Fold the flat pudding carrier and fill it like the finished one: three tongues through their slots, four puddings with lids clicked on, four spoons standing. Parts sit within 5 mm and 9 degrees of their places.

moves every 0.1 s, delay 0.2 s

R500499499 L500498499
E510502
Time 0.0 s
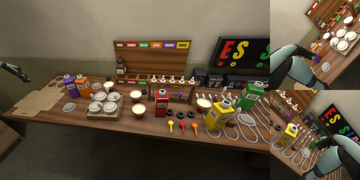C540 R593555286500600500523500597081t513490603i518589604m503590605e625525200 L408545310500600500477500403081t513510603i518411604m503410605e363546244 E513526

E534507
E568514
E599520
E619524
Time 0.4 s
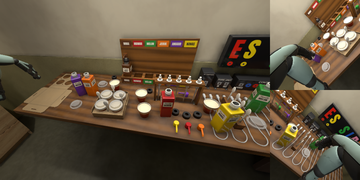C540 R600554274500600500535500594081t513490603i518589604m503590605e621525185 L419545321500600500465500406081t513510603i518411604m503410605e367545261 E521528

E623525
E611522
E584517
hold
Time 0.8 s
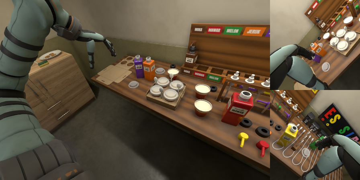C542 R611553219500600500576500565081t513490603i518589604m503590605e585524130 L477544348500600500424500435081t513510603i518411604m503410605e401544321 E550534

L499499499
hold
hold
hold
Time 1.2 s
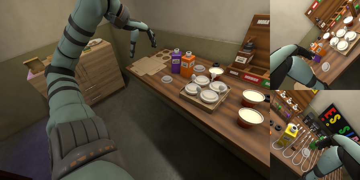C542 R608553200500600500586500551081t513490603i518589604m503590605e568524118 L497544350500600500414500449081t513510603i518411604m503410605e419545337 E560536

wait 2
R499497499 L499497499
R498492498e500496500 L498493498e499493499
R498486498e499489499 L498486498e496485497
R498480498501500499500e501484500 L497479498501500499500e495477497
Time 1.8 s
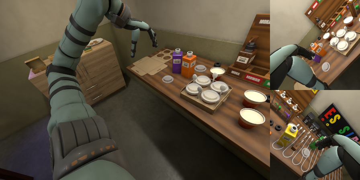C542 R608553200500600500586500551081t513490603i518589604m503590605e567524117 L498543350500600500414500449081t513510603i518411604m503410605e419544337 E560536

R498475498e503484501 L497475498e495473497
R498474498e505484502 L498473498e497470497
R499476499e505484502 L500476499e497471497
R500478500e504483502 L500477500e497472497
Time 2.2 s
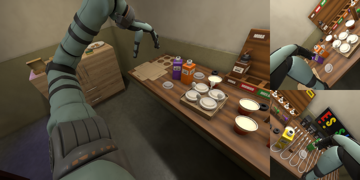C541 R612553202501600501586499550081t513490603i518589604m503590605e572528120 L502543353501600501414501449081t513510603i518411604m503410605e422545339 E560536

R500479500e502482502 L500478499e496473497
R500479500e502483501 L500480499e496475497
R499480499e502483501 L499480499e497475497
R499479499e501482501 L499478499e497474497
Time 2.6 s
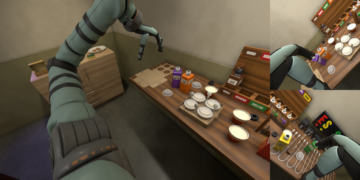C540 R618554205501600501587499550081t513490603i518589604m503590605e578531123 L508545356501600500414501450081t513510603i518411604m503410605e427544341 E560536

R500480499e501482502 L500479499e497475498
R500480500e501482502 L500479500e498475498
R500479500e501482502 L500479500500500500500e498475498
R500480499e500482502 L500481500e498476498
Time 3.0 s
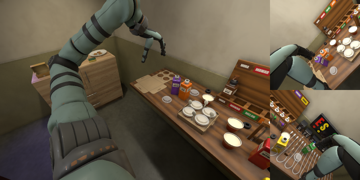C539 R622556207500600500587499550081t513490603i518589604m503590605e583534126 L513547359501600500413501450081t513510603i518411604m503410605e430543343 E560536

R500484500e500482501 L500483500e498478498
R500489500499500500500e500484501 L500488499500500500500e498483499
L500494499
R500499499 L500499500
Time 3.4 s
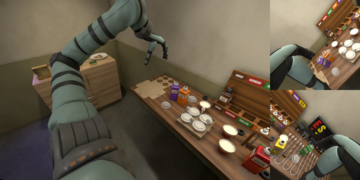C538 R627559210500600500587500550081t513490603i518589604m503590605e586535129 L518549361500600500413500450081t513510603i518411604m503410605e433541344 E560536

hold
L499497499500500500500
hold
R498497499
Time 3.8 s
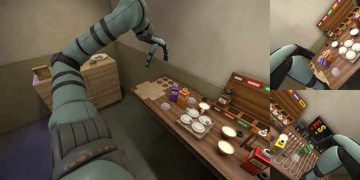C538 R627560210500600499587500550081t513490603i518589604m503590605e586535129 L518550361500600500413500450081t513510603i518411604m503410605e433541344 E560536

B501503500
B502508501
B504514502
R498497503500500500500 B506521503
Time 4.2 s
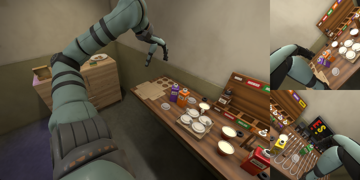C537 R627560210500600500587500550081t513490603i518589604m503590605e586535129 L518550361500600500413500450081t513510603i518411604m503410605e433541345 E560536

B508527503
B509532504
B510537505
B512543505
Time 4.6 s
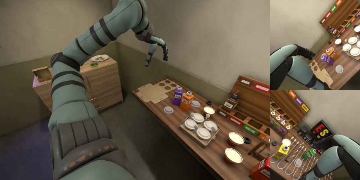C537 R627559210500600500587500550081t513490603i518589604m503590605e586535130 L518550362500600500413500450081t513510603i518411604m503410605e433541345 E560536

B513547505
R498498502 B514551506
B515556507
B517559507
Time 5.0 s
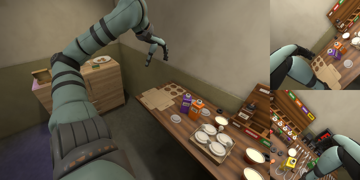C537 R627559210500600500587500550081t513490603i518589604m503590605e587535126 L518550361500600500413500450081t513510603i518411604m503410605e434541342 E560536

B517562508
L499499501 B518564508
B518566508
B518568508
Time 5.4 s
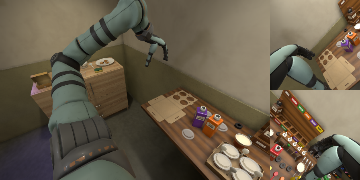C538 R627559210500600500587500550081t513490603i518589604m503590605e586535129 L518550361500600500413500450081t513510603i518411604m503410605e433541344 E560536

B519568508
B519568508
B519568509
B519567509
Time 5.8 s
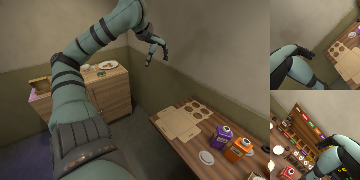C538 R627559210500600500587500550081t513490603i518589604m503590605e587535129 L518550361500600500413500450081t513510603i518411604m503410605e433541344 E560536

B518565508
B517563507
B517560507
B516557507
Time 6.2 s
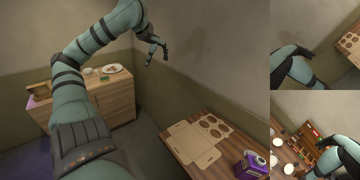C538 R627559210500600500587500550081t513490603i518589604m503590605e586535128 L518550361500600500413500450081t513510603i518411604m503410605e433541343 E560536

B515554507
B513550506
B512545505
B511540505
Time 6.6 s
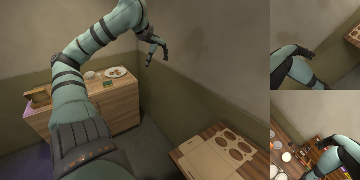C538 R627559210500600500587500550081t513490603i518589604m503590605e586535128 L518550361500600500413500450081t513510603i518411604m503410605e433541343 E560536

B510535505
B508529504
B507523503
B505517502
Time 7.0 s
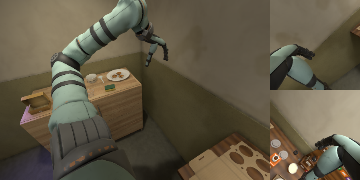C538 R627559209500600500587500550081t513490603i518589604m503590605e587535127 L518550361500600500413500450081t513510603i518411604m503410605e434541343 E560536

B503512501
hold
hold
hold
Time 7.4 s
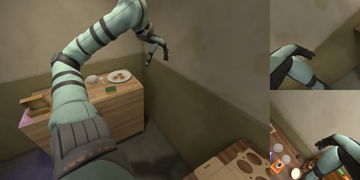C538 R627559209500600500587500550081t513490603i518589604m503590605e586535127 L518550361500600500413500450081t513510603i518411604m503410605e433541343 E560536

hold
hold
hold
hold
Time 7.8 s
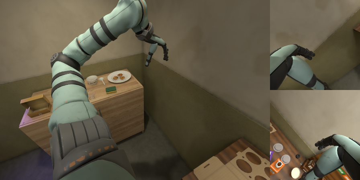C537 R627559210500600500587500550081t513490603i518589604m503590605e586535129 L518550361500600500413500450081t513510603i518411604m503410605e433541345 E560536

hold
hold
hold
hold
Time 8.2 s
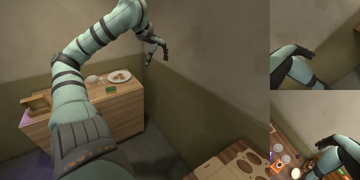C538 R627559210500600500587500550081t513490603i518589604m503590605e587535129 L518550361500600500413500450081t513510603i518411604m503410605e433541344 E560536

E491501
E469504
E438507
E407511
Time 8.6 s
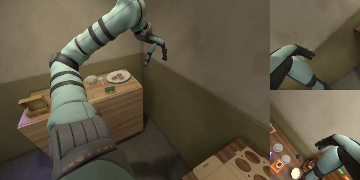C538 R627559213500600500586500552081t513490603i518589604m503590605e589535131 L515550362500600500414500448081t513510603i518411604m503410605e431541343 E559536

E380515
E361517
E352518
E353518
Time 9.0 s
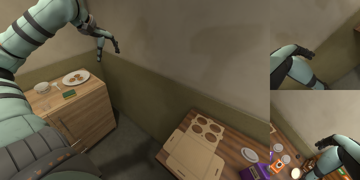C542 R622558267500600500557500582081t513490603i518589604m503590605e620533176 L459548358500600500443500418081t513510603i518411604m503410605e390539306 E535539

E365517
E387514
E417510
E452506
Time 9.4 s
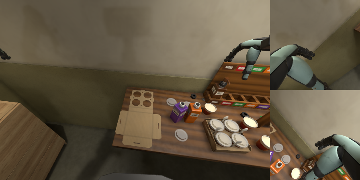C547 R569556337500600500492500600081t513490603i518589604m503590605e624531266 L385546304500600500508500400081t513510603i518411604m503410605e364537220 E495543

hold
hold
hold
hold
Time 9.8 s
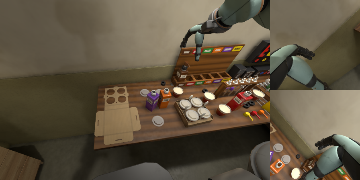C548 R550555348500600500476500597081t513490603i518589604m503590605e616531287 L374546285500600500524500403081t513510603i518411604m503410605e367537199 E486545

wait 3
Li499500500m500506500
Li498500500m500528495
Li496500500m501547477
Li496500500m502543464
Lm503524467
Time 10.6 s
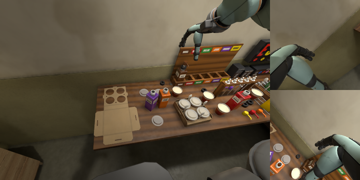C548 R549555348500600500476500597081t513490603i518589604m503590605e616531287 L374546285500600500524500403081t513510603i517411604m503420605e367537198 E486545

Lm502508481
hold
Lm500501495
Lm500500496
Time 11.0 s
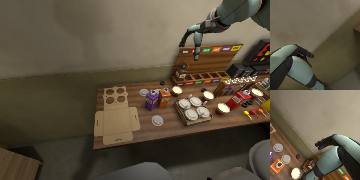C548 R549555348500600500476500597081t513490603i518589604m503590605e616531287 L374546285500600500524500403060t513510603i513412604m505463567e367537198 E486545

Ri499500500m500494500
Ri497500500m500472495
Ri496500500m501453477
Ri496500500m502457463
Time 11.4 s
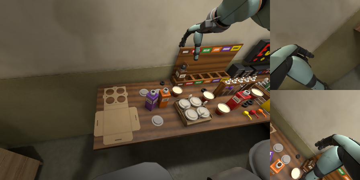C548 R549555348500600500476500597081t513490603i518589604m503588605e616531287 L374546285500600500524500403060t513511603i513412604m505463563e367537198 E486545

Rm503476467
Rm501492481
Rm500498493
Rm500499495
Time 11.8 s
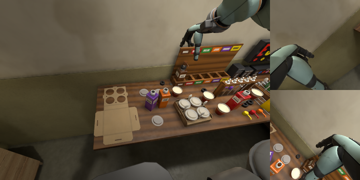C548 R549555348500600500476500597061t513490603i513588604m505538569e616531287 L374546285500600500524500403060t513511603i513412604m505463563e367537198 E486545

hold
R499499498500500501500
R495501497498498503500
R489504495496496505500
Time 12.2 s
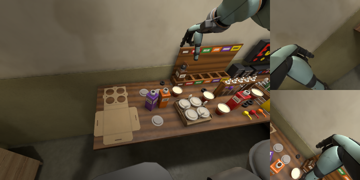C548 R549555348500600500476500597060t513489603i513588604m505536563e616531287 L374546285500600500524500403060t513511603i513412604m505463563e367537198 E486545

R483506493495495509500
R477506491493494512500e498503504
R471506488490494516500e498504505
R466504484488494520500e497508507
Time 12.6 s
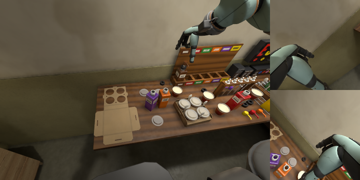C548 R543558346490599493470503595060t513489603i513588604m505536563e615532289 L374546285500600500524500403060t513511603i513412604m505463563e367537199 E486545

R462501481486494523500e496508508
R459497480483494527500e496508508
R458490480480496531500e497512508
R459483482476500534500e496515509
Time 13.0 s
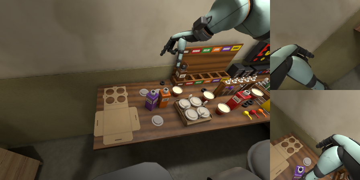C548 R525559338462588472459511590060t513489603i513588604m505536563e614536292 L374546285500600500524500403060t513511603i513412604m505463563e367537198 E486545

R462476486473503536500e495514508
R467471494470506537500e497516508
R474467505466510538500e495519509
R482468518461515537500e495518508
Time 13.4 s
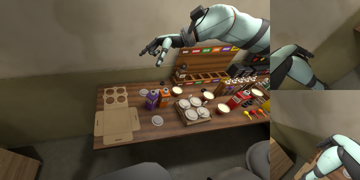C548 R509551331430551450452519586060t513489603i513588604m505536563e613540295 L374546285500600500524500403060t513511603i513412604m505463563e367537198 E486545

R491475531457518535500e494519508
R500486542455521533500e493523508
R506499549450524530500
R509510548440521529500
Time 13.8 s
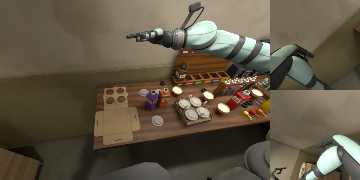C548 R499536342412468465454544577060t513489603i513588604m505536563e610550299 L374546285500600500524500403060t513511603i513412604m505463563e367537198 E486545

R510517540430517532500
R508527529426514533500e491517506
R504541518424513531500
R501551505426513528500
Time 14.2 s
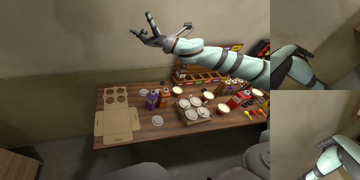C549 R503538362432434531445574539060t513489603i513588604m505536563e608556301 L374546285500600500524500403060t513511603i513412604m505463563e367537198 E486545

R498556491429513524500e491515505
R495556478432512519500e491513505
R494553466435512514500e492512504
R495546457440511509500e492511504
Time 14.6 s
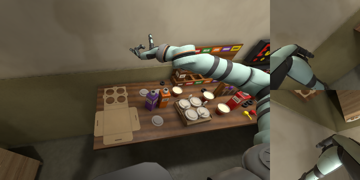C548 R505562367467489594416548476060t513489603i513588604m505536563e604564303 L374546285500600500524500403060t513511603i513412604m505463563e367537198 E486545

R495538451445510506500e493509503
R497529449450509502500e493509503
R499521451456507499500e493508503
R500514454462505497500e494508502
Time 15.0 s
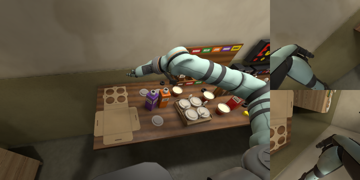C548 R502588346479573565405500469060t513489603i513588604m505536563e600570305 L374546285500600500524500403060t513511603i513412604m505463563e367537198 E486545

R502508459468504496500e494507502
R503505465473503496500e495506501
R503502472479503496500e496504501
R503499479485502496500e497502501
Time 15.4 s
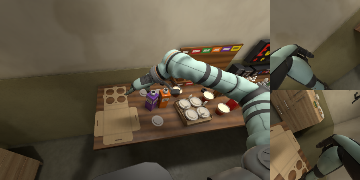C548 R502595325487597519403491480060t513489603i513588604m505536563e598574305 L374546285500600500524500403060t513511603i513412604m505463563e367537198 E486545

R502499487491500498500e498502501
R502499494495500499500e499502501
R501499498
hold
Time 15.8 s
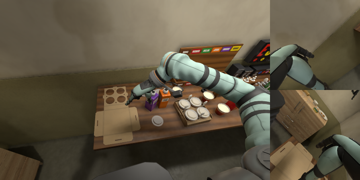C548 R503596316491600500402491484060t513489603i513588604m505536563e597574306 L374546285500600500524500403060t513511603i513412604m505463563e367537198 E486545

hold
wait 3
R502498499
hold
hold
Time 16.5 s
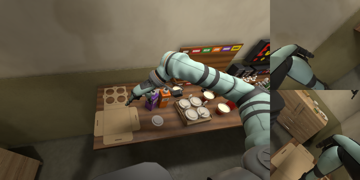C548 R503596316492600498402491484060t513489603i513588604m505536563e597574306 L374546285500600500524500403060t513511603i513412604m505463563e367537198 E486545

R499515508t500502501i500498501 L511510503501509500500t500498501i500502501
R497532518t500507501i500493499 L521523507501518499500t500493501i500507499
R496543521t500510498i500488493 L526530509501522499500t500490498i500512494
R496550517501500500500t500512494i500487489 L528532510502524499500t500488494i500513489
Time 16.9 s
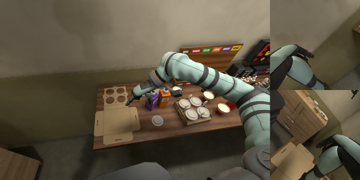C548 R503600319492600498402491484058t513490603i513586605m505536563e595579305 L377549286500600501515501401059t513510603i513414605m505463563e367539198 E486545

R500553503i500489488 L529532510502525498500i500511488
R504554489i500497494 L530532510502525498500i500503494
R506552481t497498492i500497496e502533471 L530532510502525499500t497502492i500503496
R506550479 L530533510502525499500
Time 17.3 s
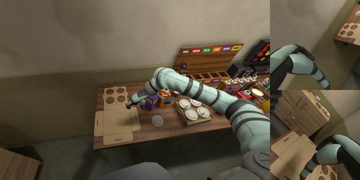C549 R502623323492600498402492484031t516509604i513569594m505536563e594592297 L389564291503600502478502402032t516491604i513431594m505463563e366542199 E486545

R504543486t499499488 L530535510503525498500t499501488e497497518
R502534494t499501493 L530536511503524498500t499499493e493524527
R501518498t499503495e498507494 L532538513502524498500t500497495e492548534
Rt500503499i500498500e500503497 L534540514502524499500t500497499i500502500
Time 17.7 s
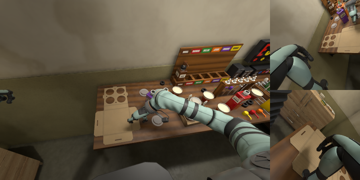C548 R503645317492600499402491484032t513507594i513568591m505536563e592603288 L402580296505600504444506417033t513493594i513432591m505463563e364544208 E486545

R501499500t500509500i501491498m500500498 L536540514502522499500t500492500i501509498m500500498
Rt500501500i500499500m500500499 L536539513502519499500t500499500i500501500m499500500
Rt500500499i499503501 L536539512501517499500t500500499i500497501m500500501
Ri499505501m500500501 L535539512501515499500i499495501m500500501
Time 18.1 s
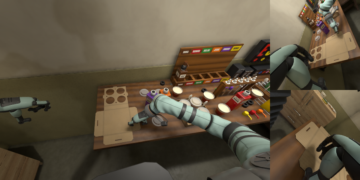C548 R504648316492600499402492484024t513513592i514563590m505536562e593604286 L417599302509600503419509442025t513488592i514437590m505463562e366567225 E486545

Rt500499499 L535539513502514500500
L534539513502513500500t500500499
L534540513501512499500
L534540513501512499500
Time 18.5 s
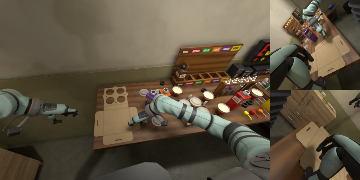C548 R504648316492600499402492484028t513511591i513567591m505536562e593604287 L433617308510599503408511463028t513489591i513433591m505463563e374584238 E486545

L531541511501511500500
L526542509502509500500
L516538505502505500500
L505530501501502500500
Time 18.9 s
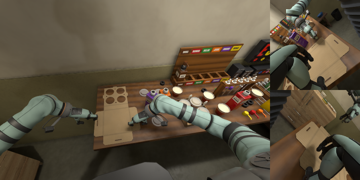C548 R504648316492600499402492484028t513511591i513567591m505536562e593604286 L446634313512599501403512479028t513489590i513433591m505463563e383594246 E486545

L501516499
L500504499
hold
hold
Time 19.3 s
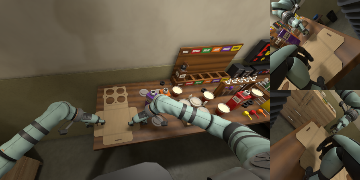C548 R504648316492600499402492484028t513511591i513567591m505536562e593604286 L450648315512599502402513485028t513489590i513433591m505463563e390601248 E486545

hold
hold
R499498499 L499497498
hold
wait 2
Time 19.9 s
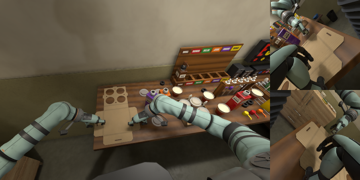C548 R503648316492600499402492484028t513511591i513567591m505536562e592604287 L450648315512599502402512484028t513489590i513433591m505463563e390601248 E486545

R499508500 L500505500500500502500
R499517500 L500512500499500503500
R499514499500500501500 L500513500499500502500
R500508499 L499510500500500502500
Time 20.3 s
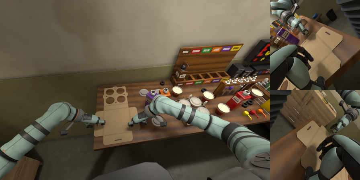C548 R503651316492600499402492484028t513511591i513567591m505536562e592604286 L450650315510599502402511484028t513489590i513433591m505463563e390601248 E486545

R500504499 L500507499
L500505499
hold
hold
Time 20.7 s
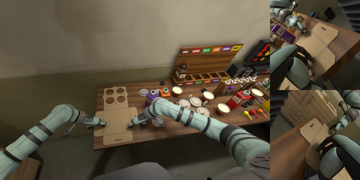C548 R503654316491600499402491484028t513511591i513567591m505536562e590606285 L449655315508600501402508484028t513489590i513433591m505463563e392603249 E486545

L500500500
Le496495504
Le490486508
Li500499501e488481510
R499500499t501499500 L500499499500500499500e491483509
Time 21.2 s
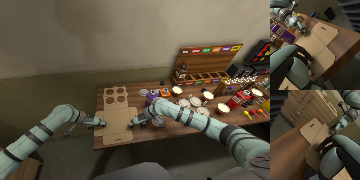C548 R503654317491600499402491484028t513511591i513567591m505536562e590606285 L449655315509600501402509484028t513489590i513433591m505463563e390600251 E486545

R497500498500500501500 L502498499500500496500e496493503
R495499498500500502500 L504497500501500495500i500499501
R495499498 L504497500
R496500496 L504497498
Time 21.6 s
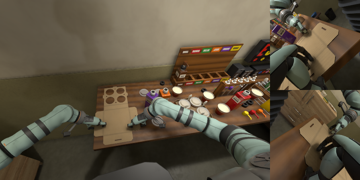C548 R502654316491600499402491484029t513511591i513567591m505536562e590606285 L450655315511599501402511484028t513489590i513432591m505463563e388596252 E486545

R498500493500500499500t500501500 L505498494500500501500
R500500490 L505499491
R500500489 L504499489499500501500
R500500488 L504499488
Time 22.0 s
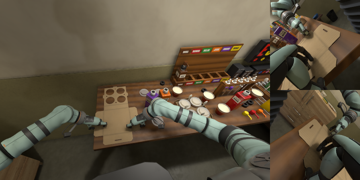C548 R501654315491600499402491484030t513509591i513567591m505536562e590607284 L452654314512599502402513484030t512490591i513432592m505463563e387596251 E486545

R501499488t501502499 L504499489500500500500t501498500
R500500490 L504499491
R499500494t500503499 L503499494500500499500t501497499
R499499497 L503499497500500500500
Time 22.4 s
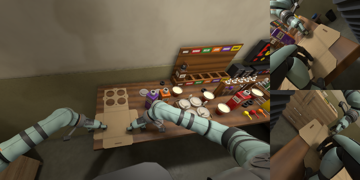C548 R502654311491600499402491484029t513510591i513567591m505536562e592607283 L452654310512599502402512484030t512490591i513432592m505463563e386596249 E486545

R499498498500500498500 L503498499499500504500
R498497498500500495500 L504497499499500507500t501496499
R497495499501500493500t499503499 L504495499499500509500
R496494499501500492500 L505494499498500510500
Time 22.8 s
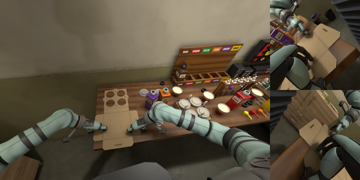C548 R502654309494600499401494484029t514510591i513567591m505536562e591607284 L452654309508600501402508484030t513490591i513432592m505463563e386594250 E486545

R496494498501500492500 L505494499498500510500t501496498
R496493498502500492500t498504498 L505494500498500509500
R495492498502500492500 L505493500499500507500
R494491498501500493500t497504497 L507491499499500507500
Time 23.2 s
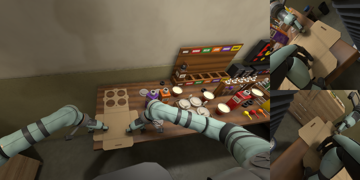C548 R502652309506600501401506484029t514510591i513567591m505536562e589605289 L452652309493600499402493484029t513490591i513432592m505463563e386591255 E486545

R492490498501500492500 L508491499498500508500t500496497
R491490498501500492500t497505497 L510491500498500508500
R490492498501500493500 L511492501499500507500
R488493498501500494500 L511494501499500507500
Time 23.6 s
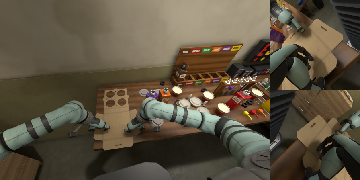C548 R500649309519598503403519485029t514510591i513567591m505536562e583602295 L454649310481598497403481485029t513489591i513432592m505463563e388587262 E486545

R488494498501500495500 L511496501499499506500
R489497498500500495500 L510497501499499504500
R490498498500499497500 L508498500499500503500t500499499
R493500499 L504500500t500500499
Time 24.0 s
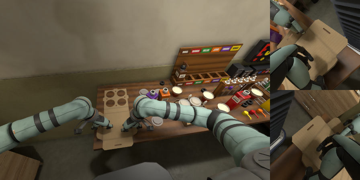C548 R497646309527596505405527485028t513511590i513567591m505536562e578601300 L457646310472596496405472485027t514487590i513432592m505463563e391585267 E486545

R500502500499500502500 L499501499500500498500t500501500
R506504501499500505500 L493502498501500495500
R510505501498500507500t498501499 L489503498501500493500t500502500
R512506502498500509500e520508482 L488504497501500491500t500502500
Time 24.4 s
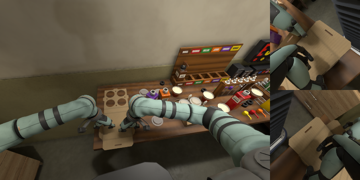C548 R496645309528596505405528485026t513513590i513567591m505536562e577600300 L458645310472596495405471485027t513487590i513432592m505463563e391585267 E486545

R511506502498500510500t498500499e520509480 L488504497501500491500
R510503501499500509500 L489502497502500491500
R509499500499500508500 L491499498502500492500
R505493501499503506500t501498500 L495494496502497494500
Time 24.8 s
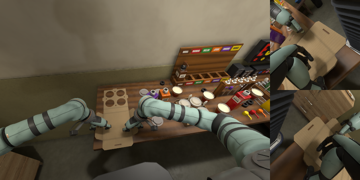C549 R500647309517599502403517485026t512514590i513567591m505536562e584602294 L455647309482598497403482485028t513489590i513432592m505463563e387587261 E486545

R496485503497509504500t502497501 L501486494503490495500
R488484504495516503500 L507483492505483496500
R482491505493521503500 L510489490506479496500
R480497507493523503500 L511495489506477496500
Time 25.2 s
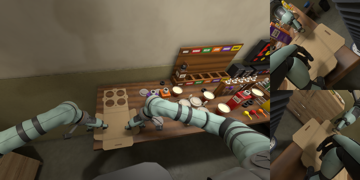C549 R500644310507600498400507494027t512512590i513567591m505536562e588603291 L453643308493600500404494474028t513489590i513432592m505463563e382587252 E486545

R480499507493523503500 L512498489506476495500
R481500506493523504500 L512499489506476495500
R481501506493524504500e482515490 L512498489507477496500
R482504506494522503500e481516489 L513498489507477496500
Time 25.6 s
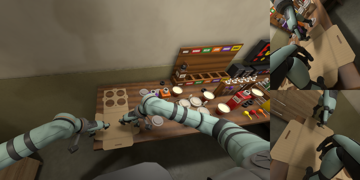C549 R492643313501599486403504524028t513511590i513567591m505536562e583606291 L458642304498600507416502445028t513489590i513432592m505463563e382593244 E486545

R486512504495517502500 L512499489507476495500
R491515502497512502500 L512499489507476495500
R496508501499506501500 L512499489507476496500
L513499490507476496500
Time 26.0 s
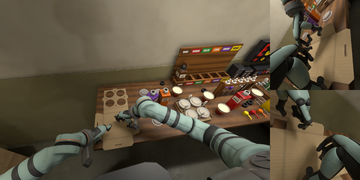C548 R484647316490597477417504555028t513511590i513567591m505536562e575613286 L464641299502598518446516417028t513489590i513432592m505463563e394612226 E486545

L513499490506476496500
L513500489506476497500
R500499499 L513501489507476497500
L512504489506478496500
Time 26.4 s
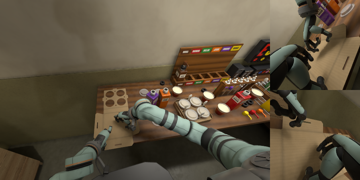C548 R483648316488597477418504558028t513511590i513567591m505536562e575614285 L469641295500596527481527406028t513489590i513432592m505463563e414624210 E486545

L510511491505482497500
L508514494504487499500
L504508497
L501501499501499500500
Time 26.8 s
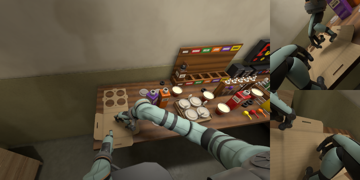C548 R483648316488597477418504558028t513511590i513567591m505536562e574614286 L473645292495594534512535407028t513489590i513432592m505463563e430626200 E486545

L499499499
hold
R500501499 L499502499e495500503
R499509501 L498510501
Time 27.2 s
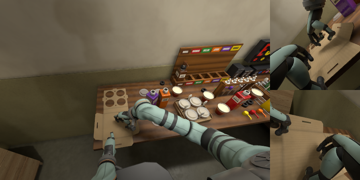C548 R483648316488597477418504558028t513511590i513567591m505536562e574614285 L474646291494593535515536408028t513489590i513432592m505463563e430626199 E486545

R498514502499501500500 L497517502
R499511501 L498519502
R500507499 L498516504
R500504499 L498507508
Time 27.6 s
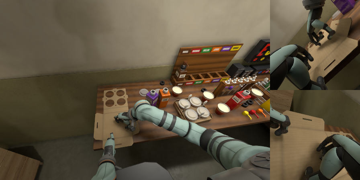C548 R482652317488596476419504558028t513511590i513567591m505536562e573614285 L473651292494593535515536408028t513489590i513432592m505463563e428626200 E486545

R500503499 L498499510499501499500
L499493507498501497500
Ri500501502 L499489505496500494500
L498487506493500491500e500501508
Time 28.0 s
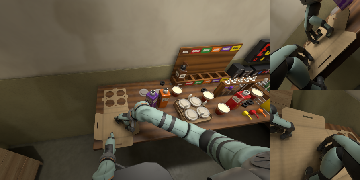C548 R482654317488596476419504558028t513511590i513567590m505536562e573615284 L472655296496594534515535407028t513489590i513432592m505463563e427626204 E486545

L498486507491501490500
Ri499502502 L498487509489501489500
L498488512489502488500
Ri499502503 L497490513490503489500e499501520
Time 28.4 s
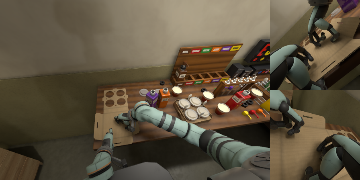C548 R482654318488596477419504558028t513511590i513567590m505536562e573615284 L472651298507596526518524405029t513489590i513432592m505463563e427627207 E486545

L498490511491502491500e494500522
Ri499502503 L499490506493501494500e494499519
L499488502495501497500e498500513
Ri499503503 L499484500497501500500e501500511
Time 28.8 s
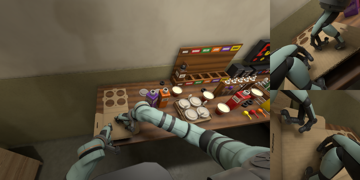C548 R482654318487596477419503558028t513511590i513567591m505536562e573615284 L472647303524597509517505402029t513489591i513432592m505463563e427627216 E486545

R500498498i499504503 L499485501498503499500t500499500e494498513
R500484500 L495493507498508495500
R495474509500503498500 L491499512499513492500
R486478527502509495500i500499499 L489501513500514490500
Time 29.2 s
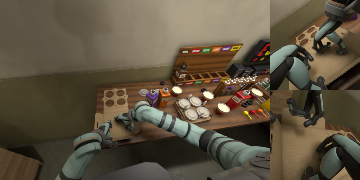C548 R482653317487596477419504558028t513511590i513567592m505536562e573615284 L471642303526596504514500401029t513489590i513432592m505463563e425627220 E486545

R479487540504513493500i501498498 L490503511500512491500t500501500
R477492545504515493500 L492507508500509493500
R477494546504516493500 L495510505500506495500
R477494546505516493500 L498513502500503498500
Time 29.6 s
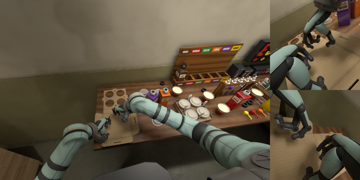C548 R476645331492598481429508570029t513511590i513568592m505536562e561610294 L468643309539592496493499400029t513489591i513432592m505463563e412622226 E486545

R477495545505515493500 L500512500
R477496546505515493500e456468522
R480500542505514494500e458467518
R487510529505510496500e466479507 L501499499
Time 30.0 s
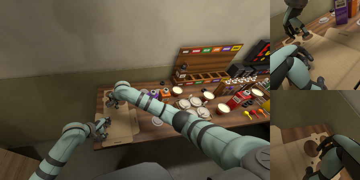C549 R467644349498599486445511583028t513511590i513568592m505536562e546604301 L467648310542591494489499401029t513489591i513432592m505463563e410622225 E486545

R494516514503505498500
R499509505
hold
hold
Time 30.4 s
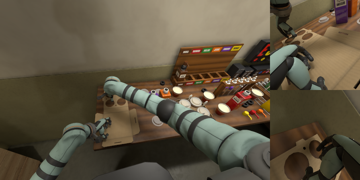C549 R461649363504600491459510591029t513511590i513568592m505536562e531594305 L467648309542590494489499401029t513489591i513432592m505463563e411622225 E486545

hold
hold
R500504500501500500500 L501506500
R501510500 L501513500
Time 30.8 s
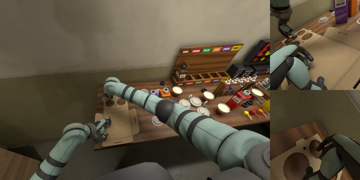C548 R460649363504600492459509591029t513511590i513568592m505536562e531594305 L467648310542591494489499401029t513489591i513432592m505463563e411622225 E486545

R501510499 L501513500
R501507499 L501509499
R501504499 L501506499
R501502499 L501504499
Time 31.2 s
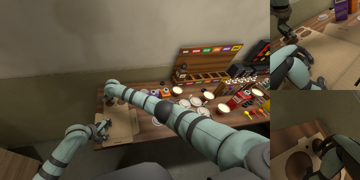C549 R460653363504600492459509591029t513511590i513568592m505536562e530594304 L467653310542590494489499401029t513489591i513432592m505463563e412622224 E486545

R501501496 L501504499i499501500
R502501493
R503501492i500499500 Lt499500500
R503501492 L501504499
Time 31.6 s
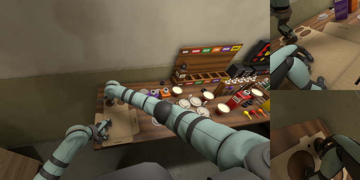C548 R460654363503600493459508591029t513511590i513568591m505536562e529595304 L467654311542590495489499401029t513489590i514432591m505463563e412622225 E486545

R502501494
R501500495 Li499501501
R501498496i500494501
R501496497500500500500i501492500
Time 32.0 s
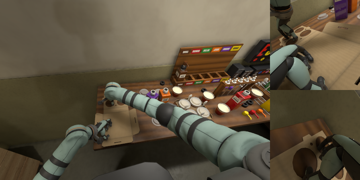C548 R461654360503600493459508591031t513511590i512572591m505536562e532597303 L467654310542590494489499401029t514489590i513432591m505463563e412622225 E486545

R501493497502500501500i501491500
R501490497503500502500i501491499 Lt498499500
R501489497503500502500 Lt497500500i499497502
R501487496504500502500
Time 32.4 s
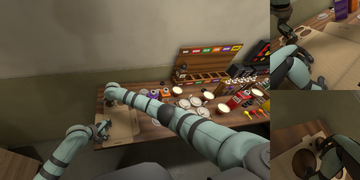C548 R461652359502600495460505591029t513511590i513569592m505536562e534598303 L467654310542590494489499401027t514489590i513435591m505463563e412622224 E486545

R501485494505500502500i501495498 Li499496502
R502485492505500502500 Lt497500500
R502485491506500503500 Li499495502
R502486489506500503500 Lt496500500
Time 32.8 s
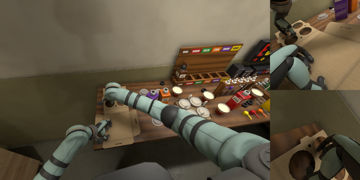C548 R461647358499600502460498592028t513511590i513568592m505536562e538601302 L467654310542590494489499401027t514489590i513435591m505463563e412622224 E486545

R502488489505499502500 Li498494502
R502491490504499502500 L500504499
R501495493502500501500i501493498 Lt496501500i498493502
Ri501492498
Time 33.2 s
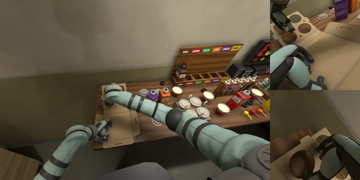C548 R462641355495599510460489591029t513511590i513569591m505536562e542604300 L467654310542590495489499401027t514488590i513435591m505463563e412622224 E486545

R499503502498500499500 Li498493502
R499507507496500498500 Li498493502
R499509510495500498500e492489508 Lt496502500
R498509511494499498500i501495500 Li498493502
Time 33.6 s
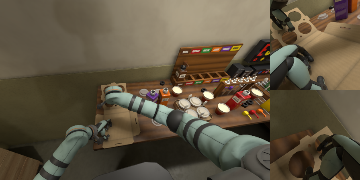C548 R461641356496599510460489591028t513511590i513567590m505536562e541603301 L467654310542590495489499401027t513488590i513433591m505463563e412622225 E486545

R498508510495499498500i500496500
R499505510497500498500i499503501
R499501509498500499500i499505501 Lt496503500
R499497508i499505501
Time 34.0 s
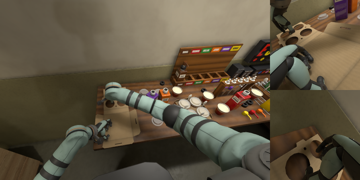C548 R461646360499600502459498591025t513511590i514562590m505536562e536598304 L467654310542590495489499401028t513488591i513432591m505463563e412622225 E486545

R501485507499502503500
R505475507497506506500
R510474510494510510500 Lt496503500
R513476514492513514500
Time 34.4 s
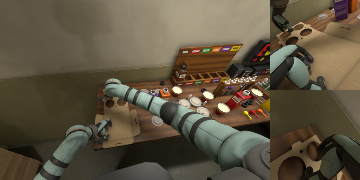C548 R461642364496600499462499592028t513511590i513567591m505536562e537596306 L467654311542590495489499401028t513488591i513432591m505463563e412622225 E486545

R513479515492513515500
R511483512494512514500 Lt496504500
R507490507497507508500
R502496502499502503500
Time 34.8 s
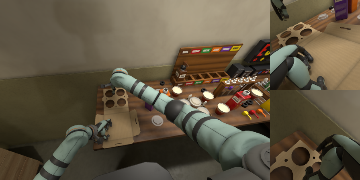C548 R465633368478597491477503597028t513511590i513567591m505536562e541596307 L467654311542590495489499401028t513488591i513432591m505463563e411622225 E486545

Lt497503500i499498501
Lt500496499i501506499m500500498
Lt500491498i501511497m500500497
Rt501499503i500503504m500500503 Lt501487498i502514496
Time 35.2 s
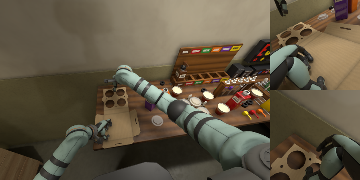C548 R466630370470595490483505598028t513511590i513567591m505536562e543597307 L467654311542590495489499401029t513489591i513432592m505463563e411622225 E486545

Rt503493510i501510511m499504519 Lt499488498m500500497
Rt501486513i502517513m498524537 Lt499493499i500504499
Rt499482509i504515508m498544537 Li500500501m500500497
Rt499486504i505510502m499545523
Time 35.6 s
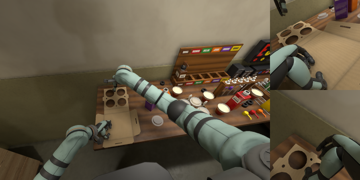C548 R466631370470595490483505598036t515507597i513575600m505537574e543597307 L467655310542590494489499401010t515477589i515445588m505463559e412622224 E486545

Rt498492500m500533507 Lm500500497
Rm500516500
Lm500500498
Rt500499500i500501500 Lt498502501i499498501m500500498
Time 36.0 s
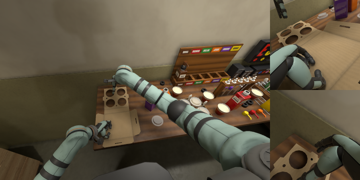C548 R466630370470595490483505598081t514491604i518588605m503583606e543597307 L467655310542590494489499401009t515476588i515445588m505463556e412622224 E486545

Re496502498 Lt498505502i499496502
Re492506494 Lt498507502i499494502m500499498
R500501502499500499500t500504501i500494501m500496500e488506493 Lt498508502i499493502
R499510511495498498500t500509501i500488501m500491500e481494501 Lt498508502i499493502m500499500
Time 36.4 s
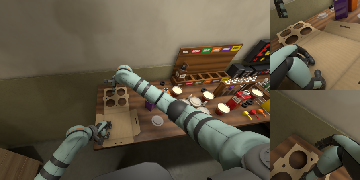C548 R466631370470595490483505598081t513489603i518589604m503589605e541598305 L467655310542590494489499401011t515477588i515444589m505463554e412622224 E486545

R498519519491496498500t500513501i500488500m500488500 Lt498507502i499494502m500500502
R498523521490496499500i500488500m500488500 Lt498506502i499494502m500501503
R498523519492497499500t500508500i500488500m500488500 Lt498506501m500501504
R499519512496499499500t500504499i500487500m500488500
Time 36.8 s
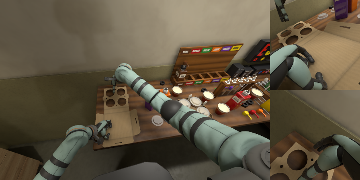C548 R466635375473594482480513597071t513496604i518578605m503581605e535594307 L467654310542591494489499401018t515482589i514439590m505462553e412622225 E486545

R500516504t500503498i500488500m500488500e464460502 Li499496501m500500503
R500510496500500500500t500508499i500495500m500489500e487490498 Lm500500503
R502501489501500500500t500511500i500495500m500501500 Li499496501
R505493490505502500500t500512500 Lt498503501m500500502
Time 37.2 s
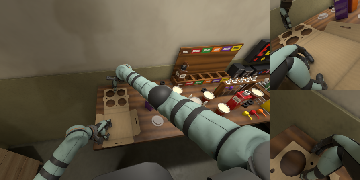C549 R465645380474593473477521595048t513505605i518563605m503568605e520577310 L467654310542591494489499401021t515484590i514437590m505463557e412622224 E486545

R504488492509503501500t500502500m501495498
R501484493510503502500t501514497i499490497m500488497
R500483493508503502500t503529490i499480492m500482496
R501482491504502501500t505539482i499474488m500478495
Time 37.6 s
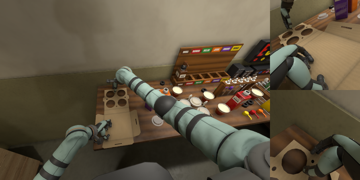C548 R466643377473595483480512597037t513516604i518558605m503573606e532594305 L467654310542590494489499401024t515486590i514435590m505463560e411622224 E486545

R501480490t503528485i500482491m501479495e511504500 Lm500500501
R501479489t502514493i500490496e512499505
R502481486498500500500t502503498i501494497m501485496e513498505
R502482484497499500500t500478507i502515505m500489500e513498505
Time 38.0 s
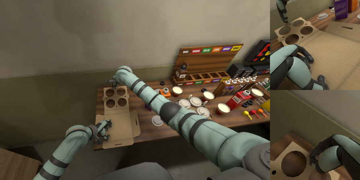C548 R466635375471595490482505598004t513540597i517545601m503569605e536597305 L467654310542590494489499401026t515488591i513435590m505463560e412622224 E486545

R502483483m499487500e510500503
R502484481497500500500m499484499
R502484480497500500500m500480498
R502486478497499500500t500498501i500501500m500476496
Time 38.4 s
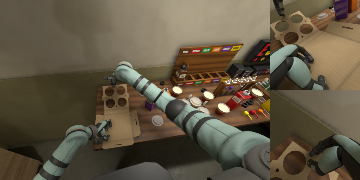C548 R467626370471595488481506598029t513523603i518557605m503572607e542597306 L467654310542590494489499401026t515488591i513435590m505463561e411622224 E486545

R503489476m500473495
R502495482m501470493
R500503490496500499500i499499499m501467491
Rm501466490
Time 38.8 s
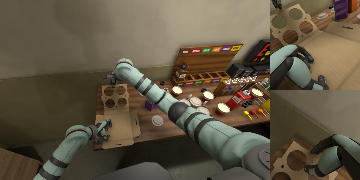C548 R468618363471595488481507598035t512519604i518560606m503574608e544599305 L467654310542590494489499401026t515488591i513435590m505463561e411622224 E486545

Rm500467489
R499509493m499469489
Rm499474491
Rm500484496
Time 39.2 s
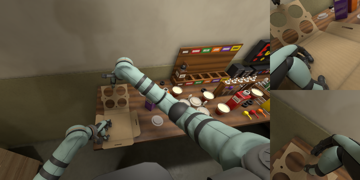C548 R468617363471595488481506598028t512519605i517559605m506561604e544598306 L467654310542590494489499401026t515488591i513435590m505463561e411622225 E486545

R501508496
Rm498505512
Ri500497501m498511516
Rm498514517
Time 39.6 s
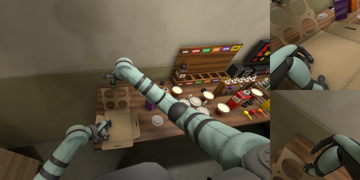C548 R468618362472595485481510598016t513517605i517559605m506531588e543598306 L467654310542590494489499401026t516488591i513435590m505463561e411622225 E486545

Ri500496500m498514516
Ri500494500
Ri500494500
Ri500494500m499513514
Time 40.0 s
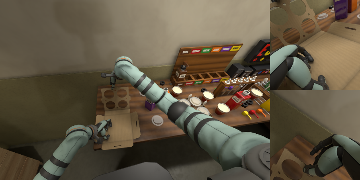C548 R468617362472595484481510598013t512517605i517555605m505530591e543598307 L467654311542590494489499401026t516488591i513435590m505463561e412622225 E486545

Ri500494500
Ri500494500
Ri500494500m499517514
Rt500508499i500498499
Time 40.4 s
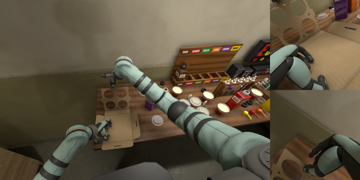C548 R468617362472595484481511598009t512518605i517548606m505530591e543598307 L467654310542590494489499401026t516488591i513435590m505463561e412622225 E486545

Rt501512498i500497497m499516513
Rt501515497i500494496m499512512
Rt501513497i500495497
hold
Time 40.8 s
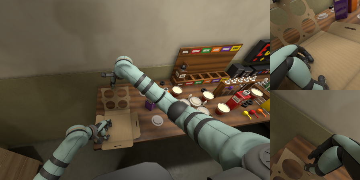C548 R468617362472595484481510598004t513522604i517543606m504534593e543598307 L467654310542590494489499401026t516488591i513435590m505463561e411622225 E486545

R501512501
R502512506
R505508494
R507502474501501501500m500504507
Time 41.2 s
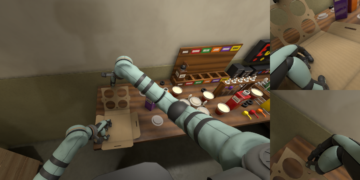C548 R468617364472595485480510598000t513529603i517539603m504539596e543597307 L467654310542590494489499401027t516488591i513435590m505463561e411622225 E486545

R508500462502501501500
R507500459502501501500t500501500i500501500m500505507
R507505461501501500500
R508511464501501500500
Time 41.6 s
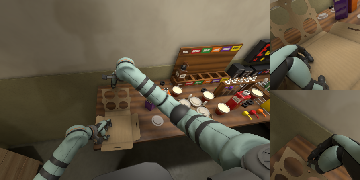C548 R470613354471595488481507598000t513530603i517540603m504539597e546603302 L467654310542590494489499401027t516488591i513435590m505463561e411622225 E486545

R508513465501501501500t500503499i500499500e513520479
R510515466501502500500t500506498m499510510
R511512466503502501500t500508498i500498500e513518478
R509507465504502501500t499512497i500498499m499511511e514515481
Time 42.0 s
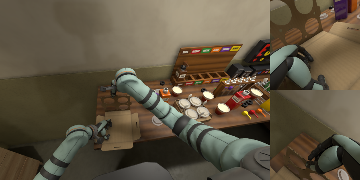C548 R472613340471595491482504598000t513527604i517540603m504533593e549609297 L467654311542590495489499401026t516487591i513434590m505463561e412622226 E486545

R509505465505502501500e513513481
R508506466505502502500t500508498i500499500m499507507
R506505470504501501500t500503499i500499500m500501501
R504504476503501501500
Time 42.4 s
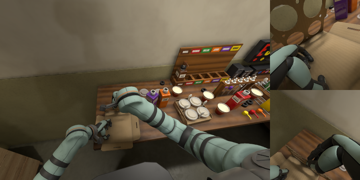C548 R475616322469595499485496599000t513531603i518540603m503542603e554617285 L467654310542590494489499401027t516488591i513435590m505463561e412622225 E486545

R502503486m500499500
R501501495500500500500t500503499i499497499
Rt500504499m500499500
Rt500498501i500501501m500500501
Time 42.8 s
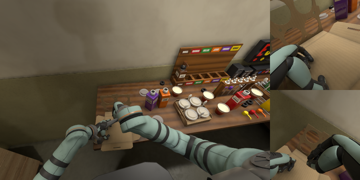C548 R477618314468595504487492599000t513531603i518540604m503542604e555620280 L467654311542590494489499401027t516488591i513435590m505463561e411622225 E486545

Rt500501501m500500501 L500499500
Rt500502501
Rt500503500
Rt500504500
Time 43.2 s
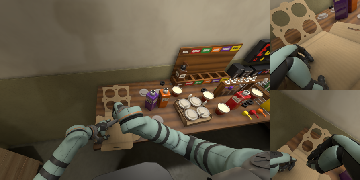C548 R477618314469595503487492599000t513531604i517541605m503542605e555620280 L467654310542591494489499401027t514488591i513434591m505463561e411622225 E486545

Rt500505500
L501500499
R501499499t500503499i500498499m500499499 L501502499
R501499499501500500500t501504498i500496498m500498499 L501504498
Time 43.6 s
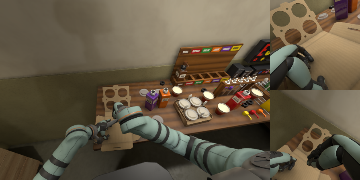C548 R477618314468595503487492599000t512534605i518543606m503542605e555620280 L467654310542591494489499401027t514488591i513434591m505463561e412622225 E486545

Ri500496499 L501505498
hold
hold
hold
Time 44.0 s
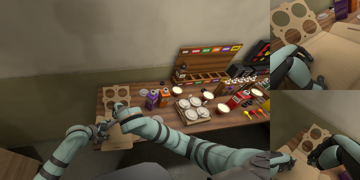C548 R477618314469595504487491599000t513534604i518542606m503541605e555620280 L467654310542590494489499401027t514487590i513433590m505463561e411622225 E486545

Ri499497499
R501499500
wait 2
R499496515498500500500
R498493531497500500500t501500500i500502500m500504501
R497491541496500500500t500492501i500511501m500512501e494485525
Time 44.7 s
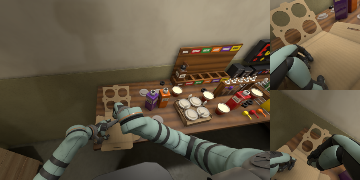C548 R477618314469595504487491599000t512534604i518542605m503541605e556620280 L467654310542590494489499401027t514487590i513433590m505463561e411622225 E486545

R496490546495501500500t500487501i501515501m500516501e493481530
R496489548495501500500t500488500i500516500m500514500
R496489548496500499500i500510499
R496489549496501499500
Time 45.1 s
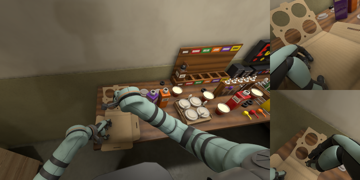C548 R475614333469595497487499599015t512525605i518552606m503553606e551611294 L467654310542590494489499401027t514487590i513433590m505463561e411622225 E486545

R497489548496501500500
R497492547496501500500
R497497543497501500500
R498509531499500500500
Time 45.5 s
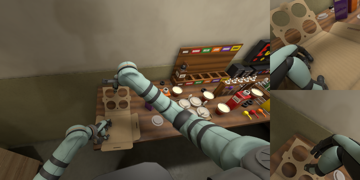C548 R473610354470595489488507599026t513520604i518559605m503559605e546600305 L467654310542591494489499401027t514487590i513433590m505463561e411622225 E486545

R500519517500500500500
R501520504
R501517495
R502514491
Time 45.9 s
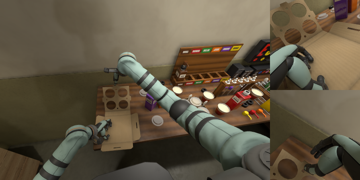C548 R472615365470595486488510599026t513520604i518559605m503559605e545597307 L467654310542590494489499401027t514487590i513433590m505463561e412622225 E486545

R501512491
R501507495
hold
hold
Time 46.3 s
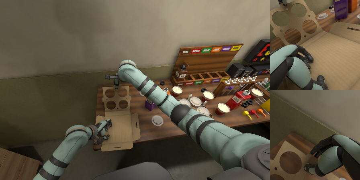C548 R472622362470595487488510599026t513520604i518559605m503559605e547601304 L467654310542590494489499401027t514487590i513433590m505463561e411622225 E486545

Rt500503500i500497500m500497500
Rt500505500i500495500m500495500
Rt500505500i500495500m500495500
Rt500504500i500495500m500495500
Rt500504500i500495500m500495500
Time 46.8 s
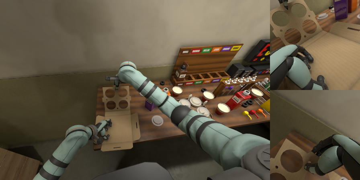C548 R472622362470595487488510599020t513523604i518556605m503555605e547601304 L467654310542590494489499401027t514487590i513433590m505463561e411622225 E486545

Rt500504500i500495500m500495500
Rt500504500i500494500m500495500
Rt500504500i500494500m500495500
Rt500504500i500494500m500495500
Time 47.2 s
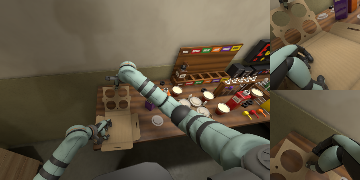C548 R472622362470595487488510599008t513529604i518549606m503549605e547601304 L467654310542590494489499401027t514487590i513433590m505463561e411622225 E486545

Rt500504500i500494500m500494500
R501498499t500502499i500497499m500499499
R501496495t500507497i499494497m500499498
R502493489t501513495i499491496m501499498
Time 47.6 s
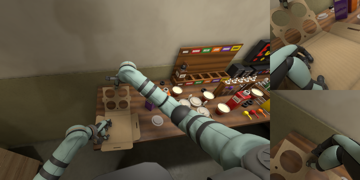C548 R472622362470595487488510599002t513530605i518546607m503543606e547601304 L467654310542590494489499401027t514487590i513433590m505463561e411622225 E486545

R503490479501500500500t501517494i499492496m501498499e506507494
R503489470502501500500i499494496e508511490
R504489465503501500500
R504489463t501513495
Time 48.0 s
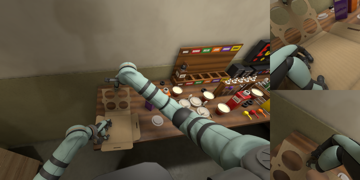C548 R473619356470595488488509599000t513530604i517542605m504542604e548603302 L467654310542590494489499401027t514487590i513433590m505463561e412622225 E486545

R504494463502500500500t501510496i500493497m500497499
R504500465502501500500
R503502465502501500500e506513484
R503500466502501501500e511507491
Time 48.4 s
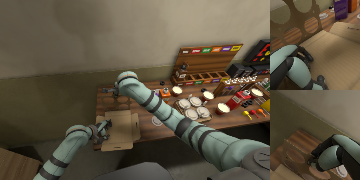C548 R475616338470595493490504599000t513533604i517543605m504544604e550611293 L467654310542590494489499401027t514487590i513433590m505463561e412622225 E486545

R504498466503501501500e508508490
R504498465504501500500t502512496i500495498m500495498e502511484
R503499466505501500500
R503501467504501500500
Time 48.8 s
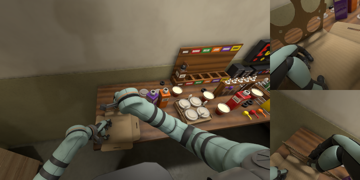C548 R476616323469595500492498600001t512531604i517542605m504546605e553616287 L467654310542590494489499401027t514487590i514433590m505463561e411622225 E486545

R503504471502501500500
R502505477501501501500i499496498m500492496
R501504487500501501500
Rt504516495i500497499
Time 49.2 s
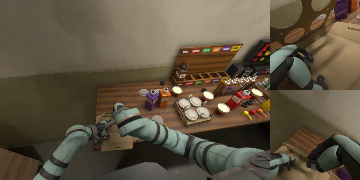C548 R477617311468594507494490599004t511528605i518542605m504548606e554620279 L467654310542590494489499401027t514487590i514433590m505463561e411622225 E486545

hold
hold
R500502499t502508498i500499499m500495498
R500503498498500499500t499500500i499500500m500499500
R500503494498499498500t500499500i500501500m500501500e499501499
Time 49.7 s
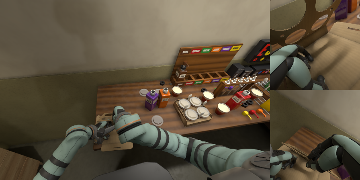C548 R477618310468594508494490599005t511528605i518543605m504549605e555620279 L467654310542590494489499401027t514487590i513433590m505463561e411622225 E486545

R501502490497497498500t500499500i500502500m500502500 L501504499
R501501489498497497500t501499499i500502499m500502499 L500500499500504500500
R501501489498498497500t500498500i500503500m500503500 L497496496500508501500
R501501488498497497500t501493499i500511500m500508500 L491491487500507501500
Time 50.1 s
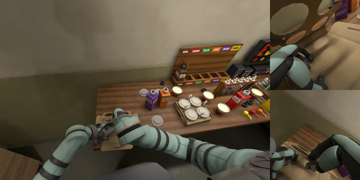C548 R477619307470595505492492599008t511526605i518544605m504550605e555621278 L467654310542590494489499401027t514487590i514433590m505463561e411622225 E486545

R502500487499497497500t501489500i500516501m500512500 L483486480500505501500t500501500i500499501m500500501
R502499488t501485500i500520501m499516500 L470482483501508506500t500501500
R501500490t501483500i500520500m499518500 L460479491504513510500m500500501
R502505490500498498500t501482500i500519500m499518500 L459481501506517513500
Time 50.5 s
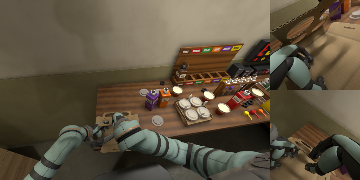C548 R478620301474597502487494599028t512519605i518557605m504560605e553623272 L461650304539592489477498403028t513488591i513433591m505463562e400617222 E486545

R503510489501495495500t500482499i500519500m500518500 L465484511507519514500
R504513487502494494500t500484498i500516499m500515500e509499503 L479489524507521511500e486481528
R505514485502494494500e510498504 L492493536506523509500e498488540
R505515485502494494500i500504499 L498495541506523508500
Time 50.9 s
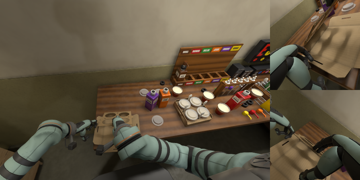C548 R479623297478598502483494598067t513500605i518580606m504580606e555623272 L445643305520598491456501410028t513489591i513432592m505463562e388607226 E486545

R505517486503493494500 L501496542506523507500
R505519487503493494500 L507498538505524506500
R505519490502494494500 L516500533504524505500
R504518492502494494500e507496509 L529502525501524502500
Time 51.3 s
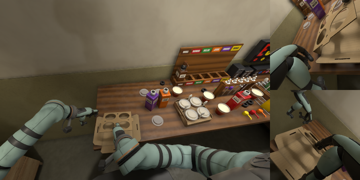C548 R481630291487599505473492596081t512490603i518589604m504590605e559623273 L442642323506600495427501431028t513489591i513432592m505463562e390602245 E486545

R503516494502495495500e505495510 L541504517498525500500
R502509497501497497500 L545505514497525499500
L544505513497523499500
R501499499 L536504510497519499500
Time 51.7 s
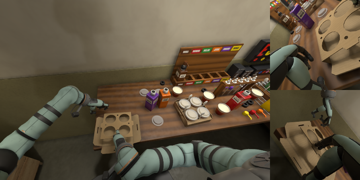C548 R482639287496600508464491593081t512490603i518589604m504590605e563621276 L456644336501600495405499469028t513489591i513432592m505463562e407597269 E486545

L526502507498514499500
L514500503500507500500
hold
Rm499500499 L500498499500500500500
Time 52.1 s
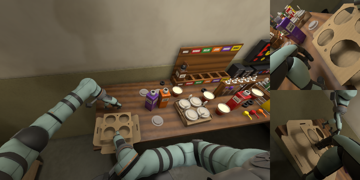C549 R482640287496600508463491592081t512490603i518589604m504590605e562621276 L470646339501600490400500494028t513489591i513432592m505463562e420593278 E486545

hold
L500499499
Rm500500501
hold
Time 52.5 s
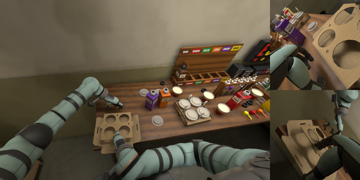C549 R482640287496600508463491592081t512490603i518589604m503590605e562621276 L471646340500600490400500495028t513489591i513432592m505463562e421593279 E486545

R500499498
Rm501500500
hold
hold
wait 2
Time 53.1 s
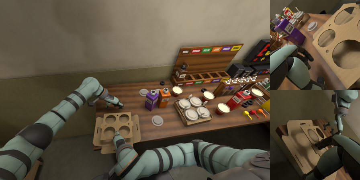C549 R482640287496600508463491592081t512490603i518589604m503590605e562621276 L471646340500600490400500495028t513489591i513432592m505463562e421593279 E486545

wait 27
Rm500499500
hold
hold
hold
hold
Rm499500500
hold
hold
hold
hold
Rm501500500
hold
hold
R500504498507500502500 L500507495
R500509498513500505500 L500515492
R501511497514500506500 L501515492
R501510499513500505500 L501511494
R500506506507500503500e502493512 L500506496
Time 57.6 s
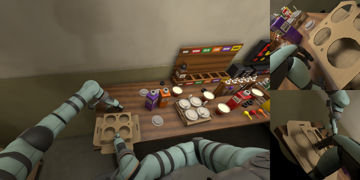C548 R482643287491597523464475590081t512490603i518589604m504590605e565620278 L471651338500600490400500495028t513489591i513432592m505463562e422596277 E486545

R499502513e501492516
R499499516e501492514
R499499517
R498497517497500499500
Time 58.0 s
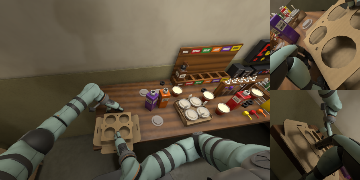C549 R482645292488595529465468588081t512490603i518589604m504590605e566617284 L471653337500600490400500495028t513489591i513432592m505463562e422596276 E486545

R498496516494500497500
R499495517490500496500
R499495518488500495500t500502501e497491514
R498495517490500496500e496491515
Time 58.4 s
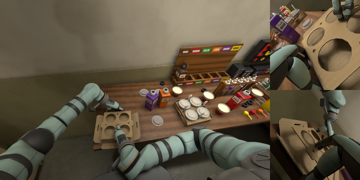C548 R481644300492598520464478591081t513487602i518589604m504590605e565614288 L471653337501600490400500495028t513489591i513432592m505463562e422596277 E486545

R498496515493500497500t499504501
R499498509496500498500t499506502
R500498503t499506502 L500498499501500500500
Rt499505502m499500500 Li500501500
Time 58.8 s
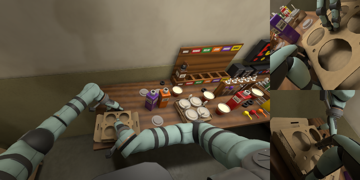C549 R481643305497600509463491593081t513487602i518589604m504590605e564611292 L471653337501599490400500495028t513489591i513432592m505463562e422596276 E486545

Rt499506502 Li500501499
L501499498
R500500499500500500500t499507502
R500501499499500500500
R500501499498500499500t499507502
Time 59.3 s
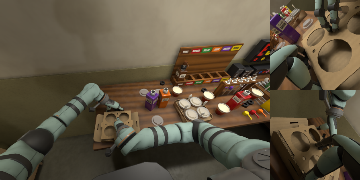C549 R481643305497600508463492593081t513488603i518589604m503590605e564611292 L471653337501600490400500494028t513489591i513433591m505463562e422597276 E486545

Rm501500500
R500501499498500499500
hold
R500502500498500499500m501498501 Li500500501
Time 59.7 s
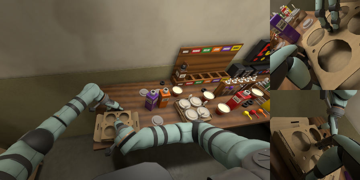C549 R481643305498600505463494593081t513490603i518589604m503591604e563611292 L471653337501600490400500494028t513489591i513433591m505463562e422597276 E486545

R500502499497499499500 Li500499501
R500501499497499499500t499505501
R500502499498500499500m501498501
R500500500502500500500t499503500
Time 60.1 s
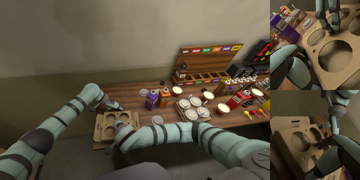C549 R481643305499600503463497593081t513491604i518589604m503591605e563611293 L471653337501600491400500495028t513489591i513432592m505463562e422597276 E486545

R500499501505500502500m501497502
R500498502505500502500m501498501
R500497503504500502500
R500497505m500501500
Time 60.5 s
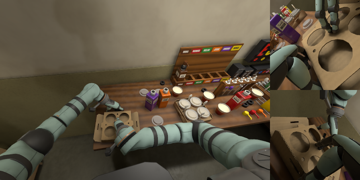C549 R481643306497600509463491593081t513493604i518589604m504588606e564611292 L471653337501600491400500495028t513489591i513432592m505463562e422597276 E486545

R500497507t499502500m499501499 Lt499500500
R500498505
R500499502501500500500t498503500 Lt499501500
Rm500501500 Lt500501500i500500499
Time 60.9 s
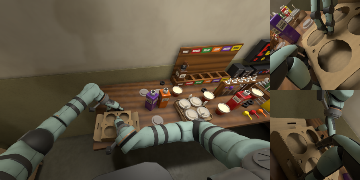C549 R480642308496599510463489592081t514491603i518589604m504589606e564610293 L471653337501600491400500494028t512489591i513432592m505463562e422597276 E486545

Rt497504500 Lt501500500i500501499
Lt501500500
Rt496504500
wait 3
Rt496504501
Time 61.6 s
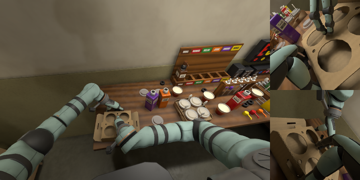C549 R480642308496599511463489592081t514490602i518589604m504590605e565610293 L471653337501600490400500494029t513489591i513432591m505463562e422597276 E486545

hold
hold
Rt497506501
Rt498506501 Li500501501
hold
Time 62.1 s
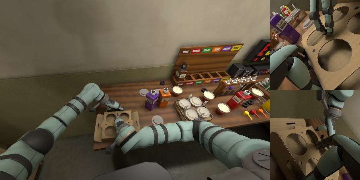C549 R480642308496599511463489592081t512489602i518589604m504590605e565610293 L471653337501600490400500494029t513489591i513432591m505463562e422597276 E486545

hold
hold
hold
hold
Rt498505501
Li500500499
Rt499505501
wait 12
Rt497505501
hold
hold
hold
Li500501501
hold
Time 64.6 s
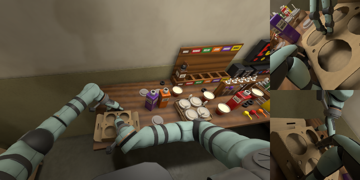C549 R480642308496599511464489592081t513489603i518589604m504590605e565610293 L471653337501600490400500494028t513489591i513433592m505463562e422597276 E486545

hold
Li501501500
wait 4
R501491495t499509503i500495501m500495500e499498502 L500490504
R504483491500500501500t500508502i500490501m500490500 L499481508500500500500i501500499
R516483492497499504500i500488501m500488500 L497473504500498500500
R531488494494500508500t501500500i500492499m500490500 L495470496499494499500i499499500
R542495495492501511500t501504501i500503500m500501500 L490480484498486498500
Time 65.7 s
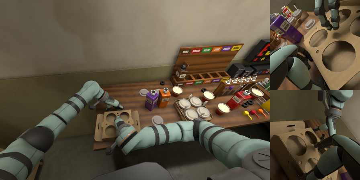C549 R481639306495599511464488592076t512495605i518583606m504585605e565610293 L471649339501600490400500494028t513489591i514433592m505463562e422594278 E486545

R548502496490501512500t500511501i500501501m500499500e569469494 L485492474496478496500
R549505496490500512500t500504500i500498500m500497500e571459490 L482498469495475495500
R547505497491500512500i500499499 L481500468495475496500
R537509497493500510500t500499499i500501499 L481500469495475496500
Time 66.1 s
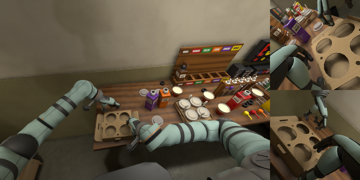C549 R501637304477597497466495594063t513503606i518578607m504579605e597597289 L465641332507599487405503469029t513489591i513432592m505463562e404599265 E486545

R525512497494500506500t500501499i500499499 L481499469496475495500e476512456
R512508499497500503500t500503500i500498500m500498500 L481500469496476495500e480511455
Rt500501500i500499500m500500499 L481500470495476496500e483508456
Ri500499500m500501500 L482500470495476496500
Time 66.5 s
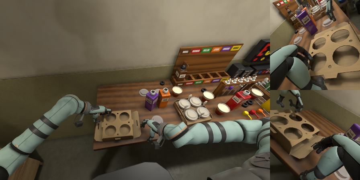C548 R514641303466593488466499594060t513503605i518577606m504575605e610587283 L458641320517598486422505438029t513489591i513432592m505463562e394603251 E486545

Rm500501500 L482500469495475496500
L482500469495475496500
L483500470496476496500
L485505474497480497500
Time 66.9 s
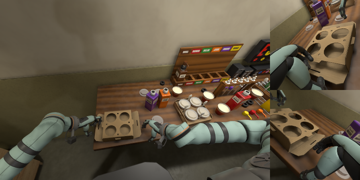C548 R515642303465593487466500594058t513504605i518575605m504575605e612587282 L450642307528595488451504413029t513489591i513432592m505463562e388606230 E486545

L489510480497485498500
L494507489498492499500
hold
L500499500500500500500
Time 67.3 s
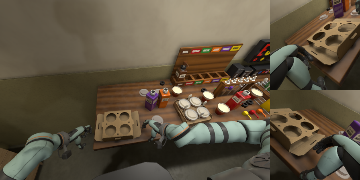C548 R515642304465593488466500594058t513504605i518575605m504575605e611587283 L443645295536593493482500402029t513489591i513432592m505463562e388608211 E486545

L501499500
R501500499 L501500499
R502506500 L502506499500499500500
R502512502 L503513500
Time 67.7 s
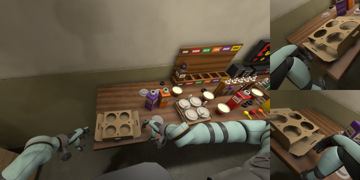C548 R515642303465593488466500594058t513504605i518575605m504575605e611587282 L443645295537593494482500402029t513489591i513432592m505463562e388608210 E486545

R502515502500499500500 L503516500500499500500
R501514502 L503514500e510508498
R497507500 L505507501e509507499
R493500499 L507500500
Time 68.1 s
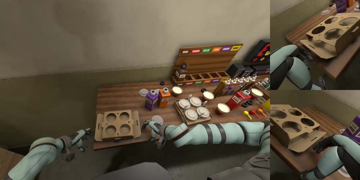C548 R516648305465593487465500594058t513504605i518575605m504575605e611589281 L445651295537593494484500401029t513489591i513432592m505463562e392611209 E486545

R492496499500500500500 L507496500
R493494498 L507494500
R493493498 L507493500
R493493498 L507493499
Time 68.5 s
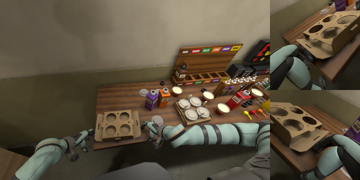C548 R513649305465593487465500594058t513504605i518575605m504575605e609591282 L447652296537593494484500401029t513489591i513432592m505463562e394613210 E486545

R492493498 L508493499
R491492498 L509493500
R490492498e493502508 L509493500
R490493498 L509493500
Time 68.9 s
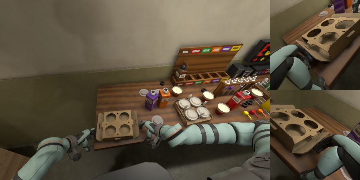C548 R509646304465593487465500594058t513504605i517574605m504575605e606593284 L451649296537593494484500401029t513489591i513432592m505463562e395614212 E486545

R492495498 L508495500
R494497499 L507497500
R494497499 L507498500
R494498498i501501500 L507498500
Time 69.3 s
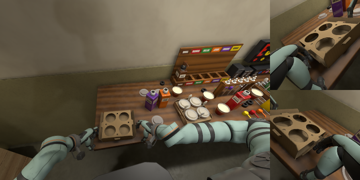C548 R506644304465593487465500594058t513504605i517574605m504575605e603595286 L454647297537593494484500401029t513489591i513432592m505463562e397615213 E486545

R495498498 L506498499i500501499
R496498499 L505498499
R497499499
R498499499i502501500
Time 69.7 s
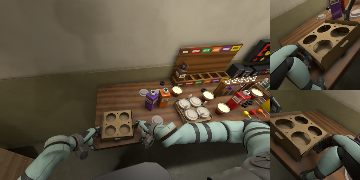C548 R503644304465593487465500594058t513504605i517574605m504575605e601596287 L457647297537593494484500401028t513489591i513433591m505463562e399616214 E486545

hold
Li500499501
R500498499
R504497499 L496497499
R508495499i503502500 L491495499
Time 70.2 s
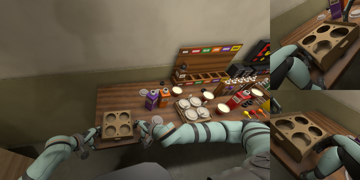C548 R503644304465593487466500594058t513504605i517574605m504575605e601596287 L457647297537593494484500401028t513489591i513433591m505463562e399617214 E486545

R509488500500499500500i501501500 L491488498500500500500
R508482501500500499500i499500500 L494480498
R514487509501505495500 L494472499500501501500
R522495518502509491500e504489506 L494465500500503502500
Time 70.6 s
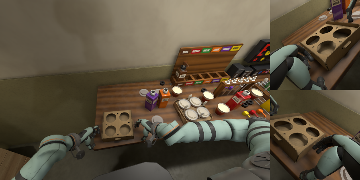C548 R507639304466593487465500594058t513504605i519575605m504575605e605592287 L454642297537593494484500401028t513489591i513433592m505463562e395614214 E486545

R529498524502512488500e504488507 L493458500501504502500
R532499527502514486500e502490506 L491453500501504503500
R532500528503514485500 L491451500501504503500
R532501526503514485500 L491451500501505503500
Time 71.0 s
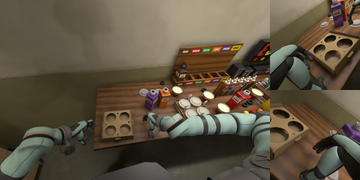C548 R517638313478597493479502598058t513504605i518575605m504575605e606588289 L451627297534594494480501402029t513489591i513433592m505463562e389609219 E486545

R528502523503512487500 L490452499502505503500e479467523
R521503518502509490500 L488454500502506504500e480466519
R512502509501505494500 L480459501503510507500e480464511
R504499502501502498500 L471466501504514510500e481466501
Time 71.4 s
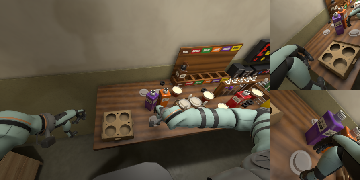C548 R532640325498600499500501600058t513504605i518575605m504575605e606585291 L445603297527596494472502404029t513489591i513433592m505463562e376592232 E486545

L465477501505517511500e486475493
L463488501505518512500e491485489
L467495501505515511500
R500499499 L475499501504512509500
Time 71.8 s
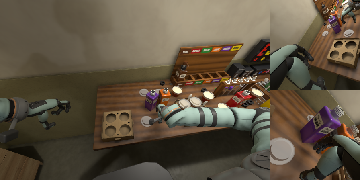C548 R533640326500600500502500600058t513504605i518575605m504575605e606585291 L430593298509600497449502414029t513489591i513432592m505463562e370580230 E486545

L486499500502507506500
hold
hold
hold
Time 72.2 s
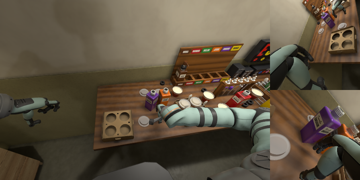C548 R533640326500600500502500600058t513504605i518575605m504575605e606586291 L423593299500600500439500421029t513489591i513432592m505463562e369579227 E486545

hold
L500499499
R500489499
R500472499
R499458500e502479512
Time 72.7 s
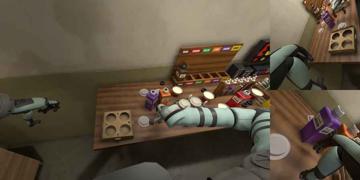C548 R533639326500600500502500600058t513504605i518575605m504575605e606585291 L423593299500600500439500421029t513489591i513432592m505463562e369579227 E486545

R497451500500499500500
R486456498500497500500
R469469497500494500500
R460490498500492500500
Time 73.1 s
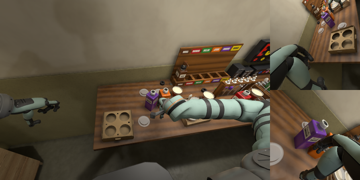C548 R531621326500600500501500600058t513504605i518575605m504575605e605577298 L423593299500600500439500421029t513489591i513432592m505463562e369579227 E486545

R461514498499493500500
R472531498500495500500
R488543498
R499544498
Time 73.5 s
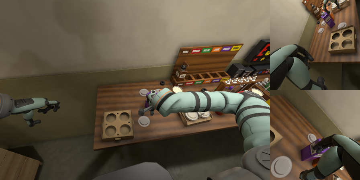C549 R515621325500600500491500600058t513504605i518575605m504575605e592585304 L423593299500600500439500421029t513489591i513432592m505463562e369579227 E486545

R502536498e502512490
R502523499
R501509499500499500500
hold
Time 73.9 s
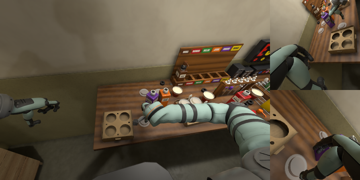C548 R513639325500600500489500599058t513504605i518575605m504575605e591592300 L423593299500600500439500421029t513489591i513432592m505463562e369579227 E486545

hold
hold
hold
hold
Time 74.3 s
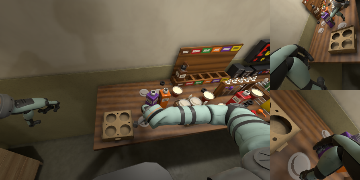C548 R513640325500600500488500599058t513504605i518575605m504575605e591592299 L423593299500600500439500421029t513489591i513432592m505463562e369579227 E486545

R502499500
hold
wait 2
R500508499
R500517498
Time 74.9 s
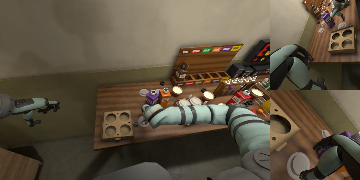C548 R514640325500600500489500599058t513504605i518575605m504575605e591592299 L423593299500600500439500421029t513489591i513432592m505463562e369579227 E486545

R500518498
R500516499
R500509499
hold
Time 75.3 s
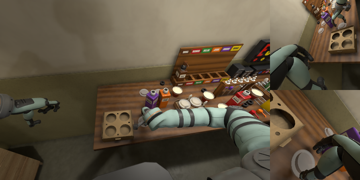C548 R513647325500600500489500599058t513504605i518575605m504575605e591595297 L423593299500600500439500421029t513489591i513432592m505463562e369579227 E486545

hold
hold
Rt500504500i500495500m500495500
hold
Rt500504500i500495500m500495500
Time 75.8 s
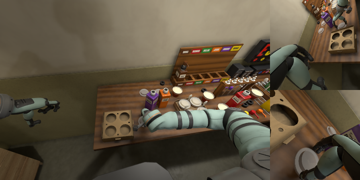C548 R513649325500600500488500599058t513504605i518575605m504575605e591595297 L423593299500600500439500421029t513489591i513432592m505463562e369579227 E486545

Rt500504500i500495500m500495500
Rt500504500i500495500m500495500
Rt500499500i500495500m500495500
Rt500502500i500499500m500500499
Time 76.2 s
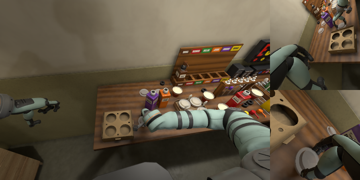C548 R513649325500600500489500599048t513508605i518569605m504568605e591595297 L423593299500600500439500421029t513489591i513432592m505463562e369579227 E486545

Rt500508500i500497500m500500499
Rt501513499i500496499m500499499
Ri500494499m500497500
R500489499t501511499i499493499m500495500
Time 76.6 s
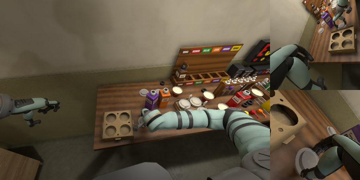C548 R513649325500600500489500599046t513509605i518567605m504568605e591595297 L423593299500600500439500421029t513489591i513432592m505463562e369579227 E486545

R500472499t500511499i499492500e502490507
R501458500i499492499e502485511
R501451500500501500500e501483513
R508452500
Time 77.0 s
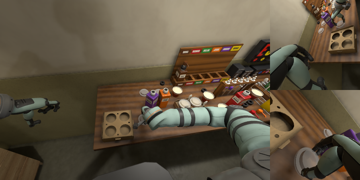C548 R513638325500600500488500599045t513510605i518568605m504568605e591591300 L423593299500600500439500421029t513489591i513432592m505463562e369579227 E486545

R519456501500502500500
R532467503500504500500
R543482505500506500500
R549493506500507500500
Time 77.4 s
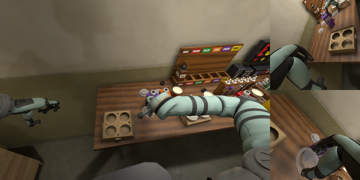C548 R522620326500600500492500600045t513510605i517567605m503567605e599581301 L423593298500600500439500421029t513489591i513432592m505463562e369579227 E486545

R551497506500507500500
R550498506500506500500
R550499506500506499500
R550499506500507499500
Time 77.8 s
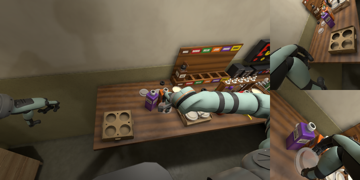C548 R543618329499600500502500600045t513510605i517567605m503567605e616566288 L422593299500600500439500421029t513489591i513432592m505463562e369579227 E486545

R550499506500507499500
R550499505500506499500
R550499505500506500500
R550498506500507500500
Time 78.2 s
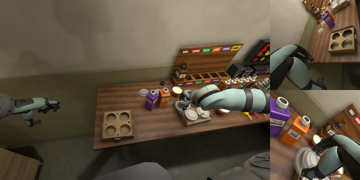C548 R566618332500600500512500599045t513510605i517567605m503567605e624547275 L422593299500600500439500421029t513489591i513432592m505463562e369579227 E486545

R549498506500507500500
R549498506500506500500
R549499506500506500500
R549499505500507500500
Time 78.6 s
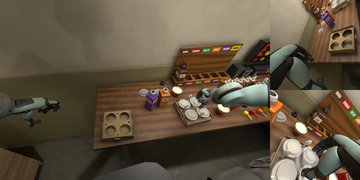C548 R585618334500600500521500598045t513510605i517567605m503567605e624532270 L422593299500600500439500421029t513489591i513432592m505463562e369579227 E486545

R550498505500507500500
R550498505500507500500
R549499506501507499500 L500499499
R547504505501506499500
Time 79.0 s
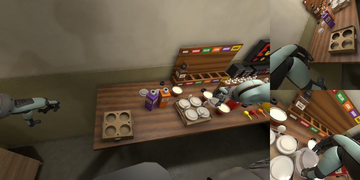C548 R608618337499600499530501595045t513510605i517567605m503567605e621522267 L422593299500600500439500421029t513489591i513432592m505463562e369579227 E486545

R544514505500505500500
R533522504500504499500
R517528501500503499500
R505523500
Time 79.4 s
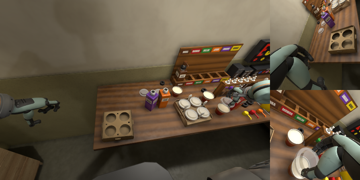C548 R628623340499600500538500592045t513510605i517567605m503567605e622524267 L422593299500600500439500421029t513489591i513432592m505463562e369579227 E486545

R500510500
hold
hold
hold
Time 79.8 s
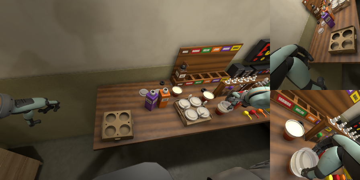C548 R631631340500600500540500592045t513510605i517567605m503567605e625534268 L422593299500600500439500421029t513489591i513432592m505463562e368579227 E486545

hold
hold
R499498499
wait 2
R498505499500500498500
R497511500499500497500
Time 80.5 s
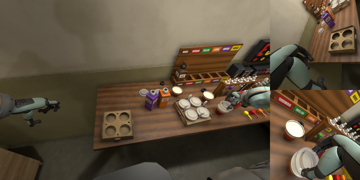C548 R630631340500600500540500592045t513510605i517567605m503567605e625533268 L422593299500600500439500421029t513489591i513432592m505463562e368579227 E486545

R498510500499500498500
R499506499
R500505498
R500506498
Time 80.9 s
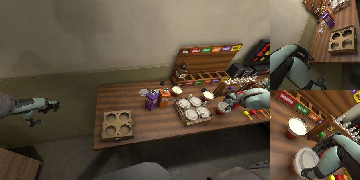C548 R630635340503600499540500592045t513510605i517567605m503567605e626538268 L422593299500600500439500421029t513489591i513432592m505463562e368579227 E486545

R499506499
R499508499
R500509499
hold
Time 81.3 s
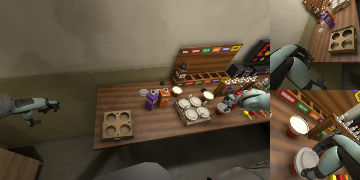C548 R630637341504600499540499592045t512510605i517567605m503567605e626540269 L423593299500600500439500421029t513489591i513432592m505463562e369579228 E486545

hold
hold
R501496498
R501483498
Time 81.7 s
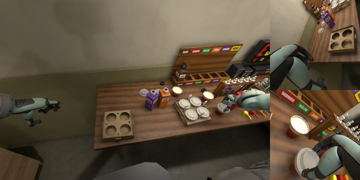C548 R630637341504600499540499592045t511509604i517567605m503567605e627541269 L423593299500600500439500421029t513489591i513432592m505463562e369579228 E486545

R500465500
R498451499
R494445497
R488448497e484459492
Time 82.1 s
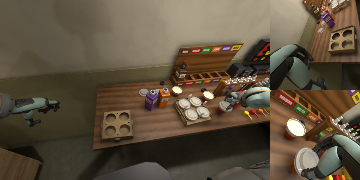C549 R630627340503600499540500592045t512509605i517567605m503567605e622527267 L422593299500600499439500421029t513489591i513432592m505463562e368579227 E486545

R475460496500499500500
R462473495500498501500
R454485495500498501500
R449494495500497501500
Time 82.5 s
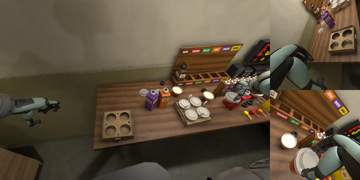C548 R624609340504600499539499592045t512509605i517567605m503567605e618515265 L423593299500600500439500421029t513489591i513432592m505463562e369579227 E486545

R448499494
R449499494500498501500
R449498494500497501500
R448499494500497501500
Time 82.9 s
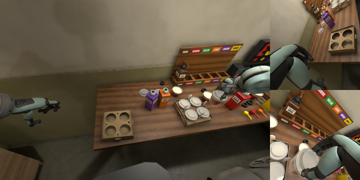C548 R599606338503600499536500593045t512509605i517567605m503567605e619516265 L422593299500600500439500421029t513489591i513432592m505463562e369579227 E486545

R449499494500497500500
R450499494500498500500
R450499494500498501500
R449498495500497501500t500512499i500493500
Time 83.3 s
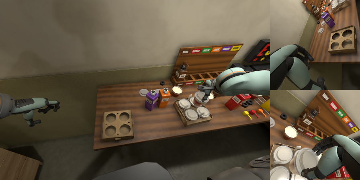C548 R579606336502600499532500595045t512509605i517567605m503567605e623531270 L423593299500600500439500421029t513489591i513432592m505463562e369579227 E486545

R449498495500497500500
R448498494500497500500
R449498494500497500500
R449498494
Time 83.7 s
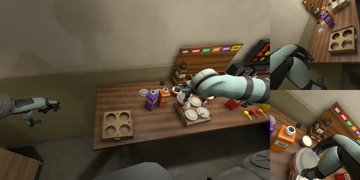C548 R553606333501600499529501596045t512509604i518567605m503567605e615561290 L422593299500600500439500421029t513489591i513432592m505463562e368579227 E486545

R449499494500498500500
R450499494500497501500
R450500494500497501500
R450503494500498501500e449487531
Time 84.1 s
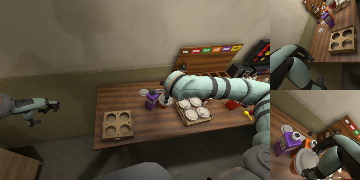C548 R530606331501600499525500597045t512509604i518567605m503567605e596568308 L423593299500600500439500421029t513489591i513432592m505463562e369579227 E486545

R450506494500498501500e448483527
R451508494500498501500e448488520
R452511494500497501500e450498513
R452512495e452510506
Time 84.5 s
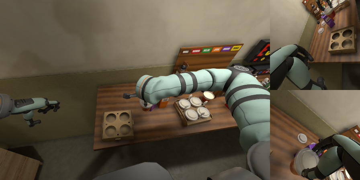C549 R511608329501600499522500598045t512509604i518567605m503567605e579563318 L423593298500600500439500421029t513489591i513432592m505463562e369579227 E486545

R453514494500498501500
R453514494500497502500
R454514494500497502500
R457512495e461519491
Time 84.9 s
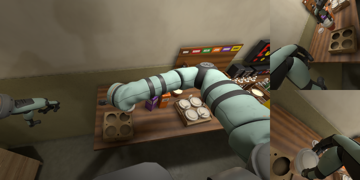C548 R486615327502600500518500598045t512509604i518567605m503567605e551567322 L423593299500600500439500421029t513489591i513432592m505463562e369579227 E486545

R467509496500499502500
R479506497
R492502499500499501500
R500499500
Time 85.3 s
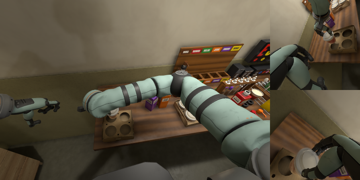C549 R470620325501600500516500599045t512509604i518567605m503567605e539572319 L423593298500600500439500421029t513489591i513432592m505463562e369579227 E486545

hold
hold
R501498499
hold
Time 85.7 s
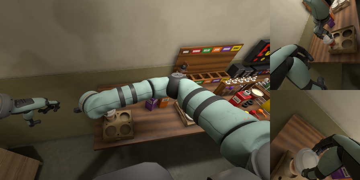C548 R467621325500600500515500599045t512509604i518567605m503567605e537573318 L423593298500600500439500421029t513489591i513432592m505463562e369579227 E486545

hold
R502498499
hold
hold
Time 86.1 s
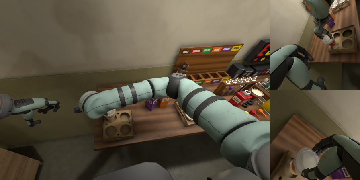C548 R467621325500600500515500599045t512509604i518567605m503567605e537573318 L423593298500600500439500421029t513489591i513432592m505463562e369579227 E486545

hold
R501511500501500499500
R501523500
R501524499
R502520500
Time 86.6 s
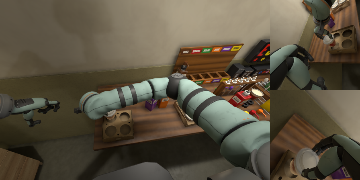C548 R467625326501600500515499599045t512509604i518567605m503567605e536576317 L423593298500600500439500421029t513489591i513432592m505463562e369579227 E486545

R502516499500500500500
R501512499
R501506499
R501501499501500500500
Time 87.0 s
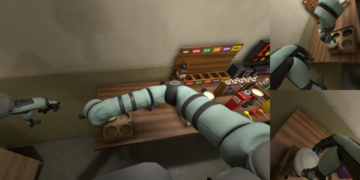C549 R467634326502600500515499599045t512509604i518567605m503567605e536581315 L423593298500600500439500421029t513489591i513432592m505463562e369579227 E486545

hold
hold
Rt500509499i500494499m500497499
Rt500503500i500498500m500499500
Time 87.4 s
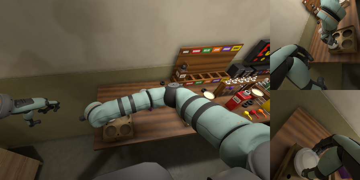C548 R467636326502600501515499599045t512509604i518567605m503567605e536581314 L423593298500600500439500421029t513489591i513432592m505463562e369579227 E486545

Rt500499500i500501500m500501500
Rt500499500i500502500m500501500
Rt500498500i500502500m500502500
Rt500498500i500502500m500503500
Rt500495500i500506500m500506500
Rt501497500
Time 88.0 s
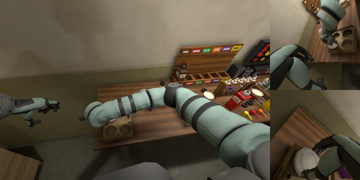C548 R467636326502600501515499599050t511507604i518570605m503570606e536581314 L423593298500600500439500421029t513489591i513432592m505463562e369579227 E486545

hold
hold
R502496500
R503484501500501500500
R506473505500502500500
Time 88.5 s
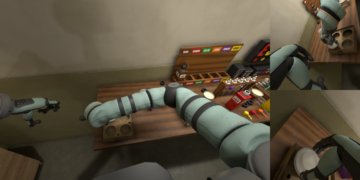C548 R467635326502600501515499599058t512504605i518575605m503575606e536581315 L423593299500600500439500421029t513489591i513432592m505463562e369579227 E486545

R518480517500505500500
R531492530500510500500
R536498536500511501500
R536499537500511501500
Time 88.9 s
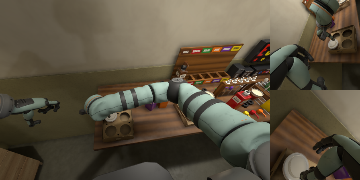C548 R473628332502600501521499598058t512504605i518575605m503575606e543576318 L423593299500600500439500421029t513489591i513432592m505463562e370579227 E486545

R536499536500512500500
R535499536500512500500
R535500536500511500500
R535502536501511500500
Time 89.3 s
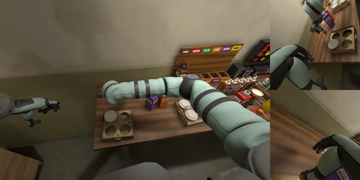C549 R486628346501600500536500593058t512504605i518575605m503575606e552575319 L423593298500600500439500421029t513489591i513432592m505463562e369579227 E486545

R535507535501511500500
R535511535500511501500
R533515533500511501500
R531519531501510500500
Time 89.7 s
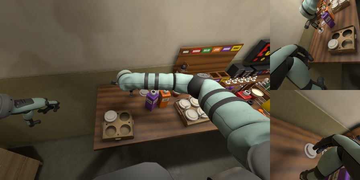C549 R504631365501600500554500584058t512504605i518575605m503575606e561575319 L423593298500600500439500421029t513489591i513432592m505463562e369579227 E486545

R525517525501508500500
R518512518501506500500
R510506509
hold
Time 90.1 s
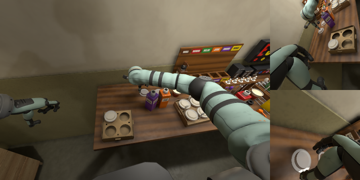C549 R516639377500600499565500576058t512504605i518575605m503575606e561577318 L423593298500600500439500421029t513489591i513432592m505463562e369579226 E486545

hold
hold
hold
hold
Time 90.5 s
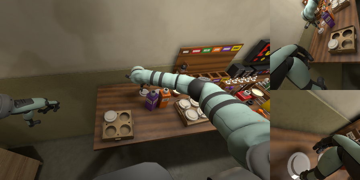C549 R517640379500600500566500575058t512504605i518575605m503575606e561577318 L423593298500600500439500421029t513489591i513432592m505463562e369579227 E486545

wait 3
R500508499
R500517499
R501518499
R502515500
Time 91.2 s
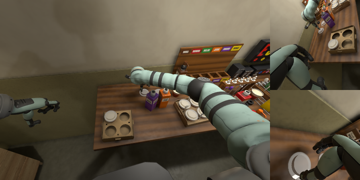C549 R517642379500600500566500575058t512504605i518575605m503575606e560578318 L423593298500600500439500421029t513489591i513432592m505463562e369579227 E486545

R502509499
hold
hold
hold
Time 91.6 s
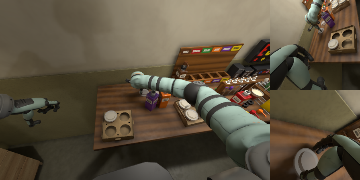C549 R517649379500600500566500575058t512504605i518575605m503575606e558581316 L423593298500600500439500421029t513489591i513432592m505463562e369579226 E486545

hold
Rt500503500i500498500m500497500
Rt500505500i500496500m500495500
Ri500495500
Rt500505500i500496500m500495500
Rt500504500i500495500m500495500
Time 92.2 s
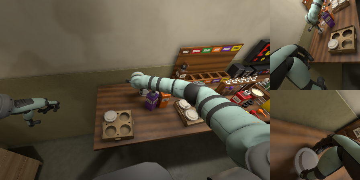C549 R517649379500600500566500575051t512508605i518571605m503571606e558581316 L423593298500600500439500421029t513489591i513432592m505463562e369579227 E486545

Rt500504500i500495500m500495500
Rt500501500i499500500m500499500
Rt500506500i500498500
Rt501510499i500496499m500498499
Rt501512499i500494499m500496499
R500496499
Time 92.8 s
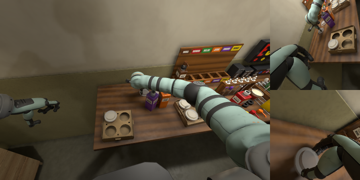C549 R517649379500600500566500575046t513510605i518569605m503568606e558581316 L423593298500600500439500421029t513489591i513432592m505463562e369579227 E486545

R500480499t500511499i500492500m500494499
R501463499e510482507
R503454499m500495499e513477508
R507452499e515478506
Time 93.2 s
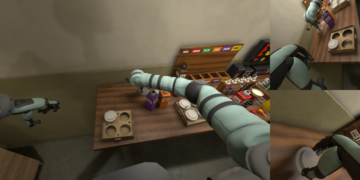C549 R517641379500600500566500575045t513510605i518568605m503567605e561577318 L423593298500600500439500421029t513489591i513432592m505463562e369579226 E486545

R519457497500498500500e526480502
R532467494499495500500
R542480493499493500500
R549493492500492500500
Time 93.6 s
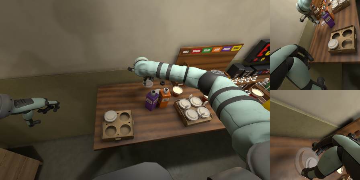C549 R525623378500600500563500578045t512510605i518568606m503567605e573568319 L423593298501600500439500421029t513489591i513432592m505463562e369579226 E486545

R551498492500492500500
R550499492499492500500
R550498492499492500500
R550498492500492500500
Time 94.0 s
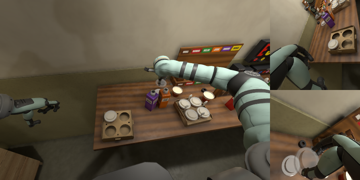C549 R544621375500600500554500584045t512510605i518568606m503567605e589566313 L423593298500600500439500421029t513489591i513432592m505463562e369579226 E486545

R549499492500492500500
R549499492500493500500
R549499492500493500500
R550500492500492500500
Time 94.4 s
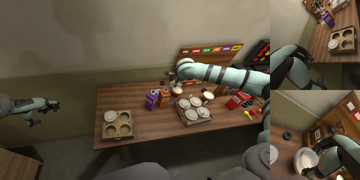C549 R566621372500600500543500590045t512510605i518568606m503567605e607561301 L423593298500600500439500421029t513489591i513432592m505463562e369579227 E486545

R549502492500492500500e520480474
R549504492500492500500e515482478
R548507493500492500500e511487482
R547510492500493500500
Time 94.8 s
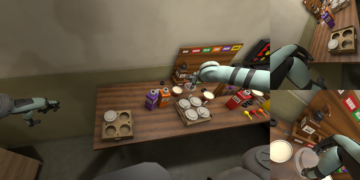C549 R591623368500600500530500595045t512510605i518568606m503567605e619550286 L423593298500600500439500421029t513489591i513432592m505463562e368578227 E486545

R547511492500493500500
R545512492500493500500
R536510494500494500500
R525506495500495500500
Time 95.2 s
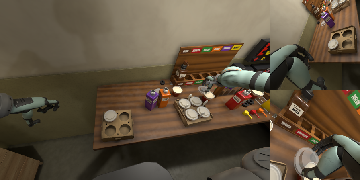C549 R609627365500600500520500598045t512510605i518568606m503567605e622547281 L423592298500600500439500421029t513489591i513432592m505463562e368578227 E486545

R513502497
hold
hold
hold
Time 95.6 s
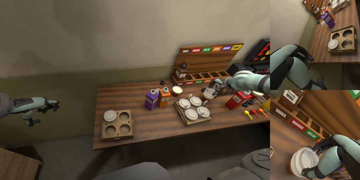C549 R619630364500600500515500599045t512510605i518568606m503567605e623546279 L423592298500600500439500421029t513489591i513432592m505463562e368578227 E486545

hold
hold
R499498499
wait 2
R499505499501500501500
R500512499501500502500
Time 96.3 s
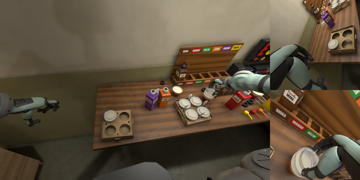C549 R619630364500600500515501599045t512510605i518568606m503567605e623546279 L423592298500600500439500421029t513489591i513432592m505463562e368578227 E486545

R500510499
R500506499
R500505499
R499505499
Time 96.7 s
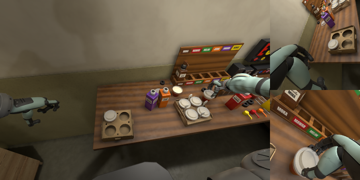C549 R619634364498600500515500599045t512510605i518568606m503567605e622550280 L423592298500600500439500421029t513489591i513432592m505463562e368578227 E486545

R499506499
R499509499
R500509499500500500500
hold
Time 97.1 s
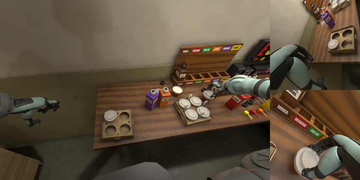C548 R619636365498600501515499599045t512510605i518568606m503567605e623551281 L423592299500600500439500421029t513489591i513432592m505463562e369578227 E486545

hold
R500496499
R500482499
R501463500
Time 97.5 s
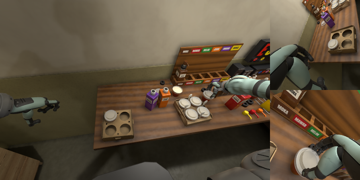C548 R619636365498600501515499599045t511510604i518568606m503567605e623551281 L423593299500600500439500421029t513489591i513432592m505463562e369578228 E486545

R500449498
R498444497
R497444497
R495446497500499500500
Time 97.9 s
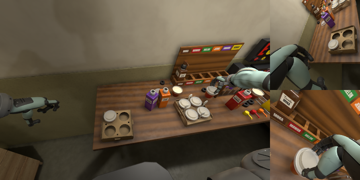C549 R619620364498600501515499599045t512510605i518568606m503567605e623538275 L423592298500600500439500421029t513489591i513432592m505463562e368578226 E486545

R489449497
R475460493500497501500
R461472488500495500500
R453484486500494500500
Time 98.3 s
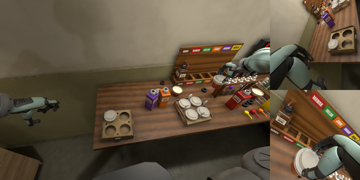C549 R615597363498600501514499599045t512510605i518568606m503567605e623528270 L423592298500600500439500421029t513489591i513432592m505463562e368578227 E486545

R449494485500493500500
R448498485500493500500
R448499485499493501500
R449499485499493501500
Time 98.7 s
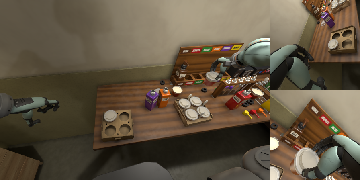C549 R594592357499600501504499600045t512510605i518568606m503567605e622526269 L423592298500600500439500421029t513489591i513432592m505463562e368578227 E486545

R449499485500493500500
R449499485500493500500
R449498485500493500500e495515523
R449498485500494500500
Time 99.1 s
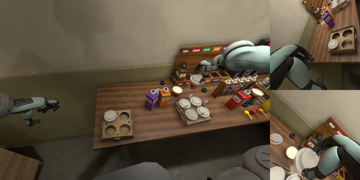C549 R571592351499600501494499600045t512510605i518568606m503567605e622532275 L423592298500600500439500421029t513489591i513432592m505463562e368578227 E486545

R449498485500494500500
R449499485500493501500
R450498485500493500500
R450498485499493500500
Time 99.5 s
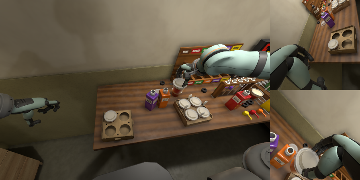C549 R551593346500600501485499599045t512510605i518568606m503567605e619538285 L423593299500600500439500421029t513489591i513432592m505463562e369579227 E486545

R449499485499493500500
R449499484500494500500
R450498484500494501500
R450498485500493501500
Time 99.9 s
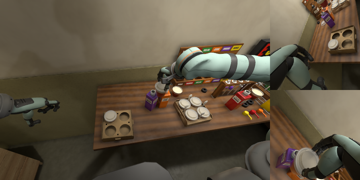C549 R525593339500600500474500597045t512510605i518568606m503567605e603549305 L423593298500600500439500421029t513489591i513432592m505463562e369578227 E486545

R450499485500493500500
R451500485500493500500
R452505485500494500500
R459518487500495501500
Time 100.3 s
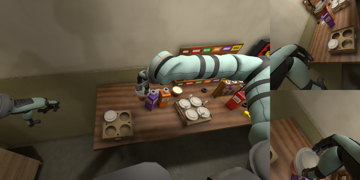C549 R503593332500600500464500593045t512510605i518568606m503567605e584553318 L423593298500600500439500421029t513489591i513432592m505463562e369578227 E486545

R469532490500496501500
R483543494500497501500
R495547497
R502541499
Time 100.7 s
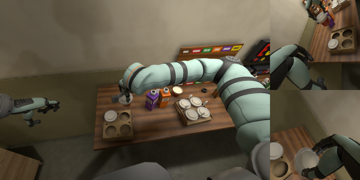C549 R487601328501600500458501591045t512510605i518568606m503567605e571559321 L423593298500600500439500421029t513489591i513432592m505463562e369578227 E486545

R503530499
R502515499
hold
hold
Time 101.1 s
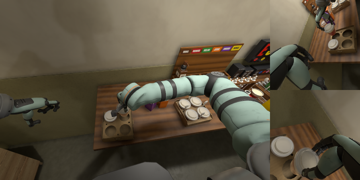C549 R485620327500600500457500590045t512510605i518568606m503567605e570573318 L423593298500600500439500421029t513489591i513432592m505463562e369578227 E486545

hold
R502499499
hold
R502505500
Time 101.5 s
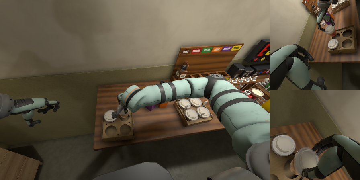C549 R485621327500600500457500590045t512510605i518568606m503567605e570573318 L423593298500600500439500421029t513489591i513432592m505463562e369578227 E486545

R502518500500500501500
R502524500500500503500
R502522500
R502519499
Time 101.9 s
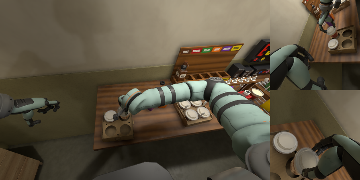C549 R486628328498600500457499590045t512510605i518568606m503567605e572578316 L423593298500600500439500421029t513489591i513432592m505463562e369578227 E486545

R501516499500500501500
R500510499
R501503499
hold
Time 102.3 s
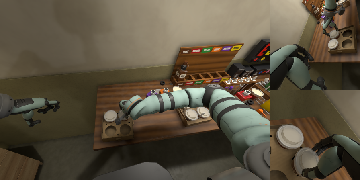C549 R486636328496600499457499590045t512510605i518568606m503567605e572583314 L423593298500600500439500421029t513489591i513432592m505463562e369578227 E486545

hold
R501500500t500509499i499495499m500496499
Rt500503500i500498500m500499500
Rt500499500i500501500m500501500
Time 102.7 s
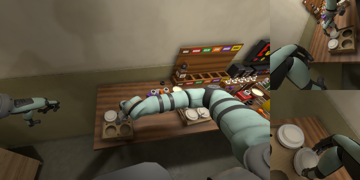C549 R486636328496600500457499590045t512510605i518568606m503567605e572583314 L423593298500600500439500421029t513489591i513432592m505463562e369578227 E486545

Rt500499500i500501500m500502500
Rt500498500i500502500m500502500
Rt500498500i500502500m500503500
Rt500495500i500505500m500507500
Rm500508500
Rt501497500
hold
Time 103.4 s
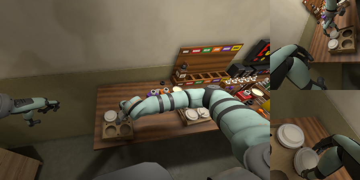C549 R486636328496600500457499590054t512506605i518573606m503572605e572583314 L423593298500600500439500421029t513489591i513432592m505463562e369578227 E486545

R501495499m500499500
R501481499
R502469503500499500500
R506474518500494500500
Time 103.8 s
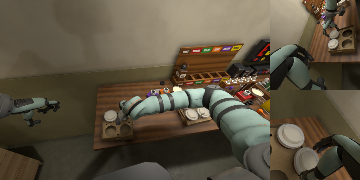C549 R486635328496600499457499590059t513504605i518575605m503576605e572583314 L423593298500600500439500421029t513489591i513432592m505463562e369578227 E486545

R510485535500489499500
R512493544500486499500e515477503
R513497547500485500500
R513498547501485500500
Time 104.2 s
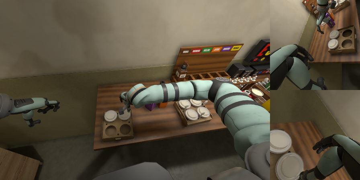C548 R489626339498600499447500585059t513504605i518575605m503575605e578572317 L423593299500600500439500421029t513489591i513432592m505463562e369579227 E486545

R513498546501485500500
R516498545501484500500
R520498542501484500500
R530498533501484500500
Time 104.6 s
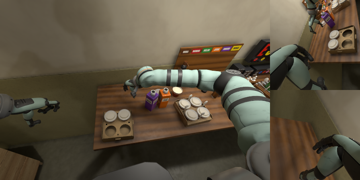C549 R494626360499600498428500570059t513504605i518575605m503575605e579566317 L423593298500600500439500421029t513489591i513432592m505463562e369579227 E486545

R540499522502483500500
R546503513502484500500
R548508507501485499500
R546513505500485499500
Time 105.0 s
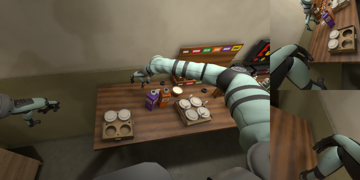C549 R509626373499600499413499550059t513504605i518575605m503575605e585566315 L423593298500600500439500421029t513489591i513432592m505463562e369579226 E486545

R544518506500486500500
R542521506501487499500
R539520505501487499500
R532516503501490499500
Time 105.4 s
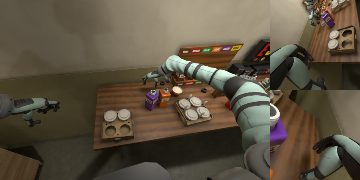C549 R529633377499600499405499531059t513504605i518575605m503575605e589573311 L423593298500600500439500421029t513489591i513432592m505463562e369579227 E486545

R522511501501493499500
R512504500500496499500
hold
hold
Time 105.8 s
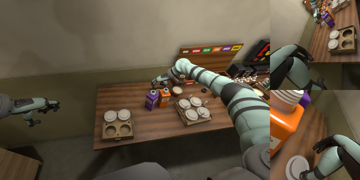C549 R541639378500600500402500518059t513504605i518575605m503575605e587576310 L423593298500600500439500421029t513489591i513432592m505463562e369579226 E486545

hold
R500508499
R500517500
R500519500501500500500
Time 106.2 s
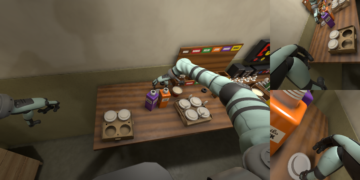C549 R542640378500600500401500516059t513504605i518575605m503575605e586577311 L423593298500600500439500421029t513489591i513432592m505463562e369579227 E486545

R499516499
R500509498
hold
hold
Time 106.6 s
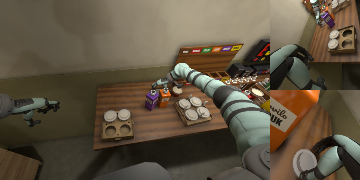C549 R542649378500600500401500516059t513504605i518575605m503575605e582581311 L423593298500600500439500421029t513489591i513432592m505463562e369579226 E486545

hold
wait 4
R501498499t500505500i499496500m500495500
hold
Rt500505500i500496500m500495500
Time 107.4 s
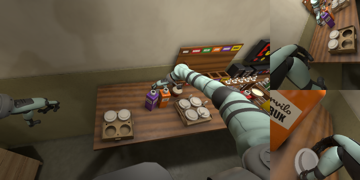C549 R542649378500600500401500516058t513504605i518574605m503575605e582581311 L423593298500600500439500421029t513489591i513432592m505463562e369579227 E486545

Rt500504500i500496500m500495500
Rt500504500i500495500m500495500
Rt500499500m500495500
Rt500503500i500499500m501500500
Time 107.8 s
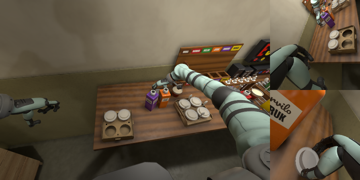C549 R542649378500600500401500516048t513509605i518570605m503569605e582581311 L423593298500600500439500421029t513489591i513432592m505463562e369579227 E486545

Rt500508500i500498500m501500500
Rt500513499i500496500m500499500
Ri500494499m500497499
R500490499t501511499i500492499m500495499
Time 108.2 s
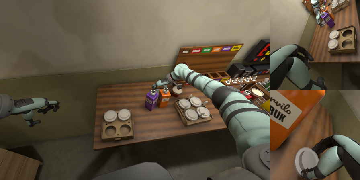C549 R542649378500600500401500516047t513509605i518568606m504568605e582581311 L423593298500600500439500421029t513489591i513432592m505463562e369579227 E486545

R500474499t501511499m500494499
R504462498e518479500
R511458497m500495499e520476499
R523467496
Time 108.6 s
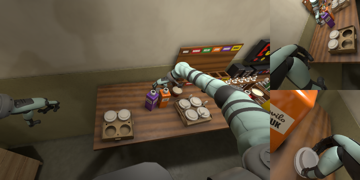C549 R542642378500600501401500517045t513510605i518568605m503568605e588576310 L423593298500600500439500421029t513489591i513432592m505463562e369579226 E486545

R536483494
R544494493499499501500
R545498493
R539499494500499500500
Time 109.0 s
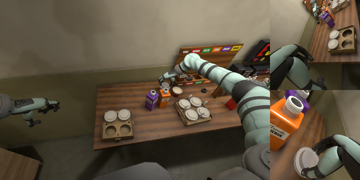C548 R555631377500600501401500516045t513510605i518568605m503568605e597571307 L423593298500600500439500421029t513489591i513432592m505463562e369579227 E486545

R529499495
R517498496
R507498497
hold
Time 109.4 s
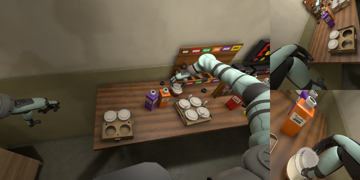C549 R570631375500600500401500515045t513510605i518568605m503568605e601570303 L423593298500600500439500421029t513489591i513432592m505463562e368579227 E486545

hold
hold
R500498499
R500502499
R500509499
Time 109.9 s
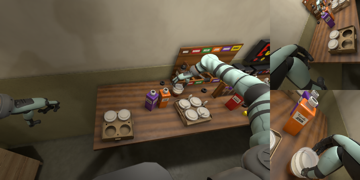C549 R571631374500600500401500515045t513510605i518568605m503568605e601570303 L423593298500600500439500421029t513489591i513432592m505463562e369579227 E486545

R500511499
R500508499
R500505499
R500505499
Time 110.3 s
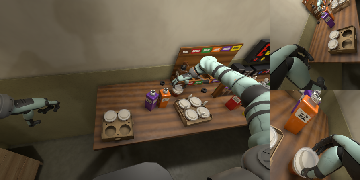C549 R571634374500600500401500515045t513510605i518568605m503568605e600572304 L423593298500600500439500421029t513489591i513432592m505463562e369579227 E486545

R499506499
R500507498
R500508499
R500508499
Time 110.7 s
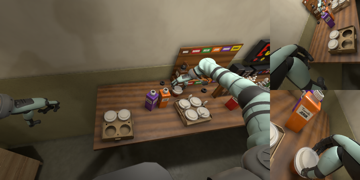C548 R571637375500600501401500515045t513510605i518568605m503567605e598574305 L423593299500600500439500421029t513489591i513432592m505463562e369579227 E486545

hold
hold
R501495499
R501481499e509487499
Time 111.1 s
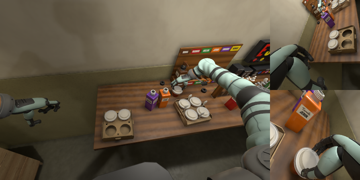C548 R571637376500600501401500515045t513509604i518567605m503567605e598574306 L423593299500600500439500421029t513489591i513432592m505463562e369579228 E486545

R501462499e513477499
R501448498
R499443497
R498443496
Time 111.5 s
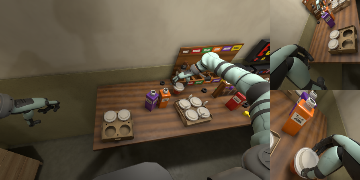C549 R571623374500600500401500515045t513510605i518567605m503567605e603565302 L423593298500600500439500421029t513489591i513432592m505463562e368579226 E486545

R495446495
R490450491
R478461482
R467474473
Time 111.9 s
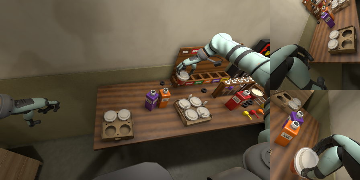C548 R569600373500600501401500515045t513510605i518567605m503567605e608554301 L423593299500600500439500421029t513489591i513432592m505463562e369579227 E486545

R461487467e510488489
R458495465e507491492
R457498465e502495498
R457500466
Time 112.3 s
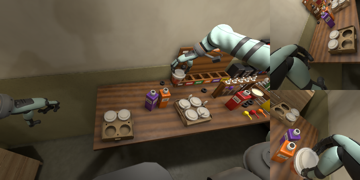C549 R555593362501600501401501515045t513510605i518567605m503567605e611549297 L423593298500600500439500421029t513489591i513432592m505463562e369579227 E486545

R457499467
R457499466
R457499465
R457500465
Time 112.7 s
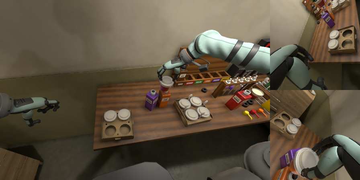C549 R536592347501600501401500515045t513510605i518567605m503567605e612547296 L423592298500600500439500421029t513489591i513432592m505463562e369578227 E486545

R458504466
R459509467
R461516468
R464523470
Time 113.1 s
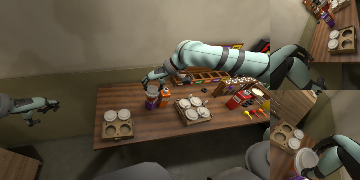C549 R514595330500600501401500515045t513510605i518567605m503567605e606550303 L423593298500600500439500421029t513489591i513432592m505463562e369578227 E486545

R466528472
R468532474
R469533474
R471531476
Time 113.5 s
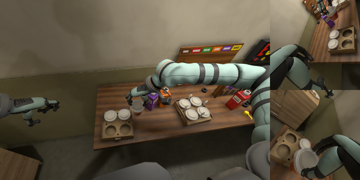C549 R499608318500600500401500515045t513510605i518567605m503567605e595561311 L423593298500600500439500421029t513489591i513432592m505463562e369578227 E486545

R478525481
R485517486
R493508492
R499501497
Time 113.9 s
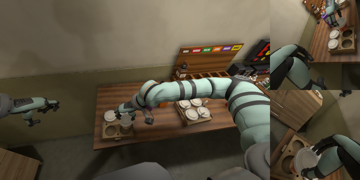C549 R488620310500600500401500515045t513510605i518567605m503567605e585573313 L423593298500600500439500421029t513489591i513432592m505463562e369578227 E486545

hold
hold
hold
hold
R501499500
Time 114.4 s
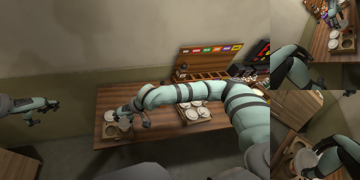C549 R488621309500600500401500515045t513510605i518567605m503567605e584574313 L423593298500600500439500421029t513489591i513432592m505463562e369578227 E486545

hold
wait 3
R501511499
R501523498500500499500
R501524498
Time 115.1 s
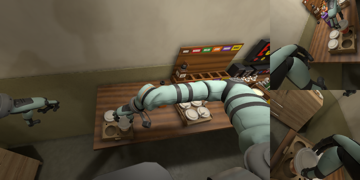C549 R488621309500600500401500515045t513510605i518567605m503567605e584574313 L423593298500600500439500421029t513489591i513432592m505463562e369578227 E486545

R500520498
R501516499
R501513499
R501506499
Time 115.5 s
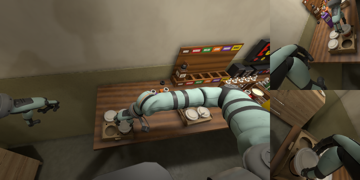C549 R488632309501600500401501515045t513510605i518567605m503567605e584581310 L423593298500600500439500421029t513489591i513432592m505463562e369578227 E486545

R501501499
hold
hold
Rt500509499i500495499m500497499
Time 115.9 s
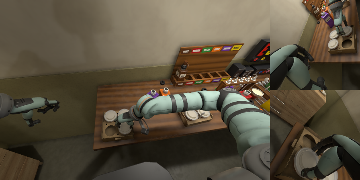C549 R488635309501600500401501515045t513510605i518567605m503567605e583583310 L423593298500600500439500421029t513489591i513432592m505463562e369578227 E486545

Rt500503500i500498500m500499500
Rt500499500i500501500m500501500
Rt500499500i500501500m500501500
Rt500498500i500502500m500502500
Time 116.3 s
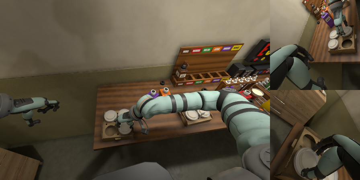C549 R488635309501600500401501515046t513509605i518568605m503568605e583583310 L423593298500600500439500421029t513489591i513432592m505463562e369578227 E486545

Rt500498500i500503500m500503500
Rt500495500i500505500m500506500
Rt500497500
hold
hold
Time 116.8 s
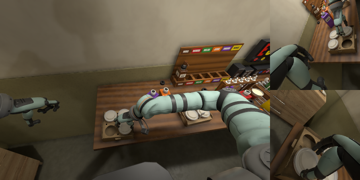C549 R488635309501600500401501515053t513506605i518572605m503571605e583583310 L423593298500600500439500421029t513489591i513432592m505463562e369578227 E486545

R501498499 L500498499500498500500
R501494499 L495498500500490500500
R500488499 L489499501500481500500
R500481498 L486499502500476500500e498495491
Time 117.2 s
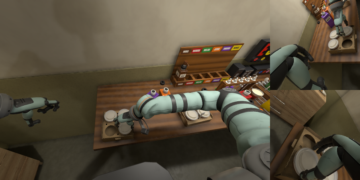C549 R488635309501600500401501515058t513504605i518574605m503575605e584583310 L423593298500600500440500420029t513489591i513432592m505463562e369578227 E486545

R500474500 L485499502500476501500e498496493
R496468506 L485500502500476501500
R491463511499499500500 L486501502501476500500
R488457516 L486502502501476500500
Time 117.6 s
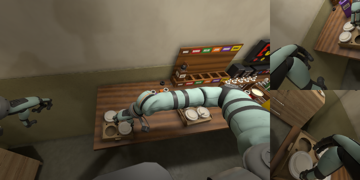C548 R487628309501600500401501515058t513504605i518574605m503575605e583578312 L416593300500600499469500405029t513489591i513432592m505463562e368576223 E486545

R486454518 L486504501500477500500
R482457523500499501500 L486506501500476501500e499497503
R478464528 L487507502500476501500e500500506
R473474534501499500500 L487510502500476500500e501500507
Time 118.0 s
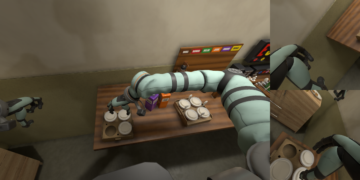C548 R481608317501600499401501514058t513504605i518574605m503575605e576562319 L409596301501600500511500401029t513489591i513432592m505463562e366572222 E486545

R470485537501499500500 L486513502500477500500e501502506
R469493539500499501500 L487515502500478500500e502506507
R470497539501499501500 L489515501500480500500
R476499531 L494509500500488501500
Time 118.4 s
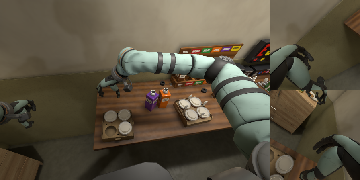C548 R468598333501600499401501512058t513504605i518574605m503575605e562558323 L402601302501600500546500411029t513489591i513432592m505463562e367573225 E486545

R484500521501499501500
R493500511
hold
hold
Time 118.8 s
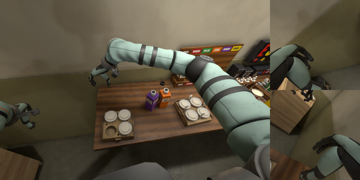C549 R459598346500600499401500510058t513504605i518574605m503575605e551559323 L400605303500600500559500419029t513489591i513432592m505463562e368574225 E486545

hold
hold
hold
hold
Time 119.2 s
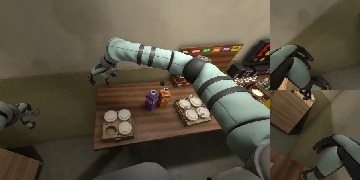C548 R458598346500600500401500510058t513504605i518574605m503575605e551559323 L400605303500600500558500419029t513489591i513432592m505463562e367574226 E486545

L502499499
hold
L502498499
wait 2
B500499500
B500496500
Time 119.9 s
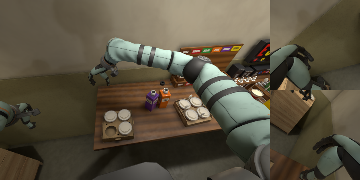C548 R458598346500600500401500510058t513504605i518574605m503575605e551559323 L400605303500600500558500419029t513489591i513432592m505463562e367574226 E486545

B499492500
R503498500 B499487500
B499482500
B498478500
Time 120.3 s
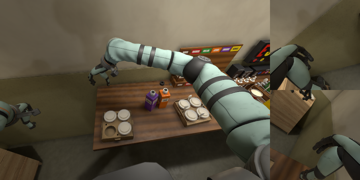C548 R459598346500600500401500510058t513504605i518574605m503575605e552559323 L400606303500600500558500419029t513489591i513432592m505463562e368574226 E486545

B498474500
B498470500
B497466501
B497463501
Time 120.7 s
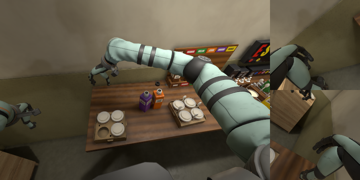C548 R459598346500600500401500510058t513504605i518574605m503575605e552559323 L401605303500600500558500419029t513489591i513432592m505463562e368574226 E486545

B497459500
B497455500
B496451500
B496448500
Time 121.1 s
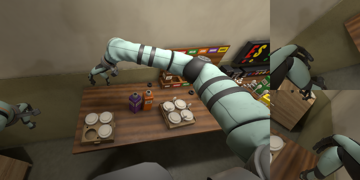C548 R459598346500600500401500510058t513504605i518574605m503575605e555559324 L401606303500600500558500419029t513489591i513432592m505463562e371574227 E486545

B496446500
B496442500
B495440501
B495437501
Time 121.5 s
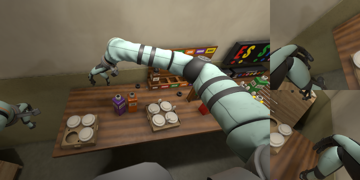C548 R459598346500600500401500510058t513504605i518574605m503575605e555559324 L400605303500600500558500419029t513489591i513432592m505463562e371574227 E486545

B495435500
B495433500
B495432501
B494430501
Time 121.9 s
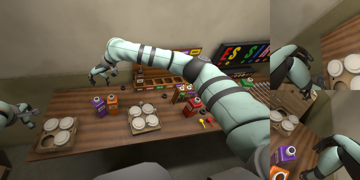C548 R459598346500600500401500510058t513504605i518574605m503575605e552559323 L400605303500600500558500419029t513489591i513432592m505463562e368574226 E486545

B494430500
B495429500
B495427500
B494427501
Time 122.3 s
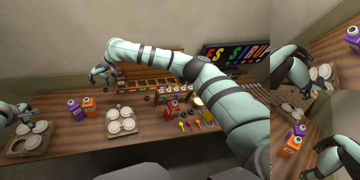C548 R458598346500600500401500510058t513504605i518574605m503575605e555559324 L400605303500600500558500419029t513489591i513432592m505463562e371574227 E486545

B494428501
L501498499 B495427500
B495427500
B494429501
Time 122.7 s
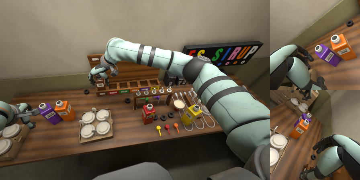C549 R458598346500600500401500510058t513504605i518574605m503575605e551559323 L400605303500600500558500419029t513489591i513432592m505463562e367574226 E486545

B494430501
B495431500
B495432500
B495433500
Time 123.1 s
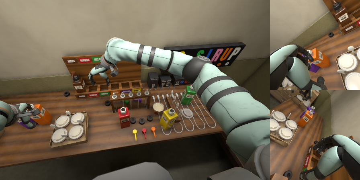C548 R458598346500600500401500510058t513504605i518574605m503575605e555559324 L400605303500600500558500419029t513489591i513432592m505463562e371574226 E486545

B495436501
B495438501
B495441500
B496444500
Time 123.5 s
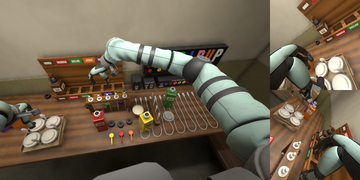C549 R458598346500600500401500510058t513504605i518574605m503575605e554559323 L400605303500600500558500419029t513489591i513432592m505463562e370574226 E486545

B496446500
B496449500
B496452501
B497456501
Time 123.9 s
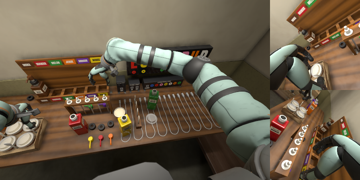C548 R458598346500600500401500510058t513504605i518574605m503575605e554559324 L400605303500600500558500419029t513489591i513432592m505463562e370574226 E486545

B497460500
B497463500
B497467500
B498472500
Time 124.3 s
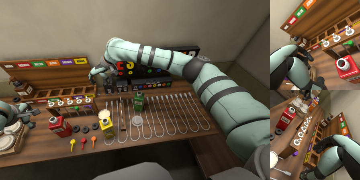C549 R458598346500600500401500510058t513504605i518574605m503575605e552559323 L400605303500600500558500419029t513489591i513432592m505463562e369574226 E486545

B498476500
B498480500
B499484500
B499488500
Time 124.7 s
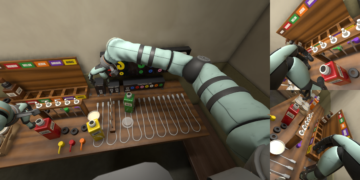C549 R458598346500600500401500510058t513504605i518574605m503575605e551559323 L400605303500600500558500419029t513489591i513432592m505463562e368574226 E486545

B499492500
hold
hold
hold
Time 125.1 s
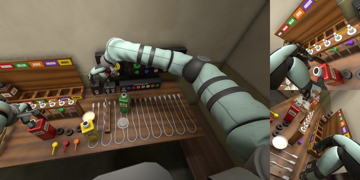C549 R458598346500600500401500510058t513504605i518574605m503575605e550559323 L400605303500600500558500419029t513489591i513432592m505463562e367574226 E486545

R500500496500491500500t500505500i499494500m500495500
R502504493500483500500t500510500i499489500m500489500
R504517495500486500500t500511500i500488500m500488500
R503531497500492500500t500511500i500488500m500488500
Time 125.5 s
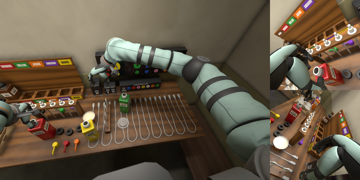C548 R458599346500600500400500504056t513505605i518573605m503574605e551560323 L400605303500600500558500419029t513489591i513432592m505463562e368574226 E486545

R502537497500495500500t500510500i500495500m500495500
R501536497501496500500t500505500i500495500m500495500
R501528498501497500500t500504500m500496500
R501519499t500502499m500499500
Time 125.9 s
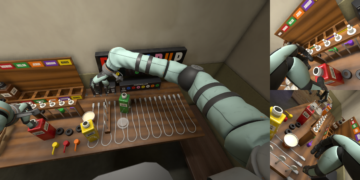C548 R459613344500600500401500488028t513519605i518559605m503560605e548571320 L400605303500600500558500419029t513489591i513432592m505463562e367574226 E486545

R501509499t500507498i500495499m500498499
R502502499500500500500t500501500i500499500m500499500
Rt500504499i500497499m500498499
Rt500507499i500496499m500497500
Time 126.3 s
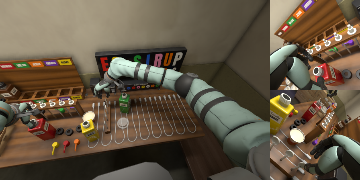C548 R459621344500600500401500486020t513524604i518555605m503557605e548574319 L400605303500600500558500419029t513489591i513432592m505463562e367574226 E486545

Rt500499500i500502500m500500501
R501498499i500503501m500501501
Rt500495501
hold
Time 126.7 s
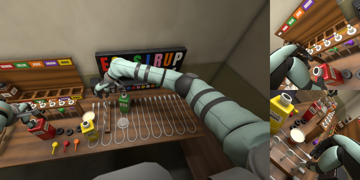C548 R459621344500600500401500486016t513526603i518554604m503555605e548574319 L400605303500600500558500419029t513489591i513432592m505463562e367574226 E486545

R502498499
hold
hold
R502507499
R502517499
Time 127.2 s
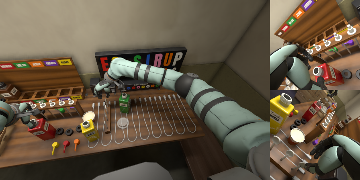C548 R459621344500600500401500486021t513523604i518556605m503556605e548574319 L400605303500600500558500419029t513489591i513432592m505463562e367574226 E486545

R502519499
R502516500500499501500
R502509500
hold
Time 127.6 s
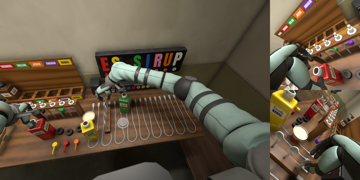C548 R459628344500600500401500486021t513523604i518556605m503556605e547578318 L400605303500600500558500419029t513489591i513432592m505463562e367574226 E486545

hold
hold
Lt500500501i500499502m500500501
Lt501503506i500494508m500499509
Lt502511512i502485512m499489529
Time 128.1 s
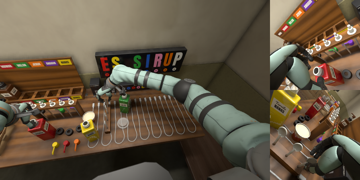C548 R459630344500600500401500485021t513523604i518556605m503556605e547579317 L400605303500600500558500419029t513489591i513432592m505463562e367574226 E486545

Lt500517511i503478508m498463539
Lt500517506i504486504m499452532
Li504495501m500458514
Lm500481502
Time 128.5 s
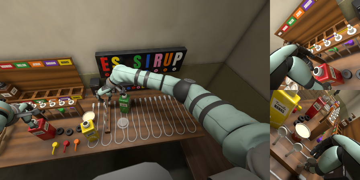C548 R459630344500600500401500485021t513523604i518556605m503556605e547579317 L400605303500600500558500419070t514505603i516410603m503434603e367574226 E486545

Lt499501500m500491499
Lt499501500m500496500
Lt499501500
hold
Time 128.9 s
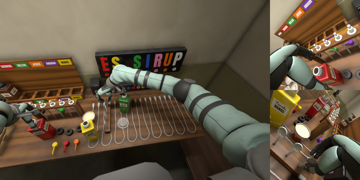C548 R459630344500600500401500485021t513523604i518556605m503556605e547579317 L400605303500600500558500419081t513509603i518411604m504413605e367574226 E486545

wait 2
Rt500505500i500495500m500494500 Lt500495501i500508501m500505500
Lt500490501i500514501m500511500
Ri500495500m500494500 Lt500488501m500512500
Rt500504500i500494500m500494500 Lt500495500i500504500m500510500
Rt500503500i500495500m500494500 Lt500496500i500502500m500505500
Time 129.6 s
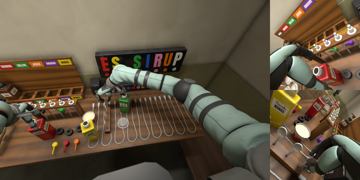C548 R459630344500600500401500485013t513526604i518552605m503552606e547579317 L400605303500600500558500419071t513503605i518422606m504418605e367574226 E486545

Rt500504501i500494500m500494500 Li500502500m499500500
Rt500504500i500494499m500494499 Lt500493500i499506500m500501500
Rt500505500i500495500 Lt500499500i499500500
R501496499t500503499i500498499m500499499 L509498501500501500500t500496500i500502500m500503500
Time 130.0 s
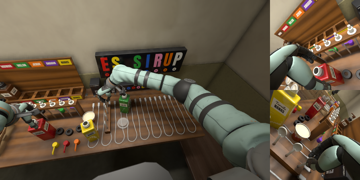C548 R459630344500600500401500485004t513530605i518547606m503546606e547579317 L400605303500600500558500419061t513498605i518425605m503424605e367574226 E486545

R501491499t500508497i499496498m500498499 L523498504500502500500t500501500i500498500m500501500
R502484499t500510496i499495497 L535498507500503500500
R502477500m501497498 L545498510500504500500
R505471500500503500500m501496498 L550498511500504500500
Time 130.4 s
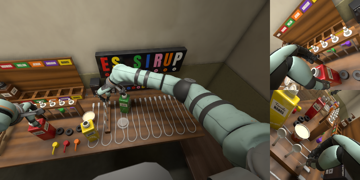C548 R459627344500600500401500485000t513531605i518544605m503544606e548577318 L407605304500600500557500418056t513495605i518427605m503426605e370576234 E486545

R512467499500507500500 L551498511500504500500e523510547
R518463499500509500500 L551498510500504500500e526507546
R521458498499511500500 L551498510500504500500e528502545
R523455498500513500500 L551498510500505500500e528492544
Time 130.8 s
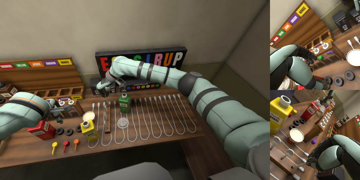C549 R463614344500600500400500492000t513532604i517544605m504544605e555569321 L428606309500600499551500414057t513496605i517426605m503426605e379579254 E486545

R523455499500513500500 L551498510501505499500e527478544
R526457499499515500500 L550497510501504499500e531477541
R531462499499518500500 L549498510500504499500e535481537
R535469499500520500500 L550498510500504499500e538485532
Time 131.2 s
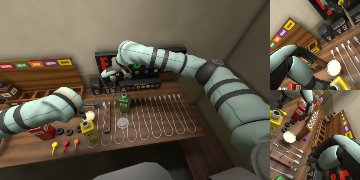C549 R472595344500600500401500512000t513532604i517544605m504544605e567556322 L450605314499600500545500411057t513496605i517426605m503426605e392571274 E486545

R538479498500522500500 L550499510500504499500e541496526
R540487498499524500500 L547506509500504499500
R540495499499524499500 L542518508500504499500
R539498499499523499500 L531530506500503499500
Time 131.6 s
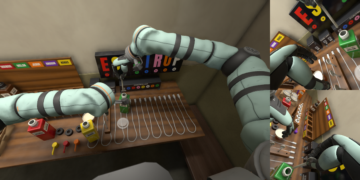C549 R488584343499600501410499544000t513532604i517544605m504544605e583547317 L472606319499600500540500408057t513496605i517426605m503426605e410568287 E486545

R538499499499523500500 L516541503501502499500e517542489
R537498499500524499500 L506547500e508543483
R537498498500524499500 L500549499
R534498498500521499500 L498544498
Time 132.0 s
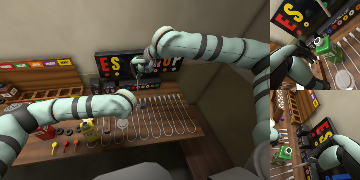C549 R504583344499600500428500570000t513532604i517544605m504544605e593543311 L483619322499600500537500407058t513496605i517426605m503426605e418579286 E486545

R527499499500516499500 L498534498
R517499499500510500500 L498521499
R506498499499504500500 L498508499
R499498499499501499500
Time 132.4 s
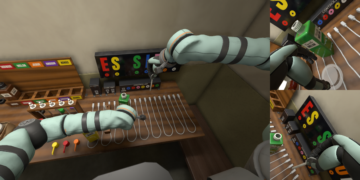C548 R520583344500600500455500590000t513532604i517544605m504544605e604538303 L484639322500600500537500407058t513496605i517426605m503426605e420591280 E486545

hold
hold
hold
hold
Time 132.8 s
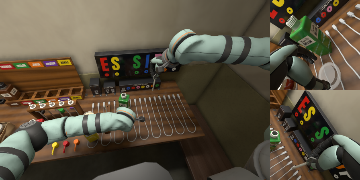C548 R521583344500600499458501591000t513532604i517544605m504544605e603538304 L484640322500600500537500407058t513496605i517426605m503426605e420591280 E486545

R498499498 L499498498
hold
hold
hold
hold
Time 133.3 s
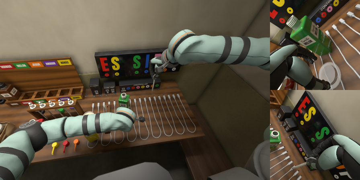C548 R520583343500600499457501590000t513532604i517544605m504544605e603538304 L483640322500600500537500407058t513496605i517426605m503426605e420591280 E486545

L499508499
L499517499
L499518499
L499516500500501500500
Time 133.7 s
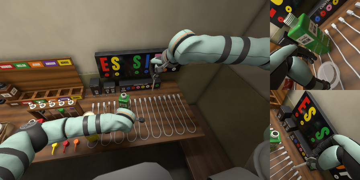C548 R521583343500600499457501590000t513532604i517544605m504544605e603538304 L483644322500600500537500407058t513496605i517426605m503426605e420592279 E486545

L498509500
L499501499500500500500
hold
hold
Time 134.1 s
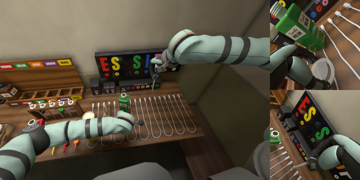C548 R521583343500600499457501590000t513532604i517544605m504544605e603538304 L483649322500600500536500407058t513496605i517426605m503426605e421594278 E486545

L499499498t500498500i500502500m500503500
Lt500496500i500504500m500505500
Lt500496500i500504500m500505500
Lt500496500i500505500m500505500
Lt500496500i500505500m500505500
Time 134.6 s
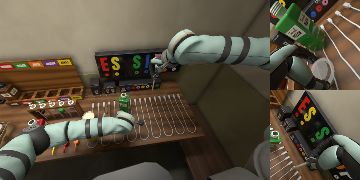C548 R521583343500600499457501590000t513532604i517544605m504544605e603538304 L483649322500600500536500407052t513494605i517428605m503429605e421594278 E486545

Rt501508498i500495499m500495498 Lt500496500i500505500m500505500
Lt500499500i501500500m500501500
Lt500495500i500502500
Lt500490499i500504499m500502499
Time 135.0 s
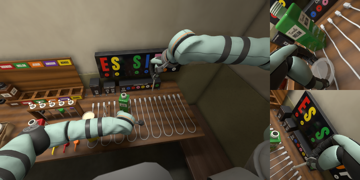C548 R521583343500600499457501590000t513532604i518544605m503544605e603538304 L483649322500600500536500407047t513492605i517433606m503433606e421594278 E486545

Lt500488499i500507499m500504499
L499495499
L499480499t501489499i500508499m500506499e498491506
L500463499e496486509
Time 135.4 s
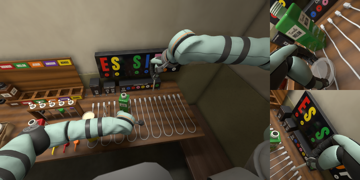C548 R521583343500600499457501590000t513531605i518544606m503543605e603538304 L483649322500600500536500407045t513490605i518433605m503432605e420594278 E486545

L500452499e496484509
L497449499500501500500t501488499e494482509
L489451500500506500500
L481456500500513500500
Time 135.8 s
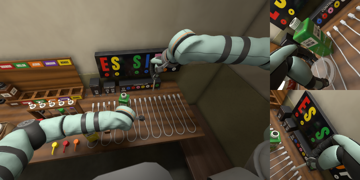C549 R521583343500600499457501590000t513531605i518544606m503543605e603538304 L483635322500600500536500407045t513491605i518433605m503433605e419589281 E486545

L471468500499519500500
L465482501499523501500
L463492501500524500500
L463497500500524500500
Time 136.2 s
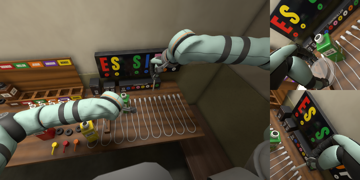C549 R520583343500600499457501590000t513531605i518544606m503543605e603538304 L473616322500600499514499401045t513491605i518433605m503433605e401578278 E486545

L463499500500525500500
L463499501500525500500
L463500501500525500500
L464504501500525500500
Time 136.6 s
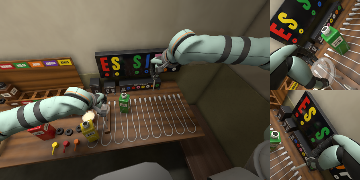C548 R521583343500600499457501590000t513531605i518544606m503543605e603538304 L457615323500600499476499403045t513491605i518433605m503433605e383575264 E486545

L466515501501523500500
L470525501501521500500
L481531501500514500500
L492530500500506500500
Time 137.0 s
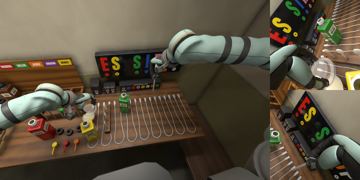C548 R521583343500600499457501590000t513531605i518544606m503543605e603538304 L443619324500600500446500416045t513491605i518433605m503433605e376572255 E486545

L498518499
hold
hold
hold
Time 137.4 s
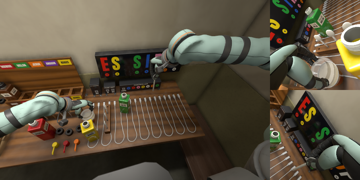C548 R521583343500600499457501590000t513531605i518544606m503543605e603538304 L438631325500600500436500423045t513491605i518433605m503433605e376576251 E486545

hold
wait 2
L501499500
hold
hold
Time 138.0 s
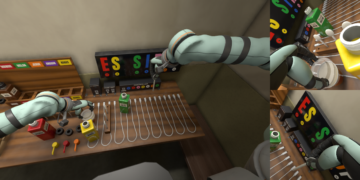C548 R521583343500600499457501590000t513531605i518544606m503543605e603538304 L438631325500600500436500423045t513491605i518433605m503433605e376576252 E486545

hold
L500505499501500501500
L501512499502500503500
L501511498
L500506498
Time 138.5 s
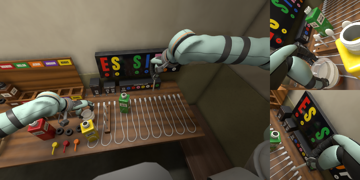C548 R521583343500600499457501590000t513531605i518544606m503543605e603538304 L438633325499600501436500424045t513491605i518433605m503433605e377578252 E486545

L500505499
L500506499
L500506499
L500509499
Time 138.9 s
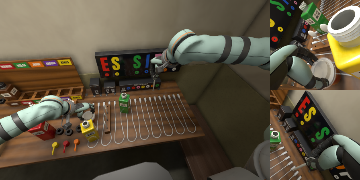C548 R521583343500600499457501590000t513531605i518544606m503543605e603538304 L438637325498600502436500423045t513491605i518434605m503434605e377580251 E486545

hold
hold
L499503499
L499497498
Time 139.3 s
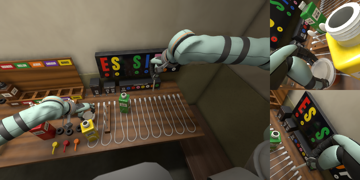C548 R520583344500600500457501590000t513531605i518544606m503543605e603538305 L438637326497600502436500423045t513492604i518434605m503434605e377580253 E486545

L499487498
L500475499
L504464498
L506458496
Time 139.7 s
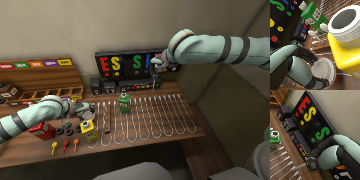C549 R521583343500600499457501590000t513531605i518544606m503543605e603538304 L438633325497600502436500423045t513491605i518434605m503434605e376577251 E486545

L508453497
L508449498
L509447497499501499500t500488499
L513448496
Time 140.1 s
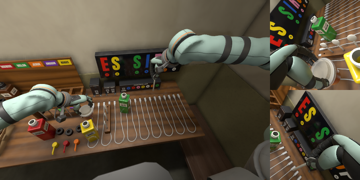C548 R521583343500600499457501590000t513531605i518544606m503543605e603538304 L440615324497600502436500423045t513491605i518434605m503434605e374566255 E486545

L522454494
L532462492499501499500
L535477491499501498500
L532490492
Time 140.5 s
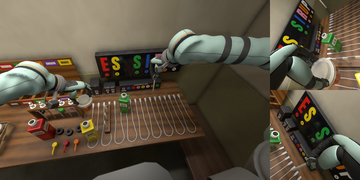C548 R521583343500600499457501590000t513531605i518544606m503543605e603538304 L448594322498600501435500424045t513491605i518434605m503434605e376555261 E486545

L519496494
L506498497
R499498498
hold
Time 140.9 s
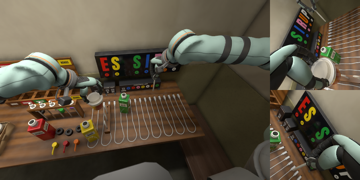C549 R521583343500600499457501590000t513531605i518544606m503543605e603538304 L459590320499600500435500424045t513491605i518434605m503434605e379553266 E486545

hold
hold
hold
hold
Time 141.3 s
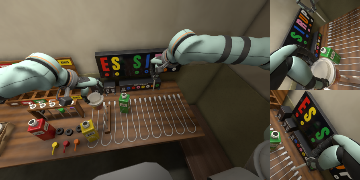C548 R521583343500600499457501590000t513531605i518544606m503543605e603538304 L459590320500600500434500424045t513491605i518434605m503434605e380553266 E486545

B500504500
Rt500509497m500497498 B500509500
B500513500
B501517500
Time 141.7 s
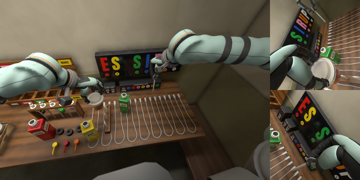C549 R520583343500600499457501590000t513531605i518544606m503543605e602538303 L459590320499600500434500424045t513491605i518434605m503434605e378553266 E486545

B501522500
B501527500
B501531500
Lt499488499 B501534500
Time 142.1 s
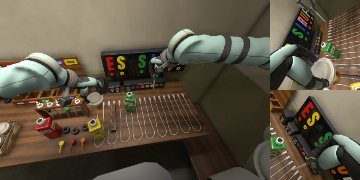C549 R520583343500600499457501590000t513532605i518544606m503544605e602538304 L459590320500600500434500424045t513491605i518434605m503434605e379553266 E486545

B501538501
B501542501
B501546500
B501549500
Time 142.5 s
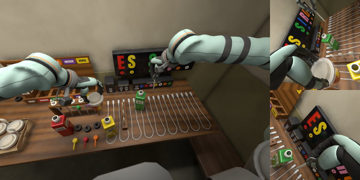C549 R520583343500600499457501590000t513532605i518544606m503544605e603538304 L459590320500600500434500424045t512491605i518434605m503434605e379553266 E486545

B501552500
B501556500
B501559501
B502561501
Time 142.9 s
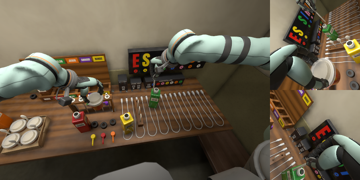C549 R520583343500600499457501590000t513532605i518544606m503544605e603538304 L459590320500600500434500424045t512491605i518434605m503434605e379553266 E486545

B502563500
B502566500
B501567501
B501569501
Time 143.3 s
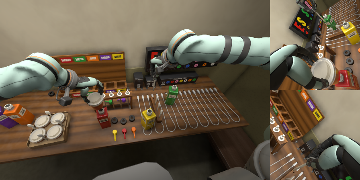C549 R521583343500600499457501590000t513532605i518544606m503544605e607538305 L459590320500600500434500424045t512491605i518434605m503434605e383553267 E486545

B502570500
B502571500
B502572500
Lt501488499 B502573500
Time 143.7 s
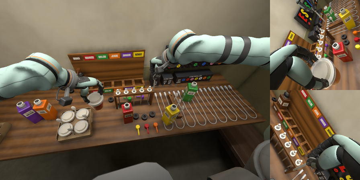C548 R521583343500600499457501590000t513532605i518544606m503544605e603538304 L459590320500600500434500424045t512491605i518434605m503434605e380553266 E486545

B502573501
B502573501
B502572500
B502572500
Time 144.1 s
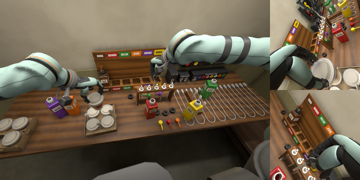C548 R521583343500600499457501590000t513532605i518544606m503544605e603538304 L459590320500600500434500424045t512491605i518434605m503434605e380553266 E486545

B502572501
B501570501
B501568500
B502567500
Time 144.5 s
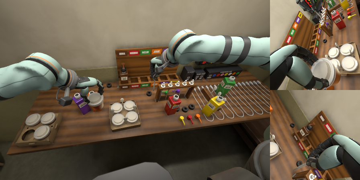C549 R521583343500600499457501590000t513532605i518544606m503544605e603538304 L459590320500600500434500424045t512491605i518434605m503434605e380553266 E486545

B502565500
B502563501
B502561501
B501558500
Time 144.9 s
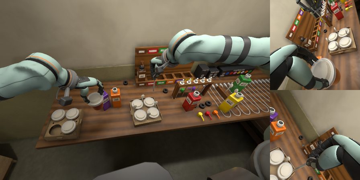C548 R521583343500600499457501590000t513532605i518544606m503544605e603538304 L459590320500600500434500424045t512491605i518434605m503434605e380553266 E486545

B501554500
B501551500
B501549500
B501546500
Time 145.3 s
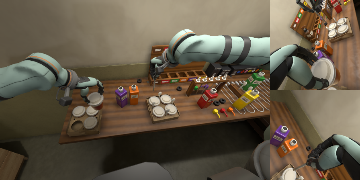C548 R521583343501600499457501590000t513532605i518544606m503544605e604538304 L459590320500600500434500424045t512491605i518434605m503434605e380553266 E486545

B501542501
Lt502488499 B501537501
B501533500
B501530500
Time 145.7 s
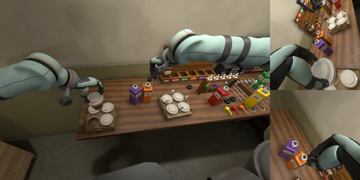C548 R521583343501600499457501590000t513532605i518544606m503544605e606538304 L459590320500600500434500424045t512491605i518434605m503434605e383553267 E486545

B501526500
B501521500
B500517500
B500512500
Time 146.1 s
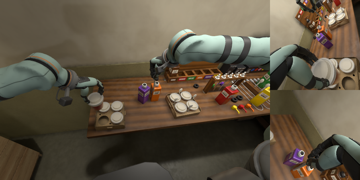C548 R521583343500600499457501590000t513532605i518544606m503544605e605538304 L459590320500600500434500424045t514491605i518434605m503434605e381553267 E486545

B500508500
hold
hold
hold
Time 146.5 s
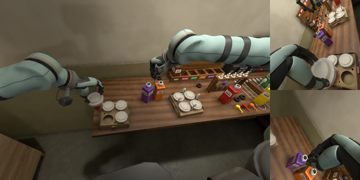C548 R521583343501600499457501590000t513532605i518544606m503544605e604538304 L459590320500600500434500424045t514491605i518434605m503434605e381553266 E486545

hold
Rt499508497i499494497m501497499 Lt499488499
hold
hold
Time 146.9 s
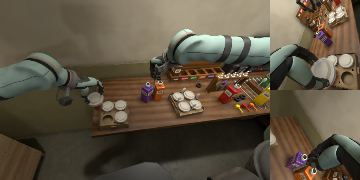C549 R521583343500600499457501590000t513532605i518544605m503544605e603538304 L459590320500600500434500424045t513491605i518434605m503434605e379553266 E486545

hold
hold
L506511504500501500500
L510525509500502500500
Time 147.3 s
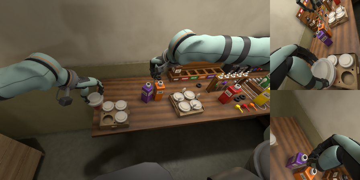C548 R521583343500600499457501590000t512531604i517543605m504544606e603538304 L459590320500600500434500424045t513491605i518434605m503434605e380553266 E486545

Rt501509497i500496498 L508535507500502500500
L504542502
L501544500
L501542499
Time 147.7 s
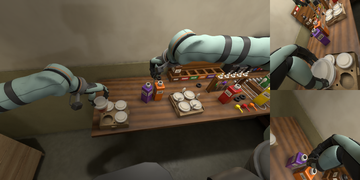C549 R521583343500600499457501590000t512532604i517544605m504544606e603538304 L462603323500600500433500426045t512491605i518434605m503434605e383561268 E486545

L501533499500501500500
L500522499
L500510499
L500501499
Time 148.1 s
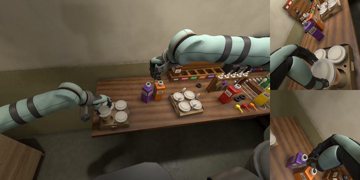C548 R521583343500600499457501590000t513532604i517544605m504544606e603538304 L463621323500600500432500427045t512491605i518434605m503434605e385574266 E486545

hold
hold
L500498499
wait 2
L499498499
hold
Lt501488499i499507500
Ri500496499m500495498
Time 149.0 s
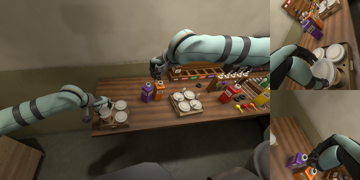C548 R521583343500600499457501590000t513532604i517544605m504544606e603538304 L463622323500600500432500427045t512491605i518434605m503434605e385575266 E486545

hold
hold
L501510498501500499500
L501522498502500499500
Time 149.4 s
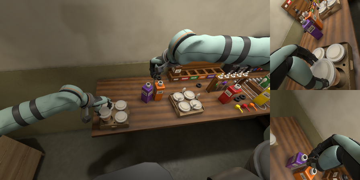C548 R521583343500600499457501590000t513532604i518544605m503544606e603538304 L463622323500600500432500427045t513491605i518434606m503434605e385575266 E486545

L501523499
L501520499501500499500
L500516499
L500512499
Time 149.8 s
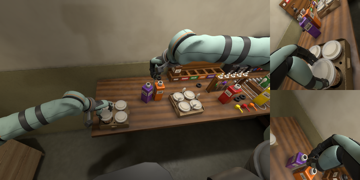C548 R521583343500600499457501590000t513532604i518544605m503544606e603538304 L463631323501600501432502427045t513491605i518434606m503434605e387582264 E486545

L500506498
hold
hold
L500498499
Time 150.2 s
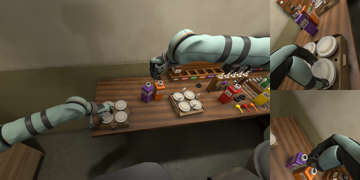C548 R521583343500600499457501590000t513532604i518544605m503544606e603538304 L463636323502600502432502427045t513491605i518434606m503434605e387584263 E486545

Lt500491499i500505499m500504499
Lt500497500i500502500m500501500
Lt500501500i500499500m500499500
Lt500501500i500498500m500498500
Rt501508497m501495497 Lt500502500i500498500m500498500
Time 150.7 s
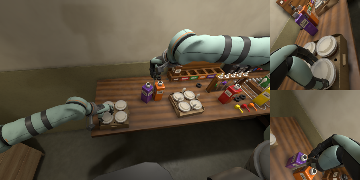C548 R521583343500600499457501590000t513532604i518544605m503544606e603538304 L463636323502600502432502427047t513492605i518433606m503433605e387584263 E486545

Lt500502500i500498500m500498500
Lt500505500i500494500m500494500
Lt500503500i500494500
hold
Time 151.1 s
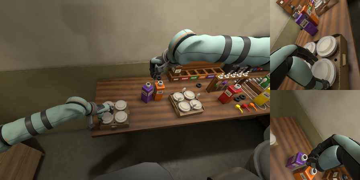C548 R521583343500600499457501590000t513532604i518544605m504543605e603538304 L463636323502600502432502427051t513494605i518431606m503431605e387584263 E486545

hold
R497498499 L500498499
R481498500501503500500 L500494499t500499500
R464499502502506500500 L500488499
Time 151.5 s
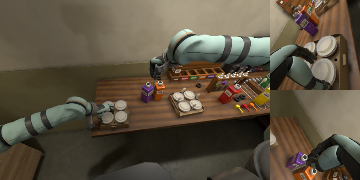C548 R520583343500600499457501590000t514532604i518544605m504543605e603538304 L463636323502600502432502427058t513497605i518425606m503426605e387584263 E486545

R452499503502507501500 L499481499
R446499503502508501500 L497475499
R446504503502508501500 L491470496
R448510502503508501500 L484465492
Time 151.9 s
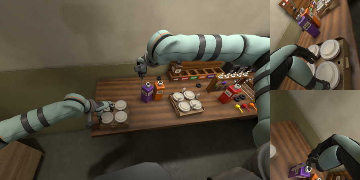C549 R501584345500600501467499594000t514532604i518544605m504543605e583539317 L463628323501600502432502427058t513496605i518425606m503426605e386580264 E486545

R454521501503507501500 L478462489500501501500
R460531501502506501500 L474461487499502501500
R467539501502505501500 L469465486
R473543502502505501500 L464472484499501500500
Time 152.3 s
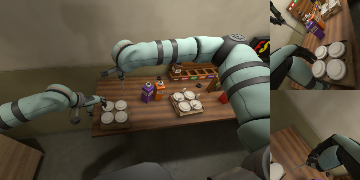C548 R482591347499600504477496597000t514532604i518544605m504543605e566542323 L455614320501600502431502427058t513496605i518425606m503426605e380571261 E486545

R480537501 L459482482499502500500
R486528500501502501500 L456490481
R493520499 L455495480499502501500
R499513499 L458498481499502501500
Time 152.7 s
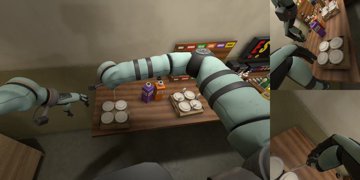C549 R470610348499600506483494598000t514532604i518544605m504543605e549555323 L436604312501600501430501429058t513496605i518425606m503426605e368556243 E486545

R502506499 L466499485
L476499489499501501500
R502500500 L488499494
hold
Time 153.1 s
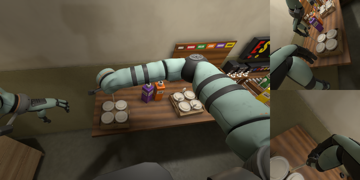C548 R469613348499600506484494598000t514532604i518544605m504543605e548558323 L420604305500600500428500431058t513496605i518425606m503426605e364549229 E486545

L501499500500500500500
hold
hold
hold
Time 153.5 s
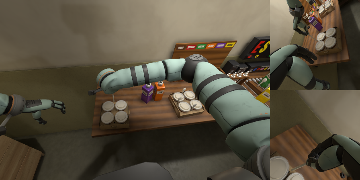C548 R469614348499600506483494598000t514532604i518544605m504543605e548558323 L419604305500600500428500431058t513496605i518425606m503426605e364549228 E486545

hold
R502498500 L502498499
R503498500 L503499499
hold
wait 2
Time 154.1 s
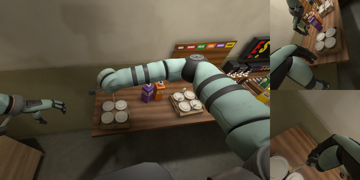C548 R470614348499600506483494598000t514532604i518544605m504543605e548558323 L419604305500600500428500431058t513496605i518425606m503426605e364549228 E486545

R501501500501500500500 L501498499
R501504502502501499500
R501509501502501499500
R501513500
R501512499
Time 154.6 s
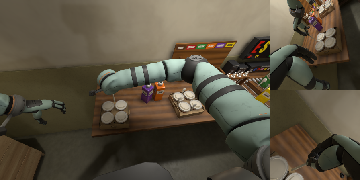C548 R470615349500600508484492598000t514532604i518544605m504543605e547559323 L419604305500600500428500431058t513496605i518425606m503426605e364549228 E486545

R501510499
R502507499
R502505499
R501504499
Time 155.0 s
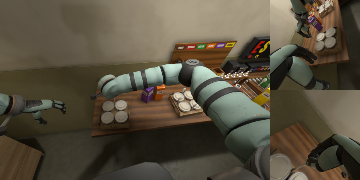C548 R470621349500600508484492598000t514532604i518544605m504543605e547563322 L419604305500600500428500431058t513496605i518425606m503426605e364549228 E486545

R501503499
hold
hold
hold
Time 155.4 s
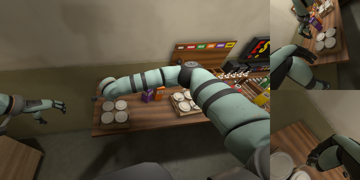C548 R470623349500600509484492598000t514532604i518544605m504543605e547564322 L419604305500600500428500431058t513496605i518425606m503426605e364549228 E486545

R501505499
R501511499
R501511500
R502510500
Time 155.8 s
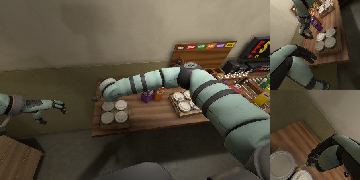C548 R469625349500600508484492598000t514532604i518544605m504543605e547565322 L419604305500600500428500431058t513496605i518425606m503426605e364549228 E486545

R502507499
R501504499
R501501499
hold
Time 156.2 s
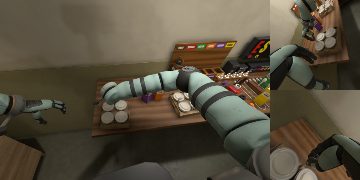C548 R470630349500600508484492598000t514532604i518544605m504543605e546568321 L419604305500600500428500431058t513496605i518425606m503426605e364549228 E486545

hold
Rt500506499m500497499
Rt500502500i500499500m500499500
Rt500499500i500501500m500501500
R501499499i500502500m500501500
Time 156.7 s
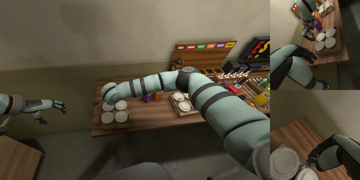C548 R470630349500600509484492598001t514531605i518545606m504544606e546568321 L419604305500600500428500431058t513496605i518425606m503426605e364549228 E486545

Rt500498499m500502499
Rt500498500i500503500m500503500
Rt500494500i500507500m500507500
Rt500492500i500509500m500511500
Rt499495500i500508500
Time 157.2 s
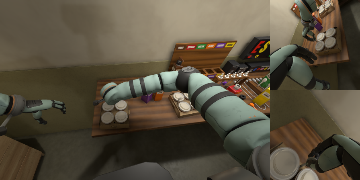C548 R470630349500600508484492598005t514529604i518547605m504546605e546568321 L419604305500600500428500431058t513496605i518425606m503426605e364549228 E486545

Rm500505500
hold
hold
R501498499
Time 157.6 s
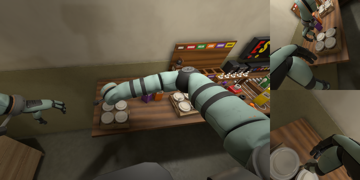C548 R470630349500600508484492598021t513523604i518556605m504556605e546568321 L419604305500600500428500431058t513496605i518425606m503426605e364549228 E486545

R501493499e499493502
R501487499
R501482499
R501480500
R502487499
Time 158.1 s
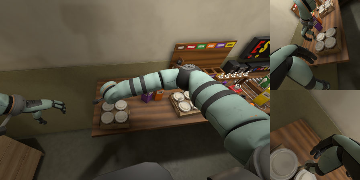C549 R470628349500600509484492598021t513523604i518556605m504556605e546566322 L419604305500600500428500431058t513496605i518425606m503426605e364549228 E486545

hold
hold
hold
R513488500500494500500
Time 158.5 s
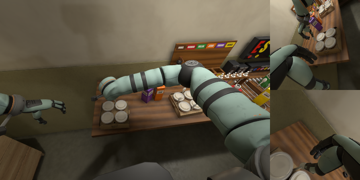C548 R470622349500600509484492598021t513523604i518556605m504556605e547563322 L419604305500600500428500431058t513496605i518425606m503426605e364549228 E486545

R526476502499487499500
R535470502499484499500
R539468502499482499500
R540468503499481499500
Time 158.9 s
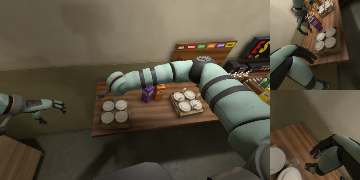C549 R477616349500600508472492596021t513523604i518556605m504556605e555559323 L420604305500600500428500431058t513496605i518425606m503426605e365549228 E486545

R541470503499480499500
R543475503499478499500e554477481
R546481504498477499500
R548487504498477499500
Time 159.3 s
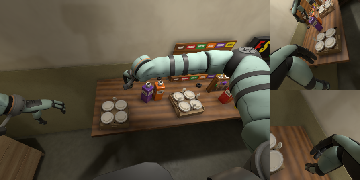C548 R497603351499600507441494580021t513523604i518556605m504556605e584547317 L419604305500600500428500431058t513496605i518425606m503426605e364549228 E486545

R549494503498476499500
R549497504499476499500
R549498505499477499500
R549498504499477499500
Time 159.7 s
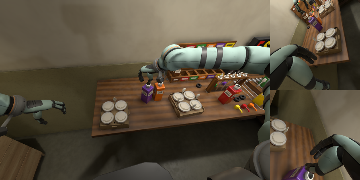C548 R517600353499600504416497554021t513523604i518556605m504556605e602542306 L419604305500600500428500431058t513496605i518425606m503426605e364549229 E486545

R548499504499476499500
R547499504498476499500
R547499503498476499500
R546499503499477499500
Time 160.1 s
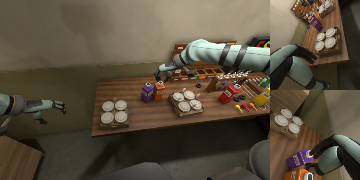C548 R539599355499600502402499521021t513523604i518556605m504556605e610543298 L419604305500600500428500431058t513496605i518425606m503426605e364549229 E486545

R542499503499479499500
R531499502499484499500
R520499500499490499500
R510499499
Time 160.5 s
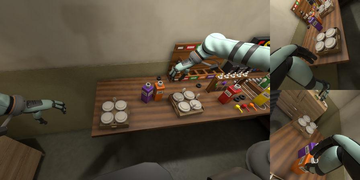C548 R555599356499600501400499493021t513523604i518556605m504556605e611545297 L419604305500600500428500431058t513496605i518425606m503426605e364549229 E486545

R503498499500499499500
hold
R500499499
hold
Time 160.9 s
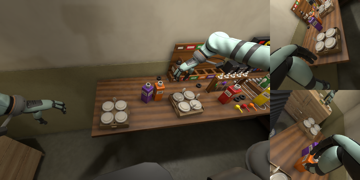C548 R559599356500600500401500486021t513523604i518556605m504556605e611545297 L419604305500600500428500431058t513496605i518425606m503426605e364549229 E486545

hold
R499499499
hold
hold
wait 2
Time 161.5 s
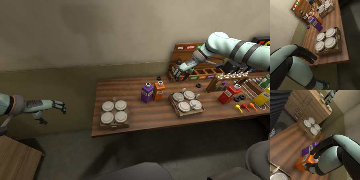C548 R559600357500600500401500486021t513523604i518556605m504556605e611545297 L419604305500600500428500431058t513496605i518425606m503426605e364549229 E486545

Re500513501
Re501526500
Re500529500
R500499499e498530500
Re495530502
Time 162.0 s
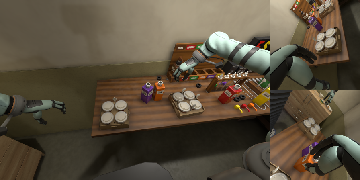C548 R559599356500600500401500486021t513523604i518556605m504556605e612550297 L419604305500600500428500431058t513496605i518425606m503426605e364549229 E486545

Re493532501
Re490534502
Re487533503
Re483532505
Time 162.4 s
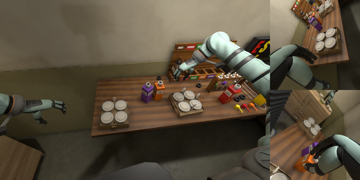C548 R559599356500600500401500487021t513523604i518556605m504556605e609568297 L419604305500600500428500431058t513496605i518425606m503426605e364549228 E486545

Re485524504
hold
hold
hold
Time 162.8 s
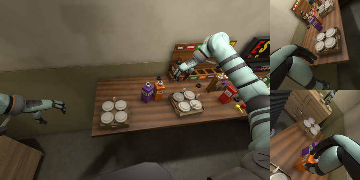C548 R559600356500600500401499487021t513523604i518556605m504556605e604578297 L419604305500600500428500431058t513496605i518425606m503426605e364549228 E486545

B500499500
B500494500
B500488501
B499481501
B499474500
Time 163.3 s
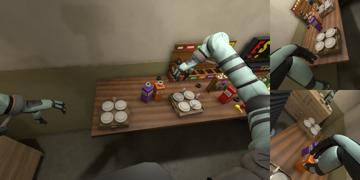C548 R559599357500600500401500487021t513523604i518556605m504556605e606577298 L420604305500600500428500431058t513496605i518425606m503426605e366549229 E486545

R505500499 B499467501
B499462501
B499456501
B499451501
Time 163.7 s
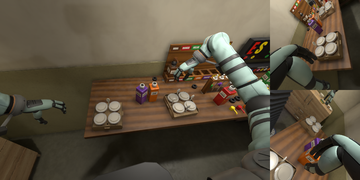C548 R559599356500600500401500487021t513523604i518556605m504556605e607577298 L420604305500600500428500431058t513496605i518425606m503426605e367549229 E486545

B498447502
B498442502
B498438502
B498436501
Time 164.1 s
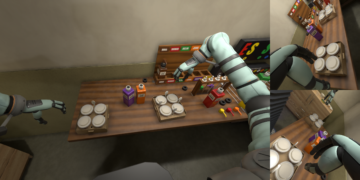C548 R559599356500600500401500486021t513523604i518556605m504556605e609577298 L419604305500600500428500431058t513496605i518425606m503426605e368549229 E486545

B498433501
B498431502
B498430502
B498429502
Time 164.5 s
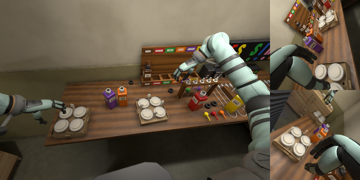C548 R559599356500600500401500486021t513523604i518556605m504556605e605577298 L419604305500600500428500431058t513496605i518425606m503426605e364549229 E486545

B498430502
B498431502
B498432502
B498434502
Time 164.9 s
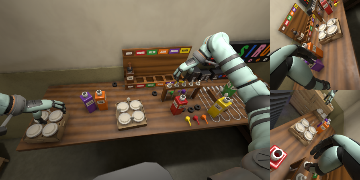C548 R559599356500600500401500486021t513523604i518556605m504556605e608577298 L419604305500600500428500431058t513496605i518425606m503426605e367549229 E486545

B498437502
B498441502
B498445501
B498449501
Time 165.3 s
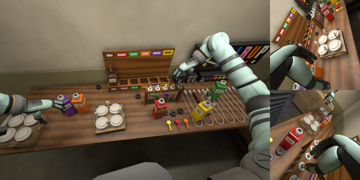C548 R558600356500600500401500486021t513523604i518556605m504556605e604577297 L419604305500600500428500431058t513496605i518425606m503426605e363549228 E486545

B499454501
B499460501
B499466501
B499471501
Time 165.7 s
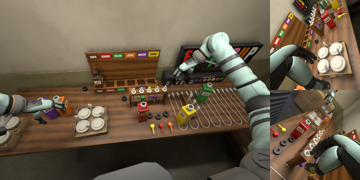C548 R558600356500600500401500486021t513523604i518556605m504556605e603577298 L419604305500600500428500431058t513496605i518425606m503426605e363549228 E486545

B499478501
B499485501
B500491500
hold
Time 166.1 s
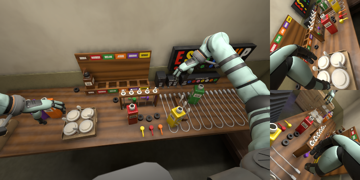C549 R558600356499600500401499486021t513523604i518556605m504556605e604577297 L419604305500600500428500431058t513496605i518425606m503426605e363549228 E486545

hold
hold
hold
hold
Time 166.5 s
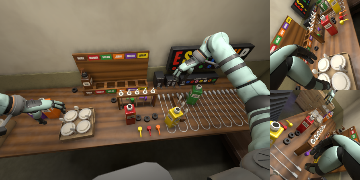C548 R558599356500600500401500486021t513523604i518556605m504556605e604577298 L419604305500600500428500431058t513496605i518425606m503426605e363549228 E486545

R514507491500501500500
R524518484500502500500
R519532486500502500500
R511541491
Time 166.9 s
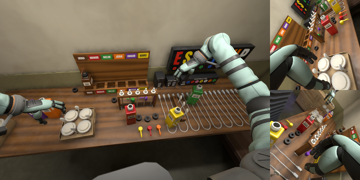C548 R561601355500600500401500487021t513523604i518556605m504556605e606578295 L419604305500600500428500431058t513496605i518425606m503426605e364549228 E486545

R505537495
R502527497
R501513498
hold
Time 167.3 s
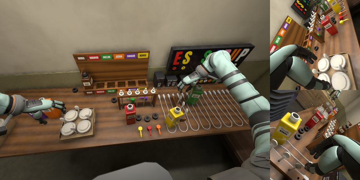C548 R567617351500600500401500489021t513523604i518556605m504556605e607587288 L419604305500600500428500431058t513496605i518425606m503426605e364549229 E486545

hold
hold
R500499499500501500500
hold
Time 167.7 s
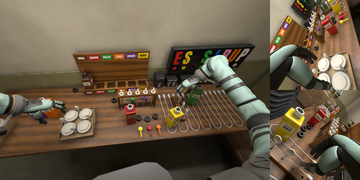C548 R567621351500600500401500489021t513523604i518556605m504556605e607589287 L419604305500600500428500431058t513496605i518425606m503426605e364549228 E486545

R499503499e495506500
R499512500
R499518500
R499518499
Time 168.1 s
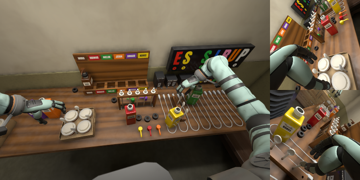C548 R567622351500600500401500490021t513523604i518556605m504556605e606590287 L419604305500600500428500431058t513496605i518425606m503426605e364549229 E486545

R499512499
R499505499
hold
hold
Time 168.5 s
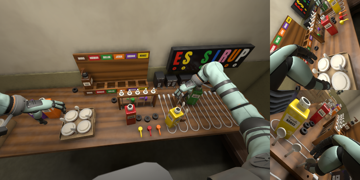C548 R567630351500600500401500490021t513523604i518556605m504556605e603594286 L419604305500600500428500431058t513496605i518425606m503426605e364549229 E486545

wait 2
Rt500503500i500497500m500497500
Rt500505500i500495500m500495500
Ri500495500m500495500
Rt500504500i500494500m500495500
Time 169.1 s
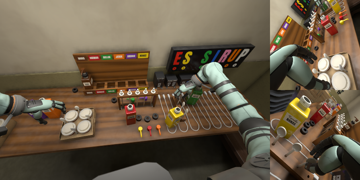C548 R567630351500600500401500490018t513524604i518555605m504555605e603594286 L419604305500600500428500431058t513496605i518425606m503426605e364549229 E486545

Rt500504500i500495500m500495500
Rt500504500i500494500m500495500
Rt500504500i500494500m500495500
Rt500504500i500494500m500495500
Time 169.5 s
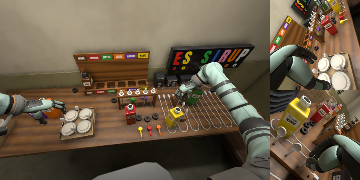C548 R567630351500600500401500490005t513530604i518548606m504548606e603594286 L419604305500600500428500431058t513496605i518425606m503426605e364549229 E486545

R500498499t500501500i500497500m500499500
R500494499t500505498i499497498m500499499
R500488499t501509497i499495497m500498498
R500481499
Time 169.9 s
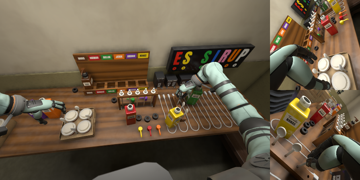C548 R567630351500600500401500490002t513530605i518544606m504545606e603594286 L419604305500600500428500431058t513496605i518425606m503426605e364549229 E486545

R499474498501501500500t501509497i500495498m500496498
R490471497501504500500
R480469495500508500500
R474465494499510500500i499494498e503492504
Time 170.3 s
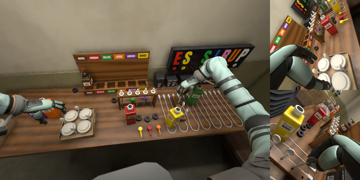C548 R566621351500600501400500491000t513532604i518544605m504545605e606590286 L419604305500600500428500431058t513496605i518425606m503426605e364549229 E486545

R471462493500512500500e502491506
R468460493500513501500e502487508
R468459493500512501500e500484511
R469459492500512501500e498482514
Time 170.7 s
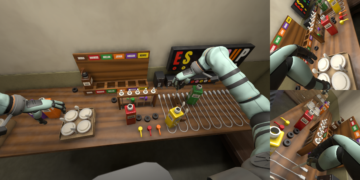C548 R554605348501600501400501508000t513532604i518544605m504545605e608586288 L419604305500600500428500431058t513496605i518425606m503426605e364549229 E486545

R469461492500513501500e497480516
R465464492500514501500e494480518
R461468492500516501500e489481521
R457475491500517501500e484484522
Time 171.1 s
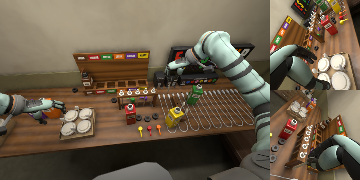C548 R537586345501600500405501531000t513532604i518544605m504545605e607575296 L419604305500600500428500431058t513496605i518425606m503426605e364549229 E486545

R454483490500518501500e478487524
R452490489500520501500e473489525
R451496489500520501500e467490527
R450499489500520501500e461489527
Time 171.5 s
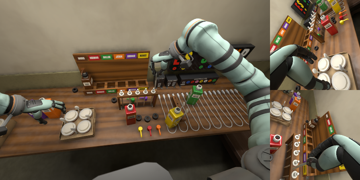C548 R520579342501600500415501553000t513532604i518544605m504545605e601569304 L419604305500600500428500431058t513496605i518425606m503426605e364549229 E486545

R450499490500520501500e456487526
R450498489501520501500e450484524
R450499489501520501500e446482521
R451499489500520500500e443479517
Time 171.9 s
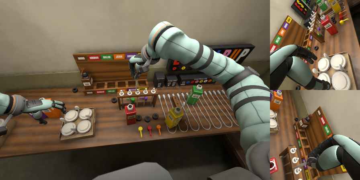C548 R495579337500600500438500579000t513532604i518544605m504545605e579561319 L419604305500600500428500431058t513496605i518425606m503426605e364549228 E486545

R451499489500520500500e441477512
R451498489500520501500e439476505
R452498489500520501500e440476499
R455498489501518501500e441477493
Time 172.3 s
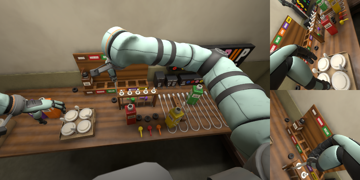C548 R472579332501600500465501594000t513532604i518544605m504545605e553550324 L419604305500600500428500431058t513496605i518425606m503426605e364549228 E486545

R461499491501516501500e450484490
R473498494500512501500
R486498496500507501500
R495499498
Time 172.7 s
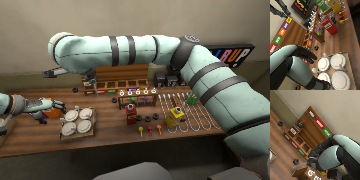C548 R456578329501600500487500599000t513532604i518544605m504545605e535542321 L420604305500600500428500431058t513496605i518425606m503426605e365549229 E486545

R500499499
hold
hold
hold
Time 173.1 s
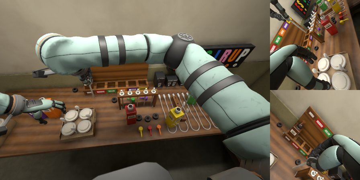C548 R453578329500600500491500600000t513532604i518544605m504545605e529541319 L420604305500600500428500431058t513496605i518425606m503426605e364549228 E486545

hold
R502498499
hold
hold
hold
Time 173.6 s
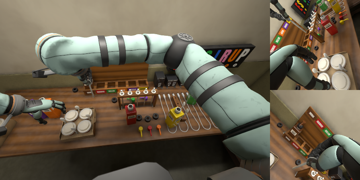C548 R453578329500600500491500600000t513532604i518544605m504545605e529541320 L420604305500600500428500431058t513496605i518425606m503426605e365549229 E486545

hold
B500503500
B500509500
B501516499
B501523499
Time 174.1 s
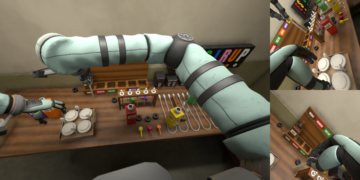C549 R453578329500600500491500600000t513532604i518544605m504545605e527541319 L419604305500600500428500431058t513496605i518425606m503426605e363549228 E486545

B501529499
B502534499
B502539498
B502545498
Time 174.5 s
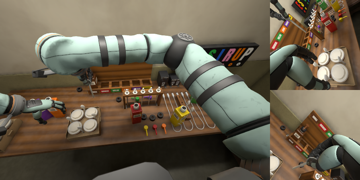C548 R453578329500600500491500600000t513532604i518544605m504545605e526541319 L419604305500600500428500431058t513496605i518425606m503426605e362549228 E486545

B502550498
B502554498
B503558498
B503560498
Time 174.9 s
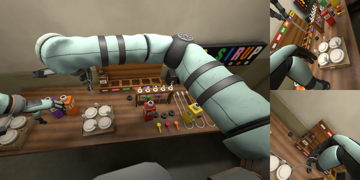C549 R453578329500600500491500600000t513532604i518544605m504545605e525541319 L419604305500600500428500431058t513496605i518425606m503426605e360549228 E486545

B503563498
B503566497
B503568497
B503568497
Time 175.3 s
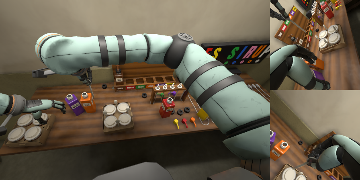C548 R453578329500600500491500600000t513532604i518544605m504545605e529541319 L419604305500600500428500431058t513496605i518425606m503426605e364549228 E486545

B503568498
B503568498
B503566497
B503565497
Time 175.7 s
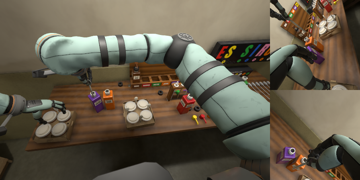C548 R453578329500600500491500600000t513532604i518544605m504545605e526541319 L419604305500600500428500431058t513496605i518425606m503426605e361549228 E486545

B503562498
B503559498
B502556498
B502553498
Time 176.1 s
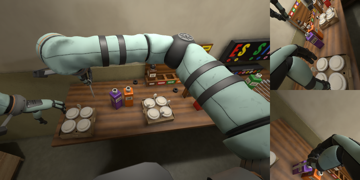C548 R454578329500600500491500600000t513532604i518544605m504545605e530541320 L420604305500600500428500431058t513496605i518425606m503426605e365549229 E486545

B502548498
B502543498
B502538499
B501532499
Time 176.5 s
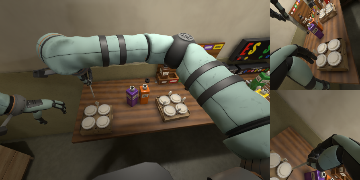C548 R454578329500600500491500600000t513532604i518544605m504545605e528541320 L420604305500600500428500431058t513496605i518425606m503426605e363549229 E486545

B501526499
B501520499
B501513499
B500507500
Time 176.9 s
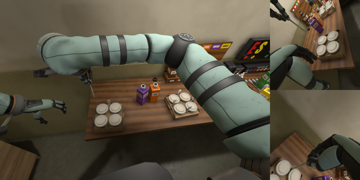C548 R454578329500600500491500600000t513532604i518544605m504545605e531541320 L420604305500600500428500431058t513496605i518425606m503426605e366549229 E486545

hold
hold
hold
hold
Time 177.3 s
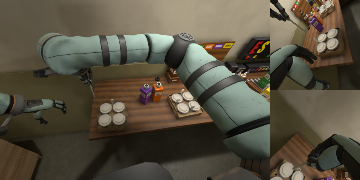C548 R454578329500600500491500600000t513532604i518544605m504545605e530541320 L420604305500600500428500431058t513496605i518425606m503426605e365549229 E486545

hold
R498513498502502500500 L493499497
R498529498503504500500 L486498495
R500539498502503499500 L485498495
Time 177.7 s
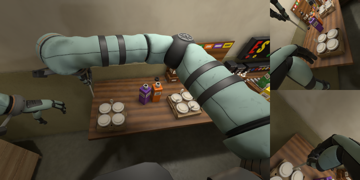C548 R453579329500600501492499600000t513532604i518544605m504545605e528542319 L419604305500600500428500431058t513496605i518425606m503426605e364548227 E486545

R501544499502502500500e495532498 L487498496
R501545499 L493498497
R501542499
R501532499
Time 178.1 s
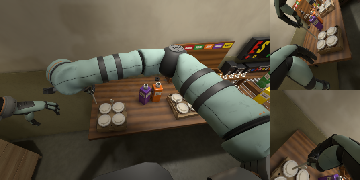C548 R452598329501600504496496600000t513532604i518544605m504545605e527554319 L412604303500600500428500431058t513496605i518425606m503426605e364546224 E486545

R501522499500501500500
R501515499
R502511499
R502506499
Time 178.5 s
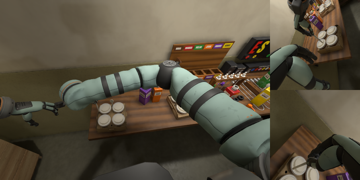C548 R452612328501600504497496600000t513532604i518544605m504545605e526562317 L412604303500600500428500431058t513496605i518425606m503426605e364546223 E486545

hold
hold
hold
R501499499501500500500
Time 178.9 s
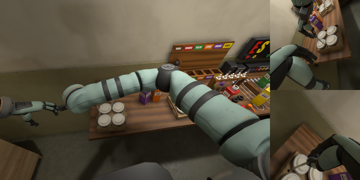C548 R452615329501600504497496600000t513532604i518544605m504545605e526563317 L412604303500600500428500431058t513496605i518425606m503426605e364546224 E486545

R502501499501501500500
R502506498
R501512498
R501513499
R502510500
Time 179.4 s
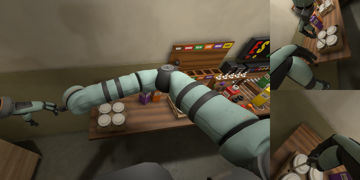C548 R452616328501600505498495600000t513532604i518544605m504545605e526564317 L412604303500600500428500431058t513496605i518425606m503426605e364546224 E486545

R502506500
R501504499
R501504499
R502503499
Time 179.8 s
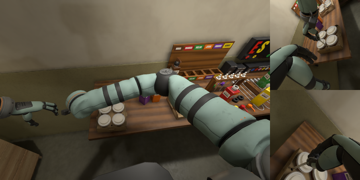C548 R452621329501600505498495600000t513532604i518544605m504545605e526567316 L412604303500600500428500431058t513496605i518425606m503426605e364546224 E486545

R502501499
hold
hold
R501505499
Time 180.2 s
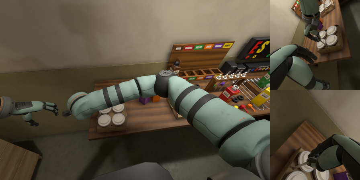C548 R453623328501600505498495600000t513532604i518544605m504545605e526568316 L412604303500600500428500431058t513496605i518425606m503426605e364546224 E486545

R501511499
R501512499
R501510499
R501507499
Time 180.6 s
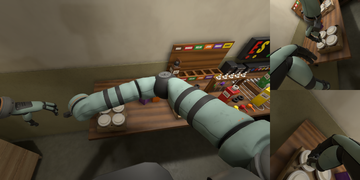C548 R452626328501600505498495600000t513532604i518544605m504545605e526570315 L412604303500600500428500431058t513496605i518425606m503426605e364546224 E486545

R501504500
hold
hold
hold
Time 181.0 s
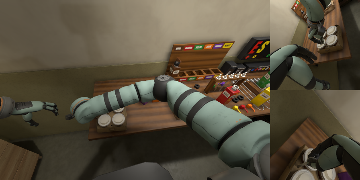C548 R452630329501600505498495600000t513532604i518544605m504545605e525572314 L412604303500600500428500431058t513496605i518425606m503426605e364546224 E486545

Rt500504499i500497499m500498500
Rt501500500i500499500m500499500
Rt500499500i500501500m500501500
Rt500499500i500502500m500502500
Rt500498500i500503500m500503500
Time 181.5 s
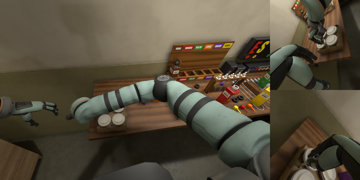C548 R452630329501600505498495600001t513531605i518545606m503545606e525572314 L412604303500600500428500431058t513496605i518425606m503426605e364546224 E486545

Rt500497500i500503500m500503500
Rt500492500i500510500m500509500
Rt500494500
hold
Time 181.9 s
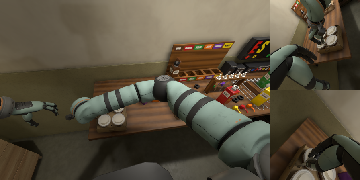C548 R452630329501600505498495600007t513528605i518548606m503549606e525572314 L412604303500600500428500431058t513496605i518425606m503426605e364546224 E486545

Rt500498500
hold
hold
R501496499
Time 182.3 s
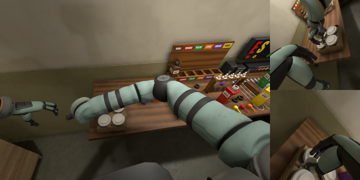C548 R452630329501600505498495600020t513523605i518556606m503556606e525572314 L412604303500600500428500431058t513496605i518425606m503426605e364546224 E486545

R501490499
R502484499
R502481499
R501484499
R501491499
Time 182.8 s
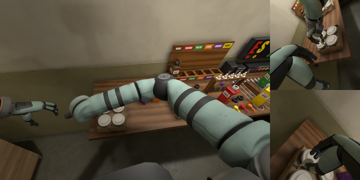C548 R452627329501600505498495600021t513523605i518556606m503556606e526570315 L412604303500600500428500431058t513496605i518425606m503426605e364546224 E486545

hold
hold
R515487503500493500500
R529475506500486500500
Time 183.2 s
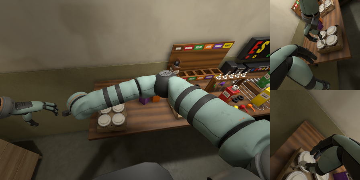C548 R452623328501600505498495600021t513523605i518556606m503556606e526568316 L412604303500600500428500431058t513496605i518425606m503426605e364546224 E486545

R537469508500482500500
R541467508499480499500
R543468509499479499500
R544470509499478499500
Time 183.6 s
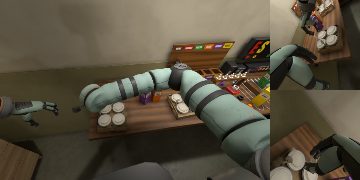C548 R463614331500600505480495598021t513523605i518556606m503556606e541564321 L412604303500600500428500431058t513496605i518425606m503426605e364546224 E486545

R546475510499476499500
R548482510499475499500
R550489510499475499500
R551495511499474499500
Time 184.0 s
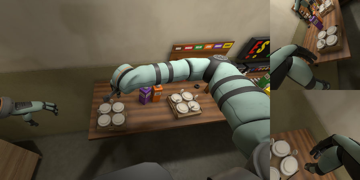C548 R481602335500600504448496585021t513523605i518556606m503556606e568557322 L412604303500600500428500431058t513496605i518425606m503426605e364546223 E486545

R551498511499474499500
R550498511499475500500
R549499511499475500500
R549499511499475499500
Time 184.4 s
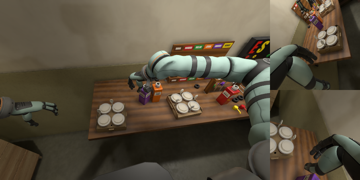C548 R503599340500600503419498559021t513523605i518556606m503556606e595554311 L412604303500600500428500431058t513496605i518425606m503426605e364546223 E486545

R549499511499475499500
R548499511499474499500
R547498510500475499500
R544498509500477499500
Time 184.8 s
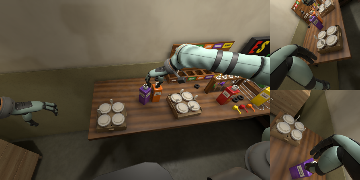C548 R527599346499600501402499520021t513523605i518556606m503556606e610550299 L412604303500600500428500431058t513496605i518425606m503426605e364546224 E486545

R533499507499482499500
R521500503499488499500
R510500501500494499500
R502499500500498499500
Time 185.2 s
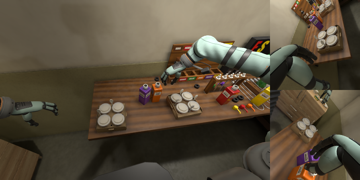C548 R543599349499600500400499492021t513523605i518556606m503556606e611551297 L412604303500600500428500431058t513496605i518425606m503426605e363546224 E486545

hold
R500499498
hold
B500497500
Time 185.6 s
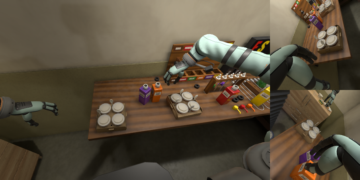C548 R545599350500600500401500486021t513523605i518556606m503556606e611551298 L412604303500600500428500431058t513496605i518425606m503426605e363546223 E486545

B499491500
B498485500
B498478500
B498472500
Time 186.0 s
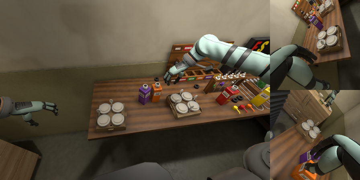C548 R546599350500600500401500486021t513523605i518556606m503556606e612551298 L412604303500600500428500431058t513496605i518425606m503426605e365546224 E486545

B498466501
B497461501
B496456500
B496452500
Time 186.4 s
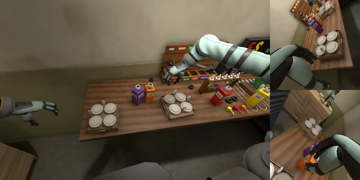C548 R546599350500600500401500486021t513523605i518556606m503556606e614551298 L412604303500600500428500431058t513496605i518425606m503426605e366546224 E486545

B496447501
B495443501
R503499500 B494439500
B494436500
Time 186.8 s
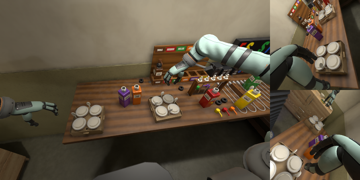C548 R546599350500600500401500486021t513523605i518556606m503556606e615551298 L412604303500600500428500431058t513496605i518425606m503426605e368546224 E486545

B495434501
B495432501
B494431501
B494430501
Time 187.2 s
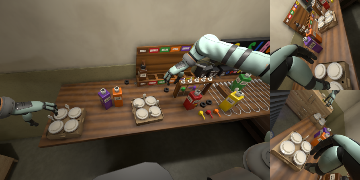C548 R545599350500600500401500486021t513523605i518556606m503556606e615551298 L412604303500600500428500431058t513496605i518425606m503426605e367546224 E486545

B494429501
B494429500
B494430500
B494432501
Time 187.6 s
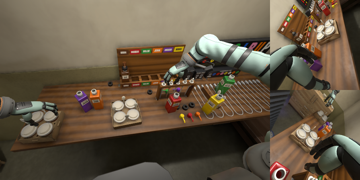C548 R545599350500600500401500486021t513523605i518556606m503556606e615551298 L412604303500600500428500431058t513496605i518425606m503426605e368546224 E486545

B494434501
B495437500
B495439500
B495443501
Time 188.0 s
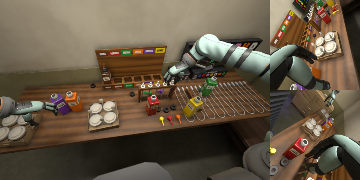C548 R545599350500600500401500486021t513523605i518556606m503556606e614551298 L412604303500600500428500431058t513496605i518425606m503426605e366546224 E486545

B495447501
B496452500
B497457500
B497462501
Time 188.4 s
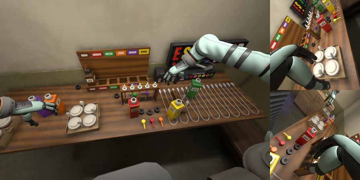C548 R545599350500600500401500486021t513523605i518556606m503556606e613551298 L412604303500600500428500431058t513496605i518425606m503426605e365546224 E486545

B497467501
B497473500
B498479500
B499485500
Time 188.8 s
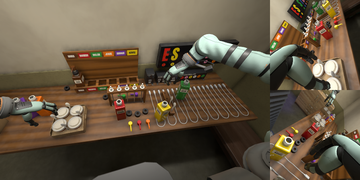C548 R545599350500600500401500486021t513523605i518556606m503556606e610551297 L411604303500600500428500431058t513496605i518425606m503426605e363546223 E486545

B500491500
hold
hold
hold
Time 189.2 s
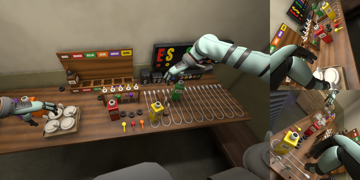C548 R545599350500600500401500486021t513523605i518556606m503556606e610551298 L411604303500600500428500431058t513496605i518425606m503426605e362546223 E486545

hold
hold
hold
hold
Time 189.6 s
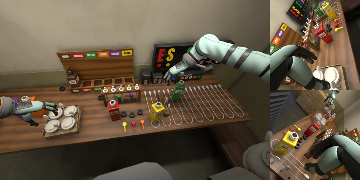C548 R546599350500600500401500486021t513523605i518556606m503556606e612551297 L412604303500600500428500431058t513496605i518425606m503426605e364546224 E486545

hold
hold
R499512495
R499527492
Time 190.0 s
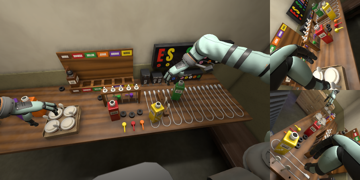C548 R545599350500600500401500486021t513523605i518556606m503556606e611551297 L412604303500600500428500431058t513496605i518425606m503426605e363546223 E486545

R500536494
R500538497
R500531498
R500522498
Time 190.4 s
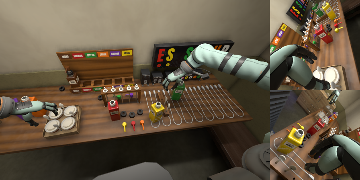C548 R545610348500600500401500486021t513523605i518556606m503556606e611556297 L412604303500600500428500431058t513496605i518425606m503426605e364546224 E486545

R500510498
hold
R500498499
hold
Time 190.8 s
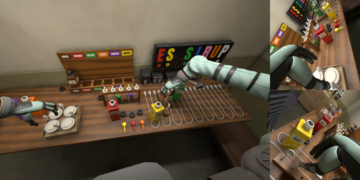C548 R545621347500600500401500486021t513523605i518556606m503556606e610562297 L412604303500600500428500431058t513496605i518425606m503426605e363546223 E486545

hold
R500499499
hold
R499499499
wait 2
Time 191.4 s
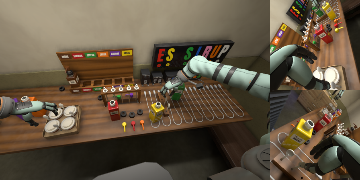C548 R545621348500600500401500486021t513523605i518556606m503556606e610562297 L412604303500600500428500431058t513496605i518425606m503426605e363546223 E486545

hold
R501508499
R502517499
R502518499
R501516499
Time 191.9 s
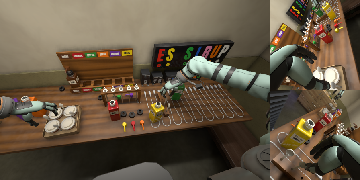C548 R545623348500600500401500486021t513523605i518556606m503556606e610563297 L412604303500600500428500431058t513496605i518425606m503426605e363546224 E486545

R501509499
hold
hold
hold
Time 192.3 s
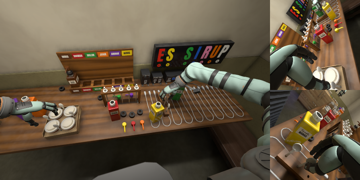C548 R545630348500600500401500486021t513523605i518556606m503556606e609567297 L412604303500600500428500431058t513496605i518425606m503426605e363546223 E486545

hold
Rt500504500i499496500m500496500
Rt500506500i499494500m500494500
Ri500493500m500494500
Rt500505500i500493500m500494500
Rt500505500i500493499m500494499
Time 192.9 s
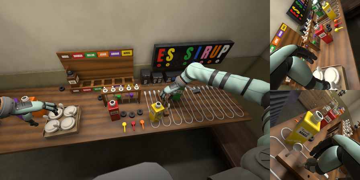C548 R545630348500600500401500486013t513526605i517552606m503552606e609567297 L412604303500600500428500431058t513496605i518425606m503426605e363546223 E486545

Rt500505500i500493499m500494499
Rt500505500i500495500m500494500
Rt500502499i500499499m500500499
Rt500506498i500497499m500499499
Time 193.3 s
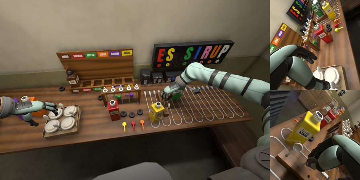C548 R545630348500600500401500486002t513531605i518545605m503546605e609567297 L412604303500600500428500431058t513496605i518425606m503426605e363546224 E486545

Rt501509496i499496497m500499498
R500498499
R500494499i499494498m500496499
R500488499
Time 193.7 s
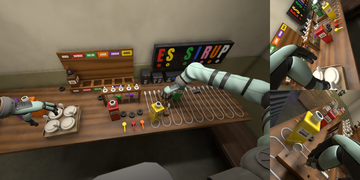C548 R545630348500600500401500486000t513532604i518544605m503546605e609567297 L412604303500600500428500431058t513496605i518425606m503426605e363546224 E486545

R500481499t500507498
R499474499500501500500
R493467497500505500500
R486463495500510500500e504476500
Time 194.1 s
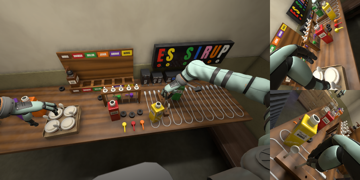C548 R545625347500600500401500486000t513532604i517544605m503545605e610564297 L412604303500600500428500431058t513496605i518425606m503426605e363546223 E486545

R481457494500513500500
R479453493500515500500
R478451493500516500500
R477452493500516501500
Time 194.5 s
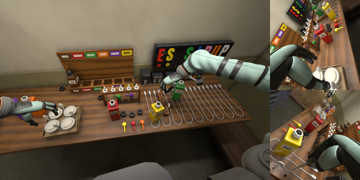C548 R538606346501600500400501503000t513532604i517544605m503545605e612551296 L412604303500600500428500431058t513496605i518425606m503426605e363546223 E486545

R474455491499518501500
R471460490499521500500
R468470490500524500500
R465479490500525501500
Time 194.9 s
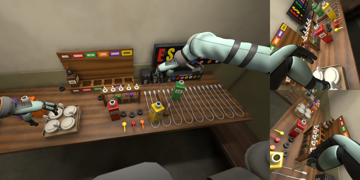C548 R527586343501600500404501529000t513532604i517544605m503545605e610541298 L412604303500600500428500431058t513496605i518425606m503426605e363546224 E486545

R464488489500525501500
R465495489500526501500
R465497489500526501500
R465498489500526501500
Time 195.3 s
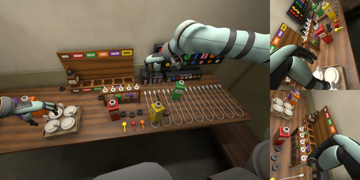C548 R512579339501600500422501563000t513532604i517544605m503545605e600537307 L412604303500600500428500431058t513496605i518425606m503426605e364546224 E486545

R465498489500526501500
R465498489500526501500
R465499488500526501500
R466499489500525500500
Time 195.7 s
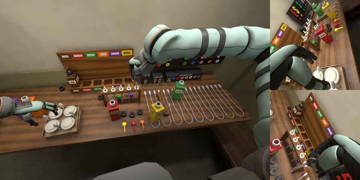C548 R496578334501600500453500588000t513532604i517544605m503545606e579531318 L412604303500600500428500431058t513496605i518425606m503426605e364546223 E486545

R472498490500522500500
R479498492500517501500
R490498496500509501500
R499498498
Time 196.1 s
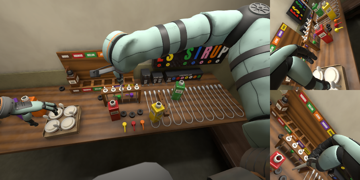C548 R483578330501600500483500599000t513532604i517544605m503545606e560524320 L412604303500600500428500431058t513496605i518425606m503426605e364546223 E486545

R502499499
hold
hold
hold
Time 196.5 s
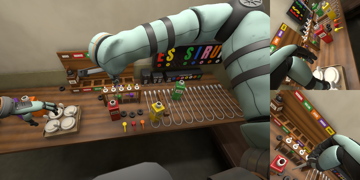C548 R480578330500600500491500600000t513532604i517544605m503545606e555521319 L412604303500600500428500431058t513496605i518425606m503426605e364546224 E486545

B500501500
B501506500
B501512500
B501518500
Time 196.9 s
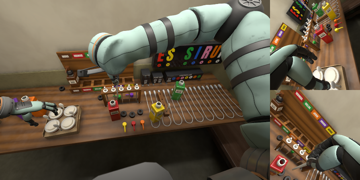C548 R480578330500600500491500600000t513532604i517544605m503545606e554521319 L412604303500600500428500431058t513496605i518425606m503426605e363546223 E486545

B502524500
B503530500
B503536500
B503541500
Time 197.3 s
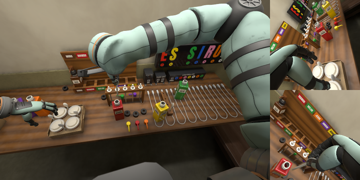C548 R479578330500600500491500600000t513532604i517544605m503545606e552521319 L412604303500600500428500431058t513496605i518425606m503426605e361546223 E486545

B504546500
B505551500
B505555500
B505558500
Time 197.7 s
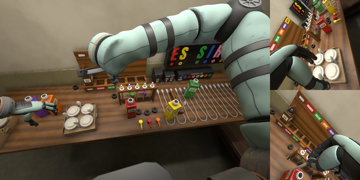C548 R480578330500600500491500600000t513532604i517544605m503545606e554521319 L412604303500600500428500431058t513496605i518425606m503426605e363546223 E486545

B505561500
B505564500
B506567500
B506569500
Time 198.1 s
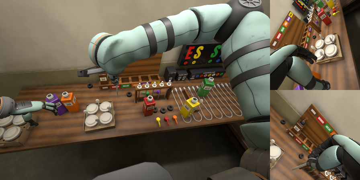C548 R480578330500600500491500600000t513532604i517544605m503545606e551521319 L412604303500600500428500431058t513496605i518425606m503426605e360546223 E486545

B506569500
B506570500
B506570500
B506569500
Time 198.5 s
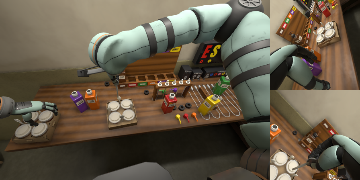C548 R480578330500600500491500600000t513532604i517544605m503545606e551521319 L412604303500600500428500431058t513496605i518425606m503426605e360546223 E486545

B506568500
Ri500495498m501496498 B506567500
B505564500
B505561500
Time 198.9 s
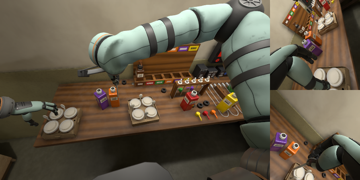C548 R480578330500600500491500600000t513532604i517544605m503545605e551521319 L412604303500600500428500431058t513496605i518425606m503426605e360546223 E486545

B505559500
B505555500
B504550500
B504546500
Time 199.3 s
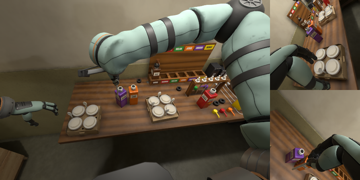C548 R480578330500600500491500600000t513532604i518543605m504544605e556521320 L412604303500600500428500431058t513496605i518425606m503426605e364546224 E486545

B504541500
B503536500
B502530500
B502524500
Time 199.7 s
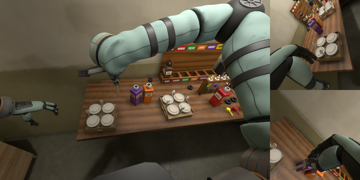C548 R480578330500600500491500600000t513532604i518543605m504544605e556522320 L413604303500600500428500431058t513496605i518425606m503426605e365546224 E486545

B502518500
B501513500
B500506500
hold
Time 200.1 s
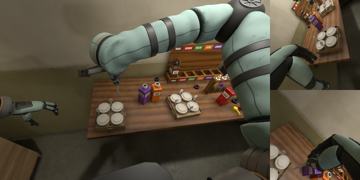C548 R481578330500600500491500600000t513532604i518543605m504544605e556522320 L413604303500600500428500431058t513496605i518425606m503426605e364546224 E486545

hold
R506511503503505500500
R507525506505509499500
R504536505503507499500
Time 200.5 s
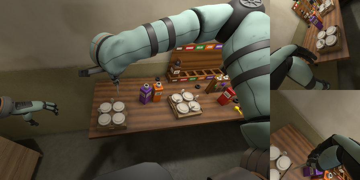C548 R480578330500600500491500600000t513532604i518543605m504544605e556521320 L412604303500600500428500431058t513496605i518425606m503426605e364546224 E486545

R502543502502504500500
R503546500501502500500
R504543500501501500500
R504533500501501500500
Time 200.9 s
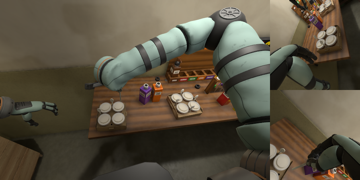C548 R482594332501600505501495600000t513532604i518543605m504544605e551529322 L412604303500600500428500431058t513496605i518425606m503426605e364546223 E486545

R502523499e498521503
R501516499
R501512499
R501506499
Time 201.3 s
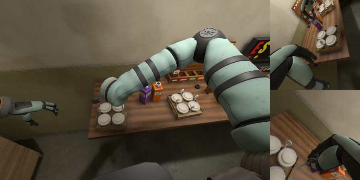C549 R482611332502600505503495600000t513532604i518543605m504544605e548541323 L412604303500600500428500431058t513496605i518425606m503426605e364546223 E486545

hold
hold
hold
Rt502508498
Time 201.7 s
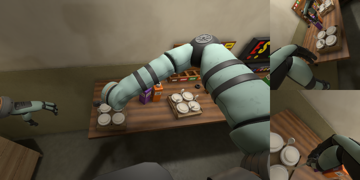C548 R483614332502600505503494600000t513532604i518543605m504544605e548542324 L412604303500600500428500431058t513496605i518425606m503426605e364546223 E486545

hold
R501498500
hold
hold
R502498499
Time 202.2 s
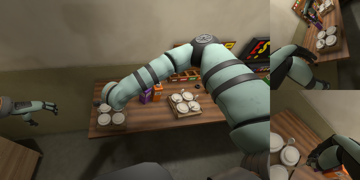C548 R483613332502600506503494600000t513532605i518544605m504544605e548542324 L412604303500600500428500431058t513496605i518425606m503426605e364546223 E486545

hold
R501499499500499500500
R500501499499493501500
R500503500498487501500
R501508500498490501500
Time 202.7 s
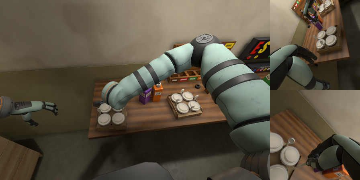C548 R482614332502600505500495600000t513532605i518544605m504544605e549542324 L412604303500600500428500431058t513496605i518425606m503426605e364546223 E486545

R501513499
R501513499
R501510499
R501507499
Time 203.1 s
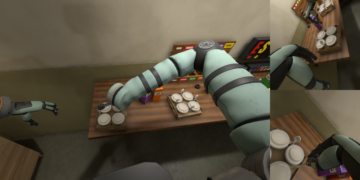C549 R482618332500600503489497599000t514532605i518544605m504544605e552547324 L412604303500600500428500431058t513496605i518425606m503426605e364546223 E486545

R501505499
R502504499
R502503499
R501501499
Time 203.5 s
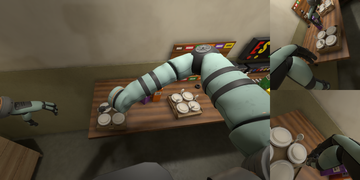C548 R482622332500600503489497599000t514532605i518544605m504544605e552550324 L412604303500600500428500431058t513496605i518425606m503426605e364546223 E486545

hold
hold
R501505499
R501511500t500508497i500496498
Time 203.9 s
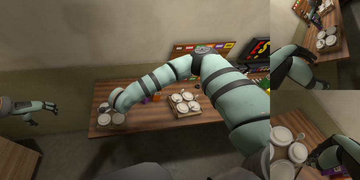C548 R482623332500600503489497599000t514532605i518544605m504544605e552551324 L412604303500600500428500431058t513496605i518425606m503426605e364546223 E486545

R501512500
R501510499
R501507499
R501504499
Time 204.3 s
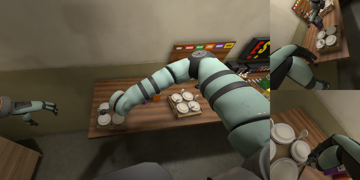C549 R482628332500600503489497599000t513532604i518544605m504544605e551555324 L412604303500600500428500431058t513496605i518425606m503426605e364546223 E486545

R502502499
hold
hold
hold
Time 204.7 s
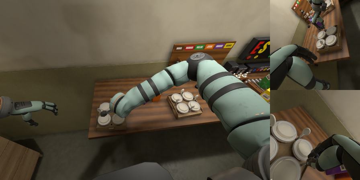C548 R482630332500600503489497599000t513532604i518544605m504544605e551556324 L412604303500600500428500431058t513496605i518425606m503426605e364546223 E486545

Rt500504499i500498499m500498499
Rt500501500i500499500m500499500
Rt500499500i500501500m500501500
Rt500498500i500502500m500502500
Rt500498500i500503500m500503500
Rt500497500i500503500m500503500
Rt500492500i500509500m500510500
Rt500494500i500509500
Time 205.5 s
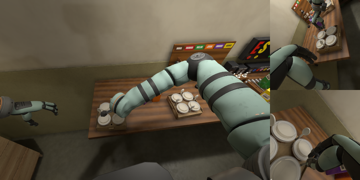C548 R482630332500600503489497599005t513529605i518547605m504547606e551556324 L412604303500600500428500431058t513496605i518425606m503426605e364546223 E486545

hold
Ri499503500
hold
hold
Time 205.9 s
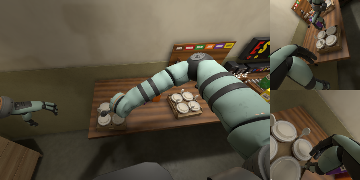C548 R482630332500600503489497599019t513523605i518555605m504556605e551556324 L412604303500600500428500431058t513496605i518425606m503426605e364546223 E486545

R501495499t499499500
R501490499
R501485499
R501481499
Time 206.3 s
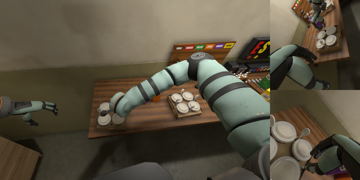C549 R482629332500600503489497599021t513523605i517556605m504556606e552556324 L412604303500600500428500431058t513496605i518425606m503426605e364546223 E486545

R501483499
hold
R501497500
hold
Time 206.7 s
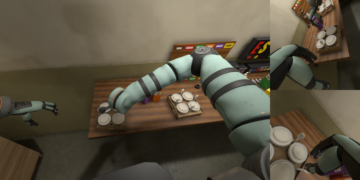C548 R482622332500600503489497599021t512522605i517556605m504556606e552551324 L412604303500600500428500431058t513496605i518425606m503426605e364546223 E486545

hold
R511484501500493500500
R522469504500485500500
R529462506500480500500
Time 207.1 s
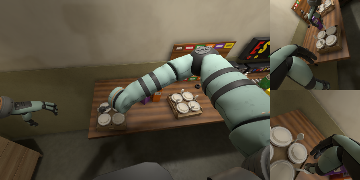C549 R483622332500600503488497599021t512522605i517556605m504556606e553551324 L412604303500600500428500431058t513496605i518425606m503426605e364546223 E486545

R532462507499478500500e555473488
R533467507499476499500e555477482
R533475507499475499500e551484478
R533482508499475500500e547486475
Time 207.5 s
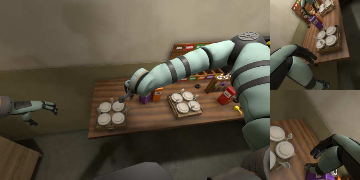C549 R497604336500600503453498588021t512522605i517556605m504556606e580538319 L412603303500600500428500431058t513496605i518425606m503426605e364546223 E486545

R533489508499475500500
R533492508499475499500
R534498507499475499500
R534498508500475500500
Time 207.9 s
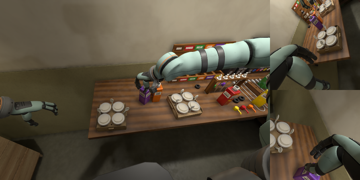C548 R510599339500600501426499568021t512522605i517556605m504556606e595534310 L412604303500600500428500431058t513496605i518425606m503426605e364546223 E486545

R533498508500475500500
R533499508500475499500
R532499508500475499500
R528498506499478500500
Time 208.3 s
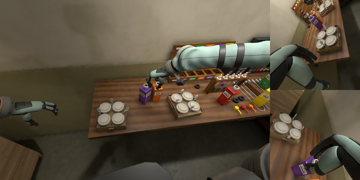C548 R526599344500600500405500531021t512522605i517556605m504556606e607534299 L412604303500600500428500431058t513496605i518425606m503426605e363546224 E486545

R522498504499482500500
R512499501500489500500
hold
hold
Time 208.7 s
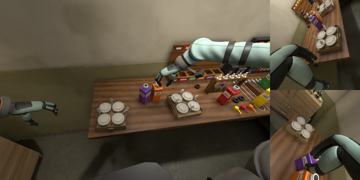C548 R536599346499600500400499506021t512522605i517556605m504556606e609537298 L412604303500600500428500431058t513496605i518425606m503426605e363546223 E486545

hold
hold
hold
hold
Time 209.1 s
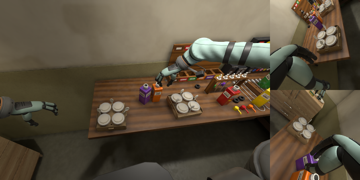C548 R536599346500600500400500505021t512522605i517556605m504556606e609537298 L412604303500600500428500431058t513496605i518425606m503426605e363546223 E486545

hold
B500499500
B499495500
R500499499 B498489500
B498482500
B497476500
B496471500
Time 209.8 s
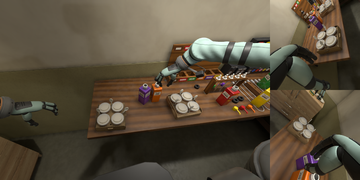C548 R536599346500600500400500505021t512522605i517556605m504556606e611537298 L412604303500600500428500431058t513496605i518425606m503426605e365546224 E486545

R503499499 B495465500
B495460501
B494455501
B494451500
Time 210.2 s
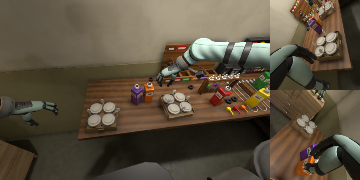C548 R536599346500600500400500505021t512522605i517556605m504556606e612537298 L412604303500600500428500431058t513496605i518425606m503426605e367546224 E486545

B493447500
B492443500
B492439500
B492436500
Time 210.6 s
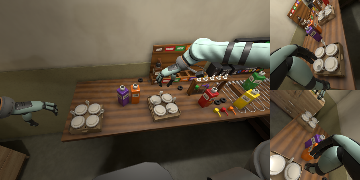C548 R536599346500600500400500505021t512522605i517556605m504556606e613537298 L412604303500600500428500431058t513496605i518425606m503426605e368546224 E486545

B491434501
B491432501
B491430500
B491430500
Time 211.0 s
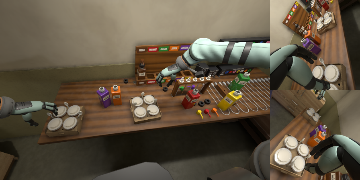C548 R536599346500600500400500505021t512522605i517556605m504556606e613537298 L412604303500600500428500431058t513496605i518425606m503426605e368546224 E486545

B490430501
B490430501
B491430500
B491431500
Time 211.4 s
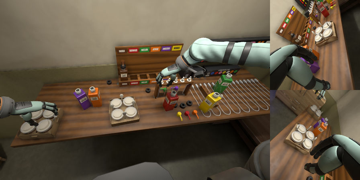C549 R536599346500600500400500505021t512522605i517556605m504556606e613537298 L412604303500600500428500431058t513496605i518425606m503426605e367546224 E486545

B491433500
B492435500
B492438500
B492441501
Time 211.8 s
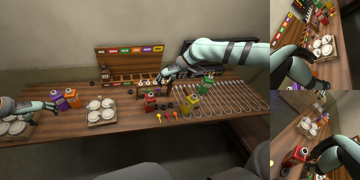C548 R535599346500600500400500505021t512522605i517556605m504556606e612537298 L412604303500600500428500431058t513496605i518425606m503426605e366546224 E486545

B493445501
B493449500
B493453500
B494458500
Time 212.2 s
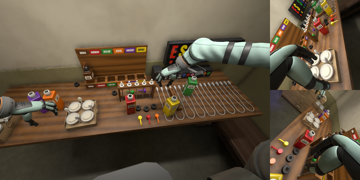C548 R535599346500600500400500505021t512522605i517556605m504556606e611537298 L412604303500600500428500431058t513496605i518425606m503426605e366546224 E486545

B495463500
B496469500
B497474501
B498479501
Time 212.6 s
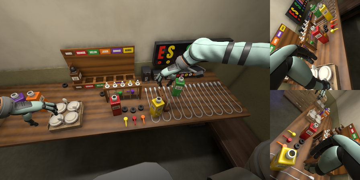C548 R535599346500600500400500505021t512522605i517556605m504556606e608537298 L412604303500600500428500431058t513496605i518425606m503426605e362546223 E486545

B498486500
B499492500
hold
hold
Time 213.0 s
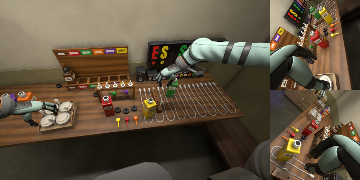C549 R535599346500600500400500505021t512522605i517556605m504556606e608537298 L411604303500600500428500431058t513496605i518425606m503426605e362546223 E486545

hold
hold
hold
hold
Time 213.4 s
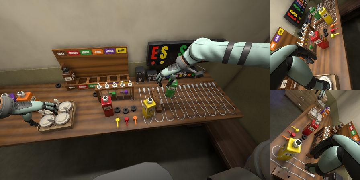C548 R536599346500600500400500505021t512522605i517556605m504556606e610537298 L412604303500600500428500431058t513496605i518425606m503426605e364546224 E486545

R504512494500498500500
R505526489500497500500
R503535491501498500500
R502539495501499500500
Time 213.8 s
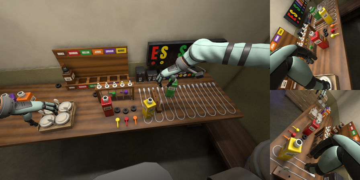C548 R536603344500600500400500503021t512522605i517556605m504556606e610539298 L412604303500600500428500431058t513496605i518425606m503426605e363546223 E486545

R501533497
R501523498
R500511498
hold
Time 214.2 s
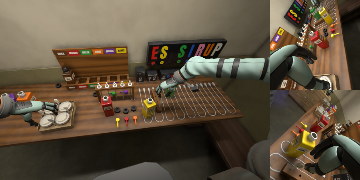C548 R537619342500600500400500502021t512522605i517556605m504556606e609546299 L412604303500600500428500431058t513496605i518425606m503426605e363546223 E486545

hold
hold
hold
hold
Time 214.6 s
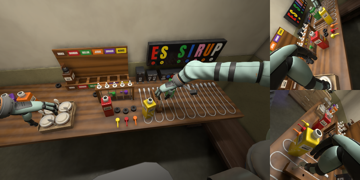C548 R537621342500600500400500502021t512522605i517556605m504556606e609547299 L412604303500600500428500431058t513496605i518425606m503426605e364546223 E486545

R501499500
hold
R501498500
hold
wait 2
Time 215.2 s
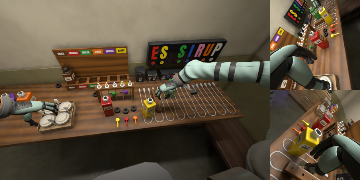C548 R537621343500600500400500502021t512522605i517556605m504556606e609547299 L412604303500600500428500431058t513496605i518425606m503426605e363546223 E486545

R500508498500499500500
R499517498
R499519499e494509506
R499517499
R499509498500500500500
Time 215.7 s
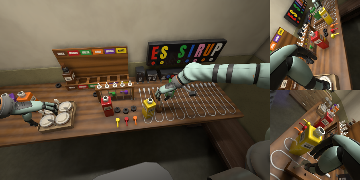C548 R537626343500600500400500501021t512522605i517556605m504556606e608550301 L412604303500600500428500431058t513496605i518425606m503426605e363546224 E486545

R500502498
hold
hold
Rt500506500i500496500m500494500
hold
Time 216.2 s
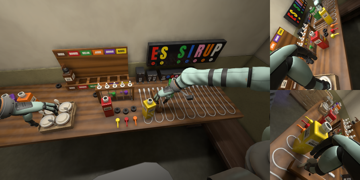C548 R537630342500600500400500501021t512522605i517556605m504556606e607552302 L412604303500600500428500431058t513496605i518425606m503426605e363546224 E486545

Ri500496500m500494500
Rt500505500i500496500m500494500
Rt500505500i500496500m500494500
Rt500505500i500495500m500494500
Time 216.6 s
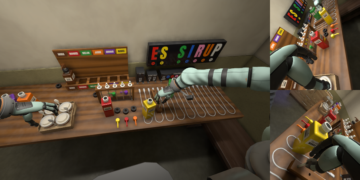C548 R537630342500600500400500501010t513528605i517552605m504550606e607552302 L412604303500600500428500431058t513496605i518425606m503426605e363546224 E486545

Rt500505500i500495500m500494499
Rt500501500i500495500m500499499
Ri500496500
Rt500507498i500498499m500497499
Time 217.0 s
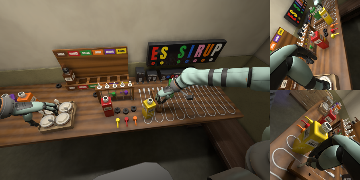C548 R537630342500600500400500501002t513531605i518546606m504544606e607552302 L412604303500600500428500431058t513496605i518425606m503426605e363546224 E486545

Rt501511496i500497498m500495498
Rt501511496i500497498
R501496499i500496498m500495498
R501491499i499495498
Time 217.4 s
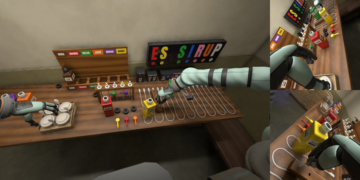C548 R537630342500600500400500501000t513533605i518546605m504545606e607551302 L412604303500600500428500431058t513496605i518425606m503426605e363546224 E486545

R500484499
R500477499
R500471499
R500464499
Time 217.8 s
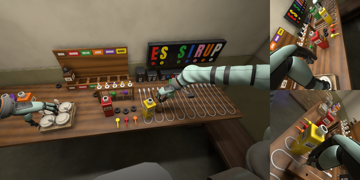C548 R537625342500600500400500501000t513533604i517546605m503544606e608550301 L412604303500600500428500431058t513496605i518425606m503426605e363546224 E486545

R500458499
R500453499
R500450499
R500449498e501478493
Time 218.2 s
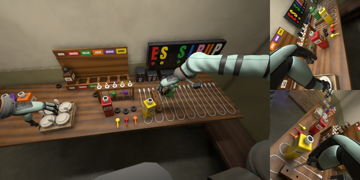C548 R537606343500600500400500501000t513533604i517546605m503544606e611540297 L412604303500600500428500431058t513496605i518425606m503426605e363547224 E486545

R494451496499504500500
R484454493499510500500
R475463490500515500500
R466478486500520500500
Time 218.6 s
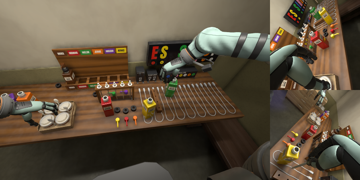C548 R533584341500600500400500509000t513533604i517546605m503544606e611530294 L412604303500600500428500431058t513496605i518425606m503426605e363546223 E486545

R461490483500524500500
R460496483500525501500
R460498483500524501500
R460499483500524501500
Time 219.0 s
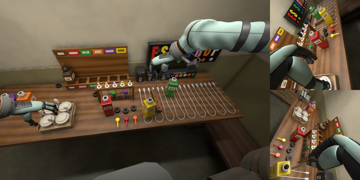C548 R517578335501600500409501541000t513533604i517546605m503544606e605525298 L412604303500600500428500431058t513496605i518425606m503426605e364546224 E486545

R461499484500525501500t499509497
R461498484500525501500
R460498483500525501500e444480522
R460499483500525501500e437476516
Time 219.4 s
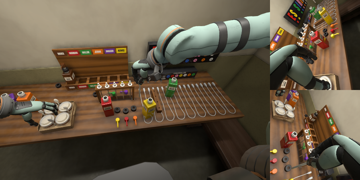C548 R499578328501600500430500572000t513533604i517546605m503544606e588519309 L412604303500600500428500431058t513496605i518425606m503426605e364546223 E486545

R461499483500525501500e434476509
R463498484500524500500e433478502
R469498486500520500500
R479499490500515501500
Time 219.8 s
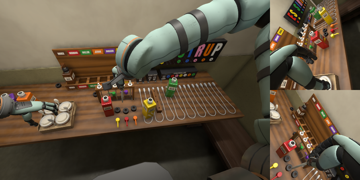C548 R484578322501600500457500590000t513533604i517546605m503544606e567511313 L412604303500600500428500431058t513496605i518425606m503426605e364546223 E486545

R489499494500509501500
hold
hold
hold
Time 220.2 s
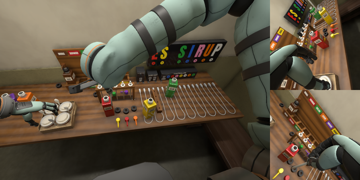C548 R475579319501600500475500597000t513533604i517546605m503544606e548505311 L412604303500600500428500431058t513496605i518425606m503426605e364546224 E486545

hold
B500502500
B501509499
B501518497
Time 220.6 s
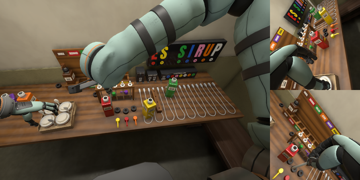C548 R475579318500600500475500597000t513533604i517546605m503544606e548505311 L412604303500600500428500431058t513496605i518425606m503426605e364546224 E486545

B502527496
B503535495
B503543494
B504550493
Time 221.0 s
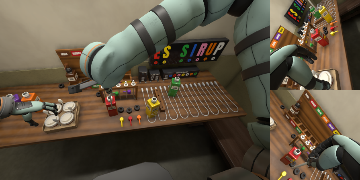C548 R474579318500600500475500597000t513533604i517546605m503544606e548505312 L411604303499600500428500431058t513496605i518425606m503426605e364546223 E486545

B505555492
B505559491
B505563491
B505565491
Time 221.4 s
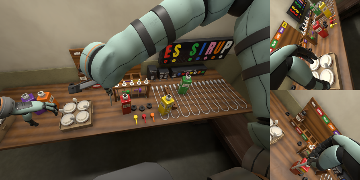C548 R475579319500600500475500597000t513533604i517546605m503544606e548505311 L412604303500600500428500431058t513496605i518425606m503426605e364546224 E486545

B505565491
B505565491
B505562491
B505558491
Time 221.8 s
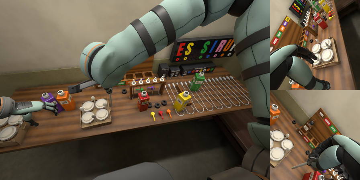C548 R475579319500600500475500597000t513533604i517546605m503544606e548505311 L412604303500600500428500431058t513496605i518425606m503426605e364546224 E486545

B504554492
B503548493
B503541494
B503533495
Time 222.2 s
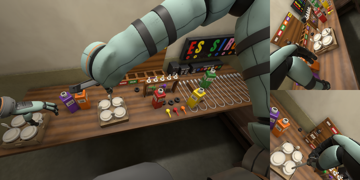C548 R476579319500600500475500597000t513533604i517546605m503544606e550505311 L413604303500600500428500431058t513496605i518425606m503426605e365546224 E486545

B502524497
Rm501494497 B501515498
B500507499
B500505499
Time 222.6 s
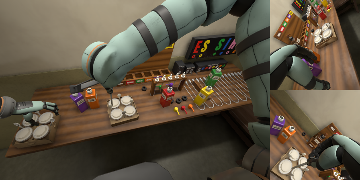C548 R476579319501600500475500597000t513533604i517546605m503544606e551505312 L413604303500600500428500431058t513496605i518425606m503426605e366546224 E486545

B500511499
B500520498
B500529497
B500538496
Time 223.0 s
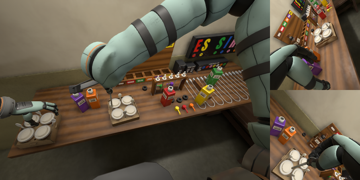C549 R474579318500600500475500597000t513533605i517545605m504544606e547505311 L411603303499600500428499431058t513496605i518425606m503426605e362546223 E486545

B499545495
B499551494
B500555493
B500559493
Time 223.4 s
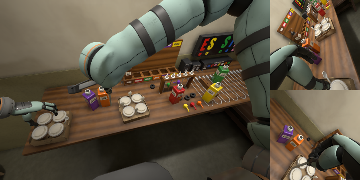C548 R475579318500600500475500597000t513533605i517545605m504544606e550505312 L412604303500600500428500431058t513496605i518425606m503426605e367546224 E486545

B499562493
B499565493
B500565493
B500564493
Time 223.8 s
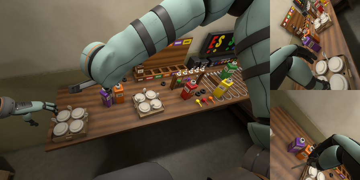C548 R475579318500600500475500597000t513533605i517545605m504544606e547505311 L412604303500600500428500431058t513496605i518425606m503426605e363546223 E486545

B499562493
B499558493
B500554493
B500548494
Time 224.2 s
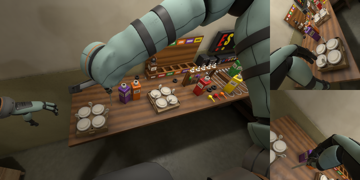C548 R475579319501600500475500597000t513533605i517545605m504544606e549505312 L413604303500600500428500431058t513496605i518425606m503426605e365546224 E486545

B499542496
B499534497
B500526497
B500518497
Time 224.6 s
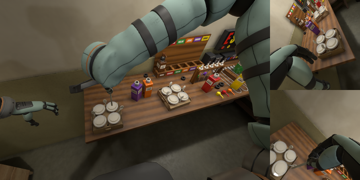C548 R476579319501600500475500597000t513533605i517545605m504544606e550505312 L413604303500600500428500431058t513496605i518425606m503426605e365546224 E486545

B500509499
hold
hold
hold
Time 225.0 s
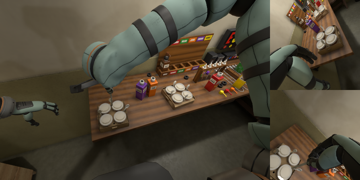C548 R476579319500600500475500597000t513533605i517545605m504544606e550505312 L413604303500600500428500431058t513496605i518425606m503426605e365546224 E486545

hold
hold
hold
hold
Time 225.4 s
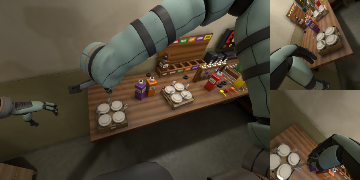C548 R475579318500600500475500597000t513533605i517545605m504544606e548505311 L412604303500600500428500431058t513496605i518425606m503426605e364546224 E486545

hold
R502501499500499500500
R496512496503496499500
R490525494505493497500
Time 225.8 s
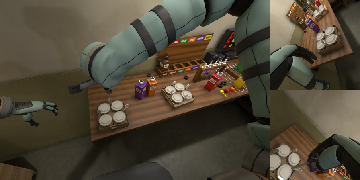C548 R475579319500600500475500597000t513533605i517545605m504544606e548505311 L412604303500600500428500431058t513496605i518425606m503426605e364546224 E486545

R491536495504495498500
R496543498502497500500
R500546499501498500500
R501544499501499500500
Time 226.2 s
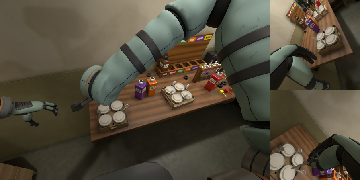C548 R471595317503600505467496594000t513533605i517545605m504544606e539514315 L412604303500600500428500431058t513496605i518425606m503426605e364546224 E486545

R501533498
R501522498
R500515498
R501512498
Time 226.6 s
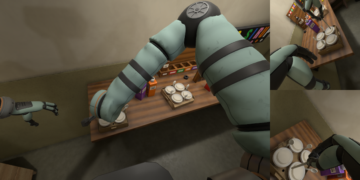C548 R471610317503600506467495594000t513533605i517545605m504544606e533525318 L412604303500600500428500431058t513496605i518425606m503426605e364546223 E486545

R502506499
hold
hold
hold
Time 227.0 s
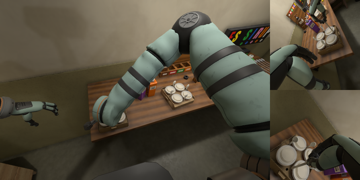C548 R471614317503600506467495594000t513533605i517545605m504544606e532528319 L412604303500600500428500431058t513496605i518425606m503426605e364546224 E486545

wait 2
R499501499501493499500
R498503499501488499500
R500508499501492499500
R501513499
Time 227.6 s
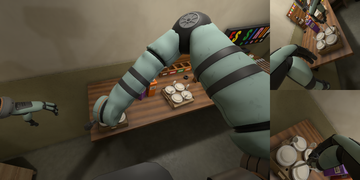C548 R471615317504600507462495593000t513533605i517545605m504544606e533529319 L412604303500600500428500431058t513496605i518425606m503426605e364546224 E486545

R501513499
R501511499
R501507499
R502504499
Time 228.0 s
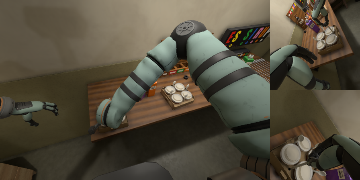C548 R470620317504600508456495590000t513533605i517545605m504544606e532534320 L412604303500600500428500431058t513496605i518425606m503426605e364546224 E486545

R502503499
R501503500
hold
R501500499
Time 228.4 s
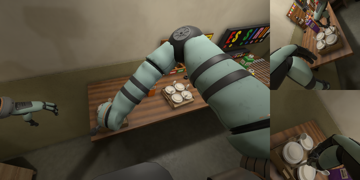C548 R470623317504600508456495590000t513533605i517545605m504544606e532536320 L412604303500600500428500431058t513496605i518425606m503426605e364546224 E486545

hold
hold
hold
hold
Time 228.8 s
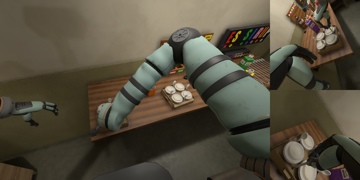C548 R470624317504600508456495590000t513533605i517545605m504544606e532537320 L412604303500600500428500431058t513496605i518425606m503426605e364546224 E486545

R502498499
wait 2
R501505499
R501511499t500508498i501496499
R501512499
R501510499
R501507499
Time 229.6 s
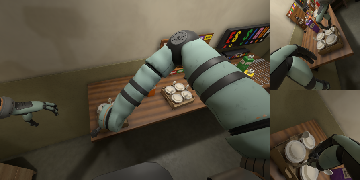C548 R470626317504600508456495590000t513532605i517545605m504544606e532539320 L412604303500600500428500431058t513496605i518425606m503426605e364546224 E486545

R501504499
hold
hold
hold
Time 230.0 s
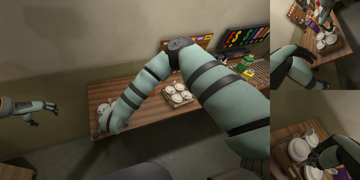C548 R470630316504600508456495590000t513532605i518545605m504544606e531543320 L412604303500600500428500431058t513496605i518425606m503426605e364546224 E486545

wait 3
Rt500506498i499498499m500496498
Rt500501500i500499500m500499500
Rt500499500i500501500m500501500
Rt500499500i500501500m500502500
Rt500498500i500502500m500502500
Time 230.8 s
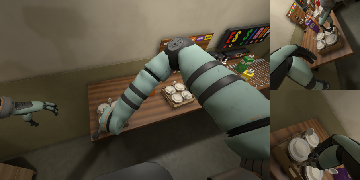C548 R470630317504600508456495590001t513532605i518546605m504544606e531543320 L412604303500600500428500431058t513496605i518425606m503426605e364546224 E486545

Rt500497500i500503500m500503500
Rt500494500i500507500m500507500
Rt500492499i500509500m500510499
Rt500494499
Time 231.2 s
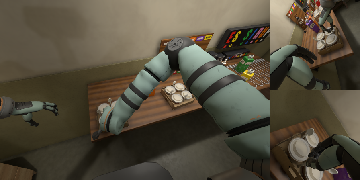C548 R470630317504600508456495590006t513529605i518548605m504548606e531543320 L412604303500600500428500431058t513496605i518425606m503426605e364546224 E486545

Rm499504499
Rm499501500
hold
R501497500i499500500
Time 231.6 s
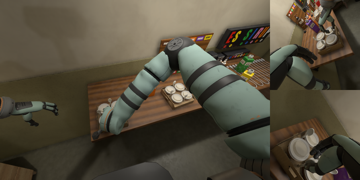C548 R470630316504600508456495590021t513523604i518556605m504556605e531543320 L412604303500600500428500431058t513496605i518425606m503426605e364546224 E486545

R501492500
R502486499
R502482499
R501483499
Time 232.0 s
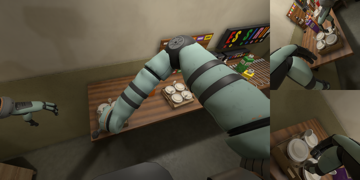C548 R470628317504600508456495590021t513522604i518556605m503556605e531542320 L412604303500600500428500431058t513496605i518425606m503426605e364546224 E486545

R501489499
hold
hold
R504496494503508503500t500499500i500501500m500502500
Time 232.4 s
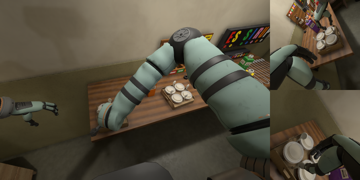C548 R470623317504600508456495590021t513522604i517556605m503556605e533537320 L412604303500600500428500431058t513496605i518425606m503426605e364546224 E486545

R507494489506515505500t500497500i500503500m500504500e481496493
R505495491504511503500
Rm500502500
hold
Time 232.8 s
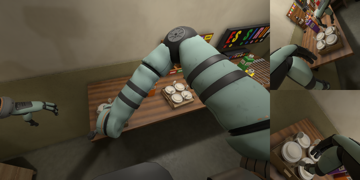C548 R471622314501599513469488594025t513521604i517558605m503559605e529536319 L412604303500600500428500431058t513496605i518425606m503426605e364546223 E486545

hold
hold
hold
R501504499
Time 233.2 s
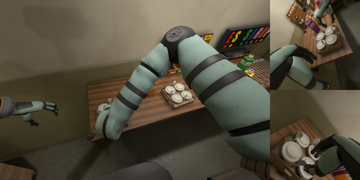C548 R472622314501599513470488595027t513519604i517559605m503560605e527535318 L412604303500600500428500431058t513496605i518425606m503426605e364546224 E486545

R500510500
R500513501501500501500
R501512501
R501511501
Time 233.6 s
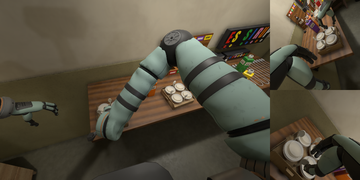C548 R471625314501599513470488595027t513519604i517559605m503560605e527538319 L412604303500600500428500431058t513496605i518425606m503426605e364546224 E486545

R501511500
R501506499500500500500
hold
hold
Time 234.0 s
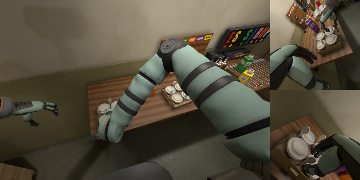C548 R471631315501599514470487595027t513519604i517559605m503560605e526543319 L412604303500600500428500431058t513496605i518425606m503426605e364546224 E486545

Rt500503500i500497500m500497500
Rt500505500i500495500m500495500
Ri500495500m500495500
Rt500504500i500495500m500495500
Rt500503500i500495500m500495500
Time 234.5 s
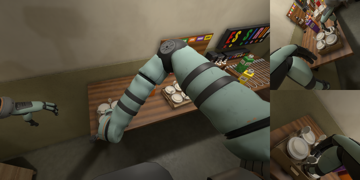C548 R471631315501599514470487595020t513523604i517555605m503556605e526543319 L412604303500600500428500431058t513496605i518425606m503426605e364546224 E486545

Rt500503500i500494500m500495500
Rt500504500i500494500m500495500
Ri500494500m500495500
Rt500504500i500494500m500494500
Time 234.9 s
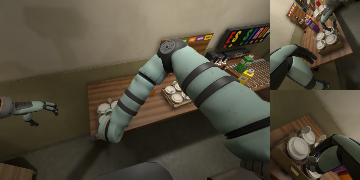C548 R471631315501599514470487595011t513526604i517550606m503551605e526543319 L412604303500600500428500431058t513496605i518425606m503426605e364546224 E486545

Rt499504500i500494500m500494500
Rt499504500
Rt500502499m500499499
Rt501506497i500496498m500499498
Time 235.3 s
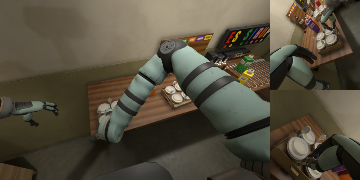C548 R471631315501599514470487595002t513530605i518544606m503544606e526543319 L412604303500600500428500431058t513496605i518425606m503426605e364546224 E486545

Rt501509496i500496498m500498498
Rt501509497
R502496500498501500500t501510497m501497499
R503494501495501501500t502509498
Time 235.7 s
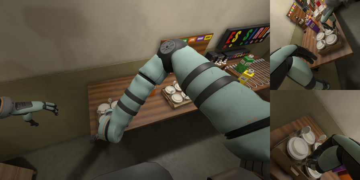C548 R471631315501599514470487595001t512529604i518541605m503544605e526543319 L412604303500600500428500431058t513496605i518425606m503426605e364546224 E486545

R502495502494501501500
R502497504494502501500
R502498504495502501500
R501497503495502501500
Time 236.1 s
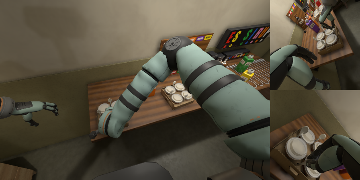C548 R472629316500600506472494596001t513529604i518540605m504544605e529542320 L412604303500600500428500431058t513496605i518425606m503426605e364546224 E486545

R501487501
R501477500499500500500
R501473499
R502472499
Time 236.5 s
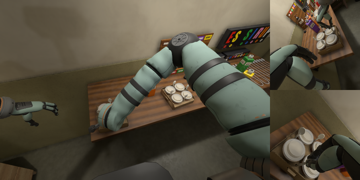C548 R472625317499600501474499597001t513529605i518541605m504544605e533540321 L412604303500600500428500431058t513496605i518425606m503426605e364546223 E486545

R501473499
R501478499
R501486499
Rt502510497
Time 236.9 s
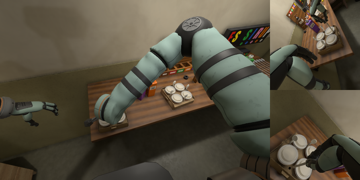C548 R472613317499600500474499597001t513529605i518541605m504544605e536529320 L412604303500600500428500431058t513496605i518425606m503426605e364546224 E486545

hold
hold
hold
R500498500500509498500
R499497500501518497500
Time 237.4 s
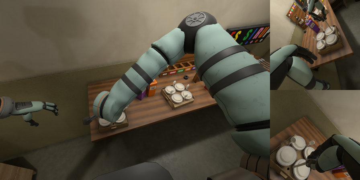C548 R472612317499600500474499597000t513529605i518541605m504544605e536528320 L412604303500600500428500431058t513496605i518425606m503426605e364546224 E486545

R498497500501521496500
R498498500501520496500
R499503499501512498500t503510497i500498500
R501508499
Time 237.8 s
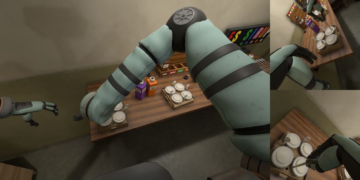C548 R471612317505600501503499600000t513529604i518541605m504544605e525525315 L412604303500600500428500431058t513496605i518425606m503426605e364546224 E486545

R503506500
Rt502509497i499495498
hold
hold
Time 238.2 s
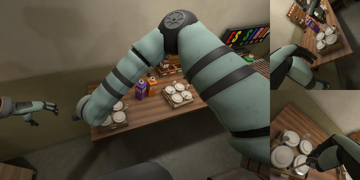C548 R471614317506600501506499600000t515531604i519544606m504544605e523526314 L412604303500600500428500431058t513496605i518425606m503426605e364546224 E486545

hold
hold
R502494499501496501500
R502490499502491501500
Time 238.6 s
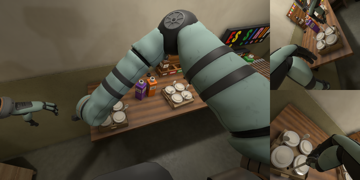C548 R471614317506600501506499600000t515531604i518544606m504544605e523527315 L412604303500600500428500431058t513496605i518425606m503426605e364546224 E486545

R503492499503487501500
R503496499504483502500
R503498499504482502500
R503500499504483502500
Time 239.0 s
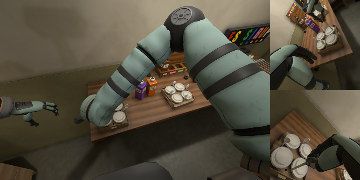C548 R471612317503600506487494599000t515531604i518544606m504544605e528525316 L412604303500600500428500431058t513496605i518425606m503426605e364546224 E486545

R502505499502489502500
R502509499t500508498i499493498
R501506499
R501501499
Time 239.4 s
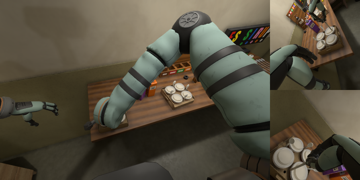C548 R471614317500600510471490595000t515531604i518544606m504544605e532529319 L412604303500600500428500431058t513496605i518425606m503426605e364546224 E486545

hold
hold
R501499499
R499500500499499500500
R499506500
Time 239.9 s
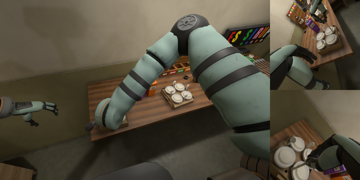C548 R471615317500600510471490595000t514531604i518543606m504544605e532529319 L412604303500600500428500431058t513496605i518425606m503426605e364546224 E486545

R501512499
R502513499
R501510499
R501507499
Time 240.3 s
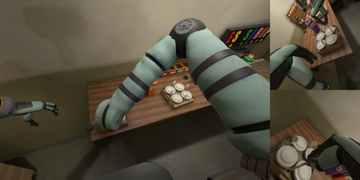C548 R471618317500600509470491595000t514531604i518543606m504544605e531532319 L412604303500600500428500431058t513496605i518425606m503426605e364546224 E486545

R501504499
R501503499
R502503499
R502502500
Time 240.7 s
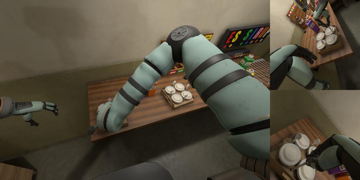C548 R471622317500600509470491595000t514531604i518543606m504544605e531536320 L412604303500600500428500431058t513496605i518425606m503426605e364546224 E486545

hold
hold
R501498499
R501499499
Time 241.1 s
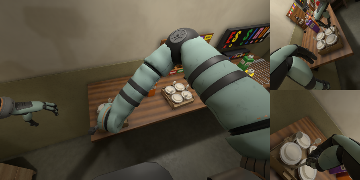C548 R471624317500600509470491595000t514531604i518543606m504544605e531537320 L412604303500600500428500431058t513496605i518425606m503426605e364546224 E486545

R501505499
R500510499
R500511499e494509499
R501510499
R501507499
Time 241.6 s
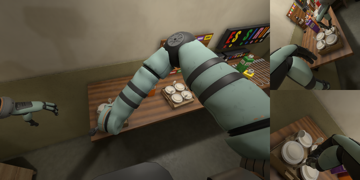C548 R471627317500600509470491595000t514531604i518543606m504544605e529540320 L412604303500600500428500431058t513496605i518425606m503426605e364546224 E486545

R501504499 L501498499
hold
hold
R501499499
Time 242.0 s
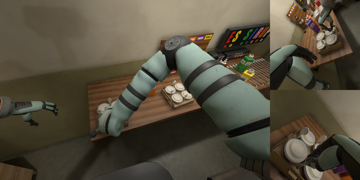C548 R471630317500600509470491595000t514531604i518543606m504544605e529542320 L412604303500600500428500431058t513496605i518425606m503426605e364546223 E486545

hold
Rt500507497i499495498m500498499
Rt500502500i500498500m500499500
Rt500499500i500501500m500501500
Rt500499500i500501500m500501500
Rt500498500i500503501m500502500
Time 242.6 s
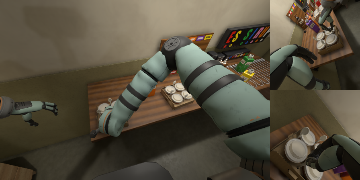C548 R471630317500600509470491595001t514530605i518544606m504544606e529542320 L412604303500600500428500431058t513496605i518425606m503426605e364546223 E486545

Rt500498500i500504501m500503500
Rt500495500i500512501m500507500
Rt500492500i500514500m500510500
Rt499495500i500512499
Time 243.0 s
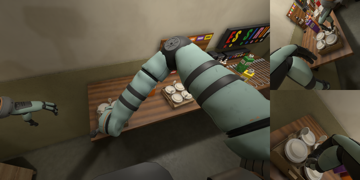C548 R471630317500600509470491595008t514527605i518546607m504548605e529542320 L412604303500600500428500431058t513496605i518425606m503426605e364546223 E486545

Rt499498500i500506498
Ri500502499
hold
R501498499
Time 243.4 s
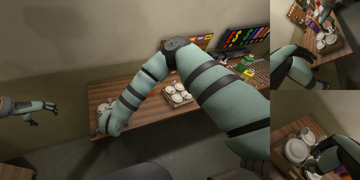C548 R471630317500600509470491595022t513522605i518557606m504556606e529542320 L412604303500600500428500431058t513496605i518425606m503426605e364546223 E486545

R501493499
R502487499
R502482499
R501481500
R501487499
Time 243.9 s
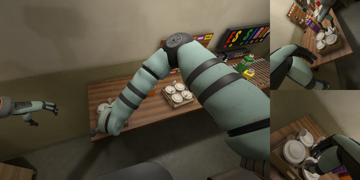C548 R471626317499600509470491595021t513522605i518557606m504556606e529540320 L412604303500600500428500431058t513496605i518425606m503426605e364546223 E486545

hold
hold
hold
R514495513495503508500t500497500i500503500m499503500
R528491526489505516500
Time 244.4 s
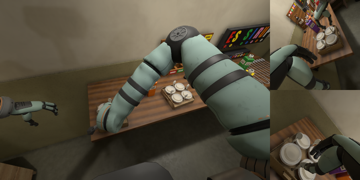C548 R471622317500600509470491595021t513522605i518556606m504556606e530536319 L412604303500600500428500431058t513496605i518425606m503426605e364546223 E486545

R535491531486506519500e578503509
R537494532486506520500e576506500
R536498532487507521500e571509493
R532502530487507519500e559512489
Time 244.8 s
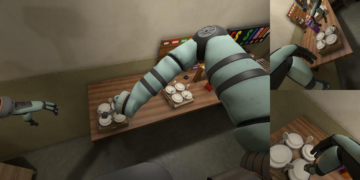C548 R480620326480598496477500597027t513520605i518559606m503559606e554537323 L412604303500600500428500431058t513496605i518425606m503426605e364546224 E486545

R524512522490505514500
R515520513494503509500
R507513506497501505500
hold
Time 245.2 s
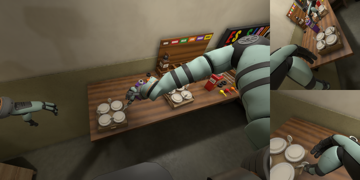C548 R493623339452586481485514598027t513519605i518559606m503559606e580545319 L412604303500600500428500431058t513496605i518425606m503426605e363546223 E486545

R501499499
hold
hold
hold
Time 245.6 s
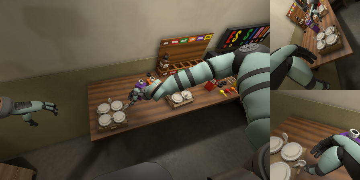C548 R494626340450584479485515598027t513519605i518559606m503559606e582546318 L412604303500600500428500431058t513496605i518425606m503426605e364546223 E486545

R500499499
R499499499
hold
hold
hold
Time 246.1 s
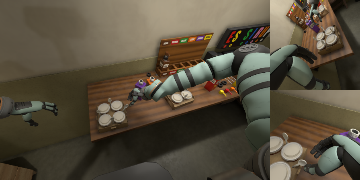C548 R493626340450584479485515598027t513519605i518559606m503559606e581546319 L412604303500600500428500431058t513496605i518425606m503426605e364546223 E486545

R497503498
R494508497
R493510497
R493510497
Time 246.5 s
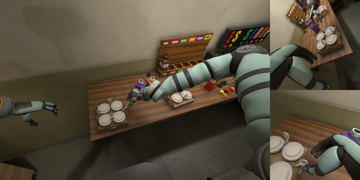C548 R492627339450584479485515598027t513519605i518559606m503559606e581547319 L412604303500600500428500431058t513496605i518425606m503426605e364546223 E486545

R493510496
R494508497
R497505498
hold
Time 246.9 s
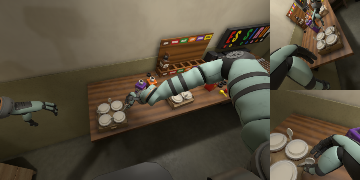C548 R489632338450584479485515598027t513519605i518559606m503559606e578552320 L412604303500600500428500431058t513496605i518425606m503426605e364546223 E486545

hold
R501498499
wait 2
Rt500507500i500493500m500494500
hold
Rt500507500i500493500m500494500
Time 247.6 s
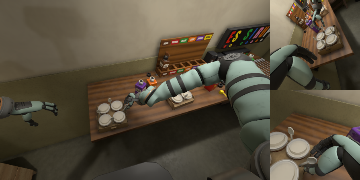C548 R488633338450584479485515598027t513520605i518559606m503559606e577554320 L412604303500600500428500431058t513496605i518425606m503426605e364546223 E486545

Rt500506500i500493500m500494500
Rt500505500i500493500m500494500
Rt500506499i500493499m500494499
Rt500506499i500493499m500494499
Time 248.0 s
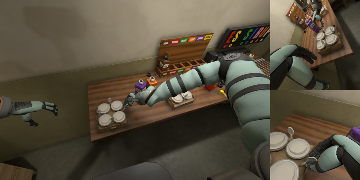C548 R488633338450584479485515598008t513529605i518549606m503550606e577554320 L412604303500600500428500431058t513496605i518425606m503426605e364546223 E486545

Rt500505500m500494500
R501497499501500498500t500499500i500499500
R501493499503498494500t500504498i499497498m501500499e491487503
R500491498504497492500t501509496i499495497m501500498e484481505
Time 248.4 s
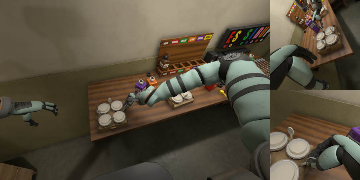C548 R488633338451585480485515598001t513531605i518545606m503545606e576553320 L412604303500600500428500431058t513496605i518425606m503426605e364546223 E486545

R498493497505497491500t501510497i499495498e482484505
R496495497505497490500m500498499e482490504
R495494497505497490500m500497499e480489504
R495495497505498490500i500494498e478488504
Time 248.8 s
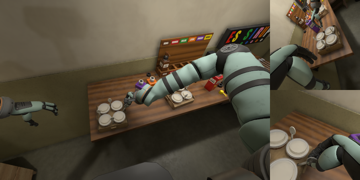C548 R488631338462591484482510598000t513532604i517545605m504546605e572548322 L412604303500600500428500431058t513496605i518425606m503426605e364546223 E486545

R495496497505498491500
R495496497505497491500
R495496496504497490500
R494496496504497490500
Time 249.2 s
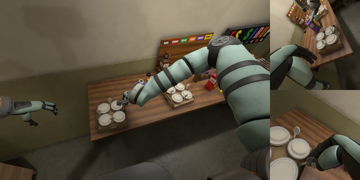C549 R486629337478597490479505598000t513532604i518544605m503546605e561542323 L412603303500600500428500431058t513496605i518425606m503426605e364546223 E486545

R494497496505497491500
R495498496505497491500
R495498496505498491500
R496492497504498493500
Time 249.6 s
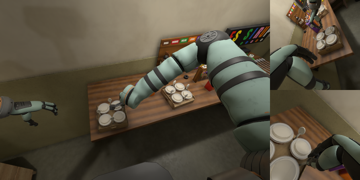C549 R483629336493600496475502597000t513532604i518544605m503546605e551539323 L412604303500600500428500431058t513496605i518425606m503426605e364546223 E486545

R499481498
R501474499e500477496
R502472499e503478496
R501473499e505481496
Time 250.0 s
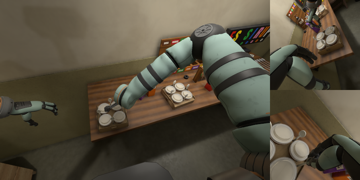C549 R482624335500600500474500596000t513532604i518544605m503546605e547535323 L412604303500600500428500431058t513496605i518425606m503426605e364546223 E486545

R501476499e504483496
R501481499
R501491499
hold
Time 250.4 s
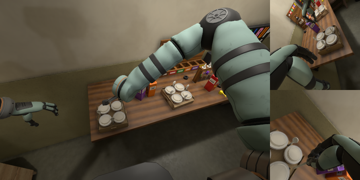C548 R482613335499600500474500596000t513532604i518544605m503546605e549526321 L412605303500600500428500431058t513496605i518425606m503426605e364547224 E486545

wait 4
R502499499
hold
hold
R501497499502508500500
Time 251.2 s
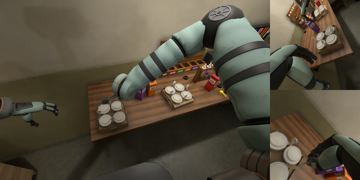C548 R482613335500600500474500596000t513532604i518544605m503546605e549525321 L412605303500600500428500431058t513496605i518425606m503426605e364547224 E486545

R501497498504515500500
R501503498504510500500
R501508499
R501506499
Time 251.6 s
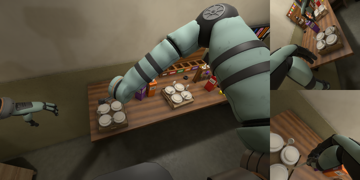C548 R482613335500600503486497599000t513532604i518544605m503546605e545525320 L412605303500600500428500431058t513496605i518425606m503426605e364547224 E486545

hold
hold
hold
R499499500500496499500
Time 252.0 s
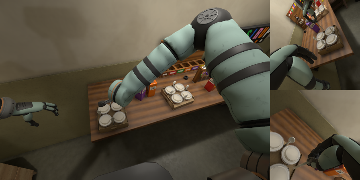C548 R482615335500600504487496599000t513532604i518544605m503546605e544527320 L412605303500600500428500431058t513496605i518425606m503426605e364547224 E486545

R498501501499492499500
R499507501499494500500
R501512500
R501513499
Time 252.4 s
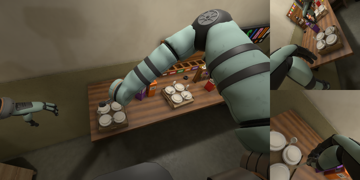C548 R481616336501600503480497598000t513532604i518544605m503546605e545527321 L412605303500600500428500431058t513496605i518425606m503426605e364547224 E486545

R501511499
R501507499
R501504499
R502503499
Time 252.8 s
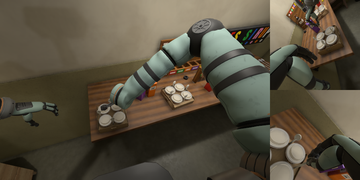C548 R481622336501600503479497598000t513532604i518544605m503546605e544533322 L412605303500600500428500431058t513496605i518425606m503426605e364547224 E486545

R502503499
hold
R501500499
hold
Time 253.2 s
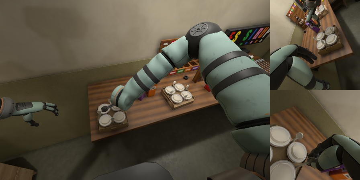C548 R481624336501600503479497598000t513532604i518544605m503546605e543534322 L412605303500600500428500431058t513496605i518425606m503426605e364547224 E486545

hold
R501505500
R501511500
R502511500
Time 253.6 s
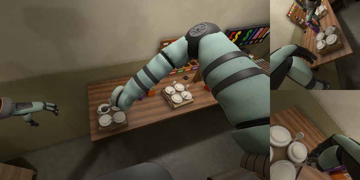C548 R481625336501600503479497598000t513532604i518544605m503546605e543535322 L412605303500600500428500431058t513496605i518425606m503426605e364547224 E486545

R502510499e497507501
R501507499e495505500
R501504499
Ri499496498m500496498
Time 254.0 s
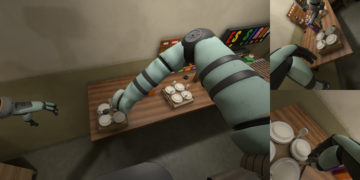C549 R481630335501600503479497598000t513532604i518544605m503546605e542538322 L412604303500600500428500431058t513496605i518425606m503426605e364546223 E486545

R501500499
hold
hold
hold
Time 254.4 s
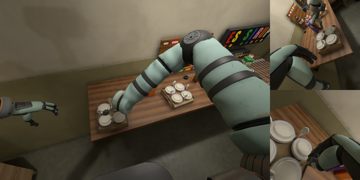C548 R481631336501600503479497598000t513532604i517545605m503546605e542539323 L412604303500600500428500431058t513496605i518425606m503426605e364546224 E486545

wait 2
Rt501506498i500496499m500498499
Rt500502500i500499500m500499500
Rt500499500i500501500m500501500
Rt500499500m500501500
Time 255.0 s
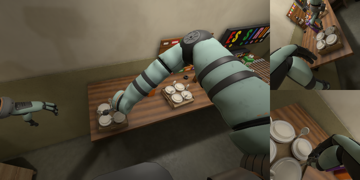C548 R481630336500600503479497598001t513532605i518545606m503546605e542539323 L412604303500600500428500431058t513496605i518425606m503426605e364546224 E486545

Rt500498500i500502500m500502500
Rt500498500i500503500m500503500
Rt500494500i500506500m500506500
Rt500493500i500509500m500508500
Rt500494500
hold
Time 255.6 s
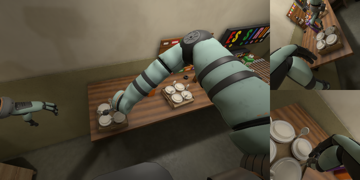C548 R481631336501600503479497598010t513527605i518550605m503551605e542539323 L412604303500600500428500431058t513496605i518425606m503426605e364546223 E486545

hold
hold
R501497499
R501492499
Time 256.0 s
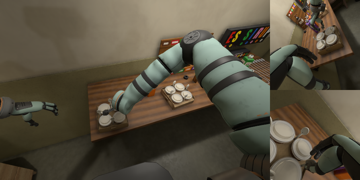C548 R481631336501600503479497598020t513523605i518556605m503556605e542539323 L412604303500600500428500431058t513496605i518425606m503426605e364546223 E486545

R502487499
R502483499
R501481499
R501487500
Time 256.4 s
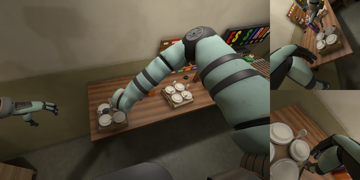C548 R481627335500600503480497598020t513523605i518556605m503556605e542537322 L412604303500600500428500431058t513496605i518425606m503426605e364546223 E486545

hold
hold
R501499499
R504498499
R519493500
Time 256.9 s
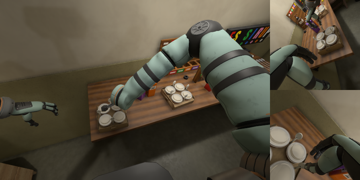C548 R481623336500600503479497598020t513523605i518556605m503556605e544533322 L412604303500600500428500431058t513496605i518425606m503426605e364546224 E486545

R535489502499499500500
R545489503e544488498
R550492503499499500500e548489495
R550496503498498500500e550494492
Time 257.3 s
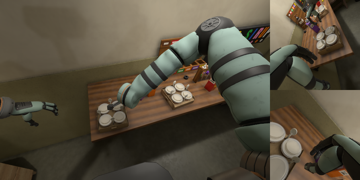C548 R489621336500600503479497598020t513523605i518556605m503556605e552531322 L412604303500600500428500431058t513496605i518425606m503426605e364546223 E486545

R548498504e547496489
R539498503499499500500e538495488
R528499501
R515499500
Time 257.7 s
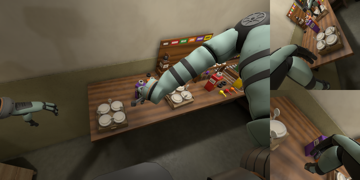C548 R512619338500600501476499597020t513523605i518556605m503556605e577527317 L412604303500600500428500431058t513496605i518425606m503426605e363547223 E486545

hold
hold
hold
hold
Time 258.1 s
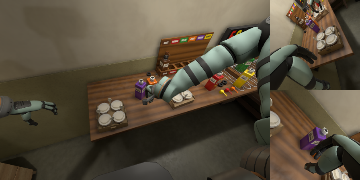C549 R518618338500600500476500597020t513523605i518556605m503556605e581526315 L412603303500600500428500431058t513496605i518425606m503426605e364546223 E486545

hold
R486498492500498501500
R469498485500496501500
R460499481501496501500
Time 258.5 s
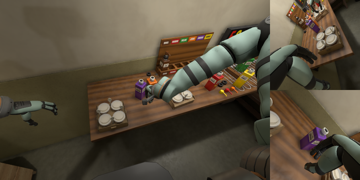C549 R515618337499600500475500597020t513523605i518556605m503556605e579526316 L412603303500600500428500431058t513496605i518425606m503426605e363546223 E486545

R456499478501495501500e455503511
R454499477500495501500
R454500477501495501500
R456503477501495502500
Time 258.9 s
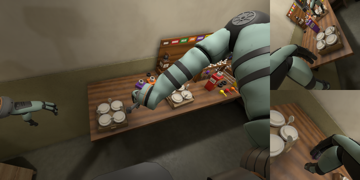C548 R496619328499600501468499595020t513523605i518556605m503556605e560529321 L412604303500600500428500431058t513496605i518425606m503426605e364546223 E486545

R458503478500495502500e458509500
R463504481500495501500e463507498
R470504485501496501500e470509497
R484502491e483506498
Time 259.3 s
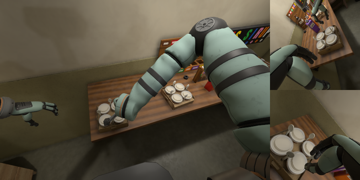C548 R477621319497600501461498592020t513523605i518556605m503556605e541532321 L412604303500600500428500431058t513496605i518425606m503426605e364546223 E486545

hold
hold
hold
R501504499500500501500
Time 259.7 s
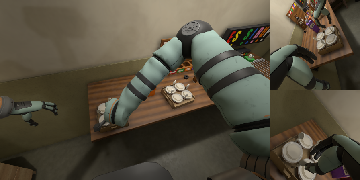C549 R472621317497600502460497591020t513523605i518556605m503556605e537533321 L412604303500600500428500431058t513496605i518425606m503426605e364546223 E486545

R500510499
R500512499
R500512499
R501512499
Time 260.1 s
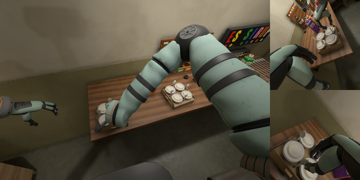C549 R472625317496600502460497591020t513523605i518556605m503556605e536537321 L412604303500600500428500431058t513496605i518425606m503426605e364546223 E486545

R501510499
R501505499
hold
R501499499
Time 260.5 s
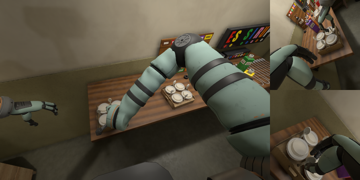C549 R472630317496600502460496591020t513523605i518556605m503556605e536541322 L412604303500600500428500431058t513496605i518425606m503426605e364546223 E486545

hold
Rt500504500i500497500m500497500
Rt500506500i500495500m500495500
Rt500506500i500494500m500495500
Rt500506500i500494500m500495500
Rt500505500i500494500m500495500
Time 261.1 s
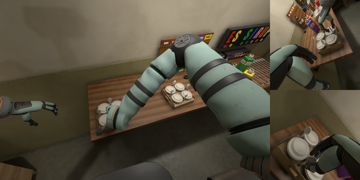C549 R472630317496600502460496591015t513526605i518554606m503553605e536541322 L412604303500600500428500431058t513496605i518425606m503426605e364546223 E486545

Rt500505500i500494500m500495500
Rt500506500i500494500m500495500
Rt500501500m500494500
Rt500505498i500496498m501499499
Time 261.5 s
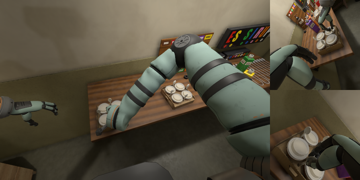C549 R472630317496600502460496591003t513532605i518547606m503548606e536541322 L412604303500600500428500431058t513496605i518425606m503426605e364546223 E486545

Rt501510496i499494497m501498498
Rt501512495
R501499500500505500500t501510496
R500499500500510499500t501509497
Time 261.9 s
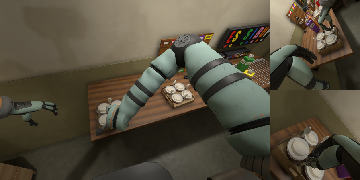C549 R472630317496600502460496591000t513533605i518545606m504546606e536541322 L412604303500600500428500431058t513496605i518425606m503426605e364546223 E486545

R499498500500511498500
R499498500500510498500
R500498500500506499500
hold
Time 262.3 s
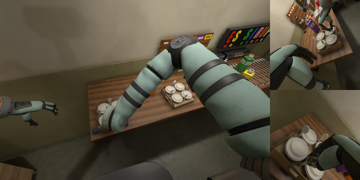C549 R471630317498600502473497596000t513533604i517545606m504546605e531541320 L412604303500600500428500431058t513496605i518425606m503426605e364546223 E486545

hold
Rt501506498i500496498
Rt500502500i500499500m500499500
R501499499t500499500i500501500m500501500
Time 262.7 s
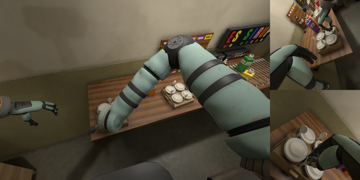C549 R471630317499600502476498597000t513533604i517545606m504546605e531541320 L412604303500600500428500431058t513496605i518425606m503426605e364546223 E486545

Rt500499500i500501500m500502500
Rt500498500i500502500m500502500
Rt500498500i500503500m500503500
Rt500495500i500506500m500505500
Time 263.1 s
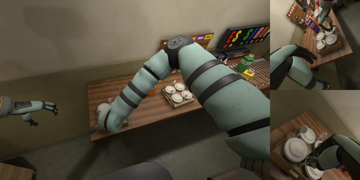C548 R471630317499600502476498597004t513531605i517547606m504548606e531541320 L412604303500600500428500431058t513496605i518425606m503426605e364546223 E486545

Rt500492500i500509500m500507500
Ri500507500
hold
hold
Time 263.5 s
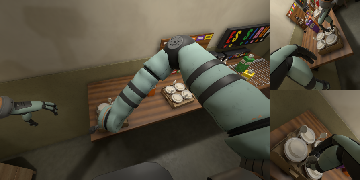C549 R471630317499600502476498597016t513525605i517554606m504554606e530541320 L412604303500600500428500431058t513496605i518425606m503426605e364546223 E486545

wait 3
R501498499
R501493499
R501486499e499488498
R502479499
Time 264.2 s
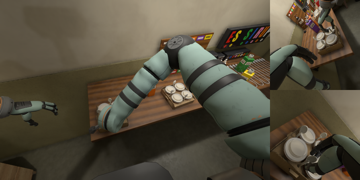C549 R471630317499600502476498597021t512523605i517556606m504556606e531541320 L412604303500600500428500431058t513496605i518425606m503426605e364546223 E486545

R502476499
R501485500
R501494500
hold
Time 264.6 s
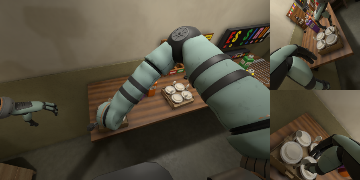C548 R471622317499600502476498597021t512523605i517556606m504556606e532534320 L412604303500600500428500431058t513496605i518425606m503426605e364546224 E486545

hold
R519496507
R537493515
R547493519499500500500
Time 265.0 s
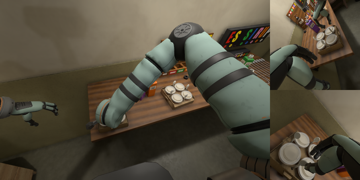C548 R471621317499600502476498597021t512523605i517556606m504556606e532534320 L412604303500600500428500431058t513496605i518425606m503426605e364546224 E486545

R550494521
R550496521e552494499
R548498521e550493495
R548498521499500499500
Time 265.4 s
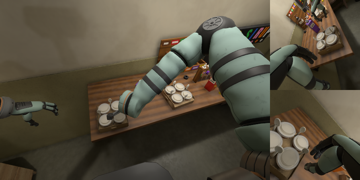C548 R490619326499600501476498597021t512523605i517556606m504556606e553531322 L412604303500600500428500431058t513496605i518425606m503426605e364546224 E486545

R546499520
R538499516
R528499511
R515499505
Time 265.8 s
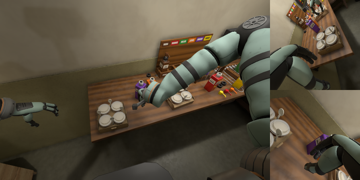C548 R511620336499600500475500597021t512523605i517556606m504556606e576530319 L412605303500600500428500431058t513496605i518425606m503426605e364547224 E486545

R504499501500501499500
hold
R499498499500500500500
hold
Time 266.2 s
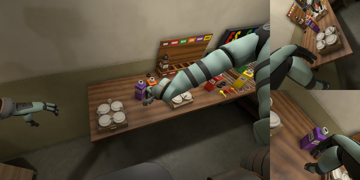C548 R518620339500600500476500597021t512523605i517556606m504556606e582529316 L412605303500600500428500431058t513496605i518425606m503426605e363547224 E486545

hold
hold
hold
hold
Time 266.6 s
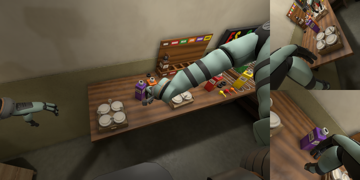C548 R518619339500600500476500597021t512523605i517556606m504556606e583529316 L412605303500600500428500431058t513496605i518425606m503426605e364547224 E486545

hold
hold
hold
hold
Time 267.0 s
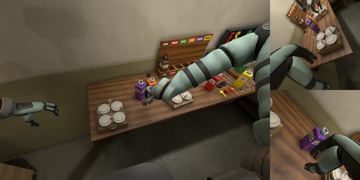C548 R518620339500600500476500597021t512523605i517556606m504556606e583529316 L412605303500600500428500431058t513496605i518425606m503426605e364547224 E486545

hold
hold
hold
hold
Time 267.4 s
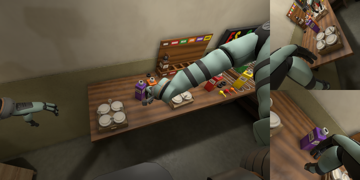C548 R518620339500600500476500597021t512523605i517556606m504556606e582529316 L412605303500600500428500431058t513496605i518425606m503426605e364547224 E486545

done
